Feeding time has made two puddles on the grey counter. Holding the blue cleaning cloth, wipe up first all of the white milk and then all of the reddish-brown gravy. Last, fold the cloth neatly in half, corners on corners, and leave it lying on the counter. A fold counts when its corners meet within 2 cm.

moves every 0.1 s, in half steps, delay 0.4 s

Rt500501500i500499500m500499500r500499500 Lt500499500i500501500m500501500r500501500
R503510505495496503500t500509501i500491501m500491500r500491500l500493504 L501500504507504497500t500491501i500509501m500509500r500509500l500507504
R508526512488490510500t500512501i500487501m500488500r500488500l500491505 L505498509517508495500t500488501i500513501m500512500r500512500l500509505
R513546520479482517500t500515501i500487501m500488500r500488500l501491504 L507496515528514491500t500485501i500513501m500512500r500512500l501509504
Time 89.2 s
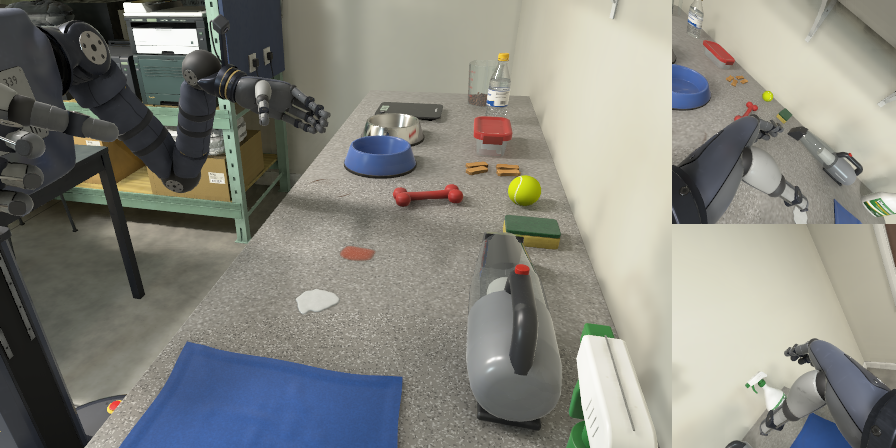C528 R456529323596529503509480402096t515488623i521606624m504606625r487607622l472604602e385597332 L481564456546534418415489448096t515512623i521394624m504394625r487393622l472396602e406613514

R520564528472476522500t500513500i500488500m500488500r500488500l501490504 L508494522537520486500t500487500i500512500m500512500r500512500l501510504
R523572530470472523500t500512500i500489500m500488500r500488500l500492502 L510494524543524485500t500488500i500511500m500512500r500512500l500508502
R523572532468472523500t500513500i500490500m500488500r500488500l500486501e439506475 L510496524545524485500t500487500i500510500m500512500r500512500l500514501
R523572530467472525500t500512500i500489500m500488500r500488500l500488500e446498472 L510496522545524483500t500488500i500511500m500512500r500512500l500512500
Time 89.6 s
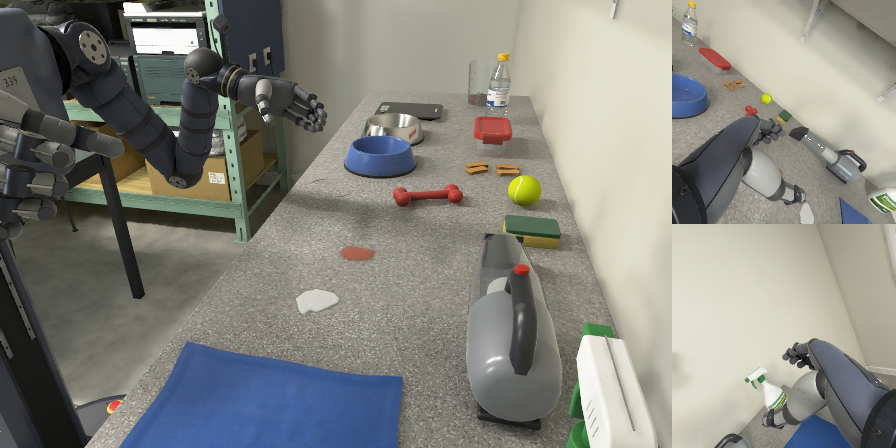C528 R458533325594534505515475404082t515498624i521594625m504596625r488596622l472597606e383598332 L482564457543540419413495451082t515502624i521406625m504404625r487404622l472403606e407612517

R523574530467472525500t500510500i500488500m500488500r500488500l500489500e455492476 L510496522545524483500t500490500i500512500m500512500r500512500l500511500
R523574532469472525500t500502500i500497500m500499500r500494500l500495500e463488477 L510496522545524483500t500498500i500503500m500501500r500506500l500505500
R523572534469472525500t501516497i500491498m500495499r500496500l500496500 L510496522545524485500t501484497i500509498m500505499r500505500l500504500
R523572534467472525500t500503500i500498500m500496500r500498500 L510496522543524485500t500497500i500502500m500504500
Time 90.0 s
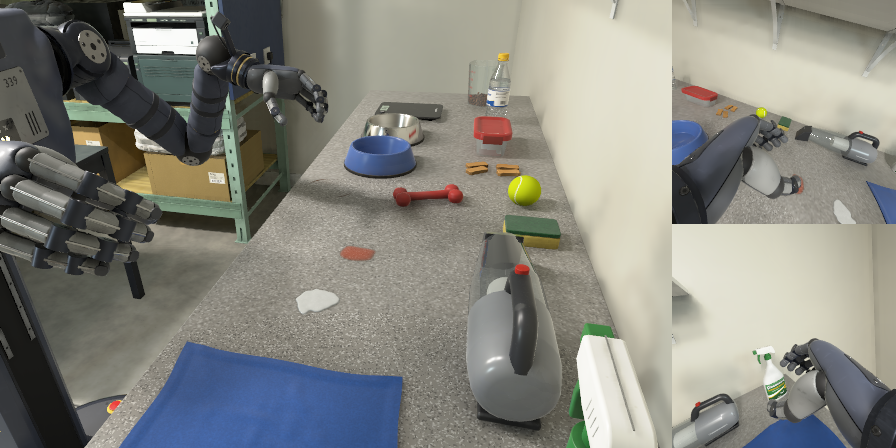C528 R462549332585552513538458418051t515515625i521580626m504581625r488581622l473582609e370601328 L484564463535560429407518469051t515485625i521420626m504419625r488419622l473418609e410603530

R525574533467472525500t501510498i500492499m500495499 L509496520543524483500t501488497i500509498m500506499
R525574533467472525500t502521493i499487497m500492498l500499500 L509498520545524483500t499505501i500498500m500501500l500501500
R524572535467472525500t500496501i500502500m500500501 L509496520545524485500
R524572537469472525500m500502501 L509498520541522487500i500496501
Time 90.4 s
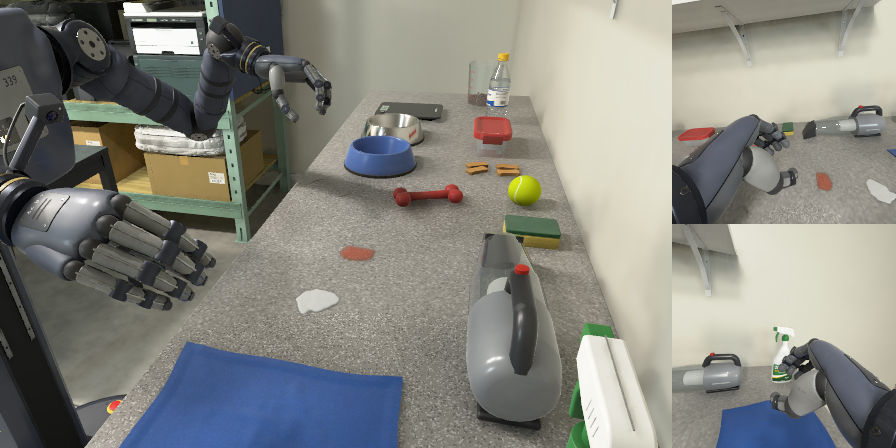C528 R467566339570570515562451440029t515527623i521569625m504573625r488572622l472574609e362599323 L486564468532578447406535496029t516473623i521431625m504427625r488429622l472426609e413591542

R524572535469472525500 L507500517537520486500
R523570532470474523500t499494501 L506500513530516489500
R519562530472476520500 L504498511522512492500
R516550525479482517500 L501500506513508494500
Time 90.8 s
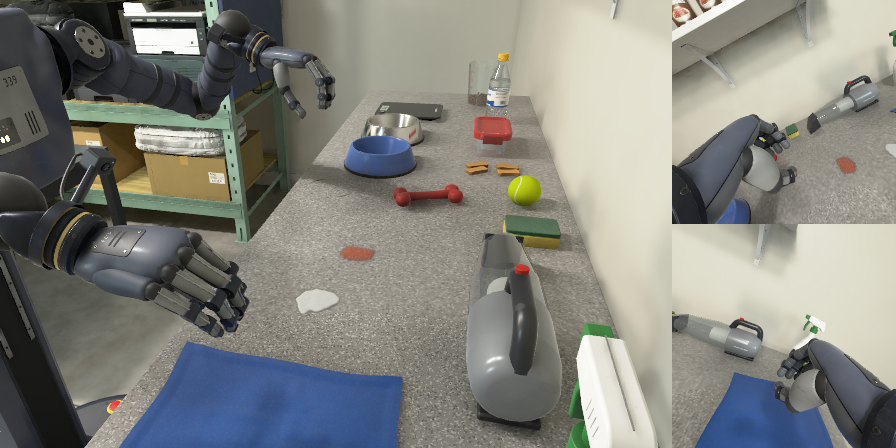C528 R471582346553585508582452467017t516534622i521564624m504568625r488571622l472573609e363595319 L488564473533589469413542526030t515475624i521431625m504430625r488430622l472427609e415580549

R513538520485486514500
R508522512490490509500
hold
R500500500
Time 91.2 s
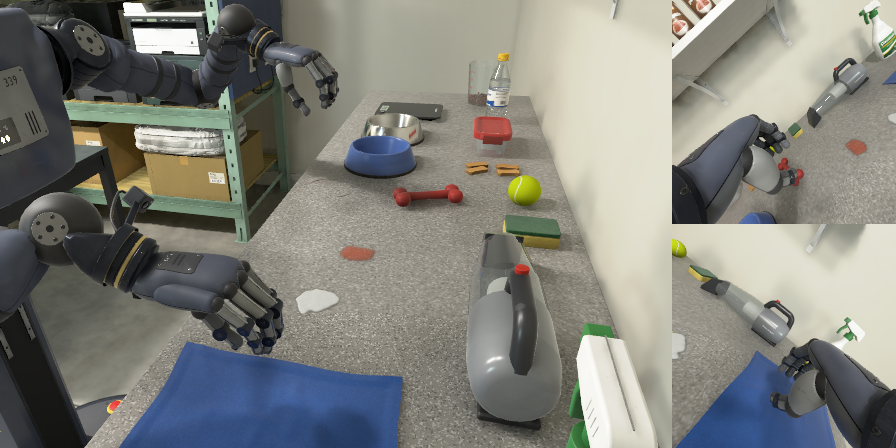C528 R476597353537593497592463493031t515524625i521570625m504570625r488571622l472573609e369593319 L489564477538591484420541544031t515476624i521430625m504430625r488430622l472428609e415573553

hold
hold
R502508500501502504500
R506520501502506511500
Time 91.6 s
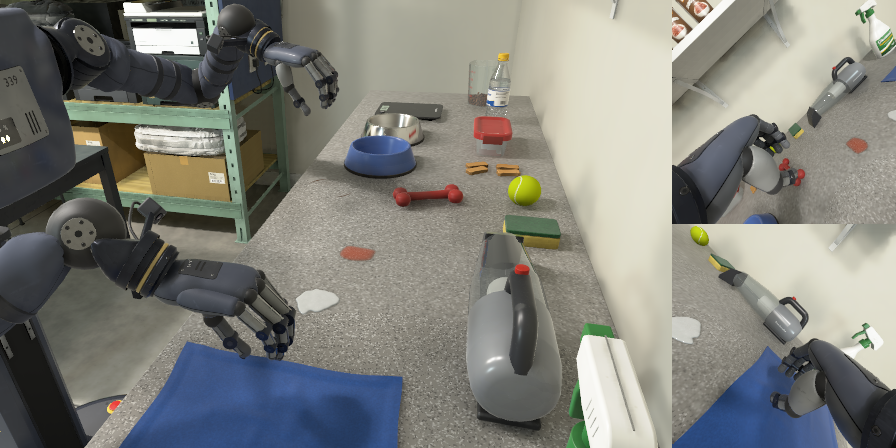C528 R477601355533594494595467500031t515524625i521570625m504570625r488571622l472573609e372593320 L489564477538591484420541545031t515476624i521430625m504430625r488430622l472428609e415573553

R510532500505508517500
R512542500506510523500
R514546500506512525500
R514546500506512525500
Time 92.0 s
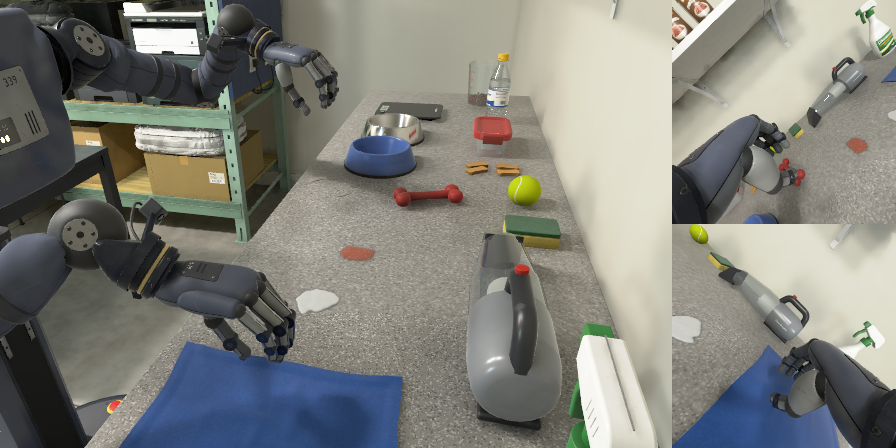C528 R477603355530595494595469499031t515524625i521570625m504570625r488571622l472573609e373593321 L489564477538591484420541544031t515476624i521430625m504430625r488430622l472428609e415573553

R510538500505510519500
R504528499502506513500
R500516498501502506500
hold
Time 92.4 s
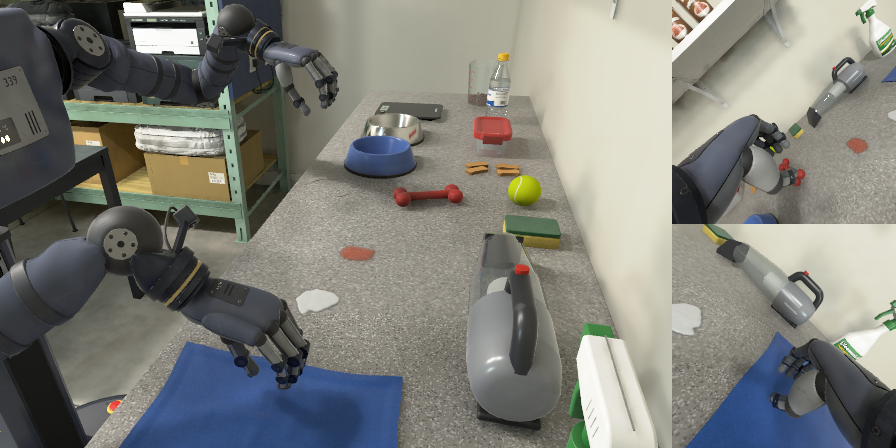C528 R479612355514599496599486490031t515524625i521570625m504570625r488571622l472573609e379594325 L489564477538591484420541544031t515476624i521430625m504430625r488430622l472428609e415573553

hold
hold
R500502500
R500504500
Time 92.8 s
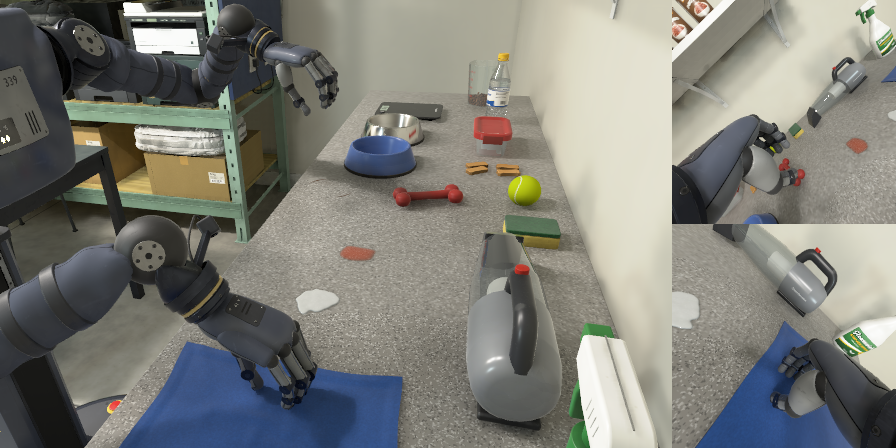C528 R480617355505600498599495486031t515524625i521570625m504570625r488571622l472573609e383594327 L489564477538591484420541544031t515476624i521430625m504430625r488430622l472428609e415573553

R500508500
R500508500
R500510500
R502512500
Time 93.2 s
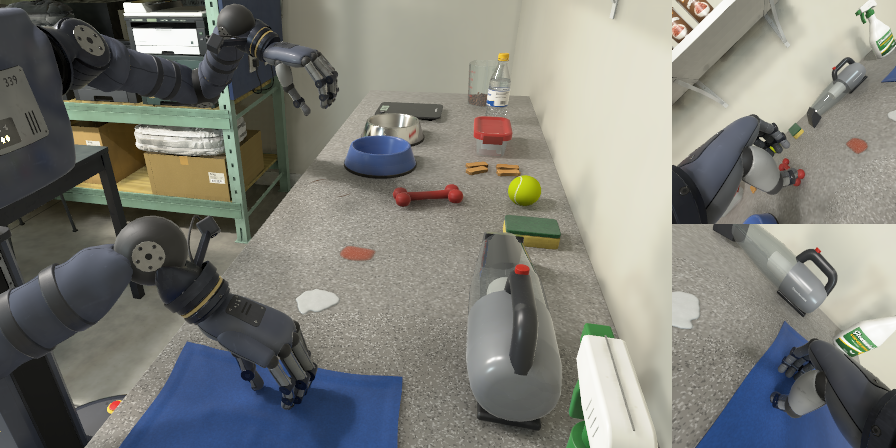C528 R480618355505600498599495486031t515524625i521570625m504570625r488571622l472573609e383594328 L489564477538591484420541544031t515476624i521430625m504430625r488430622l472428609e415573553

hold
Rt501501500m500499500r500499500l500499500
Rt501506500i500496500m500495500r500495500l500495500
Rr500495500
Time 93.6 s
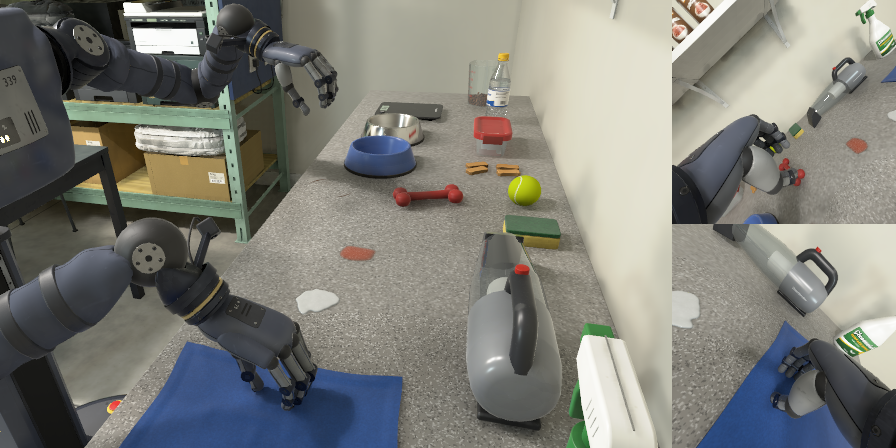C528 R480618355505600498599494486031t514524624i521570625m504570625r488571622l472573609e383594328 L489564477538591484420541544031t515476624i521430625m504430625r488430622l472428609e415573553

Ri500496500m500495500r500495500l500495500
R500510498t501505500i500496500m500495500r500495500l500495500
Rt501505500i500496500m500495500r500495500l500495500
Ri500496500m500495500r500495500l500495500
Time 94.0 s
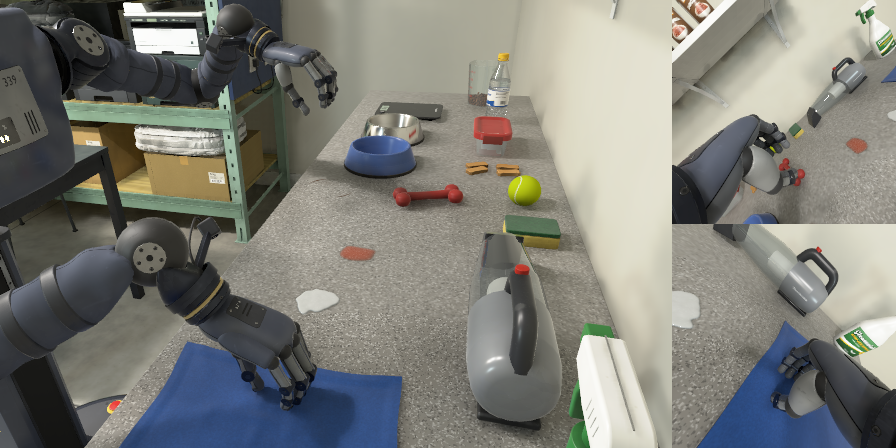C528 R480618355505600498599495486027t514525624i521568625m504567625r488568622l472569609e383594328 L489564477538591484420541544031t515476624i521430625m504430625r488430622l472428609e415573553

Rt500505500i500496500m500495500r500495500l500495500
Rt500505500i500496500m500495500r500495500l500495500
Rt500505500i500495500m500494500r500494500l500495500
Rt501506500i500495500m500494500r500494500l500495500
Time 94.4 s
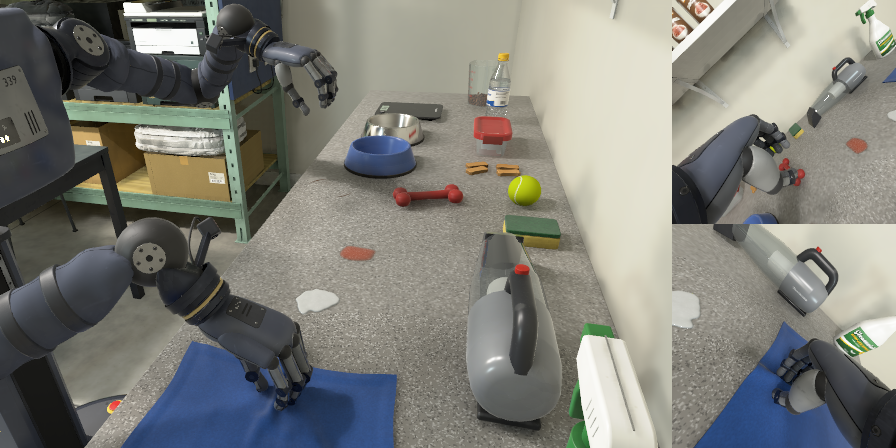C528 R480618355505600498599495486017t515530624i521563625m504561625r488561622l472563609e383594328 L489564477538591484420541544031t515476624i521430625m504430625r488430622l472428609e415573553

R500512500t501506500i500495500m500494500r500494500l501495500
R500512500500502502500t501507499i500495500m500493499r500494500l501494500
Rt501502499i500494500m500493499l500495500
R500512498i500493499
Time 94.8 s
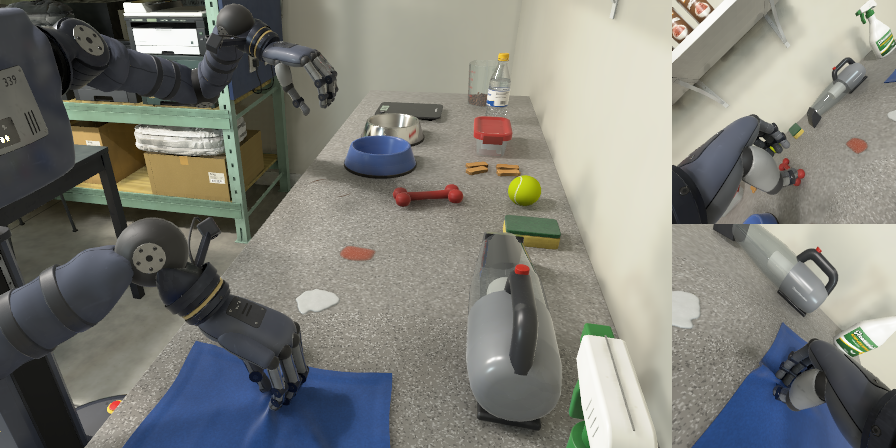C528 R480618355505600498599495486009t514534625i521559625m504556626r488555622l472558609e383594328 L489564477538591484420541544031t515476624i521430625m504430625r488430622l472428609e415573553

Ri500493498m500498498l500498500
R498510500t502520493i499490496m501494496
Rt504535485i498484492m501490494
R498510500t506543476i497478488m502487493
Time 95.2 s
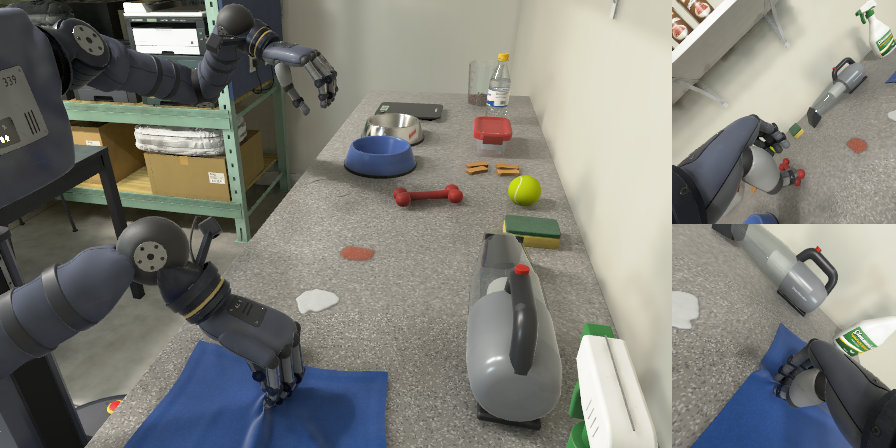C528 R480618355505600498599495486002t514536625i521554626m504552627r487548622l472551609e383594328 L489564477538591484420541544031t515476624i521430625m504430625r488430622l472428609e415573553

Rm502487493
hold
Rt506540477
hold
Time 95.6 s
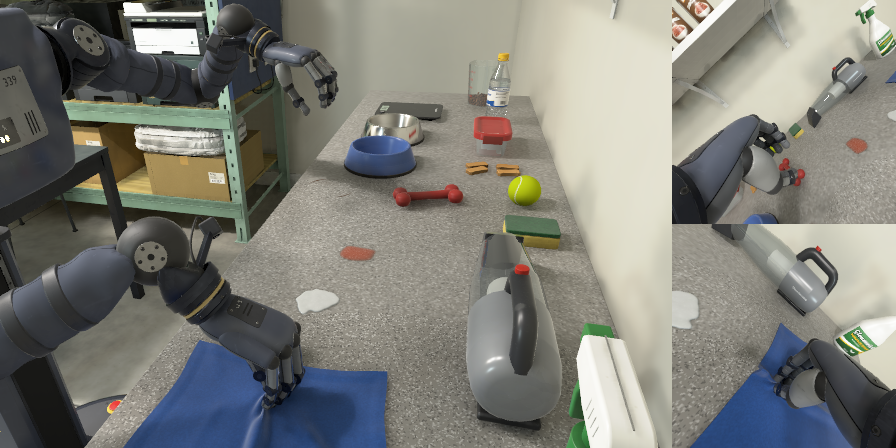C528 R480618355505600498599495486000t515538624i522551626m503549625r488547622l472549609e383594328 L489564477538591484420541544031t515476624i521430625m504430625r488430622l472428609e415573553

hold
R502510513501498496500
R506510534500494490500
R510508561498492487500
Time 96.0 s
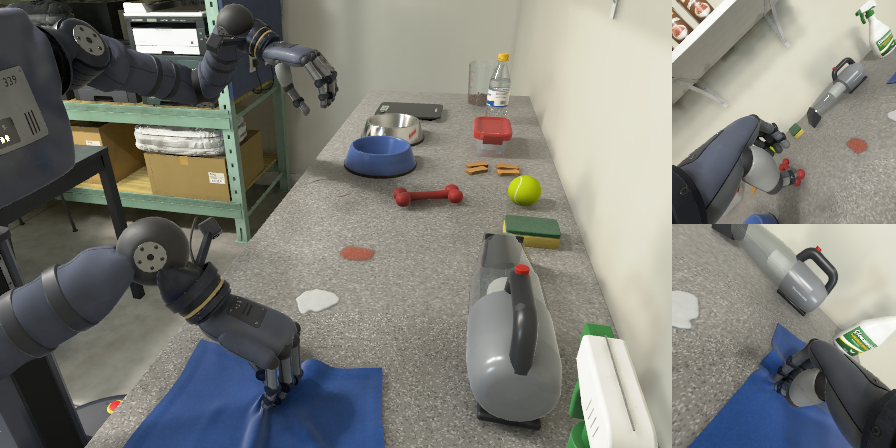C528 R480618355505600498599495486000t516540624i522552626m503547625r488547622l472549609e383594328 L489564477538591484420541544031t515476624i521430625m504430625r488430622l472428609e415573553

R514508582498492486500
R518508596501492484500
R518508598503494484500
R518508596503494484500
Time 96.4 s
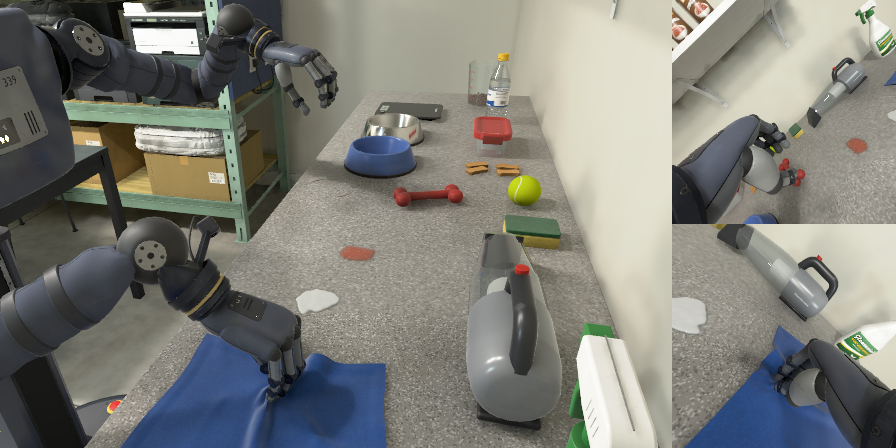C528 R481618359510599497599490488000t516541624i522553626m503547625r488547622l472549609e382596329 L489564477538591484420541545031t515476624i521430625m504430625r488430622l472428609e415573553

R518506594505492485500
R515504588507492485500t505537478
R513502575507492483500t506524484
R521502552504494487500t506523485i497480490
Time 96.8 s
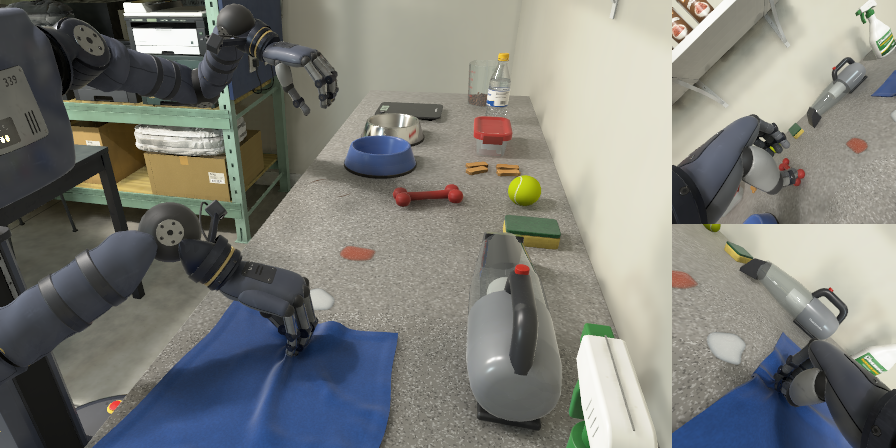C528 R485618379522598499597478493000t516542624i522553626m503547625r488547622l472549609e386601338 L489564477538591484420541544031t515476624i521430625m504430625r488430622l472428609e415573553

R536502526501496492500
R536498512
R519498509502500498500i497479489
R494498513
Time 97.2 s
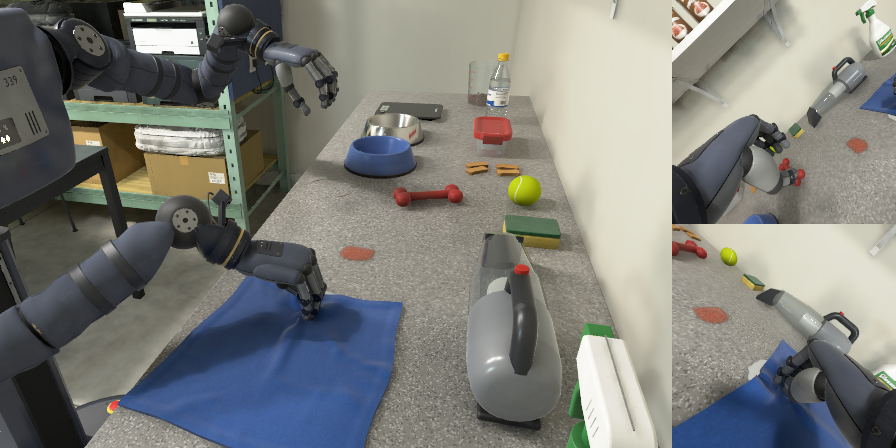C528 R489618394532595503595468497000t514554619i522548624m504543622r488547622l472549609e388605348 L489564477538591484420541544031t515476624i521430625m504430625r488430622l472428609e415573553

R469500517502500500500
R456502519
R454506519502500502500
R469508517
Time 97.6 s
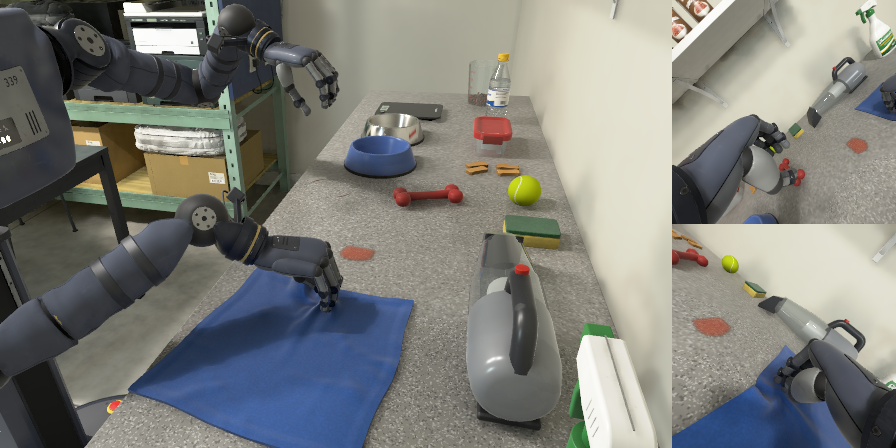C528 R495618399535594505594465498000t513555619i521549625m504543622r488547622l472549609e392605352 L489564477538591484420541544031t515476624i521430625m504430625r488430622l472428609e415573553

R488508512
R513508506
R535508500500500500500
R547504496m501494497
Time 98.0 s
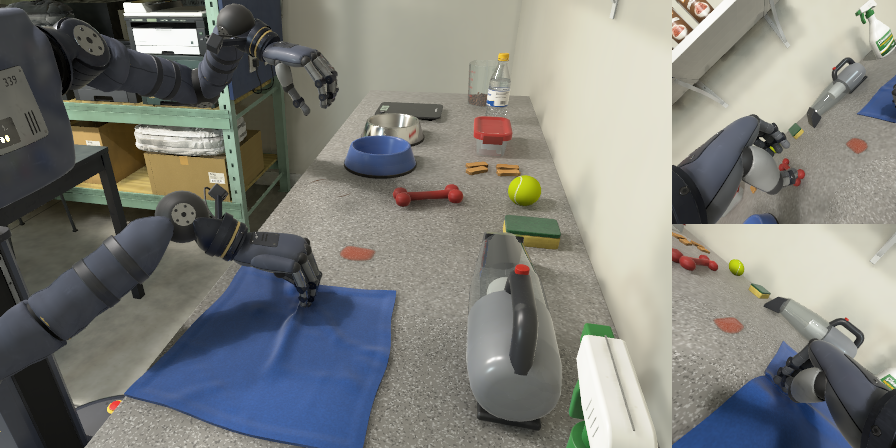C528 R487618403534594506594466498000t513555618i522549625m504543623r488547622l472549609e387608352 L489564477538591484420541544031t515476624i521430625m504430625r488430622l472428609e415573553

R550498492500500498500m501495498
R539496495r500501500
R518496501
R490496509
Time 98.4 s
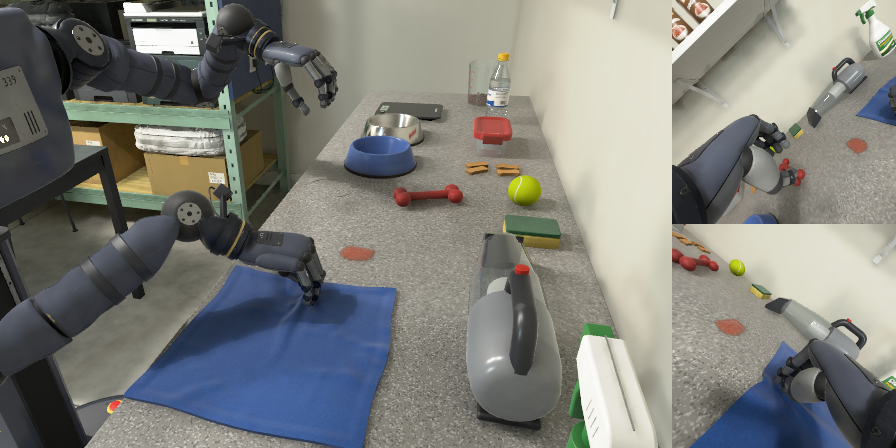C528 R490619404534594506594466498000t514555618i522548625m505540620r488547622l472549609e388608354 L489564477538591484420541544031t515476624i521430625m504430625r488430622l472428609e415573553

R469502513
R458506517502500502500
R456508519
R469508515
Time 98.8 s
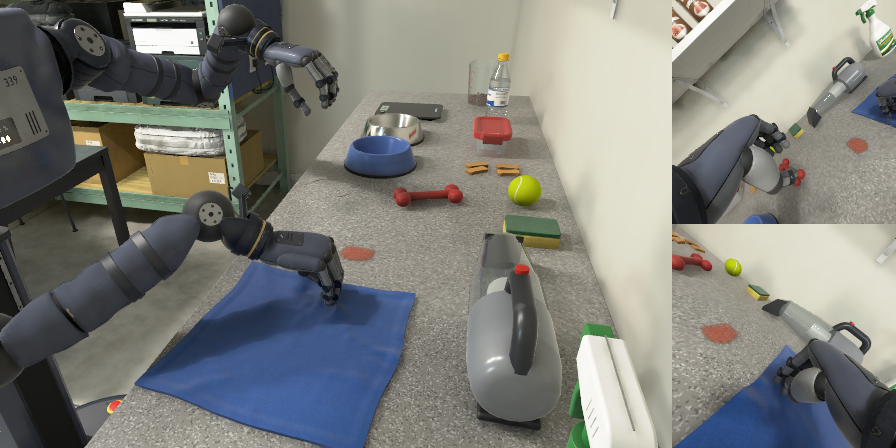C528 R496618403535594506594465498000t514555618i522548625m505538619r488547621l472549609e393605356 L489564477538591484420541544031t515476624i521430625m504430625r488430622l472428609e415573553

R486510510
R511510504
R533508498
R548506494500498500500
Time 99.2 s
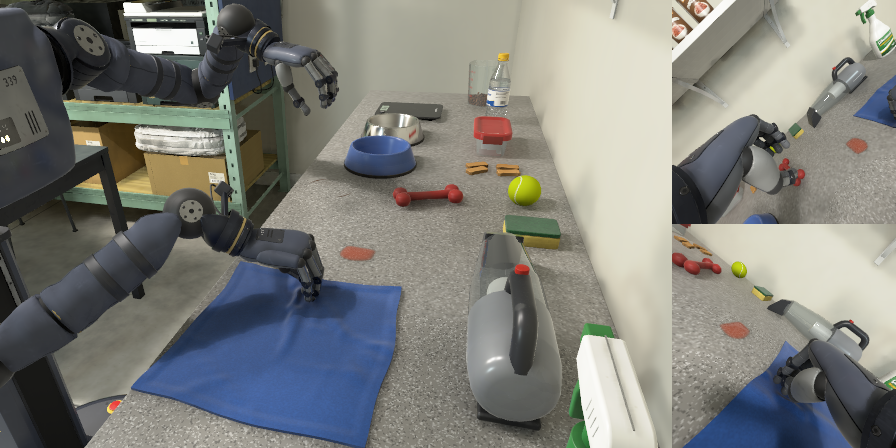C528 R487619407535594507594466497000t514555618i522548625m505538619r488548621l472549609e388608356 L489564477538591484420541544031t515476624i521430625m504430625r488430622l472428609e415573553

R550502490
R538498492500500498500
R519498497
R493498505
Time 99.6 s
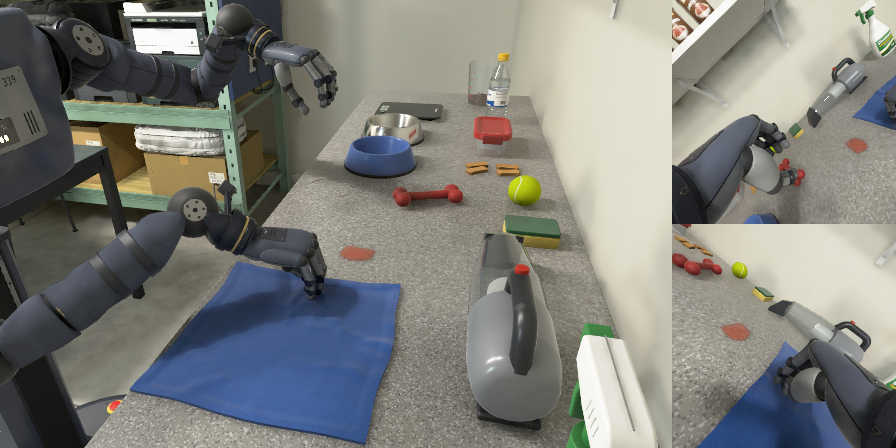C528 R491619408535594507594466498000t514555618i522548625m505538619r488546621l472549609e389608358 L489564477538591484420541544031t515476624i521430625m504430625r488430622l472428609e415573553

R471502513500500500500
R458506517502500502500
R455508517
R467510513
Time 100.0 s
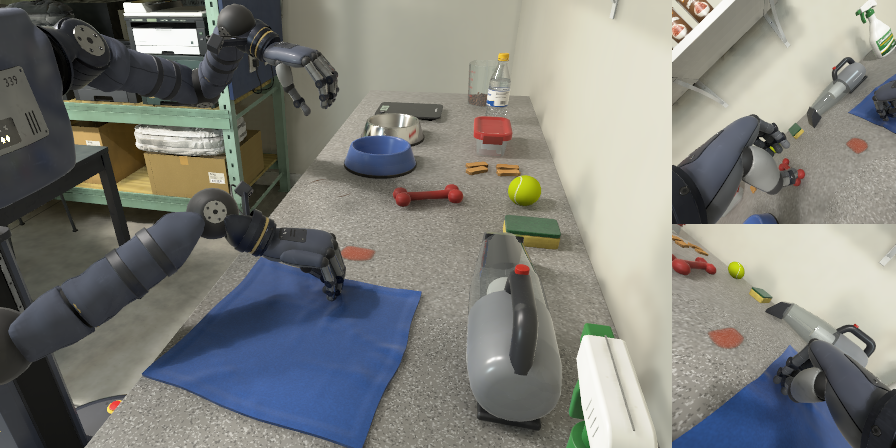C528 R497618407535593507594465498000t514555618i522548625m505538619r488547621l472549609e394606359 L489564477538591484420541544031t515476624i521430625m504430625r488430622l472428609e415573553

R486512510
R511514504
R533510499
R546506494500498500500
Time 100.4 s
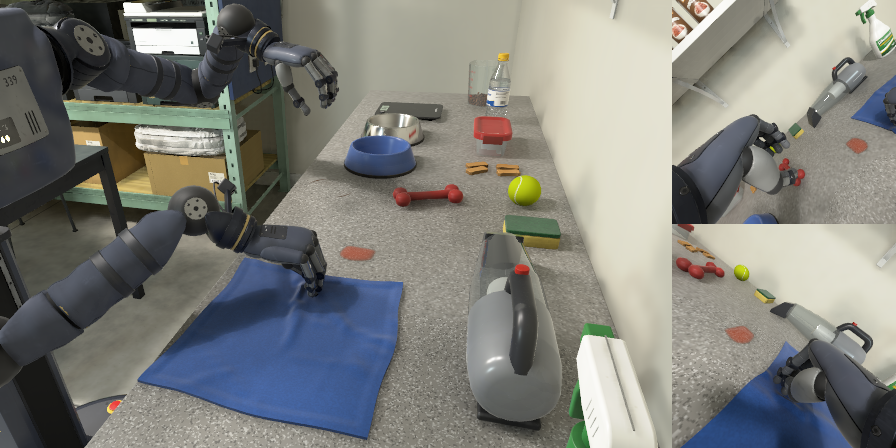C528 R488619410535593508594465498000t514555618i522548625m505538619r488547621l472549609e389609359 L489564477538591484420541544031t515476624i521430625m504430625r488430622l472428609e415573553

R550502490
R538500490
hold
R505500497
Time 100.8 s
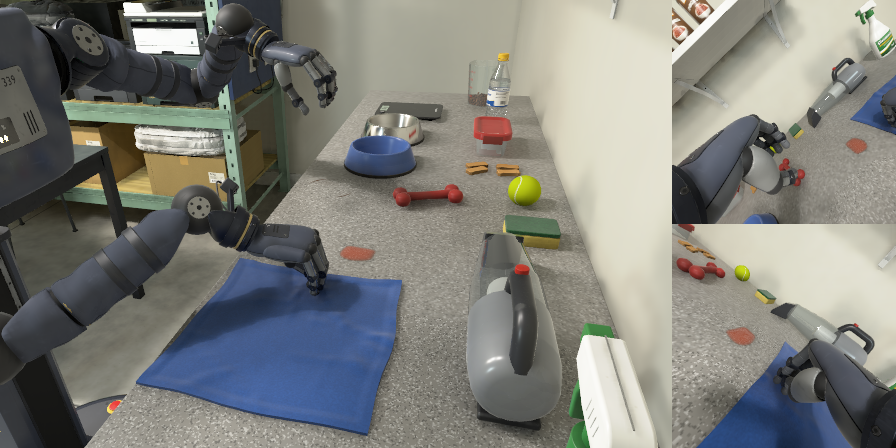C528 R490619411535593508594465498000t514555618i522548625m505538619r488546621l472549609e390608360 L489564477538591484421541544031t515476624i521430625m504430625r488430622l472428609e415573553

R502502498
hold
hold
hold
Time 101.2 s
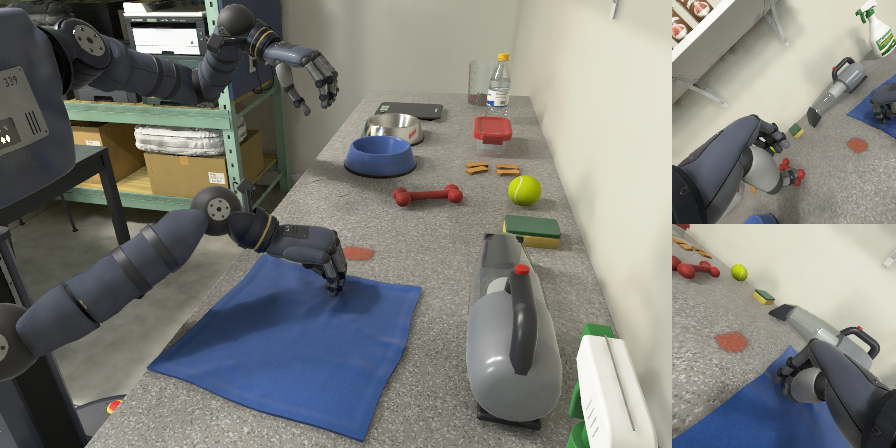C528 R497619410535593508594465499000t514555618i522548625m505538619r488546621l472549609e394606361 L489564477538591484420541544031t515476624i521430625m504430625r488430622l472428609e415573553

hold
hold
hold
hold
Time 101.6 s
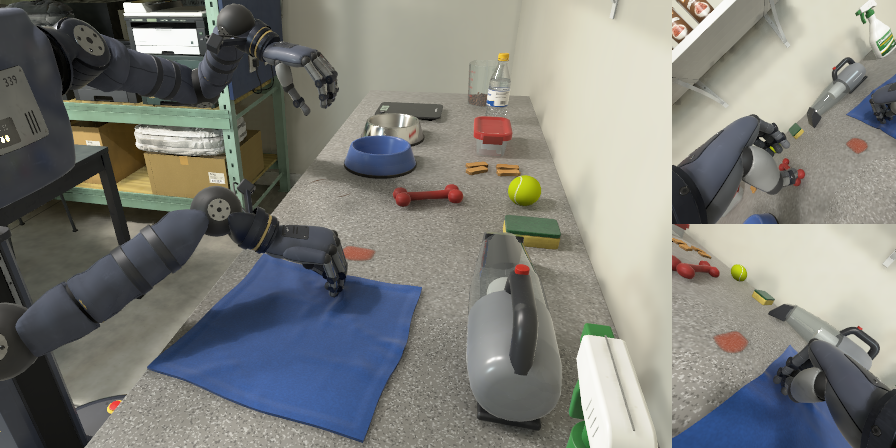C528 R497619409535593508594465499000t514555618i522548625m505538619r488546621l472549609e394606361 L489564477538591484420541544031t515476624i521430625m504430625r488430622l472428609e415573553

hold
hold
hold
hold
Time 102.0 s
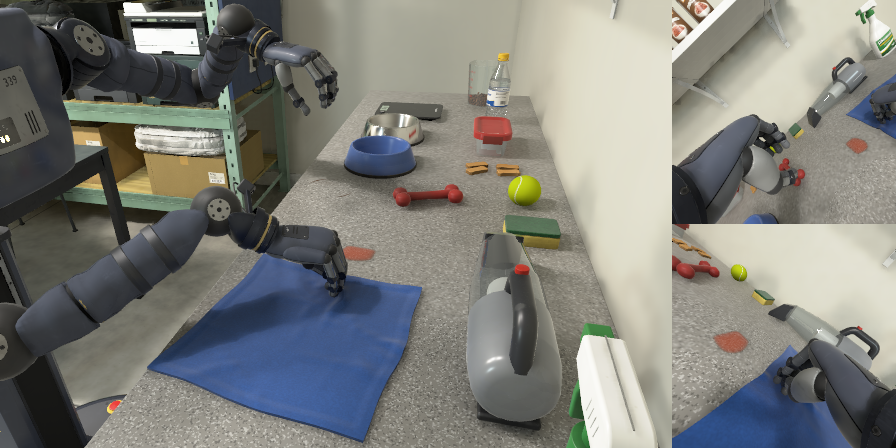C528 R497619409535593508594465499000t514555618i522548625m505538619r488546621l472549609e394606361 L489564477538591484420541544031t515476624i521430625m504430625r488430622l472428609e415573553

hold
hold
hold
R500488500i497480489m500499500
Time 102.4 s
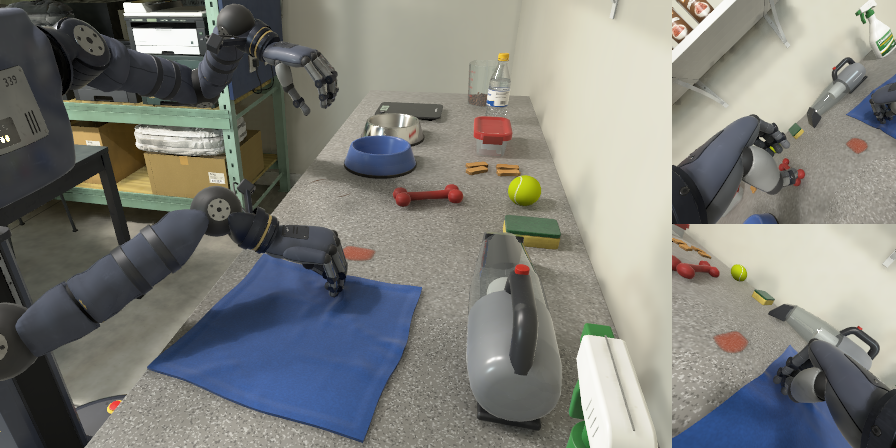C528 R497619409535593508594465499000t514555618i522548625m505538619r488546621l472549609e394606361 L489564477538591484420541544031t515476624i521430625m504430625r488430622l472428609e415573553

R500478500498502500500t504512493i498488494m499506503r499506501l499505501
R500472498499506504500t502488503i500509501m499522506r499511501l498513501
R496472497498510510500t501470506i499521501m498532506r499521502l500523500
R492478497498510514500t500468507i498520501r500515500
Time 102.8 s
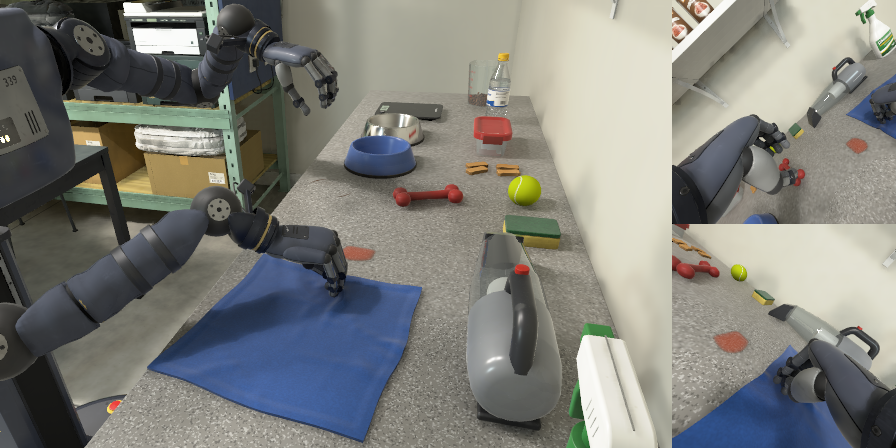C528 R497618409535593508594465499000t514555618i522548625m505538619r488547621l472549609e394606361 L489564477538591484420541544031t515476624i521430625m504430625r488430622l472428609e415573553

R492486499498510514500t499465508m499526508r501508499l501509499
R494494497498510512500t499477504i498510500m500516504r501507499l501505499
R494494497498510510500i499504500
R494494497498508510500
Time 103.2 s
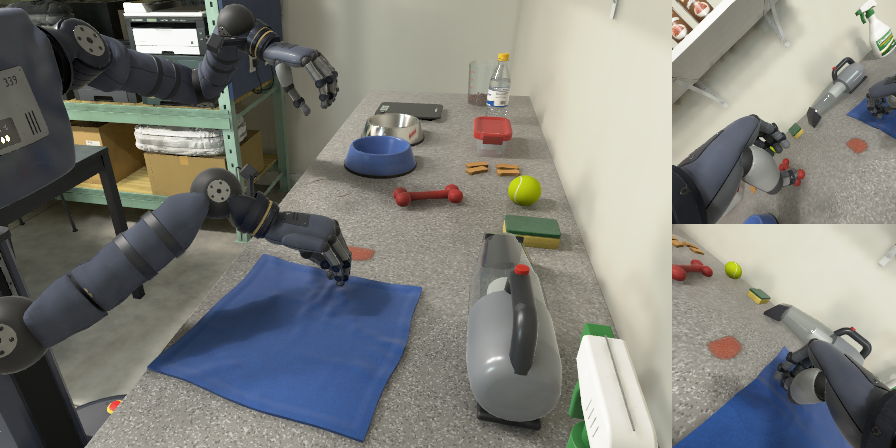C528 R497613409531595505595469494000t516555616i523556624m505546617r487563623l471567610e397604362 L489564477538591484420541544031t515476624i521430625m504430625r488430622l472428609e415573553

R496496497499506508500
hold
hold
R500506498499506506500
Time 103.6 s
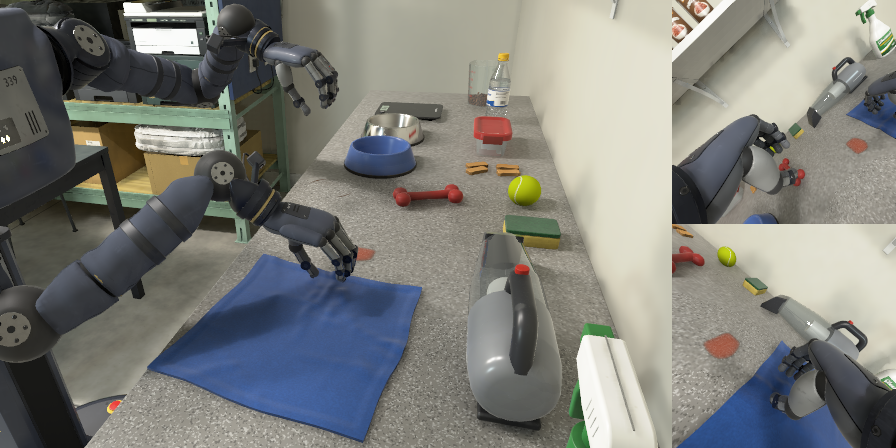C528 R495611408523597502597478487035t515522624i521571625m504572625r488572622l472574609e400602365 L489564477538591484420541544031t515476624i521430625m504430625r488430622l472428609e415573553

R499512496498512514500
R499518494497516518500
R497524491499516520500
R499524496499512516500e515488509
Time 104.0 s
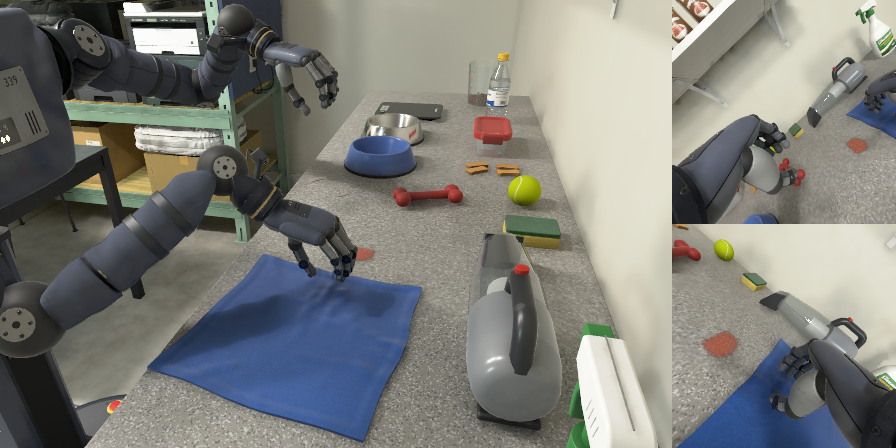C528 R495611408520598501597480485035t515522624i521572625m504572625r488572622l472575609e401601366 L489564477538591484420541544031t515476624i521430625m504430625r488430622l472428609e415573553

R500520498498508510500e511488498
R500512498
hold
hold
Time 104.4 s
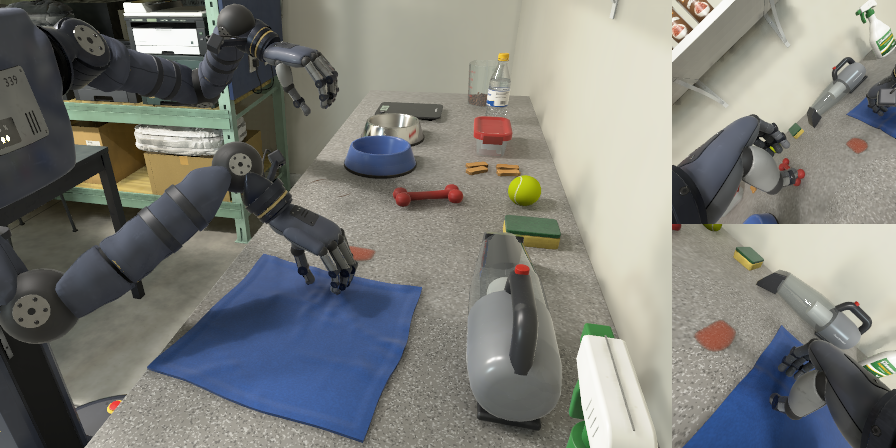C528 R494616406507600498596493475035t515522624i521572625m504572625r488573622l472575609e404599370 L489564477538591484420541544031t515476624i521430625m504430625r488430622l472428609e415573553

hold
R500504500
R498506500t499500500
R498508498
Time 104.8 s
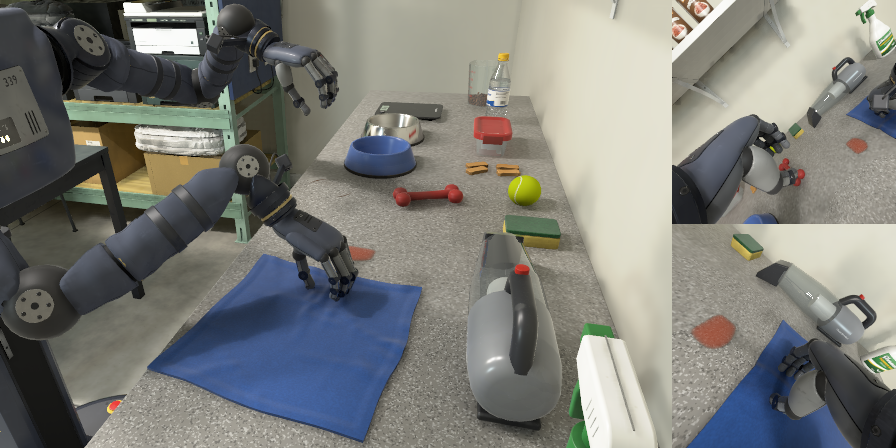C528 R494618406504600497596496472035t515522624i521572625m504572625r488573622l472575609e406598370 L489564477538591484420541544031t515476624i521430625m504430625r488430622l472428609e415573553

R500510498
hold
Rt499499501
hold
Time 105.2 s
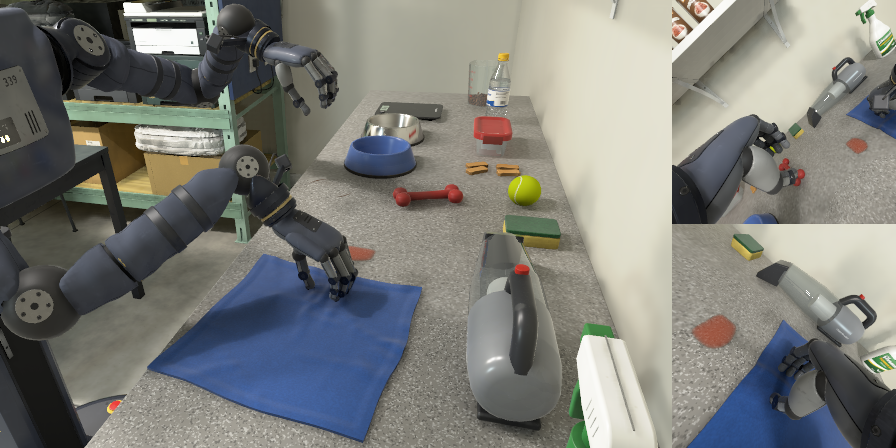C528 R494618406504600497596495472035t515522624i521572625m504572625r488573622l472575609e406598370 L489564477538591484420541544031t515476624i521430625m504430625r488430622l472428609e415573553

Rt500504500i500495500m500495500r500495500l500495500
Rt500505500
Rt500505500i500494500m500495500r500495500l500495500
Rt500505500i500494500m500495500r500495500l500495500
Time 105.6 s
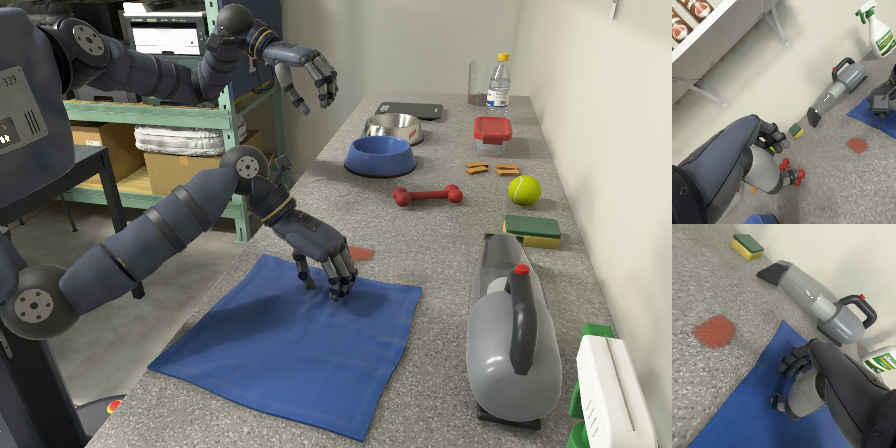C528 R494618406504600497596496472035t515522624i521572625m504572625r488573622l472575609e406598370 L489564477538591484420541544031t515476624i521430625m504430625r488430622l472428609e415573553

Rt500506500i500494500m500495500r500495500l500495500
Rt500502500i500494500m500495500r500495500l500495500
Ri500494500m500495500r500495500l500495500
R500508498t500501499i500494500m500495500r500495500l500495500
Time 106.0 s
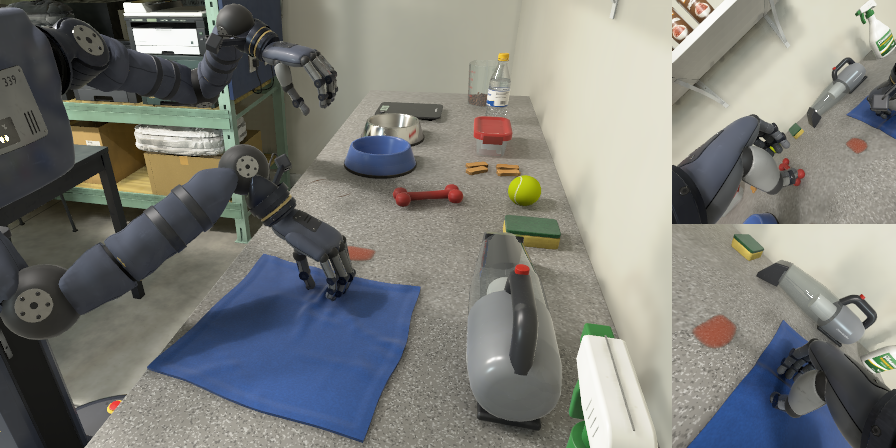C528 R494618406504600498596496472028t515524625i521566626m504566625r488567622l472569609e406598370 L489564477538591484420541544031t515476624i521430625m504430625r488430622l472428609e415573553

Ri500493500m500495500r500494500l500495500
R500510498i500493500m500494500r500494500l500495500
Ri500492499m500494500r500494500l500495500
Ri500492498m500494500r500494500l500495500
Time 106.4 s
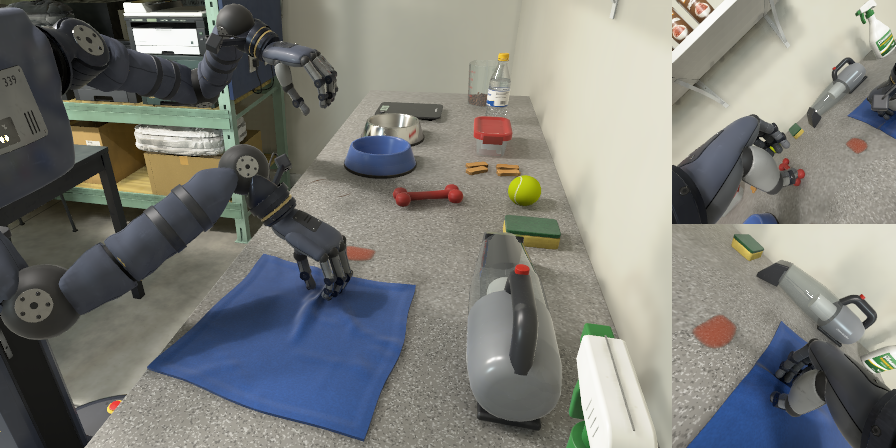C528 R494618406504600498596496472020t515524625i521559626m504560625r488560622l472562609e406598370 L489564477538591484420541544031t515476624i521430625m504430625r488430622l472428609e415573553

Rm500494499r500494500l501495500
Rm500494499r500495500l501495500
R500510498t501518496i498493497m501496498l500495500
Rt503534489i497485493m501493496l500497500
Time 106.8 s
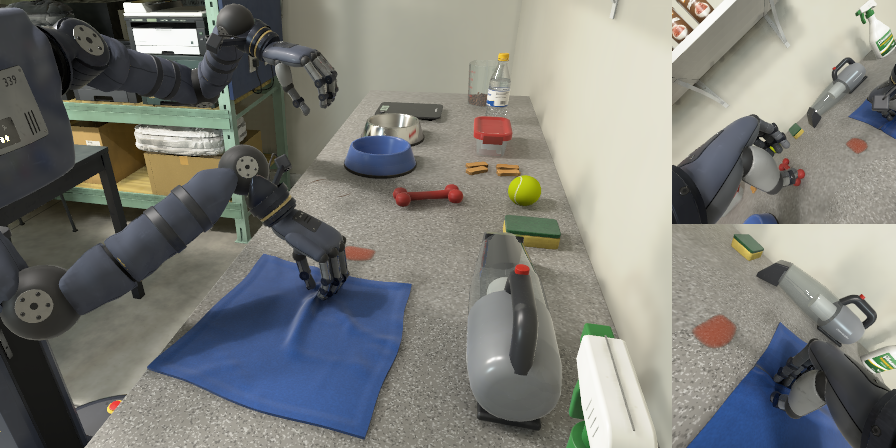C528 R494618406504600497596496472013t515524624i521550626m504553626r488553622l472556609e406598370 L489564477538591484420541544031t515476624i521430625m504430625r488430622l472428609e415573553

Rt505543480i497480488m501490494
Rt505540481i497479488
Rt505539480m501490495
Rm500489495
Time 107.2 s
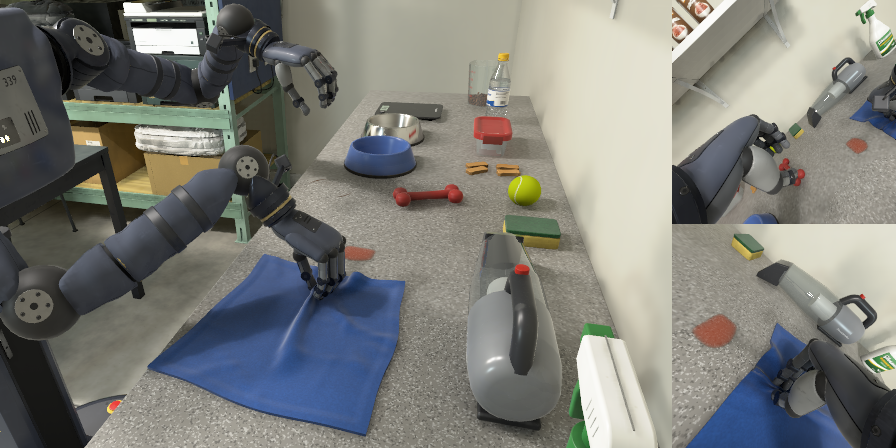C528 R494618406504600497596496472003t515529624i521546624m504547624r488547622l472550609e406598370 L489564477538591484420541544031t515476624i521430625m504430625r488430622l472428609e415573553

Rt505539480
hold
hold
R507510493501498496500t505539480m501490494
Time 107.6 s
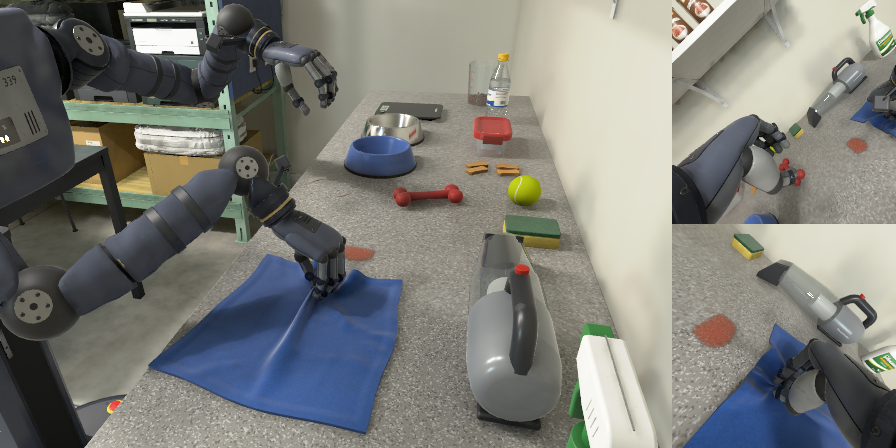C528 R494618406504600497596495472000t515533623i521547625m504546624r488547622l472549609e406598370 L489564477538591484420541544031t515476624i521430625m504430625r488430622l472428609e415573553

R517508485502496490500
R518508481502494486500
R507508481503494482500
R486506485503494482500 L502500498
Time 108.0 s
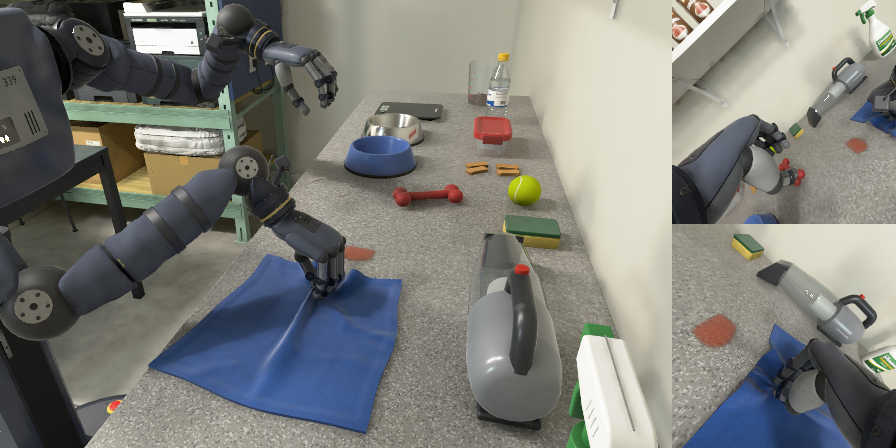C528 R494618406504600497596495473000t515533623i521547625m504545624r488547622l472549609e406598370 L489564477538591484420541544031t515476624i521430625m504430625r488430622l472428609e415573553

R465508492503492484500t505539480
R450512497503492484500
R443514498503494484500
R454518498505494485500
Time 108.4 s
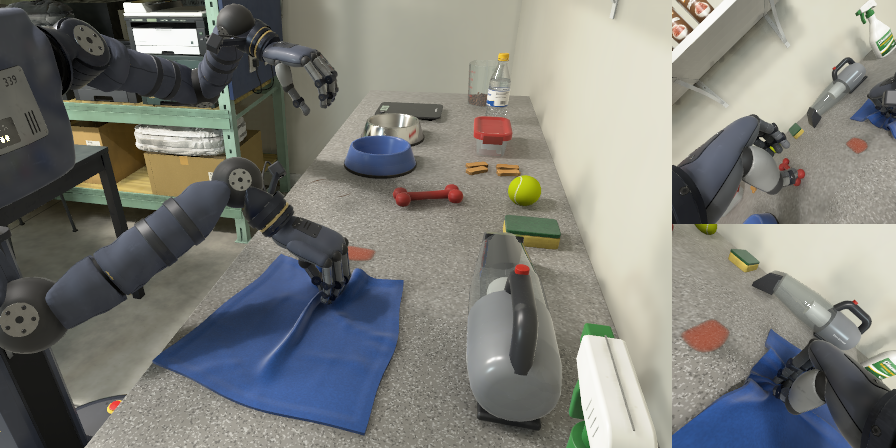C528 R497618404514599499596486476000t515533623i521547625m505546625r488547622l472549609e403600367 L489564477538591484420541544031t515476624i521430625m504430625r488430622l472428609e415573553

R475520494502492486500
R500520486502494490500
R522518477499498496500
R540514470
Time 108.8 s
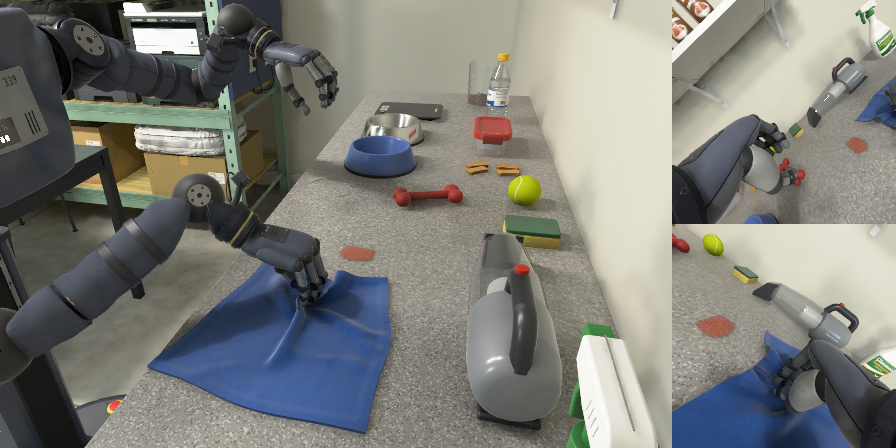C528 R488618403526596503595475480000t515535623i522549625m504547625r488547622l472549609e392607360 L489564477538591484420541544031t515476624i521430625m504430625r488430622l472428609e415573553

R546510469498500500500
R537504476
R517502487498500500500
R494502499
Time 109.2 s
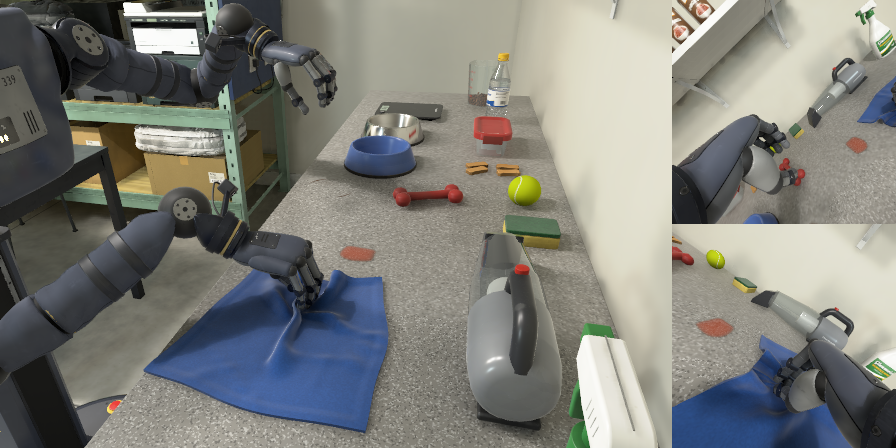C528 R488618400535594505593466484000t516536623i522549625m504547625r488547622l472549609e387609356 L488564477538591484421541544031t515476624i521430625m504430625r488430622l472428609e415573553

R472504509500500500500
R459508515
R454510519502500502500
R464514518
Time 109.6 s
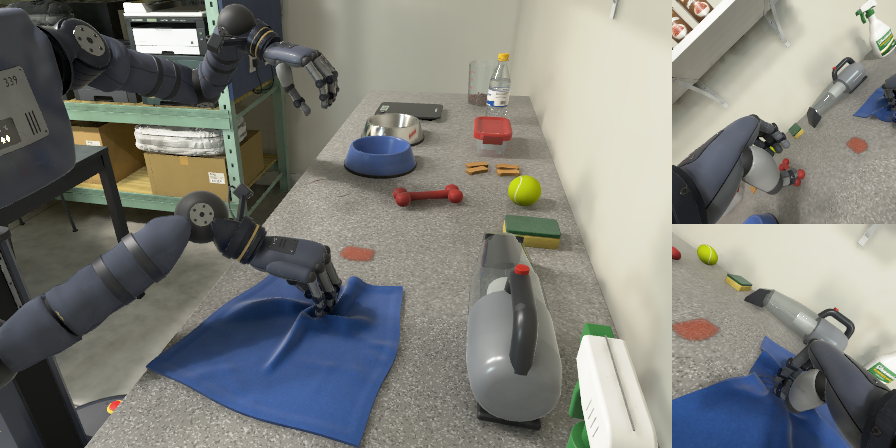C528 R494617397535594504593466484000t516536623i522549625m504547625r488547622l472549609e391606355 L489564477538591484420541545031t515476624i521430625m504430625r488430622l472428609e415573553

R483516515
R507516509
R530512505
R547508500500500500500
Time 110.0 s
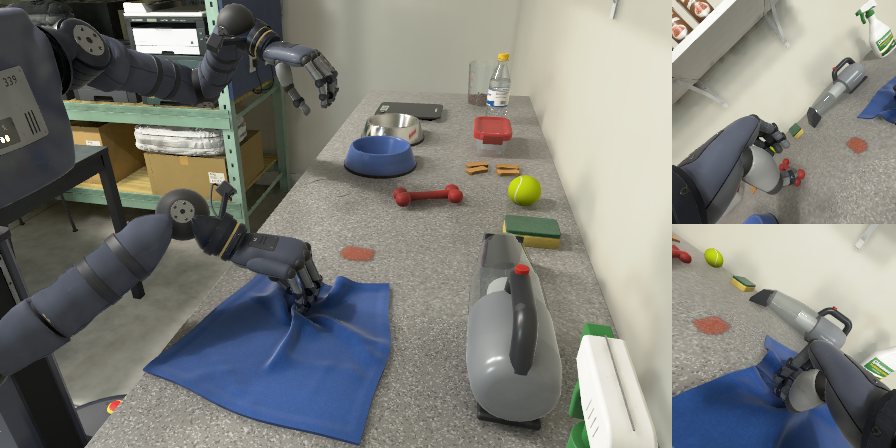C528 R486618400535594505593466484000t516536623i522549625m504547625r488547622l472549609e386609356 L489564477538591484420541544031t515476624i521430625m504430625r488430622l472428609e415573553

R551504497
R539500497500500498500
R520498501
R496498510
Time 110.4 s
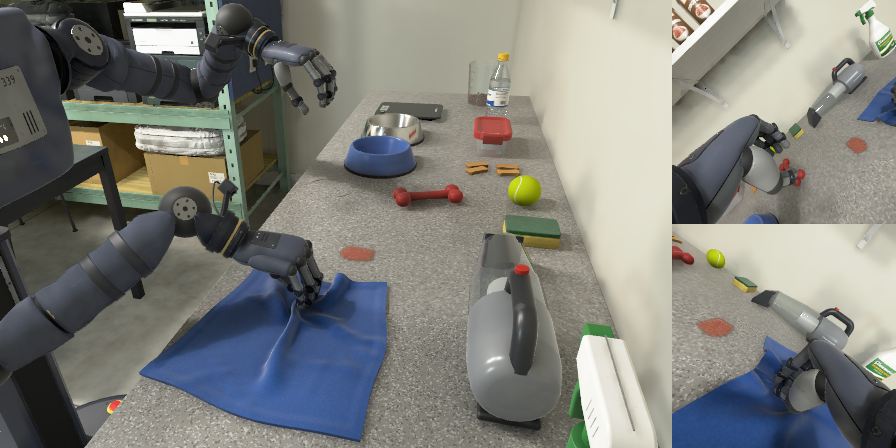C528 R489618401534594505593467484000t516536623i522549625m504547625r488547622l472549609e387609357 L489564477538591484421541544031t515476624i521430625m504430625r488430622l472428609e415573553

R473500518502500500500
R460504522
R456506521502500502500
R466508519
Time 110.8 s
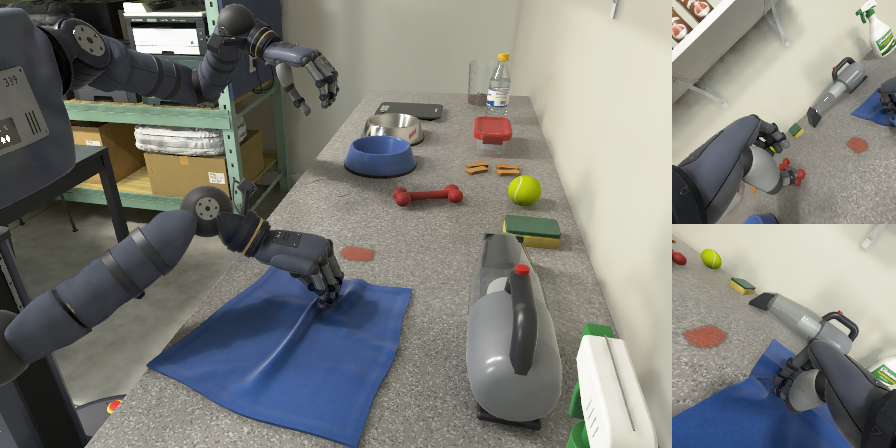C528 R495617401535594505593466484000t516536623i522549625m504547625r488547622l472549609e392607359 L489564477538591484420541544031t515476624i521430625m504430625r488430622l472428609e415573553

R485510514
R510510510
R532508503500498500500
R547506498
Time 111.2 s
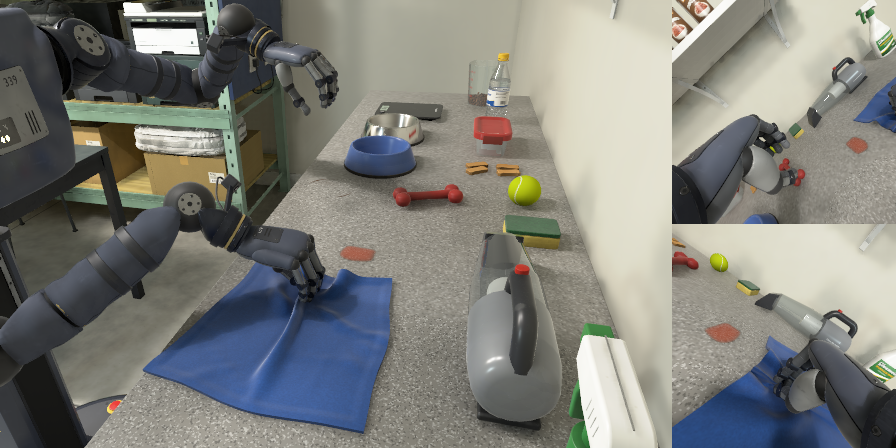C528 R487618406534594506593467483000t516536623i522549625m504547625r488547622l472549609e388610360 L489564477538591484420541544031t515476624i521430625m504430625r488430622l472428609e415573553

R552502495500500498500
R541498497
R522496502
R496498510
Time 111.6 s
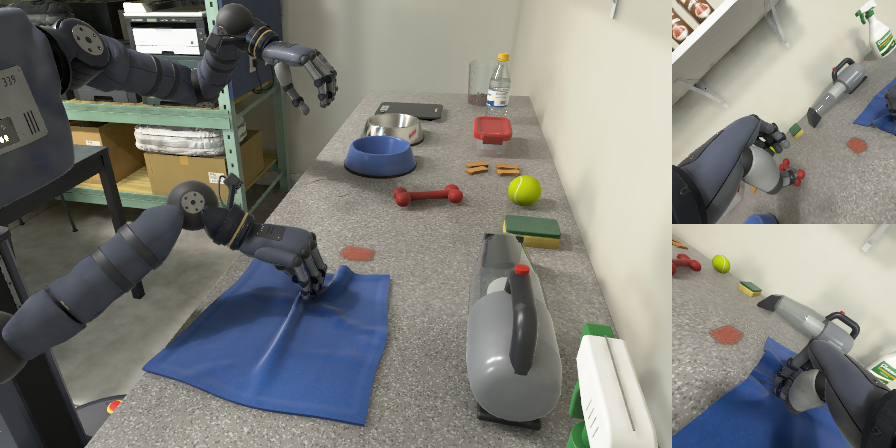C528 R490618407535594507593467484000t516536623i522549625m504547625r488547622l472549609e389610362 L489564477538591484420541544031t515476624i521430625m504430625r488430622l472428609e415573553

R473500518500498500500
R460504522
R458506521502500502500
R467508517
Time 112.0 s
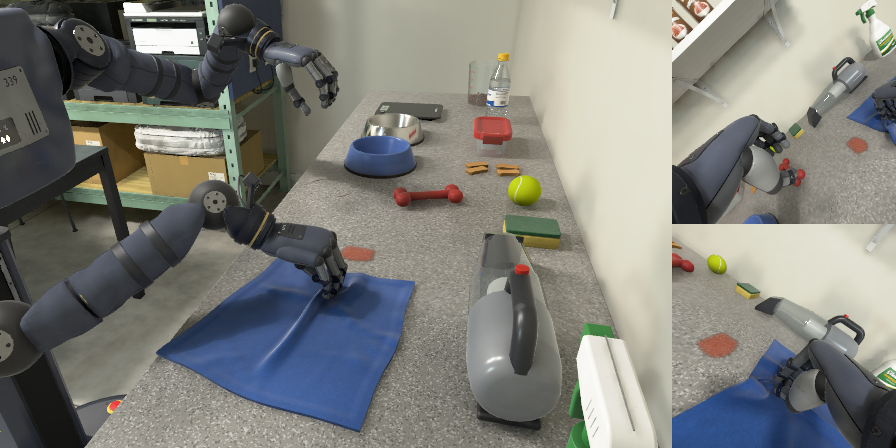C528 R497617407535593507593466483000t516536623i522549625m504547625r488547622l472549609e394607364 L489564477538591484420541544031t515476624i521430625m504430625r488430622l472428609e415573553

R482506509
hold
hold
hold
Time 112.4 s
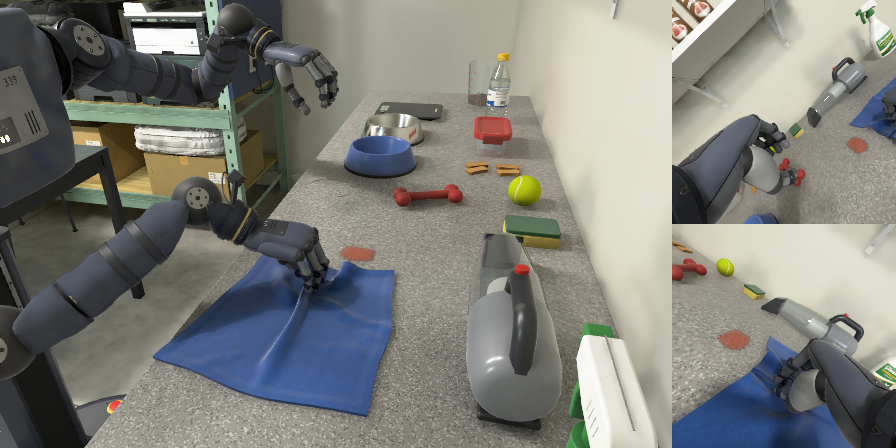C528 R490618411535593507593467484000t516536623i522549625m504547625r488547622l472549609e390610365 L489564477538591484420541544031t515476624i521430625m504430625r488430622l472428609e415573553

R514506513
R537504535500498500500
R554500554502496500500
R561496561
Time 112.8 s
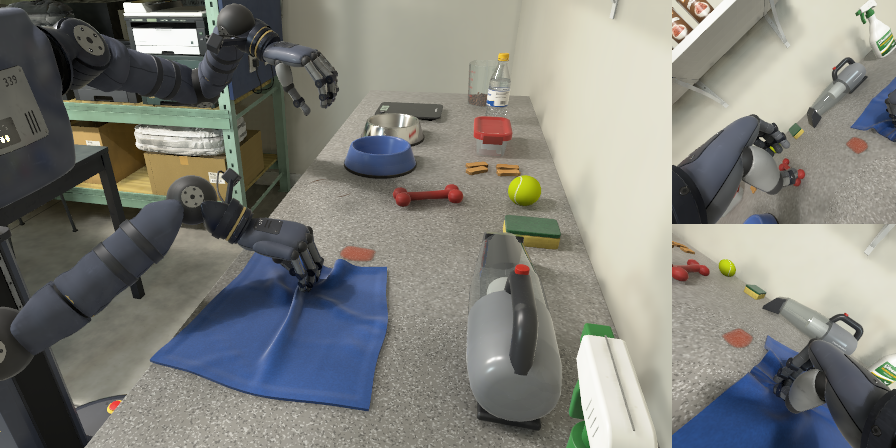C528 R487618412534594508593467484000t516536623i522549625m504547625r488547622l472549609e389611366 L489564477538591484420541544031t515476624i521430625m504430625r488430622l472428609e415573553

R559492561502496498500
R555488558503496496500
R551488543503496494500
R551490521503496494500
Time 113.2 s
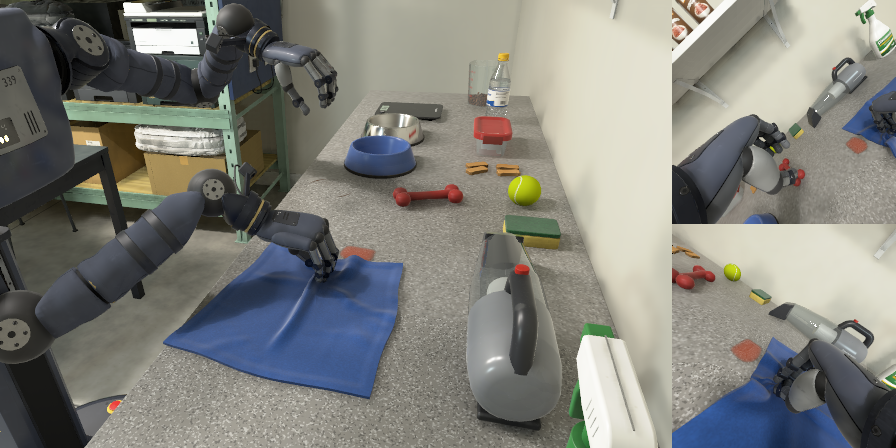C528 R495617420534594509593468485000t516536623i522549625m504547625r488547622l472549609e394608371 L489564477538591484420541544031t515476624i521430625m504430625r488430622l472428609e415573553

R542496505
R524500504
R496504510
R471504515
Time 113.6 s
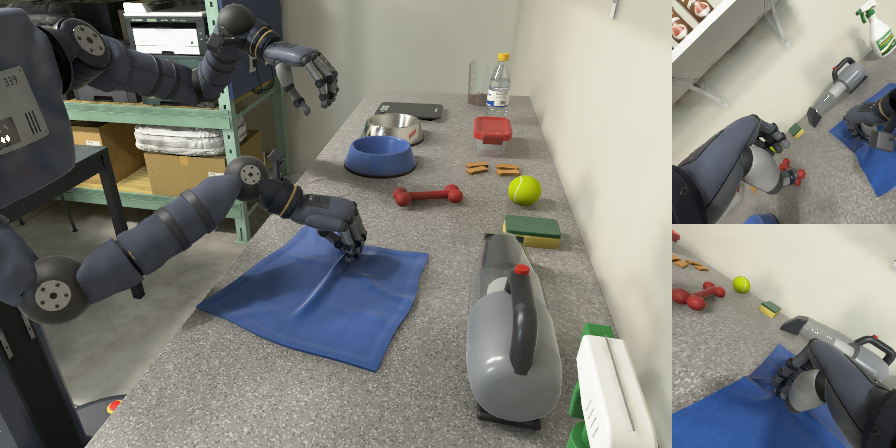C528 R507616431535593511593466487000t516536623i522549625m504547625r488547622l472549609e403601382 L489564477538591484420541544031t515476624i521430625m504430625r488430622l472428609e415573553

R458504519502498500500
R454504519502498502500
R465504514
R486504510
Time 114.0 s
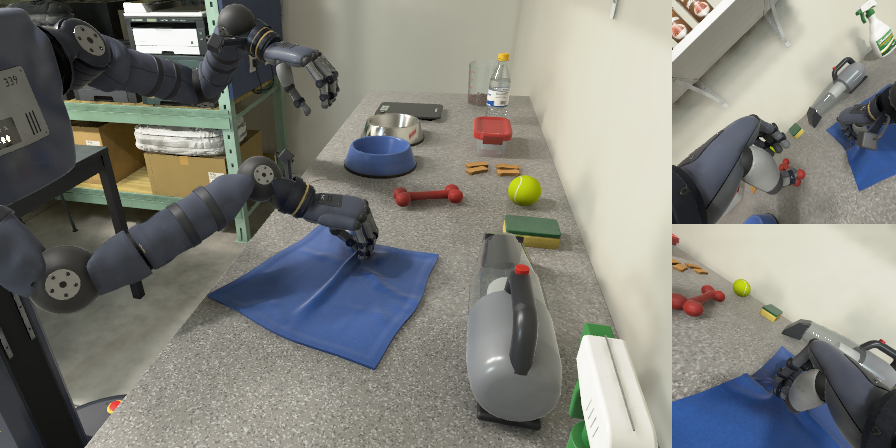C528 R510616433536593512593465488000t516536623i522549625m504547625r488547622l472549609e406599384 L489564477538591484420541544031t515476624i521430625m504430625r488430622l472428609e415573553

R510506504
R533506498
R548502494500500498500
R550498492
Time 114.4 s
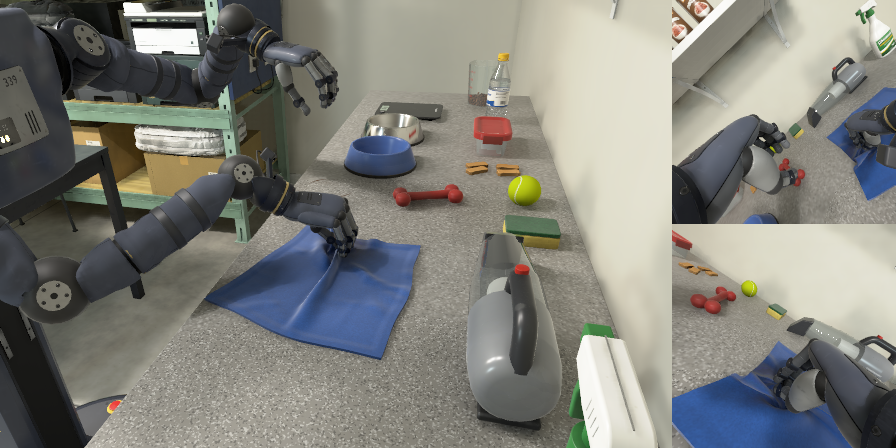C528 R502617436535593513593466488000t516536623i522549625m504547625r488547622l472549609e401603384 L489564477538591484420541544031t515476624i521430625m504430625r488430622l472428609e415573553

R536496494498500498500
R516496499
R493498505
R472500511502500500500
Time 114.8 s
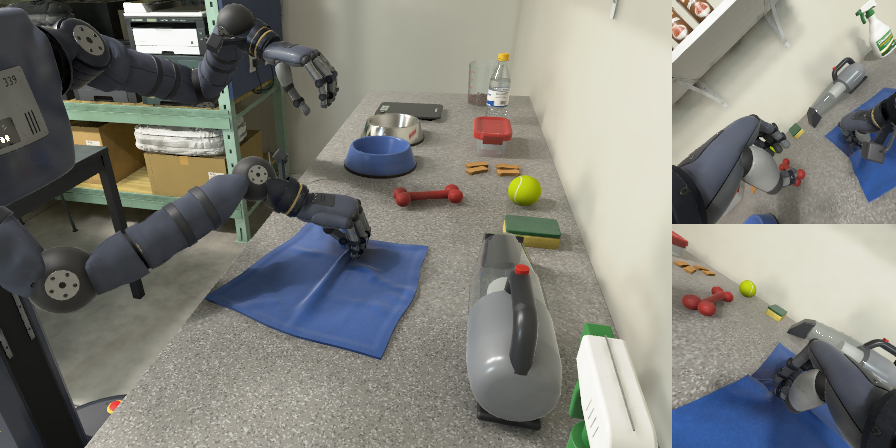C528 R509617436536593513593466488000t516536623i522549625m504547625r488547622l472549609e404600386 L489564477538591484420541544031t515476624i521430625m504430625r488430622l472428609e415573553

R459504515
R454506519502498502500
R465508514
R484508509
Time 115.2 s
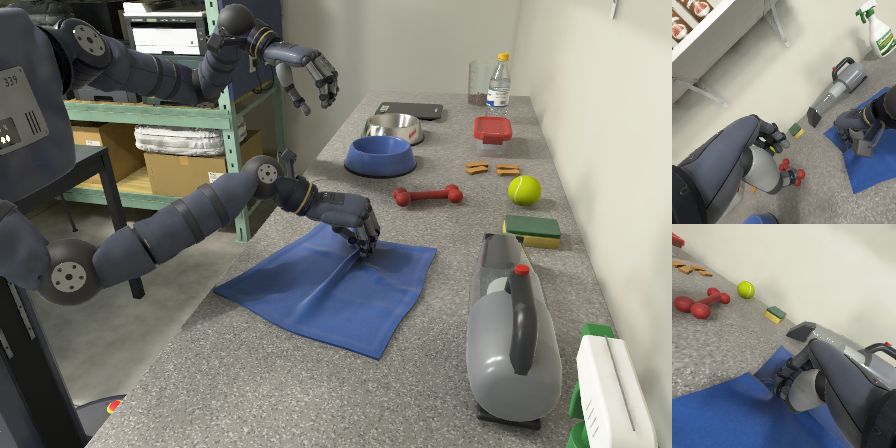C528 R511617436536592512593465488000t516536623i522549625m504547625r488547622l472549609e406598387 L489564477538591484420541544031t515476624i521430625m504430625r488430622l472428609e415573553

R510508502
R531506497500500500500
R546504492
R550500490500500498500
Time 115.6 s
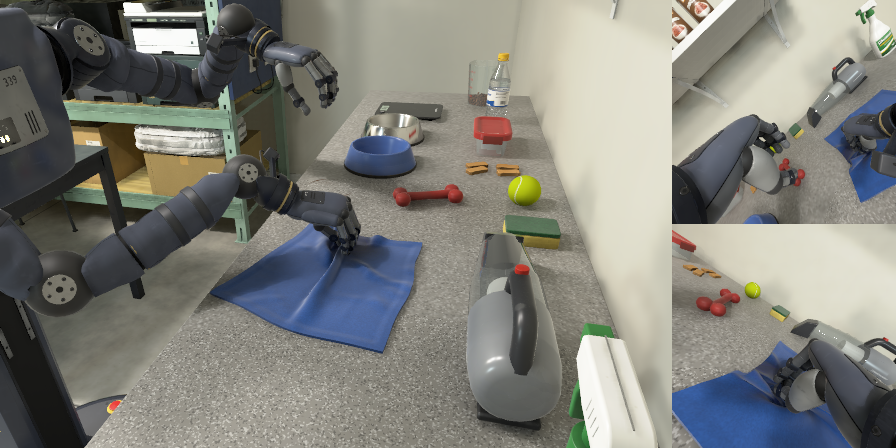C528 R503617439535593514593466489000t516536623i522549625m504547625r488547622l472549609e401602387 L489564477538591484420541544031t515476624i521430625m504430625r488430622l472428609e415573553

R540498491
R519496495
R493498503
R472500511500500500500e487514494
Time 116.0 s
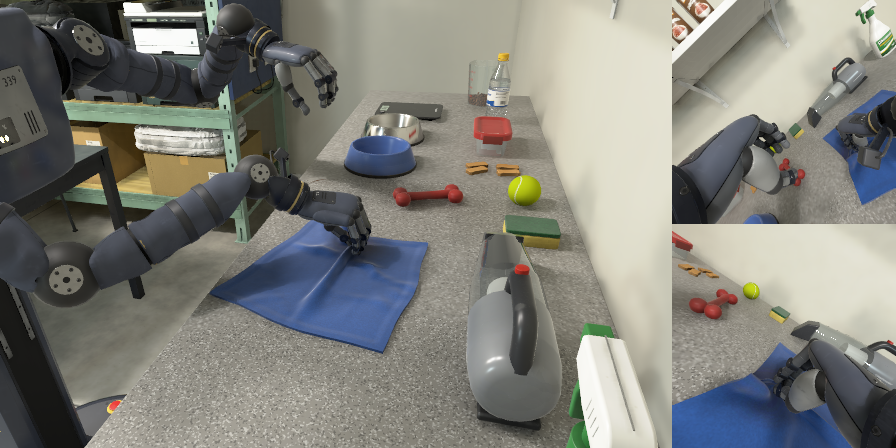C528 R508617439536592514593466489000t516536623i522549625m504547625r488547622l472549609e404600388 L489564477538591484420541544031t515476624i521430625m504430625r488430622l472428609e415573553

R459504515
R455508517502500502500
R465508514
R484510509
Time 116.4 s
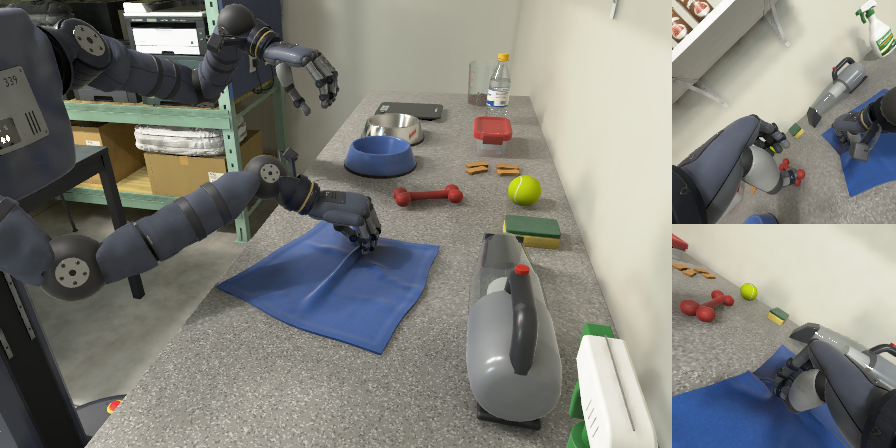C528 R511617439536592514593465489000t516536623i522549625m504547625r488547622l472549609e406597389 L489564477538591484420541544031t515476624i521430625m504430625r488430622l472428609e415573553

R510510502
R531508495e520480499
R546506490498500500500
R551502486498500498500
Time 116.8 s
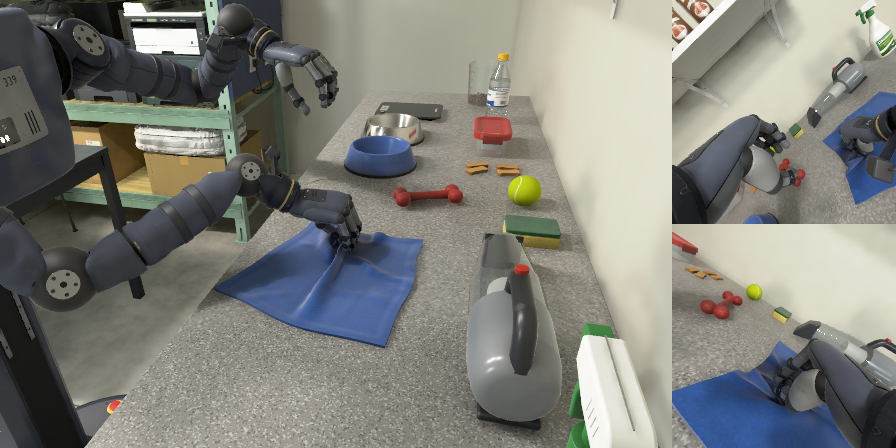C528 R503618442536592514593466489000t516536623i522549625m504547625r488547622l472549609e402602389 L489564477538591484420541544031t515476624i521430625m504430625r488430622l472428609e415573553

R540498491
hold
R495498503
R472500509e489514492
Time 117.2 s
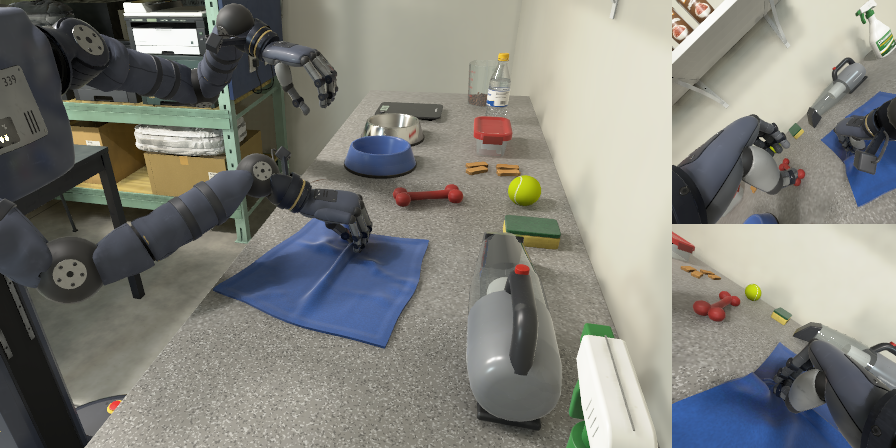C528 R508618441536592514593466489000t516536623i522549625m504547625r488547622l472549609e405598389 L489564477538591484420541544031t515476624i521430625m504430625r488430622l472428609e415573553

R470504511
R483504505
R496502501502500502500
hold
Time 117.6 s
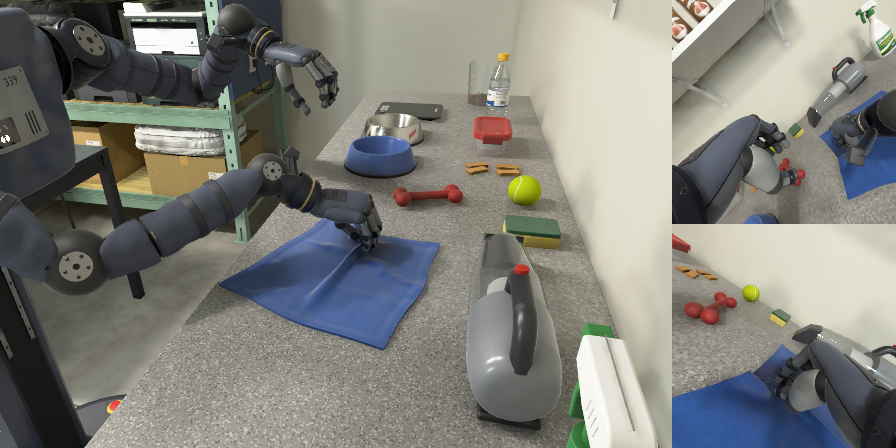C528 R512617441536592514593465489000t516536623i522549625m504547625r488547622l472549609e408596390 L489564477538591484420541544031t515476624i521430625m504430625r488430622l472428609e415573553

hold
Rt504533483i497479489m501491494r500502500l499502500
Rt502516493i499497498m500504498r499511501l499507501e505498493
R500500500t500496500i500513500m500518500r499520500l498520501
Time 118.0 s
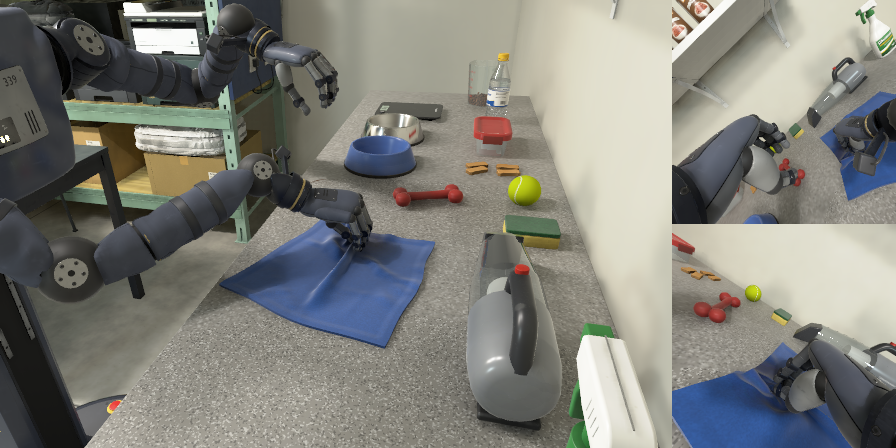C528 R509617442536592514593465489000t516536623i522549625m504547625r488547622l472549609e406598389 L489564477538591484420541544031t515476624i521430625m504430625r488430622l472428609e415573553

Rt500487502i500519500m500521502r499518500l500518500
Rt500483503i499518499m501519501r501511499l501511499
Rt500485502i499511500m501508500r501506499l501507499
Rt499487501i500503500l501504499
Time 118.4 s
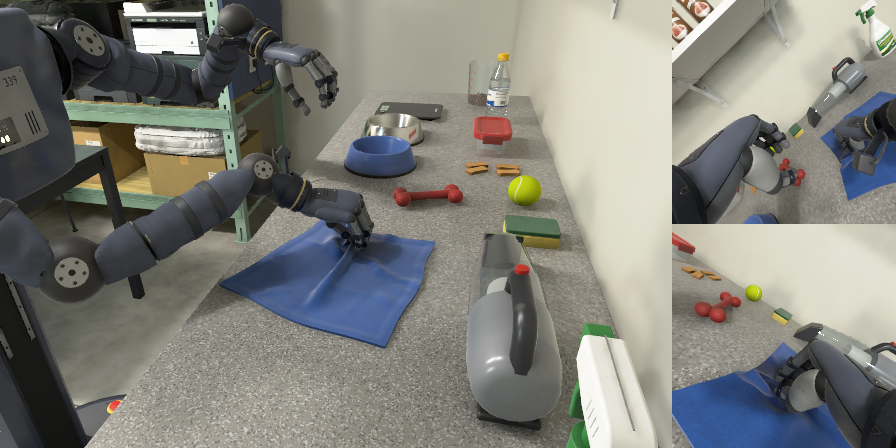C528 R509618442536592514593466489000t515537622i521552626m503551624r487553622l471554610e406597388 L489564477538591484420541544031t515476624i521430625m504430625r488430622l472428609e415573553

Rt499488501i500499500m500499500r500502500
Rt499489501
Re504496490
Rt498490501
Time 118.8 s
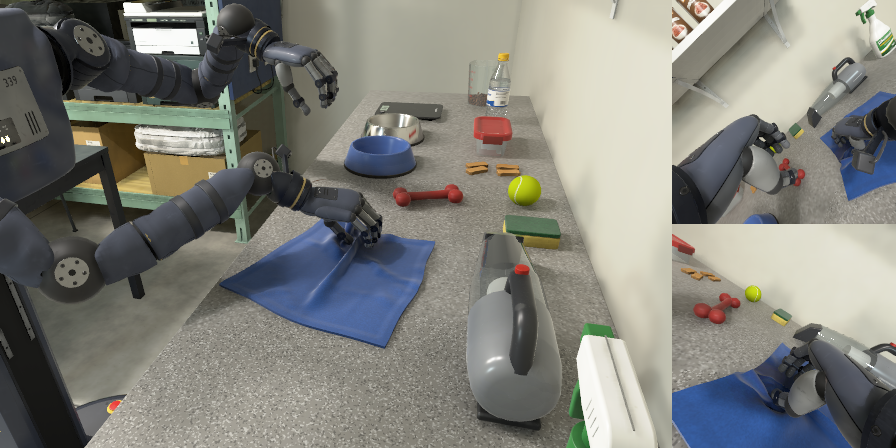C528 R509617442536592514593465489029t516527624i521571625m504571625r488569621l472571609e407597388 L489564477538591484420541544031t515476624i521430625m504430625r488430622l472428609e415573553

R498506500e506492487
Re509492485 L509502497502500500500
R500504498 L524506492502502502500
Re506494489 L543512485
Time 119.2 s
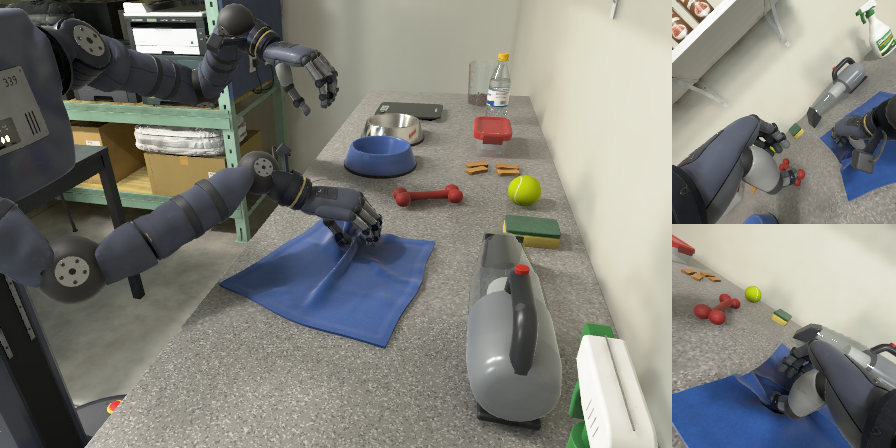C528 R509616442536592514593465489032t516523624i521570625m504570625r488570621l472572609e407597387 L489564477538591484420541544031t515476624i521430625m504430625r488430622l472428609e415573553

Rt498493501 L558516482502504502500
R500494500t498494501e511486484 L567518479502506502500
R498472500t498495501e520476477 L569518477502506502500
R499446492498500500500t499497501e530462465 L567518477502504502500
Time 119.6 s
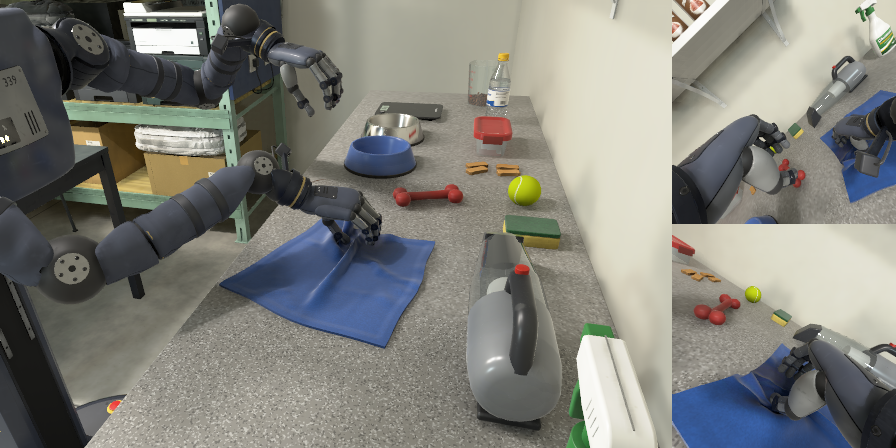C528 R509616442536592514593465489034t515521624i521570625m504570625r488570621l472572609e409595385 L492565476537592485420540545031t515476624i521430625m504430625r488430622l472428609e417573551

R501426480t501504500e539444452 L565518477502504500500
R501432458496502501500t501507499e537434435 L565520477502504500500
R500458429493506503500e526440421 L563524474502504500500
R499486411491508503500e509462424 L562530472502504502500
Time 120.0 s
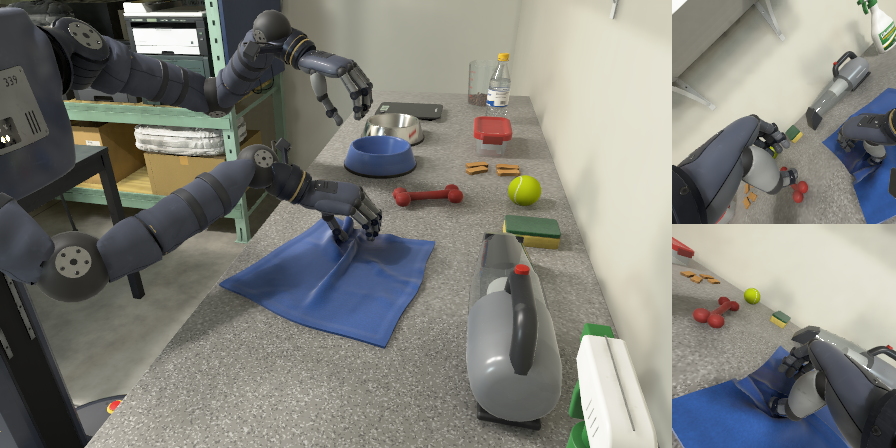C528 R509614442536592514593466489038t514517625i521570625m504570625r488570621l472572609e411592381 L505568472535592484421538549032t515476624i521430625m504430625r488430622l472428609e425576543

R500498405491508505500t500502500 L558534469502504502500
R502502407491506505500 L550538466502504500500
R502504407491508503500 L545542465500504500500
R500506407491508503500 L537548464500502500500
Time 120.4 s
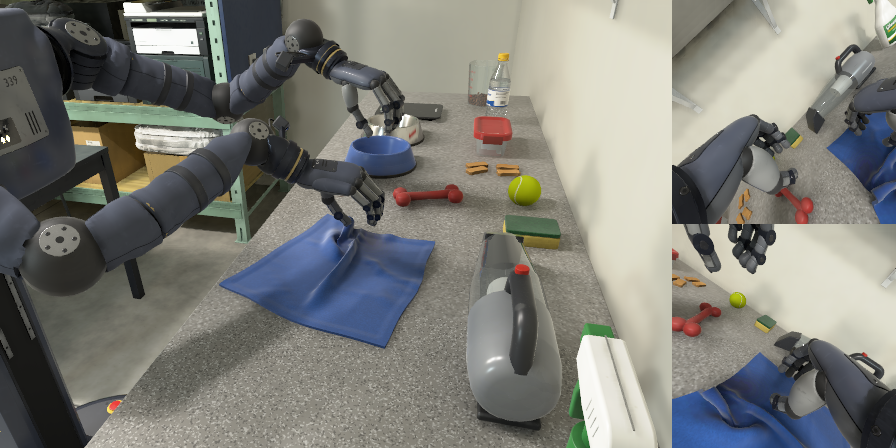C528 R509601430536593509593465487033t515522624i521570625m504570625r488570621l472572609e419580368 L521574466532593485422536552032t515476624i521430625m504430625r488430622l472428609e433577533

R500504407491508503500 L527552462502502500500
R502504407491508503500 L519556459502502500500
R502504407491508503500 L513558458500502500500
R501504413491508503500 L511556461500502500500
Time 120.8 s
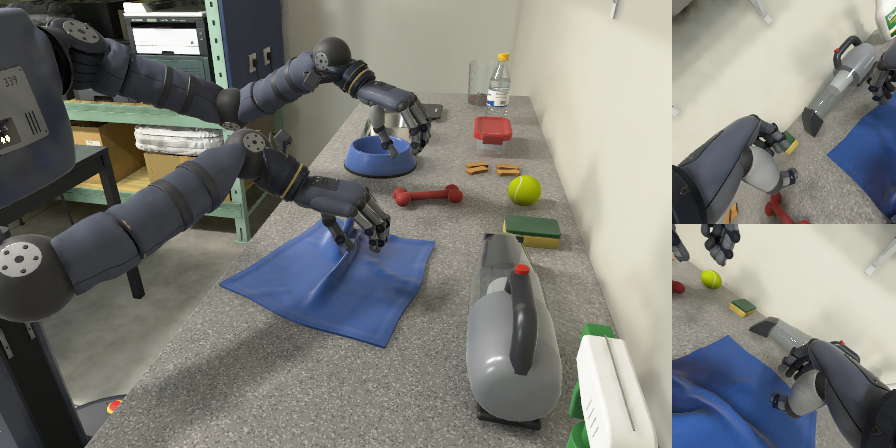C528 R509602410534594501593467484031t515524624i521570625m504570625r488570621l472572609e416578355 L532582459530594484424534555032t515476624i521430625m504430625r488430622l472428609e439578523

R499504421491506503500 L510550467500502500500
R501504435493506503500 L507540473
R500502451496504501500 L504530478
R499500469496502501500 L502518486500500500500
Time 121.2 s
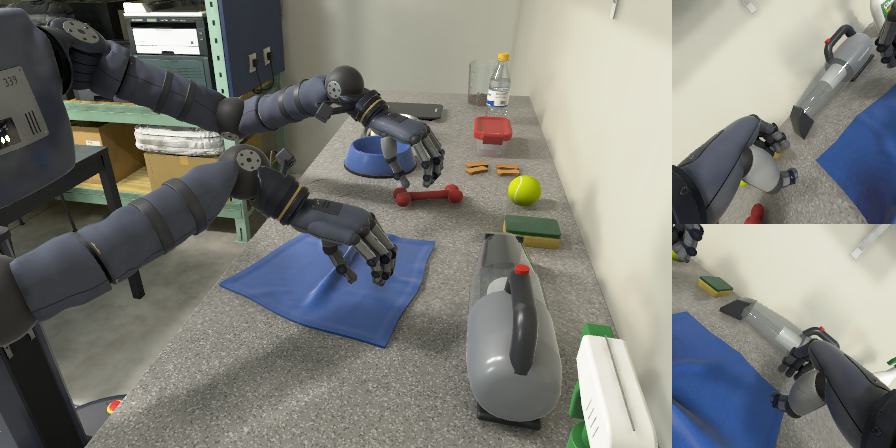C528 R510602389532594493592467480031t515524624i521570625m504570625r488571621l472572609e412578345 L536595450529594485424533556032t515476624i521430625m504430625r488430622l472428609e441581515

R500500488 L501510494
hold
hold
hold
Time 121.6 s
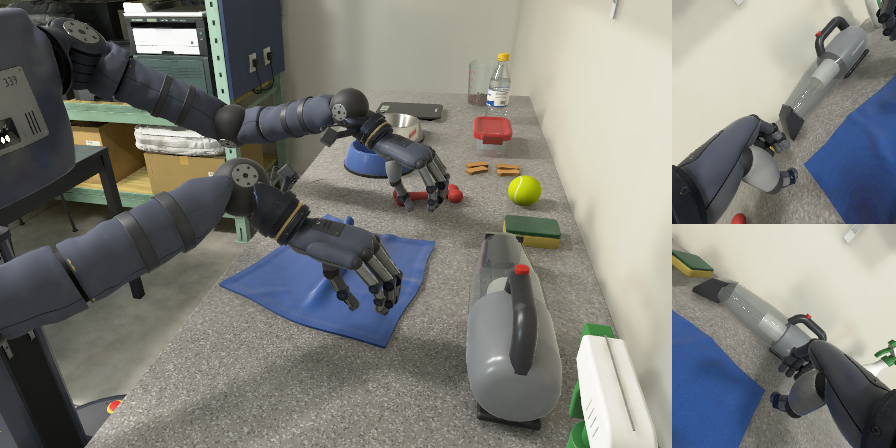C528 R510603376530595488592468479031t515524624i521570625m504570625r488570621l472572609e409577339 L537603445529594484425532557032t515476624i521430625m504430625r488430622l472428609e441584509

R504510503501504506500 L503510494505498505500
R509524508502506514500 L506522489512494510500
R512534512501508520500 L509532483516490515500
R514540513500508524500 L511538482518488515500
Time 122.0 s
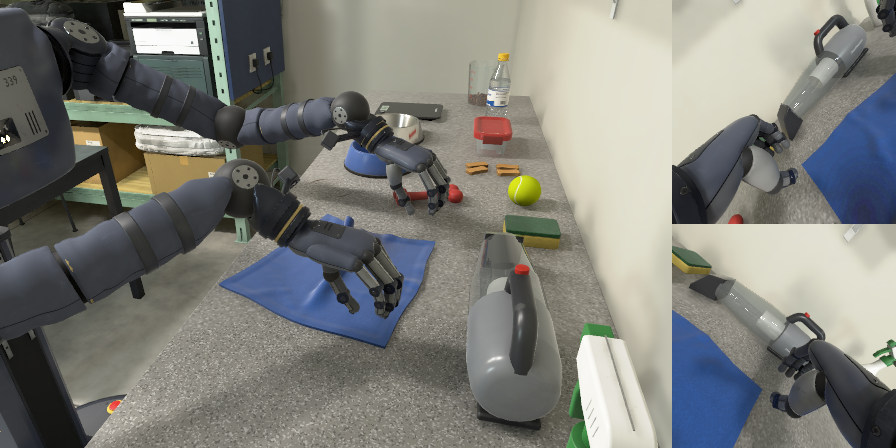C528 R510603375530595487592468479031t515524624i521570625m504570625r488570621l472572609e408577338 L537604444529595485425532557032t515476624i521430625m504430625r488430622l472428609e441584509

R514542513502508525500e531486546 L511542482520488516500
R512540510502508523500e529484546 L509540483518488515500
R507530507501506516500 L504530489514490511500
R501520504500504510500 L501520496509494506500
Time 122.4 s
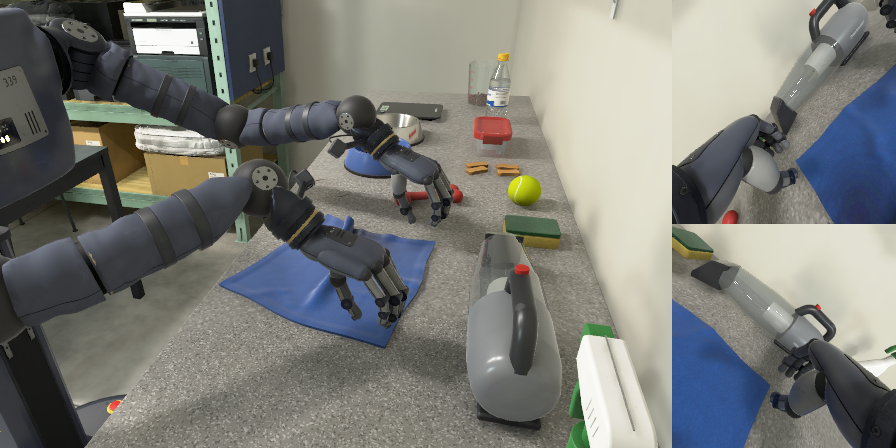C528 R511609377518597487594479474031t515524624i521570625m504570625r488570621l472572609e412576343 L539609442521598494419521555032t515476624i521430625m504430625r488430622l472428609e444583504

R500510500 L500512500504498503500
hold
hold
hold
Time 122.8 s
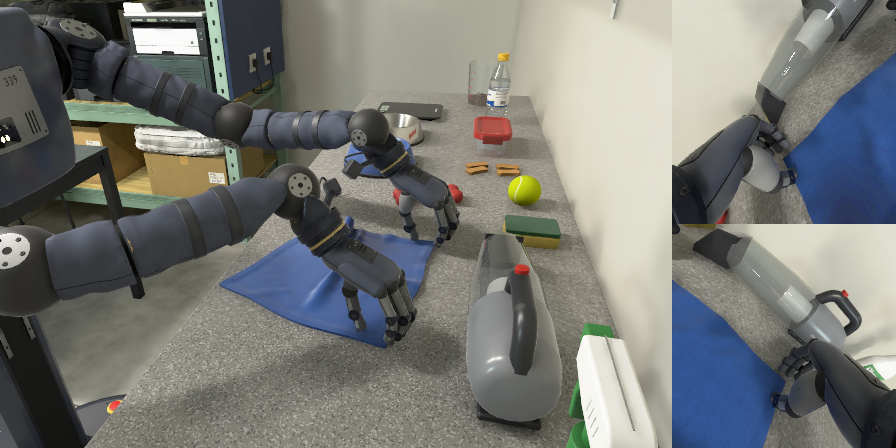C528 R513617379503599487595494469031t515524624i521570625m504570625r488570621l472572609e417574352 L540617440512599507414506551032t515476624i521430625m504430625r488430622l472428609e447579493

R500502500 Lt501500500
R498506500
R498508500 L500502502
R500508498t501499500
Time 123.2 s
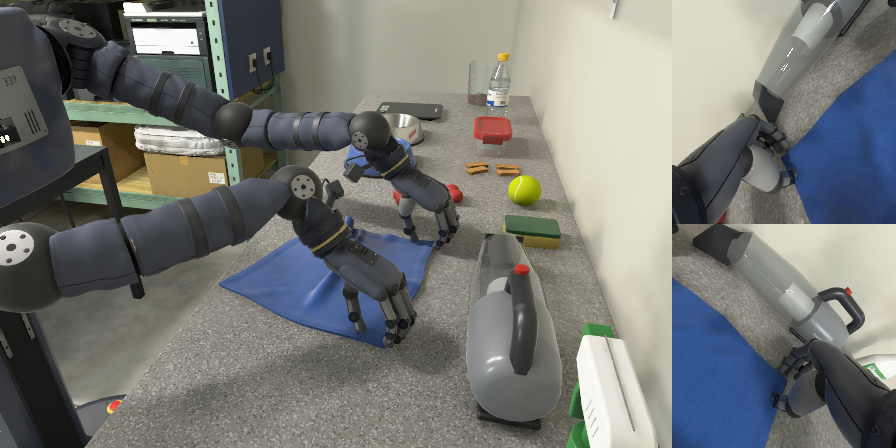C528 R513617379502599487595494469031t515524624i521570625m504570625r488570621l472572609e418574354 L540618440511599508414505550032t515476624i521430625m504430625r488430622l472428609e447578492

R500510498
R500510498 L502504498
R500512498
hold
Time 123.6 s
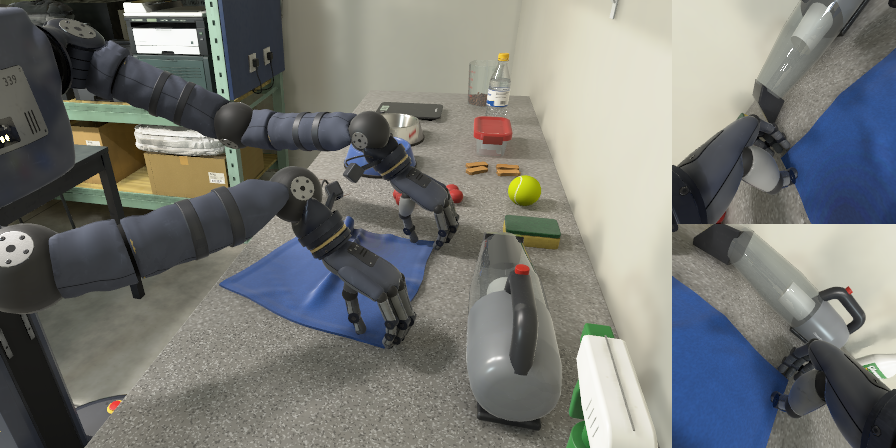C528 R513618379502599487595494469031t514525624i521570625m504570625r488570621l472572609e418574353 L540618440511599508414506550031t515476624i521430625m504430625r488430622l472428609e447578492

Rt501502501i500497500m500496500r500496500l500496500 L502506500t500497500i500503500m500503500r500504500l500504500
Rt501503500i500496500m500495500r500495500l500495500 Lt500496500i500504500m500504500r500505500l500505500
Rt501504500i500496500m500495500r500495500l500495500 Li500504500m500504500r500505500l500505500
Rt501504500i500496500m500495500r500495500l500495500 Lt500496500i500504500m500504500r500505500l500505500
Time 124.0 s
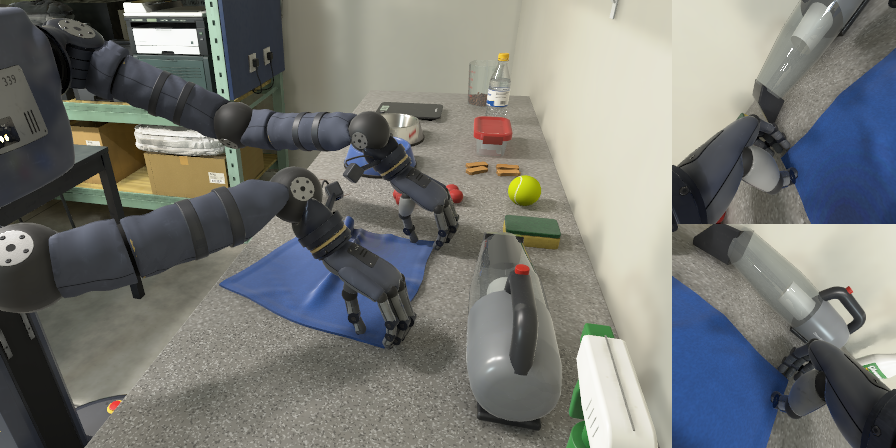C528 R513618379502599487595494469031t514524624i521570625m504570625r488570621l472572609e418574354 L540618440511599508414506550031t515476624i521430625m504430625r488430622l472428609e447578492

Ri500496500m500495500r500495500l500495500 Lt500496500i500504500m500504500r500505500l500505500
Rt501504500i500496500m500495500r500495500l500496500 L502506498i500504500m500504500r500505500l500505500
Rt501504500i500495500m500495500r500495500l500496500 Lt500496500i500505500m500504500r500505500l500505500
Rt501505500i500495500m500495500r500495500l500496500 Lt501496500i500505500m500504500r500505500l500505500
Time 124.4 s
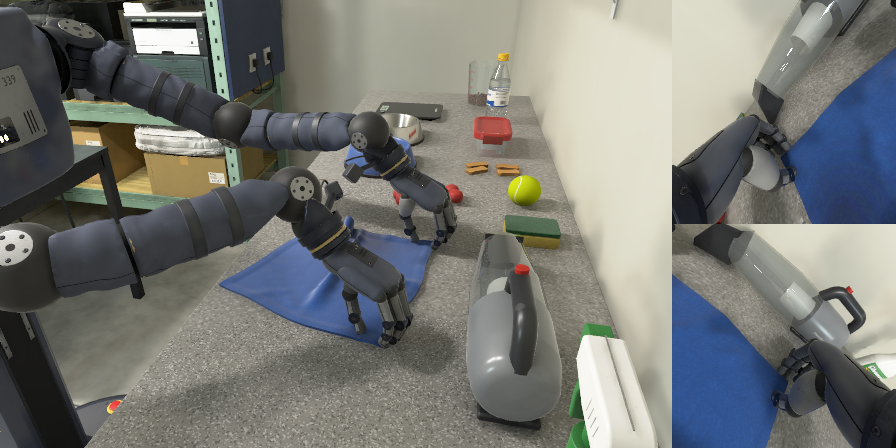C528 R513618379502599488595494469024t514526624i521566625m504565625r488565621l472567609e418574354 L540618440511599508414506550024t515473624i521434625m504434625r488435622l472433609e447578492

Rt501505500i500495500m500495500r500495500l500496500 L504508501t501496500i500505500m500504500r500505500l501505500
Rt501505500i500495500m500495500r500495500l500496500 Lt501496500i500505500m500505500r500506500l501505500
R503512496t501505500i500495500m500494500r500495500l500496500 Lt501496500i500505500m500505500r500506500l500505500
Rt501505500i500495500m500494500r500495500l501495500 Lt500496500i500506500m500505500r500506500l500505500
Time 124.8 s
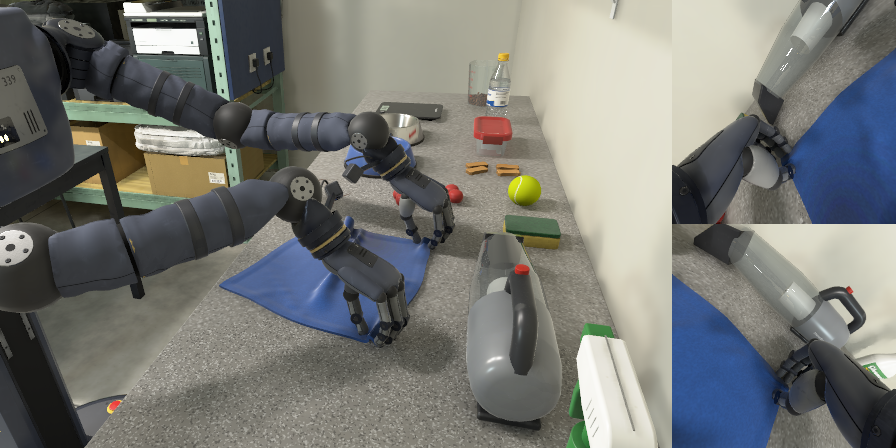C528 R513618379502599487595494469015t514529624i521560625m504558625r488559622l472561609e418574354 L540618440511599508414506550015t514469624i521440625m504439625r488442622l472440609e447579492

R503514496t501503500i500494499m500494499r500495500l501495500 L502508498t500495500i500506500m500505500r500505500l500505500
Rt501500500i500494499m500495499r500495500l500495500 Lt500495500i500507499m500505500l500504500
R501514496i500494499l500496500 Lt501494500i500506498m500505500
Rt502510498m501496498l500497500 Lt501497499i500504498m500501499
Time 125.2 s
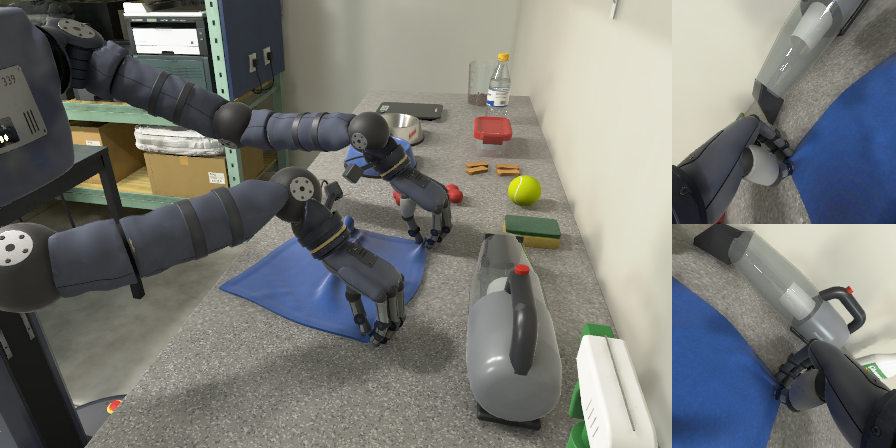C528 R513618379502599487595494469005t514533624i521555626m504552626r487552622l472556609e418574354 L540618440511599508414506550005t515465624i521445626m504445625r487449622l472446609e447579492

R500514498500500502500t504526491i499488495m501492496 Lt502481493i498512495m500505497
Rt506540481i498481490m502487493 Lt505466484i497520491m501509495
Rt507543477i497478488m502485492 L504508501t507456476i497526487m501512494
Ri497477488 Li497526487
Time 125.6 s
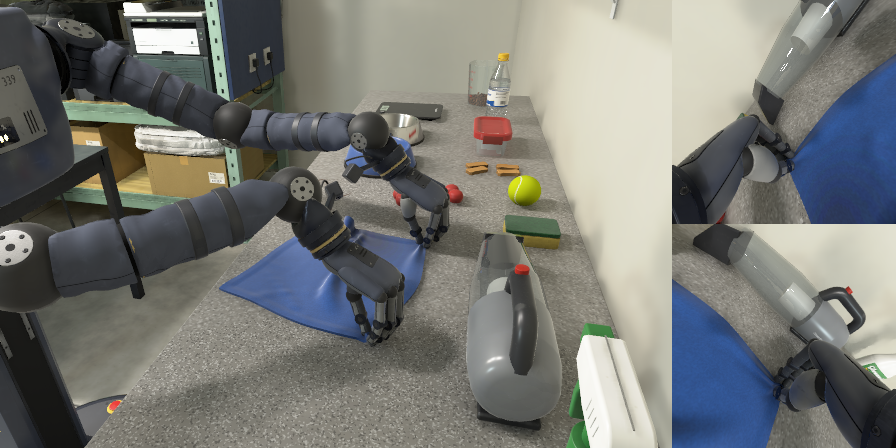C528 R513618379502599487595494469002t514533625i521551626m503550627r487547622l472550609e418574354 L540618440511599508414506550000t514464626i522448626m504449626r487453622l472451609e447579492

R503512496 Lt507458476
Rt506541477 Lt507458475m503510494
Ri497476488 Li496526486
Lm503511494
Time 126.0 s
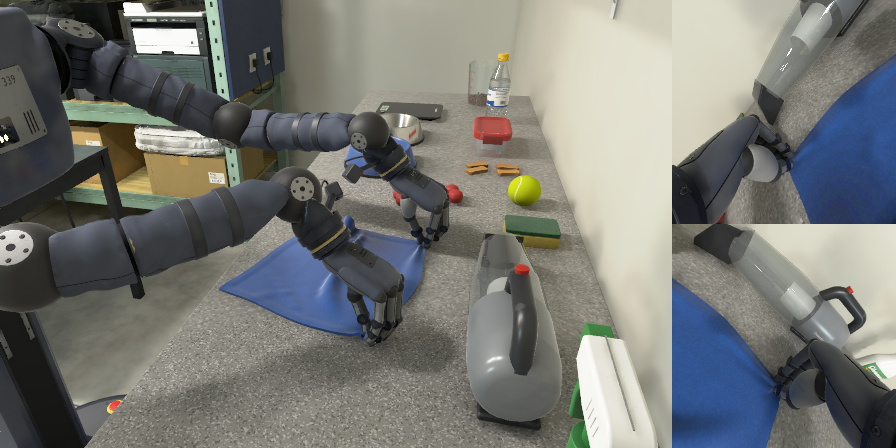C528 R513618379502599487595495469000t514537624i522551626m502549626r487547622l472549609e418574354 L540618440511599508414506550000t514461625i521449626m503451625r487453622l472451609e447579492

Rt506542477
R500508498500500500500 L502504500
R498494500497500493500 L502488500497502495500
R494472501494502487500 L502466500491504490500
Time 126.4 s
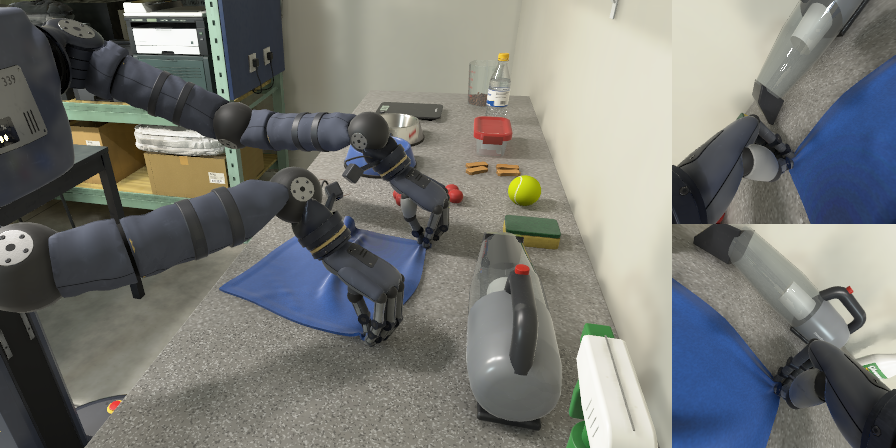C528 R513618379502599487595494469000t514537624i521551626m503549626r487547622l472549609e418574354 L540618440511599508414506550000t514460625i522449626m503452625r487453622l472451609e447579492

R487444506493502483500 L502438502488506486500
R478424510493502481500 L498420502487506483500
R471418513493502481500 L495414503487506483500
R469424515495502483500 L495416503488506486500
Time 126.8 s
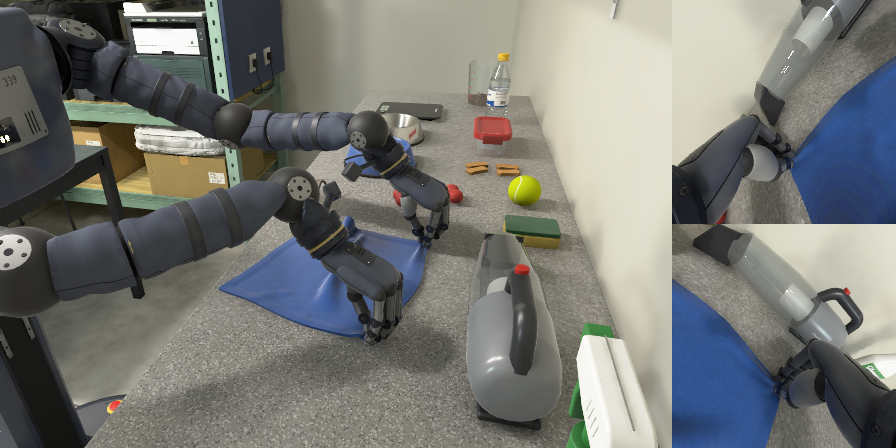C528 R513617379505599486595491469000t515537624i521551626m503549627r487547622l472549609e417574353 L540616440513599506414508551000t514460625i522449626m503452625r487453622l472451609e447579493

R471438517494502485500e497488481 L498426502490506488500
R473452514496500489500 L497440504491504490500
R484472509497500493500 L498466502495502495500
hold
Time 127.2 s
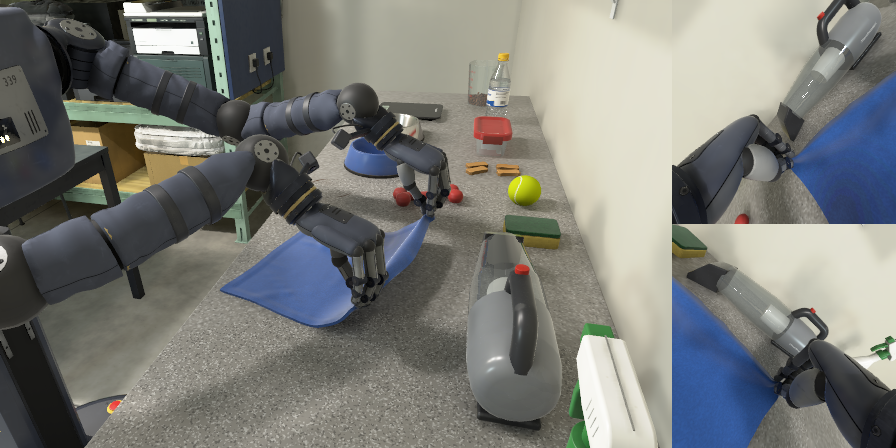C528 R508601381519596481592476468000t514538624i521552626m503550627r487547622l472549609e415574347 L540599440525597496419523553000t515460625i522449626m503452625r487453622l472451609e446579499

hold
R500502498
hold
hold
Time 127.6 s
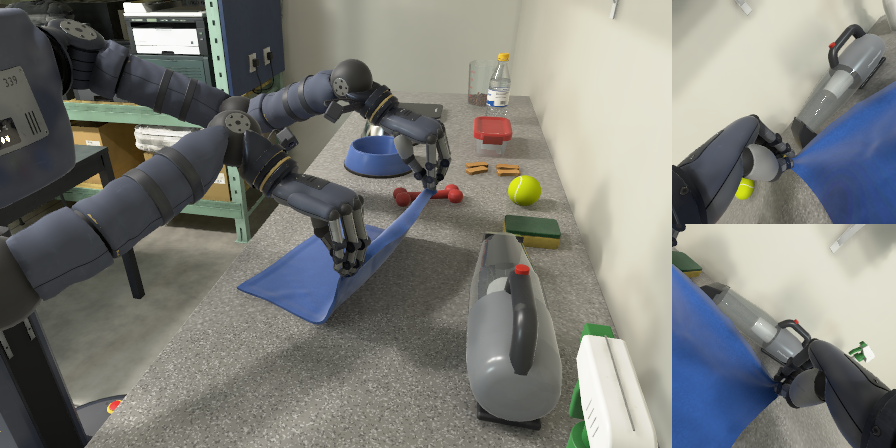C528 R504592384526594479589468468000t514538624i521552626m503550627r487547622l472549609e414572344 L540589440530595490421531554000t515460624i522448626m503452625r487453622l472451609e447578503

hold
hold
hold
hold
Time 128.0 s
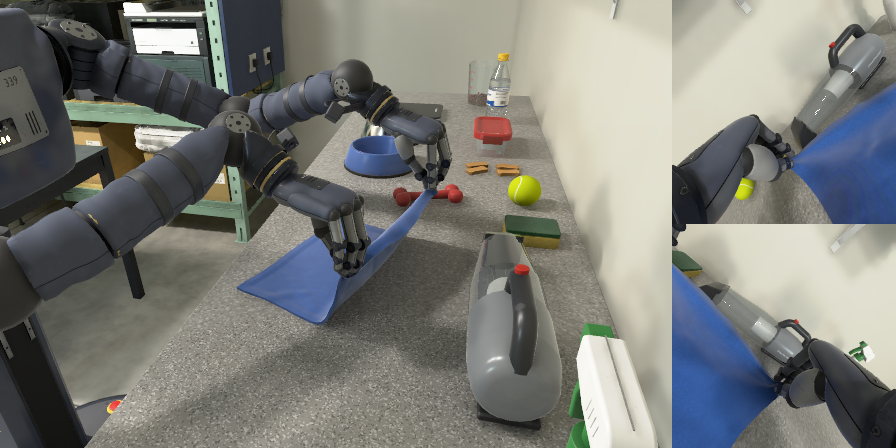C528 R504593384526594478589468468000t514538624i521552626m503550627r487547622l472549609e414572344 L540589440530595490421530554000t515460624i522448626m503452625r487453622l472451609e447578503

hold
hold
hold
R486486510500500498500 L486490510498502498500
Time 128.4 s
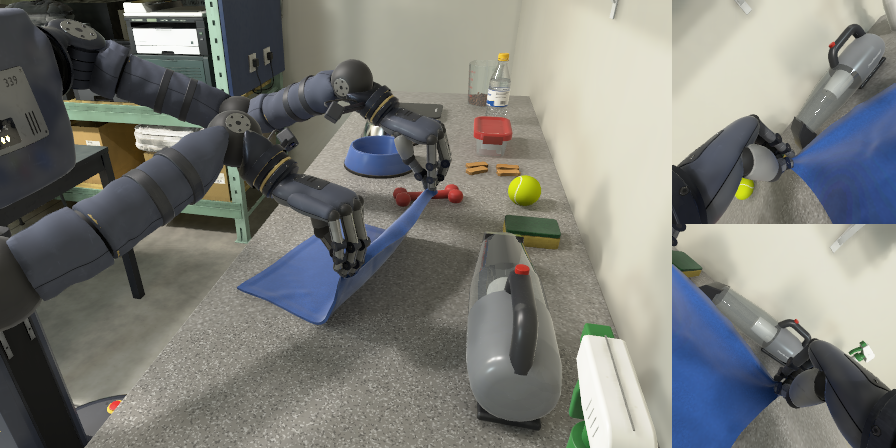C528 R504593384526594479590469468000t514538624i521552626m503550627r487547622l472549609e414572344 L540589440530595490421530554000t515460624i522448626m503452625r487453622l472451609e447578503

R472472520499502496500 L470478519497506495500
R459458527497504491500 L454464531493508493500
R447448536498504489500 L443456537491508490500
R443446539498504489500 L438456540493508491500
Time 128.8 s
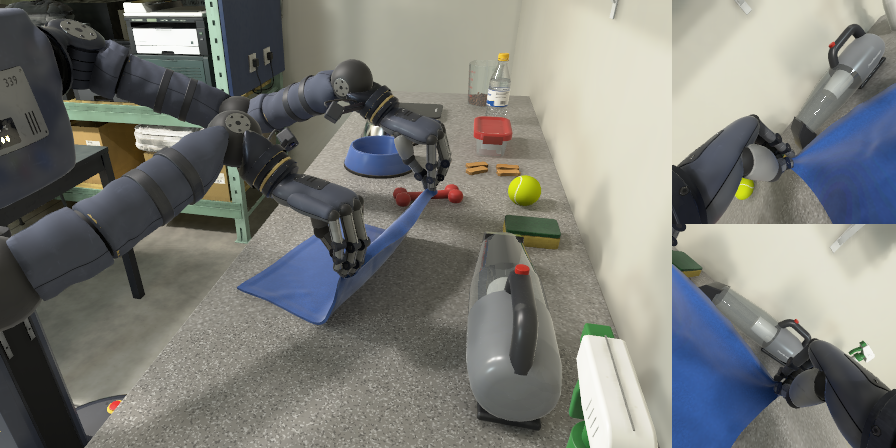C528 R504592384526594479589468468000t514538624i521552626m503550627r487547622l472549609e414572344 L540589440530595490421531554000t515460624i522448626m503452625r487453622l472451609e447578503

R443448537498504489500e510486510 L438456540493510491500
R443452539498504489500i497475487e512484512 L438458540491508490500
R441456539497502491500e513488517 L441464539491506492500
R452468532497500493500e511492516 L450474530495504495500t506459476e471498552
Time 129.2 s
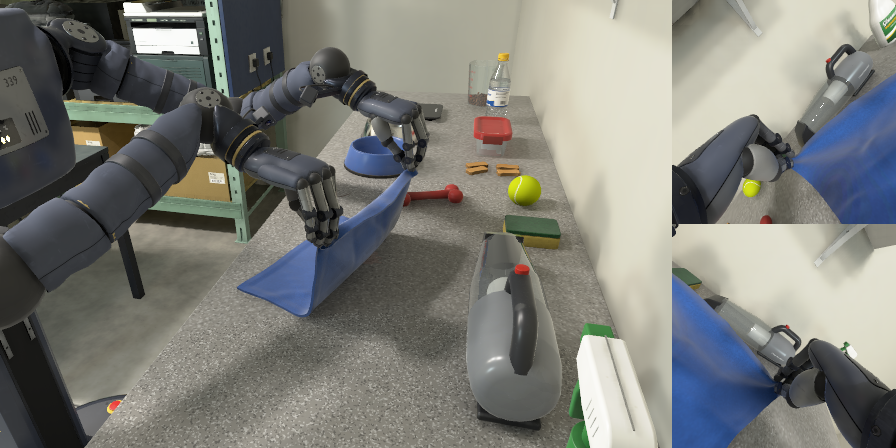C528 R494583390532592477586462467000t514538624i521552626m503550627r487547622l472549609e415572344 L529581447536592484427538556000t515460624i522448626m503452625r487453622l472451609e442581513

R466482523497502495500 L464484522496502497500
R473488518499502496500 L473488516496502497500
R475486526499496494500e517436495 L475490514496502497500
R472486524497498495500e525360474 L473488518497502495500
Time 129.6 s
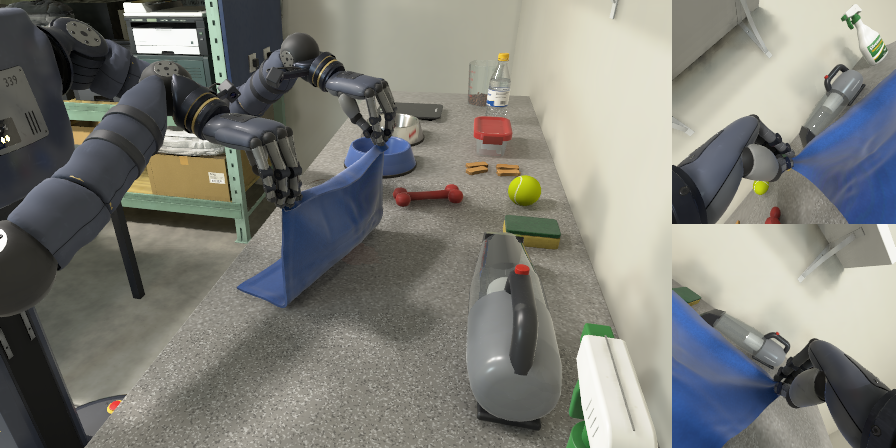C528 R482573398538589475582455466000t514538624i522552626m503550627r487547622l472549609e417569347 L517573455541588478432546558000t515460624i522448626m503452625r487453622l472451609e434583527

R460484518497502495500e521338485 L461484524495500495500
R452484522497502493500e512348510 L454484531493500493500
R456484523497502495500e507378528 L459486527
R468488519498502498500e502412525 L468490519496500497500
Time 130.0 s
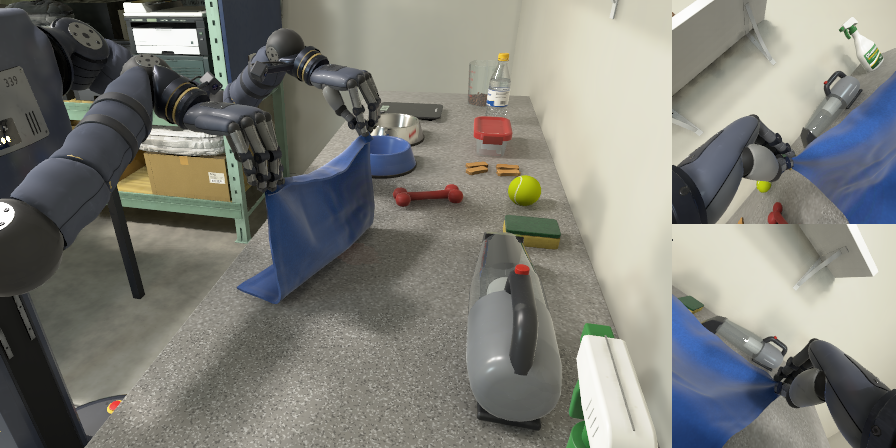C528 R476570403543587474581451467000t515538624i522552626m503550627r487547622l472549609e419564348 L511570458543587475434549557000t515460624i522448626m503452625r487453622l472451609e429582534

R484494509e500456514 L484494509
R496498501500500500500e499484504
Re500498500
hold
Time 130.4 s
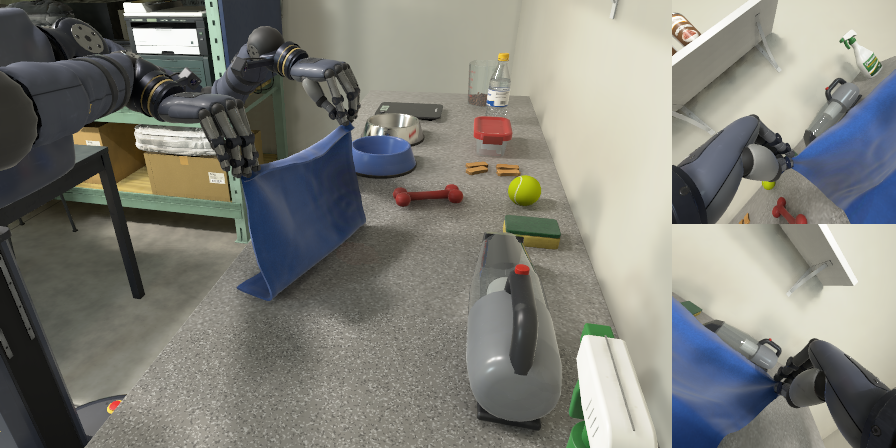C528 R467566407546584471578446467000t515538624i522552626m503550627r487547622l472549609e423532349 L502567464547584472436554555000t515460624i522448626m503452625r487453622l472451609e422582542

hold
hold
hold
hold
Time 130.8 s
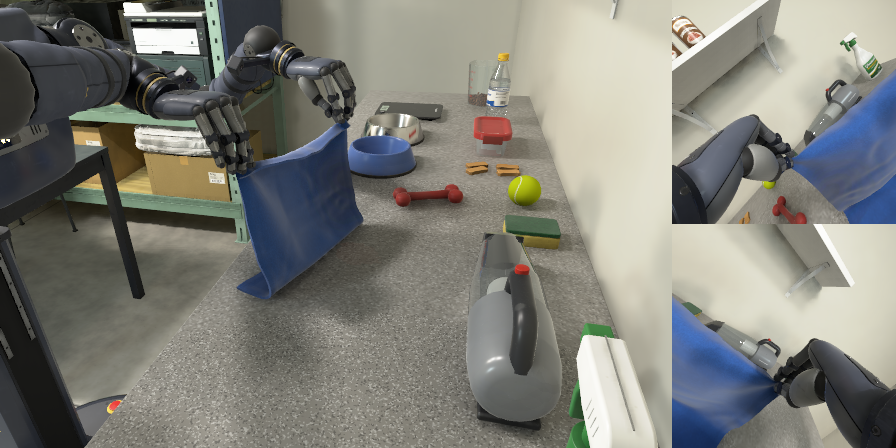C528 R466566408546584471577446467000t515538624i522552626m503550627r487547622l472549609e423526351 L501566464547584471436554555000t515460624i522448626m503452625r487453622l472451609e420581544

hold
hold
hold
hold
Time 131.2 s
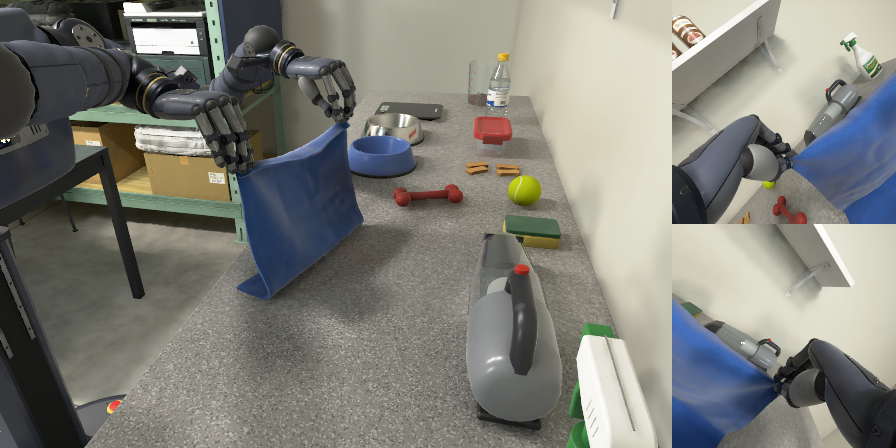C528 R466566408546584471577446467000t515538624i522552626m503550627r487547622l472549609e423527351 L501566464547584471436554555000t515460624i522448626m503452625r487453622l472451609e420581544

hold
hold
hold
hold
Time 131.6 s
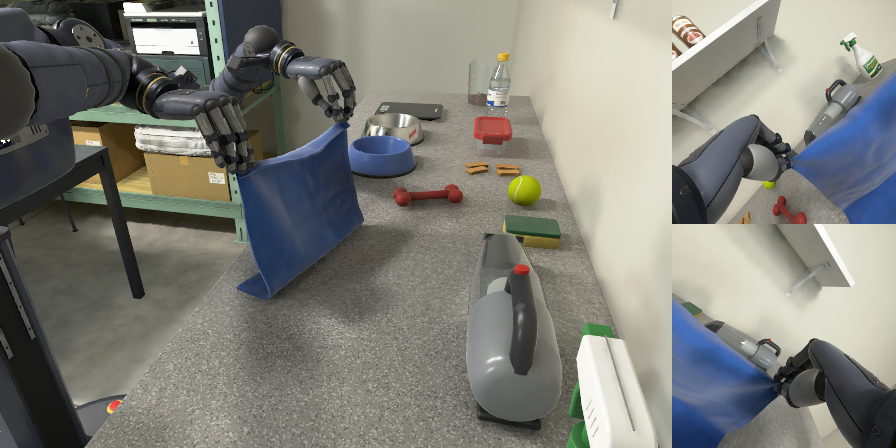C528 R466566408546584471577446467000t515538624i522552626m503550627r487547622l472549609e423527351 L501566464547584471436554555000t515460624i522448626m503452625r487453622l472451609e420581544

hold
hold
hold
hold
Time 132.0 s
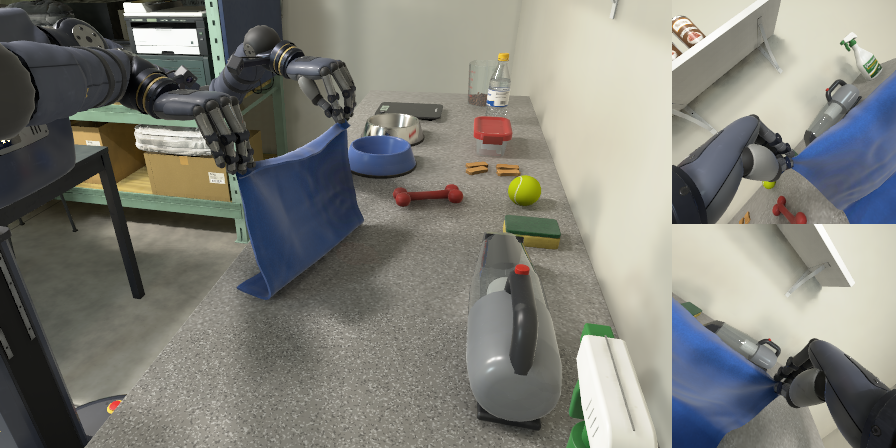C528 R466566408546584471577446467000t515538624i522552626m503550627r487547622l472549609e423527351 L501566464547584471436554555000t515460624i522448626m503452625r487453622l472451609e420581544

hold
hold
hold
hold
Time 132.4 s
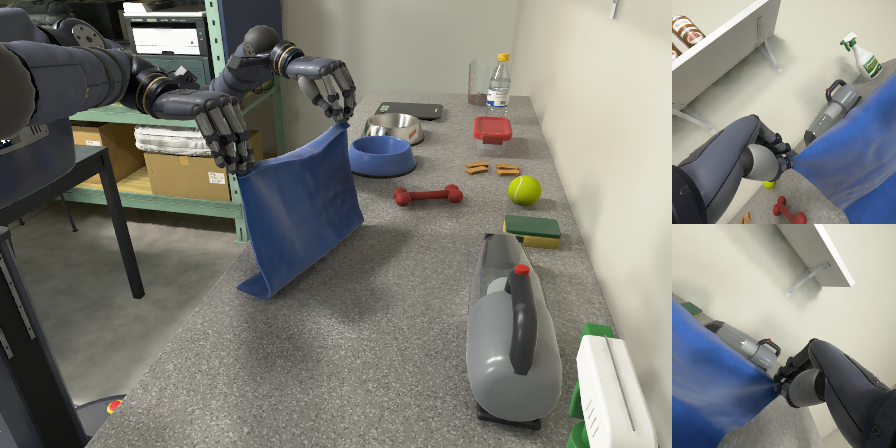C528 R466566408546584471577446467000t515538624i522552626m503550627r487547622l472549609e423527351 L501566464547584471436554555000t515460624i522448626m503452625r487453622l472451609e420581544

hold
hold
hold
hold
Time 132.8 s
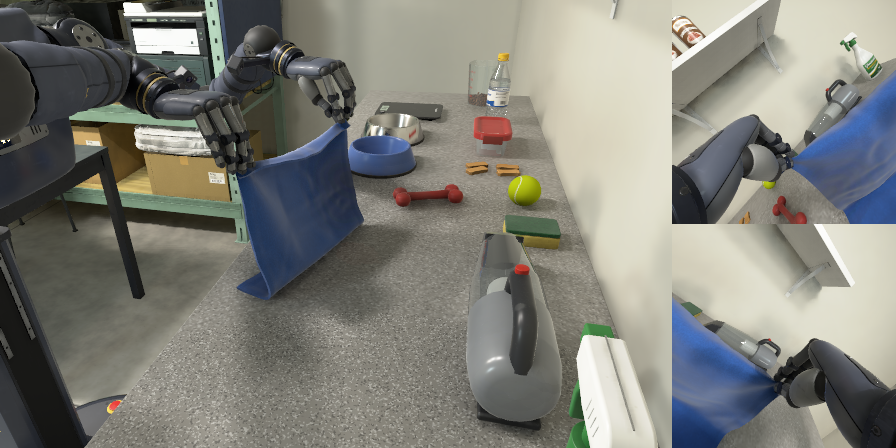C528 R466566408546584471577446467000t515538624i522552626m503550627r487547622l472549609e423527351 L501566464547584471436554555000t515460624i522448626m503452625r487453622l472451609e420581544

hold
hold
hold
hold
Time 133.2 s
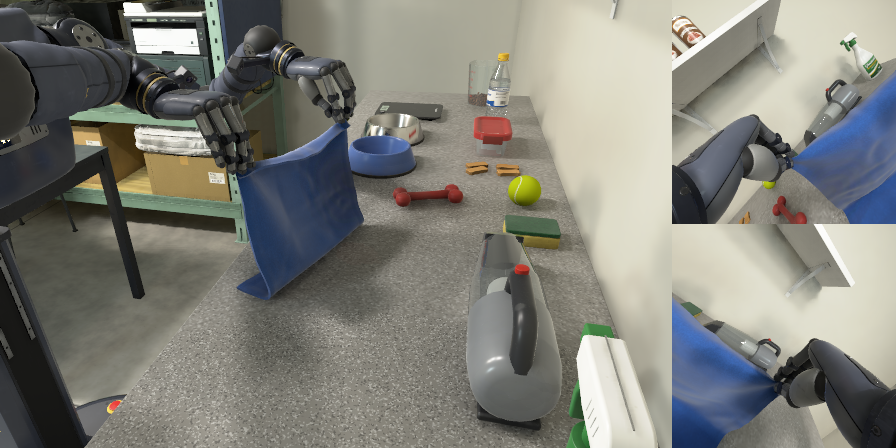C528 R466566408546584471577446467000t515538624i522552626m503550627r487547622l472549609e423527351 L501566464547584471436554555000t515460624i522448626m503452625r487453622l472451609e420581544

hold
hold
hold
hold
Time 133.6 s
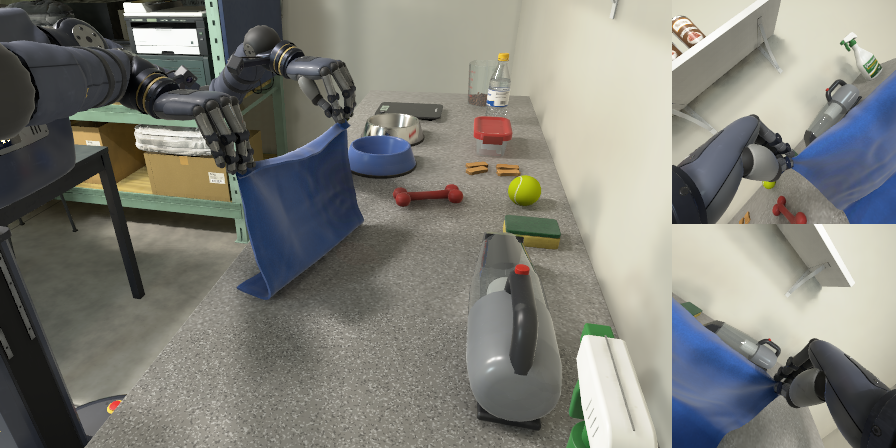C528 R466566408546584471577446467000t515538624i522552626m503550627r487547622l472549609e423527351 L501566464547584471436554555000t515460624i522448626m503452625r487453622l472451609e420581544

hold
hold
hold
hold
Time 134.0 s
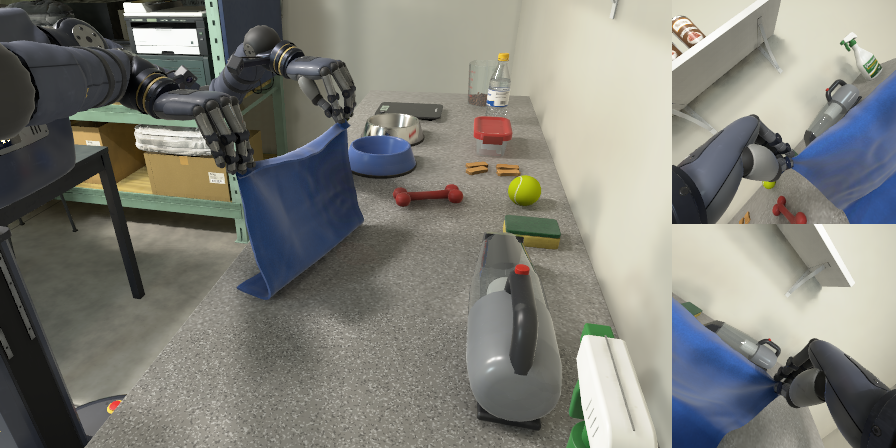C528 R466566408546584471577446467000t515538624i522552626m503550627r487547622l472549609e423527351 L501566464547584471436554555000t515460624i522448626m503452625r487453622l472451609e420581544

hold
hold
hold
hold
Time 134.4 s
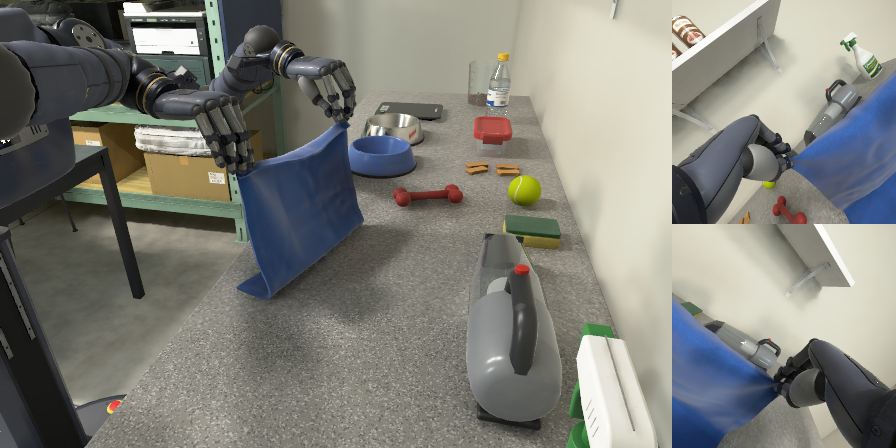C528 R466566408546584471577446467000t515538624i522552626m503550627r487547622l472549609e423527351 L501566464547584471436554555000t515460624i522448626m503452625r487453622l472451609e420581544

hold
hold
hold
hold
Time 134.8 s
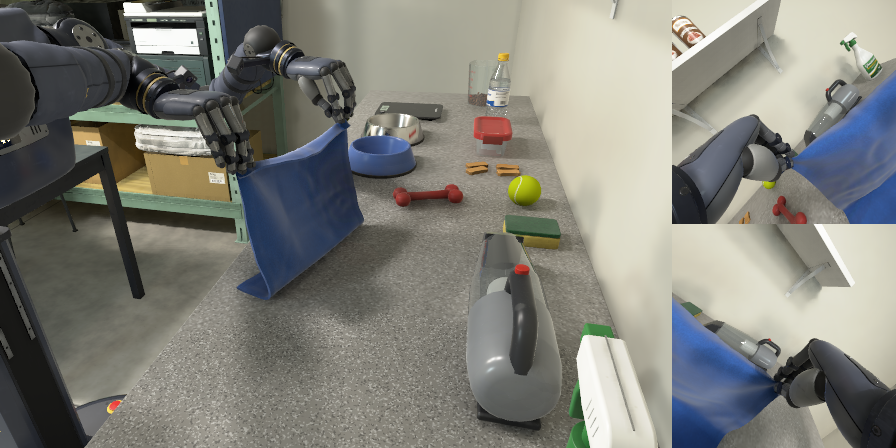C528 R466566408546584471577446467000t515538624i522552626m503550627r487547622l472549609e423527351 L501566464547584471436554555000t515460624i522448626m503452625r487453622l472451609e420581544

hold
hold
hold
hold
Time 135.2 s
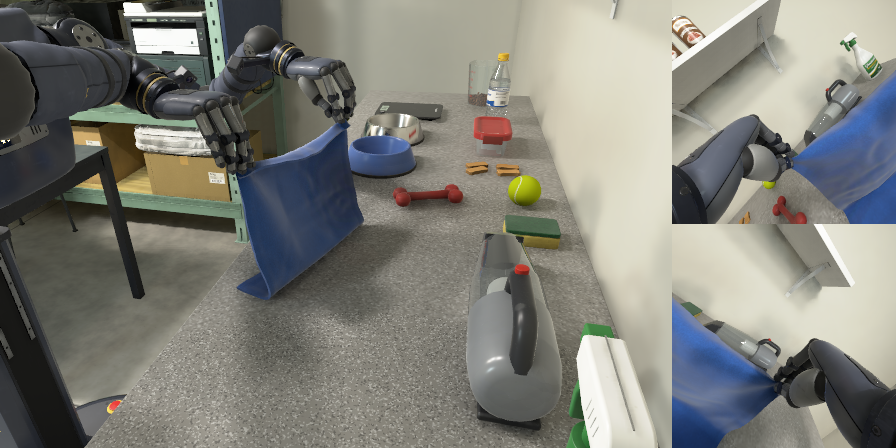C528 R466566408546584471577446467000t515538624i522552626m503550627r487547622l472549609e423527351 L501566464547584471436554555000t515460624i522448626m503452625r487453622l472451609e420581544

hold
hold
hold
hold
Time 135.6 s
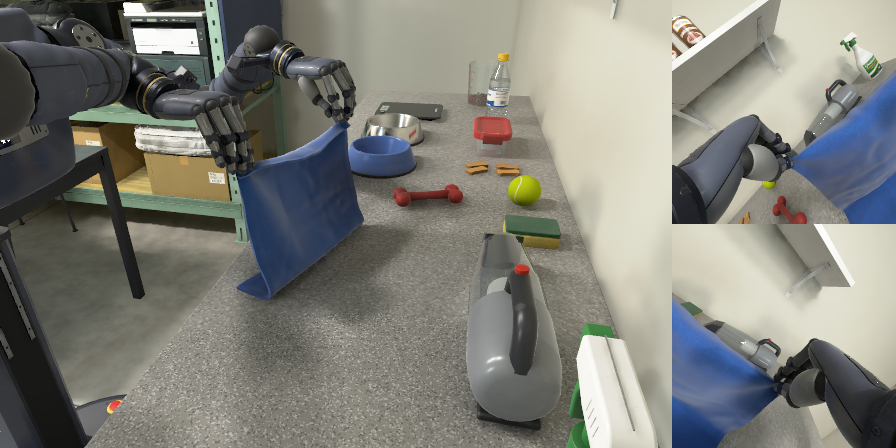C528 R466566408546584471577446467000t515538624i522552626m503550627r487547622l472549609e423527351 L501566464547584471436554555000t515460624i522448626m503452625r487453622l472451609e420581544

hold
hold
hold
hold
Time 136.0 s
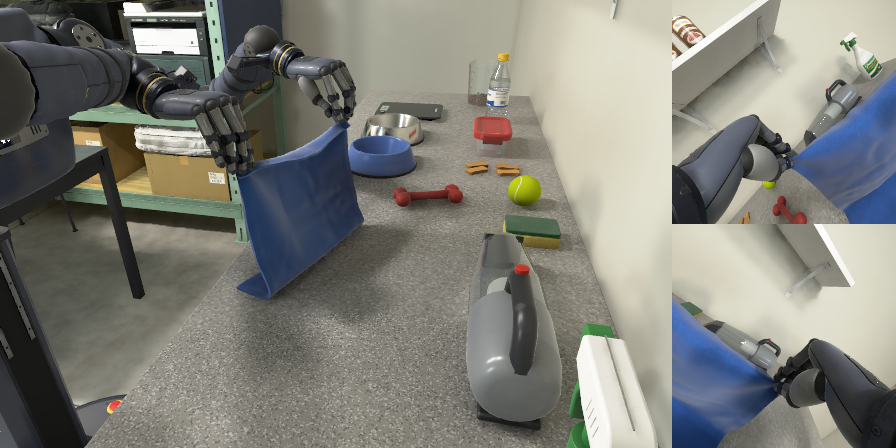C528 R466566408546584471577446467000t515538624i522552626m503550627r487547622l472549609e423527351 L501566464547584471436554555000t515460624i522448626m503452625r487453622l472451609e420581544

hold
hold
hold
hold
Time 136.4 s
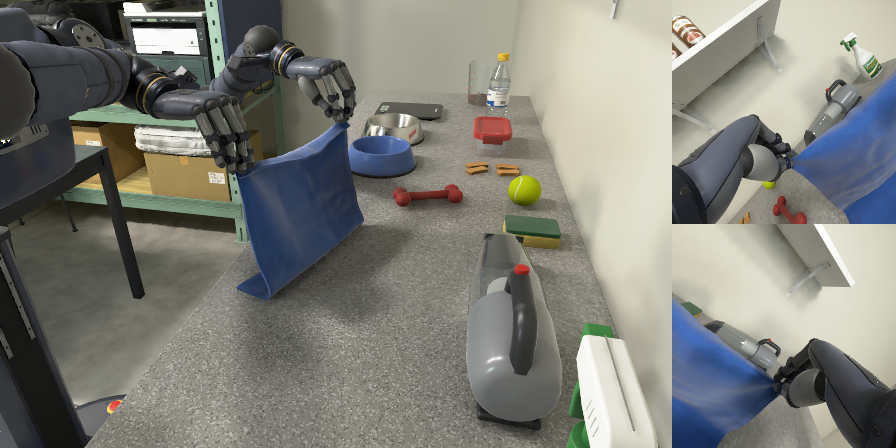C528 R466566408546584471577446467000t515538624i522552626m503550627r487547622l472549609e423527351 L501566464547584471436554555000t515460624i522448626m503452625r487453622l472451609e420581544

hold
hold
hold
hold
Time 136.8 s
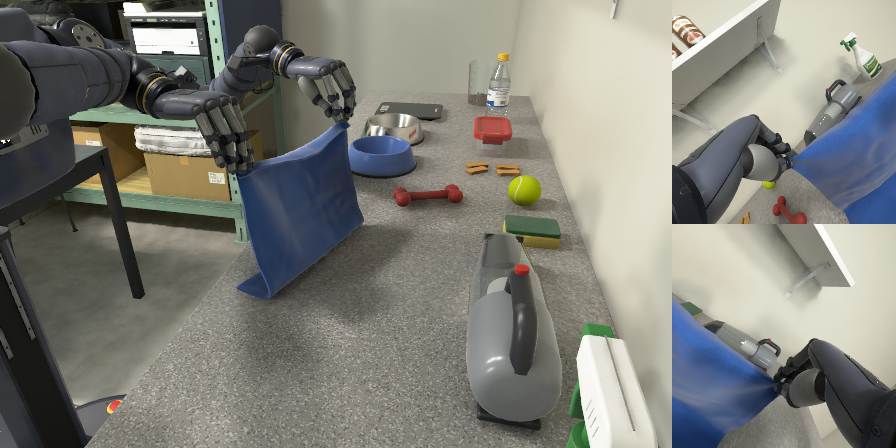C528 R466566408546584471577446467000t515538624i522552626m503550627r487547622l472549609e423527351 L501566464547584471436554555000t515460624i522448626m503452625r487453622l472451609e420581544

hold
R514508490e495488493 L516506491
R532514481502500502500e490480486 L532512479502500500500
R550522468503500505500e488490476 L550520466504502503500
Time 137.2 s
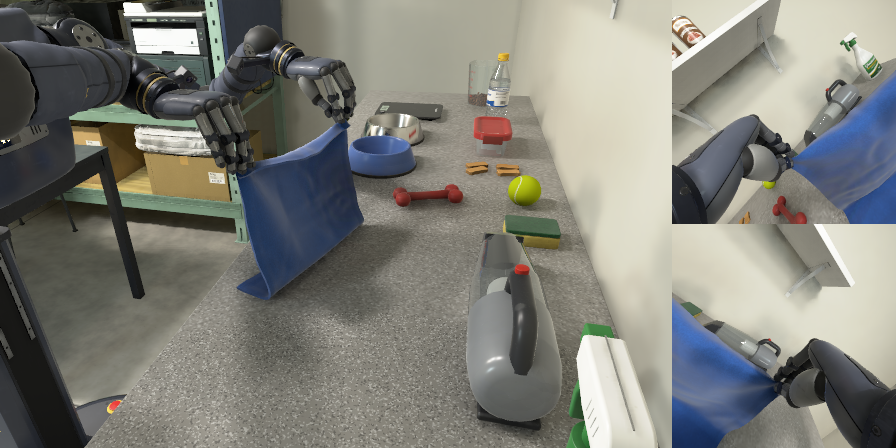C528 R466566408546584471577446467000t515538624i522552626m503550627r487547622l472549609e423527351 L501566464547584471436554555000t515460624i522448626m503452625r487453622l472451609e420581544

R561528462503500505500e490506474 L564524460505502505500
R564534458501500504500e492516474 L566530459
R562536460501500504500e494520479 L564534458502500502500
R559540463502500502500 L559540461502500500500
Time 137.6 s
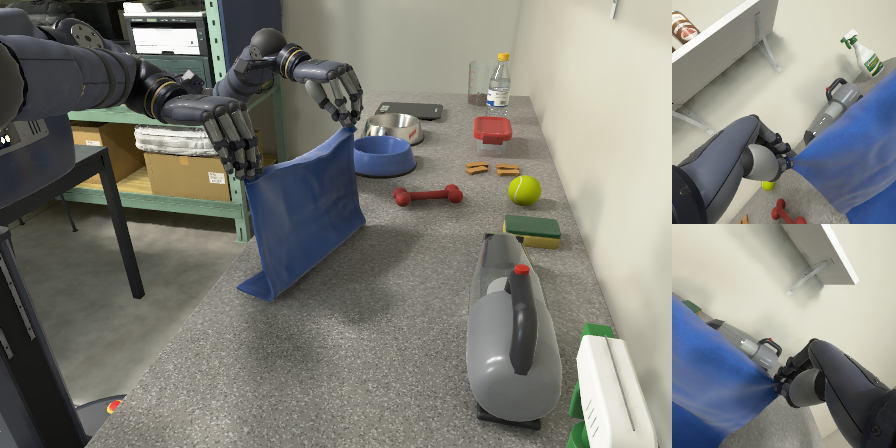C528 R471568406545584471578447467000t515538624i522552626m503550627r487547622l472549609e422525349 L506568462546584472436554555000t515460624i522448626m503452625r487453622l472451609e422582541

R554546467 L555546465
R552552466 L552552466
R546554471 L547552472
R514550490498500498500 L514550492498500498500
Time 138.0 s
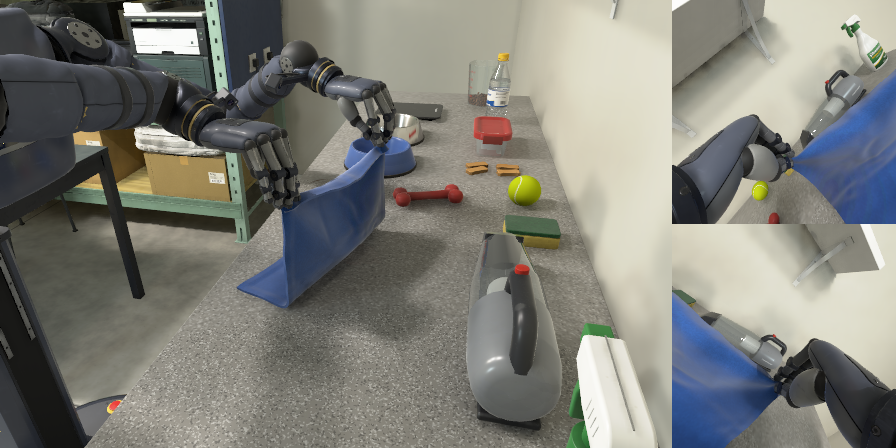C528 R484575397542586472580450466000t515538624i522552626m503550627r487547622l472549609e420527344 L520575453543586473435550557000t515460624i522448626m503452625r487453622l472451609e432584530

R480544513499500494500 L477544516497500495500
R450530534497500491500 L447532536495498493500
R434520543495500491500 L433520545493498493500
R432522543495500491500 L431524545491500492500
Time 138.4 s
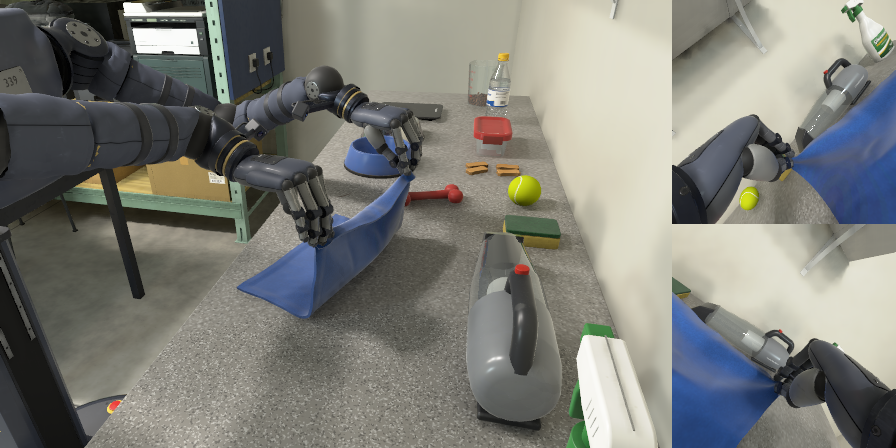C528 R495587390542586472580450466000t514538624i522552626m503550627r487547622l472549609e420534342 L530586446543586474435550558000t515460624i522448626m503452625r487453622l472451609e436586520

R436534540496500489500e514528535 L436536542490502490500
R443546537494500487500 L443548537490502488500
R448554534493500485500 L448554534490502488500
R459554525492498486500 L459554527490502490500
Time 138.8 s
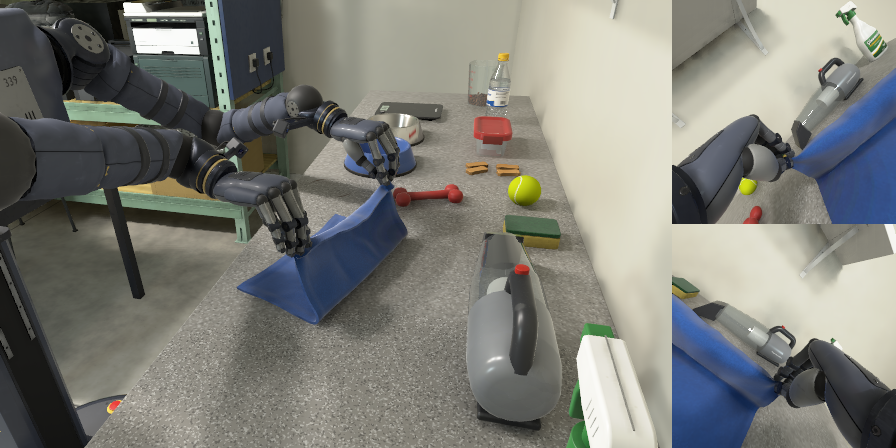C528 R484593397547583470577445467000t515539624i522552626m503550627r487547622l472549609e422540345 L519593454548583471438556555000t515460624i522448626m503452625r487453622l472451609e426592528

R473552516494498489500 L470552519491502492500
R482546509497500491500e503532529 L480546513495500493500
R486540508497500493500e505516529 L484538509495500495500
R491530507497498495500e506504525 L488528508497502495500
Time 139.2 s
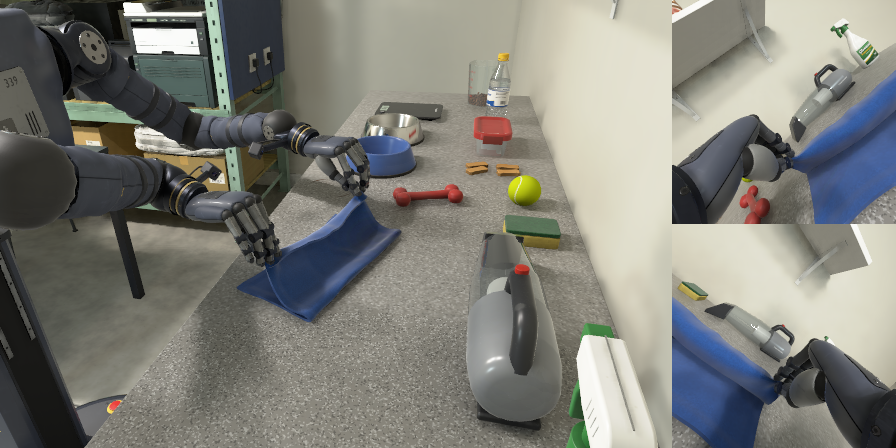C528 R472603405556576467571436470000t515539624i522552626m503550627r487547622l472549609e424549353 L507603461554576464443565551000t515460624i522448626m503452625r487453622l472451609e409596540

R493520505499498496500e506496523 L491520507498502498500
R498510502 L493510503
L498504500
hold
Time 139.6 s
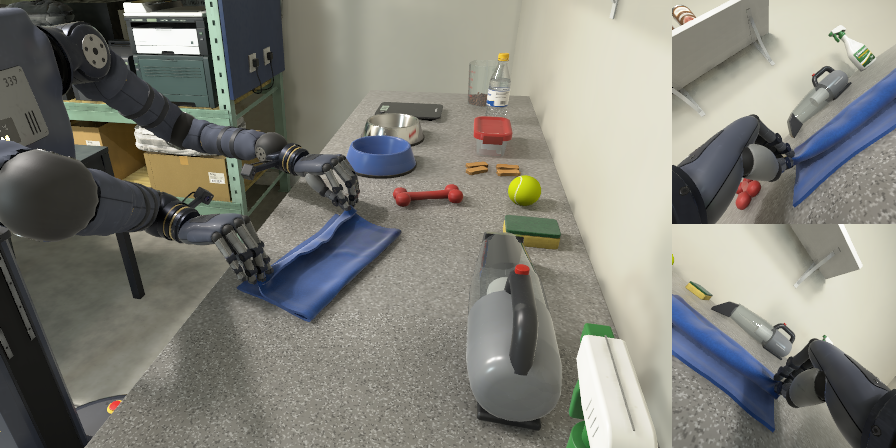C528 R469612407561572466567431473000t515539624i522552626m503550627r487547622l472549609e425556360 L503612464558571460447570548000t515460624i522448626m503452625r487453622l472451609e400597544

hold
hold
hold
hold
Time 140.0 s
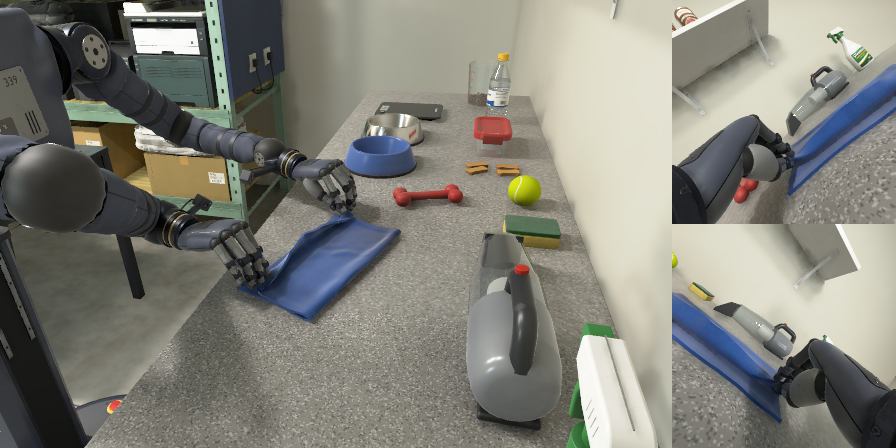C528 R468614407562571466566430473000t515539624i522552626m503550627r487547622l472549609e426555363 L502614465558571459448570548000t515460624i522448626m503452625r487453622l472451609e399596545

hold
Rt506539478
Rt505534482i497479490m502489493r500503500l500502501 Lt505464480i496523489m502508495r500498500l500498500
Rt502515493i499494496m501502497r499511501l498509501 Lt502485493i498504498m501496499r499489501l499492501
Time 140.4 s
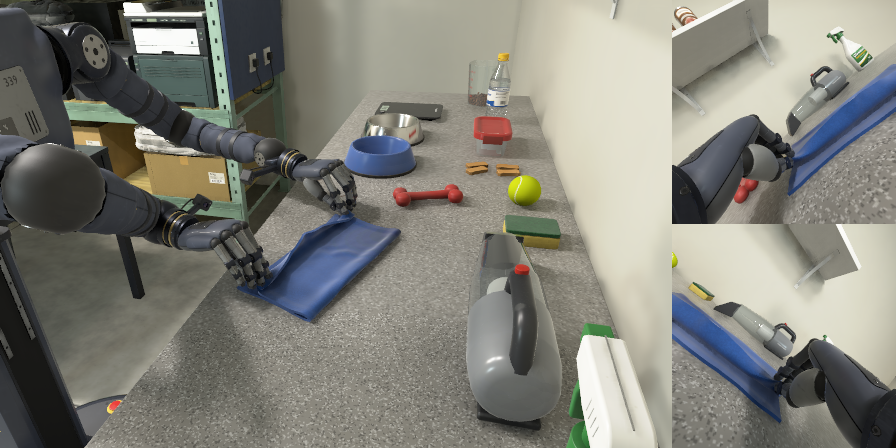C528 R468614407562571466566430473000t515539624i522552626m503550627r487547622l472549609e426555363 L502614465558571459448570548000t515460624i522448626m503452625r487453622l472451609e400596545

R498500500t501494499i499511500m501513499r500515500l500518500 Lt501507499i499490499m501488499r500485500l499485501
Rt500487501i499512499m501514500r500514500l500515500 Lt500515500i499491498m500484500r500484500l500485500
Rt500484501i499514499m502515499r501508499 Lt500518501i499485498m500484501r501489499
R500500500t500490501i500508499m502508499r500507500l501505499 Lt500511501i500490500m500491501l501493499
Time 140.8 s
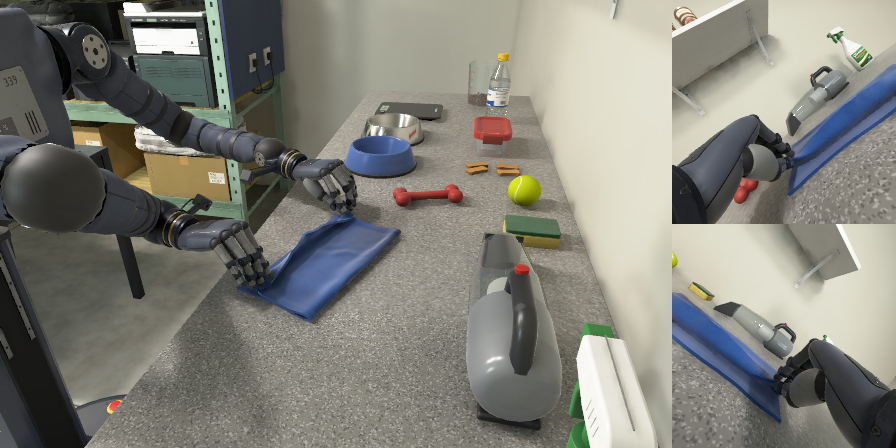C528 R468614407562571466566430473000t515539624i522553626m502550627r488547622l472549609e426555363 L502614465558571459448570548000t515460624i522448626m503451625r487453622l472450609e400596545

Rt500497500i500503500m501503500 Lt500503501i500496501m500498501
Ri500499500 Lm500501500r500499500
R493498491l500501500e506474511 L505498509t500499500
R482496475t500499500i500501500m500501500r500502500l500502500e510450514 L516498525
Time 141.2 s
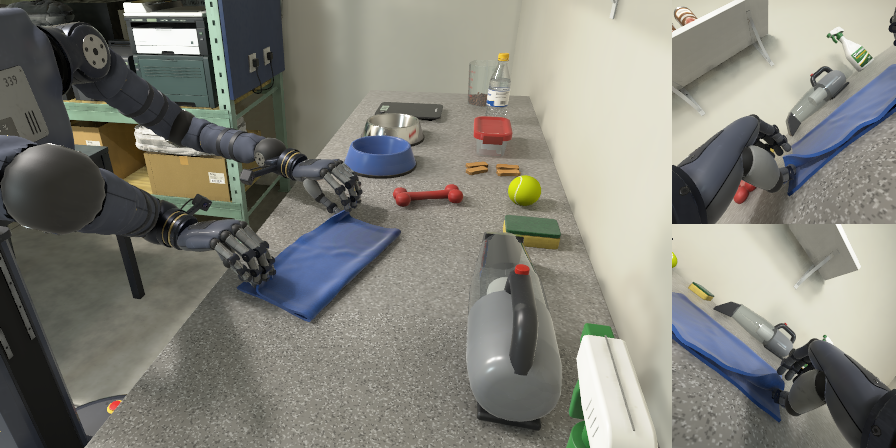C528 R468614407562571466566430473025t515527624i521567625m504567625r488564621l472567610e426555363 L502614465558571459448570548025t515473624i521434625m504433625r488434622l472433610e400596545

R473488455t500498500i500502500m500502499r500503500l500503500e504446489 L529488542t500502500i500498500m500498500r500497500l500498500
R470476440499496504500t500499500r500502500l500502500e488466439 L538478551502500502500t500501500i500499500m500499500r500499500l500499500
R479458435503492509500t500493500i500507500m500507500r500507500l500507500e473468400 L540456550505500505500t500508500i500492500m500492500r500492500l500492500
R492440442504488513500t500497500i500503500m500503500r500503500l500502500e462452392 L537438535507500509500t500503500i500496500m500496500r500496500l500497500e527440523
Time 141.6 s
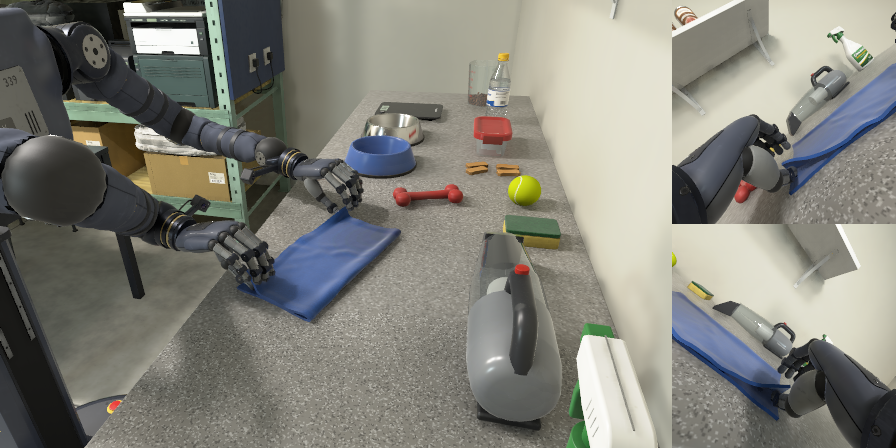C528 R468614407562571466566430473027t515526624i521568625m504568626r487568622l473569609e427553363 L502614465558571459448570548027t515474625i521432626m504432625r488432621l472430609e400595546

R500430451504486511500t500491500i500508500m500508500r500508500l500508500 L530430523509500510500t500507500i500493500m500493500r500493500l500493500e537412523
R502436464502486511500t500497500i500503500m500504500r500503500l500502500 L522436516509502510500t500503500i500497500r500497500l500496500
R505448472503488509500t500492500i500508500m500508500r500508500l500509500 L523440522507498507500t500508500i500493500m500493500r500493500l501493500
R504460478503490507500t500494500i500506500 L514460511505500507500t500508500i500493500m500493500r500493500l500493500
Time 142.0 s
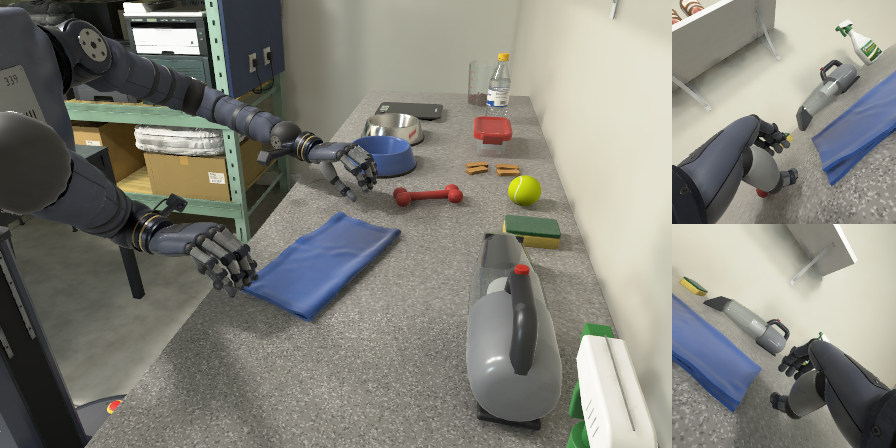C528 R462607394560574469570433475036t515522624i521573625m504573625r487573622l472575609e424544353 L511607477557573461446568550036t515479625i521427626m504428625r488427622l472425609e408578554

R502474486501494504500m500504500 L509474506t500506500m500495500l500495500
hold
L500500500500500502500
hold
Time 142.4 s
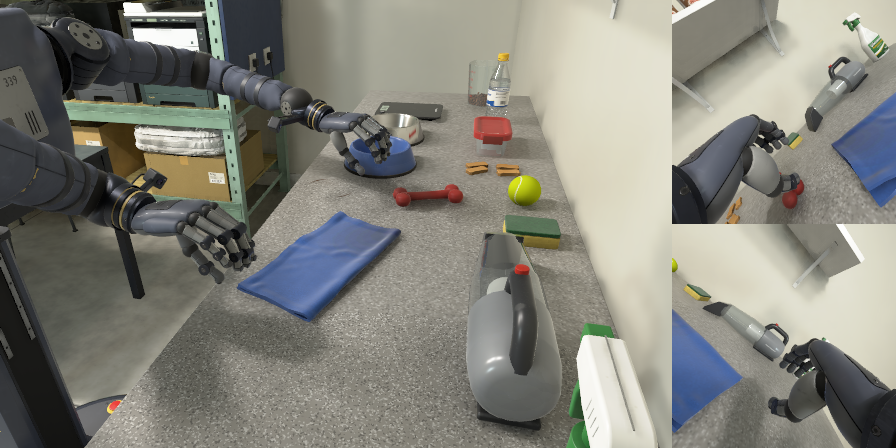C528 R463595387557579477577439481051t515515624i521580625m504580625r487581622l472583609e416530336 L516594480551578465442562553050t515485625i521421626m504421625r488420622l473418609e414563557

L500500500500500500500
hold
hold
hold
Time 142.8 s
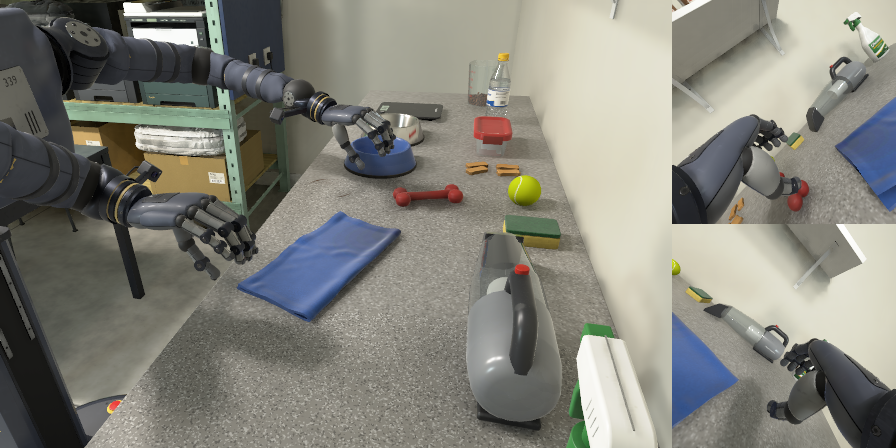C528 R463592386557579478578440483056t515511624i521583625m504582625r487583622l472585609e413527332 L516592481550579466441560554057t515489625i521417626m504417625r488417622l472415609e415560558

hold
hold
hold
hold
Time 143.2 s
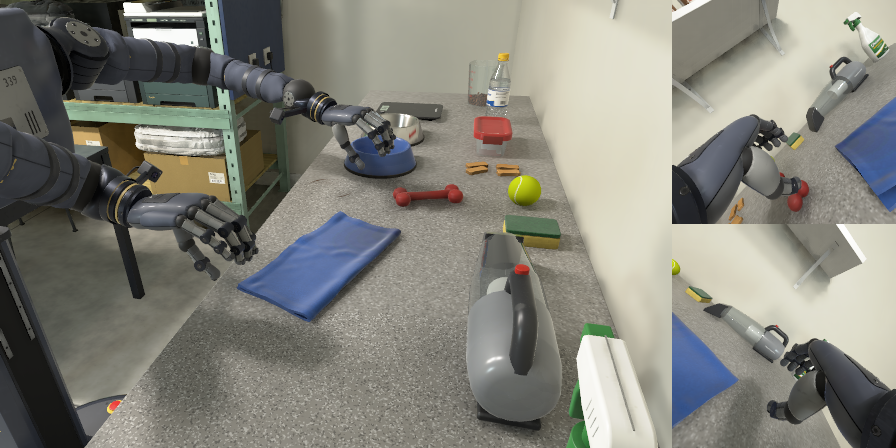C528 R463592385557579478578440482056t515511624i521583625m504582625r487583622l472585609e413527332 L516592480550579466441560554057t515489625i521417626m504417625r488417622l472415609e415560558

hold
hold
hold
hold
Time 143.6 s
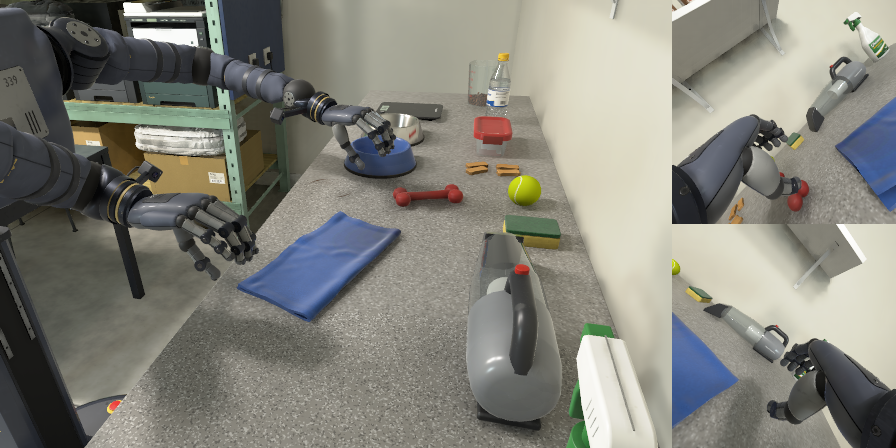C528 R463593386557579478578440482056t515511624i521583625m504582625r487583622l472585609e413527332 L516592481550579466441561554057t515489625i521417626m504417625r488417622l472415609e415560558

hold
hold
hold
hold
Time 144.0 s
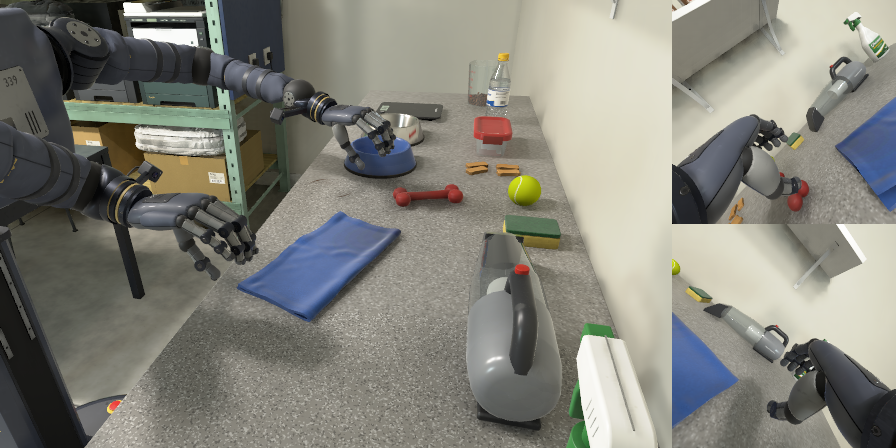C528 R463593386557579478578440482056t515511624i521583625m504582625r487583622l472585609e413527332 L516592481550579466441561554057t515489625i521417626m504417625r488417622l472415609e415560558

done
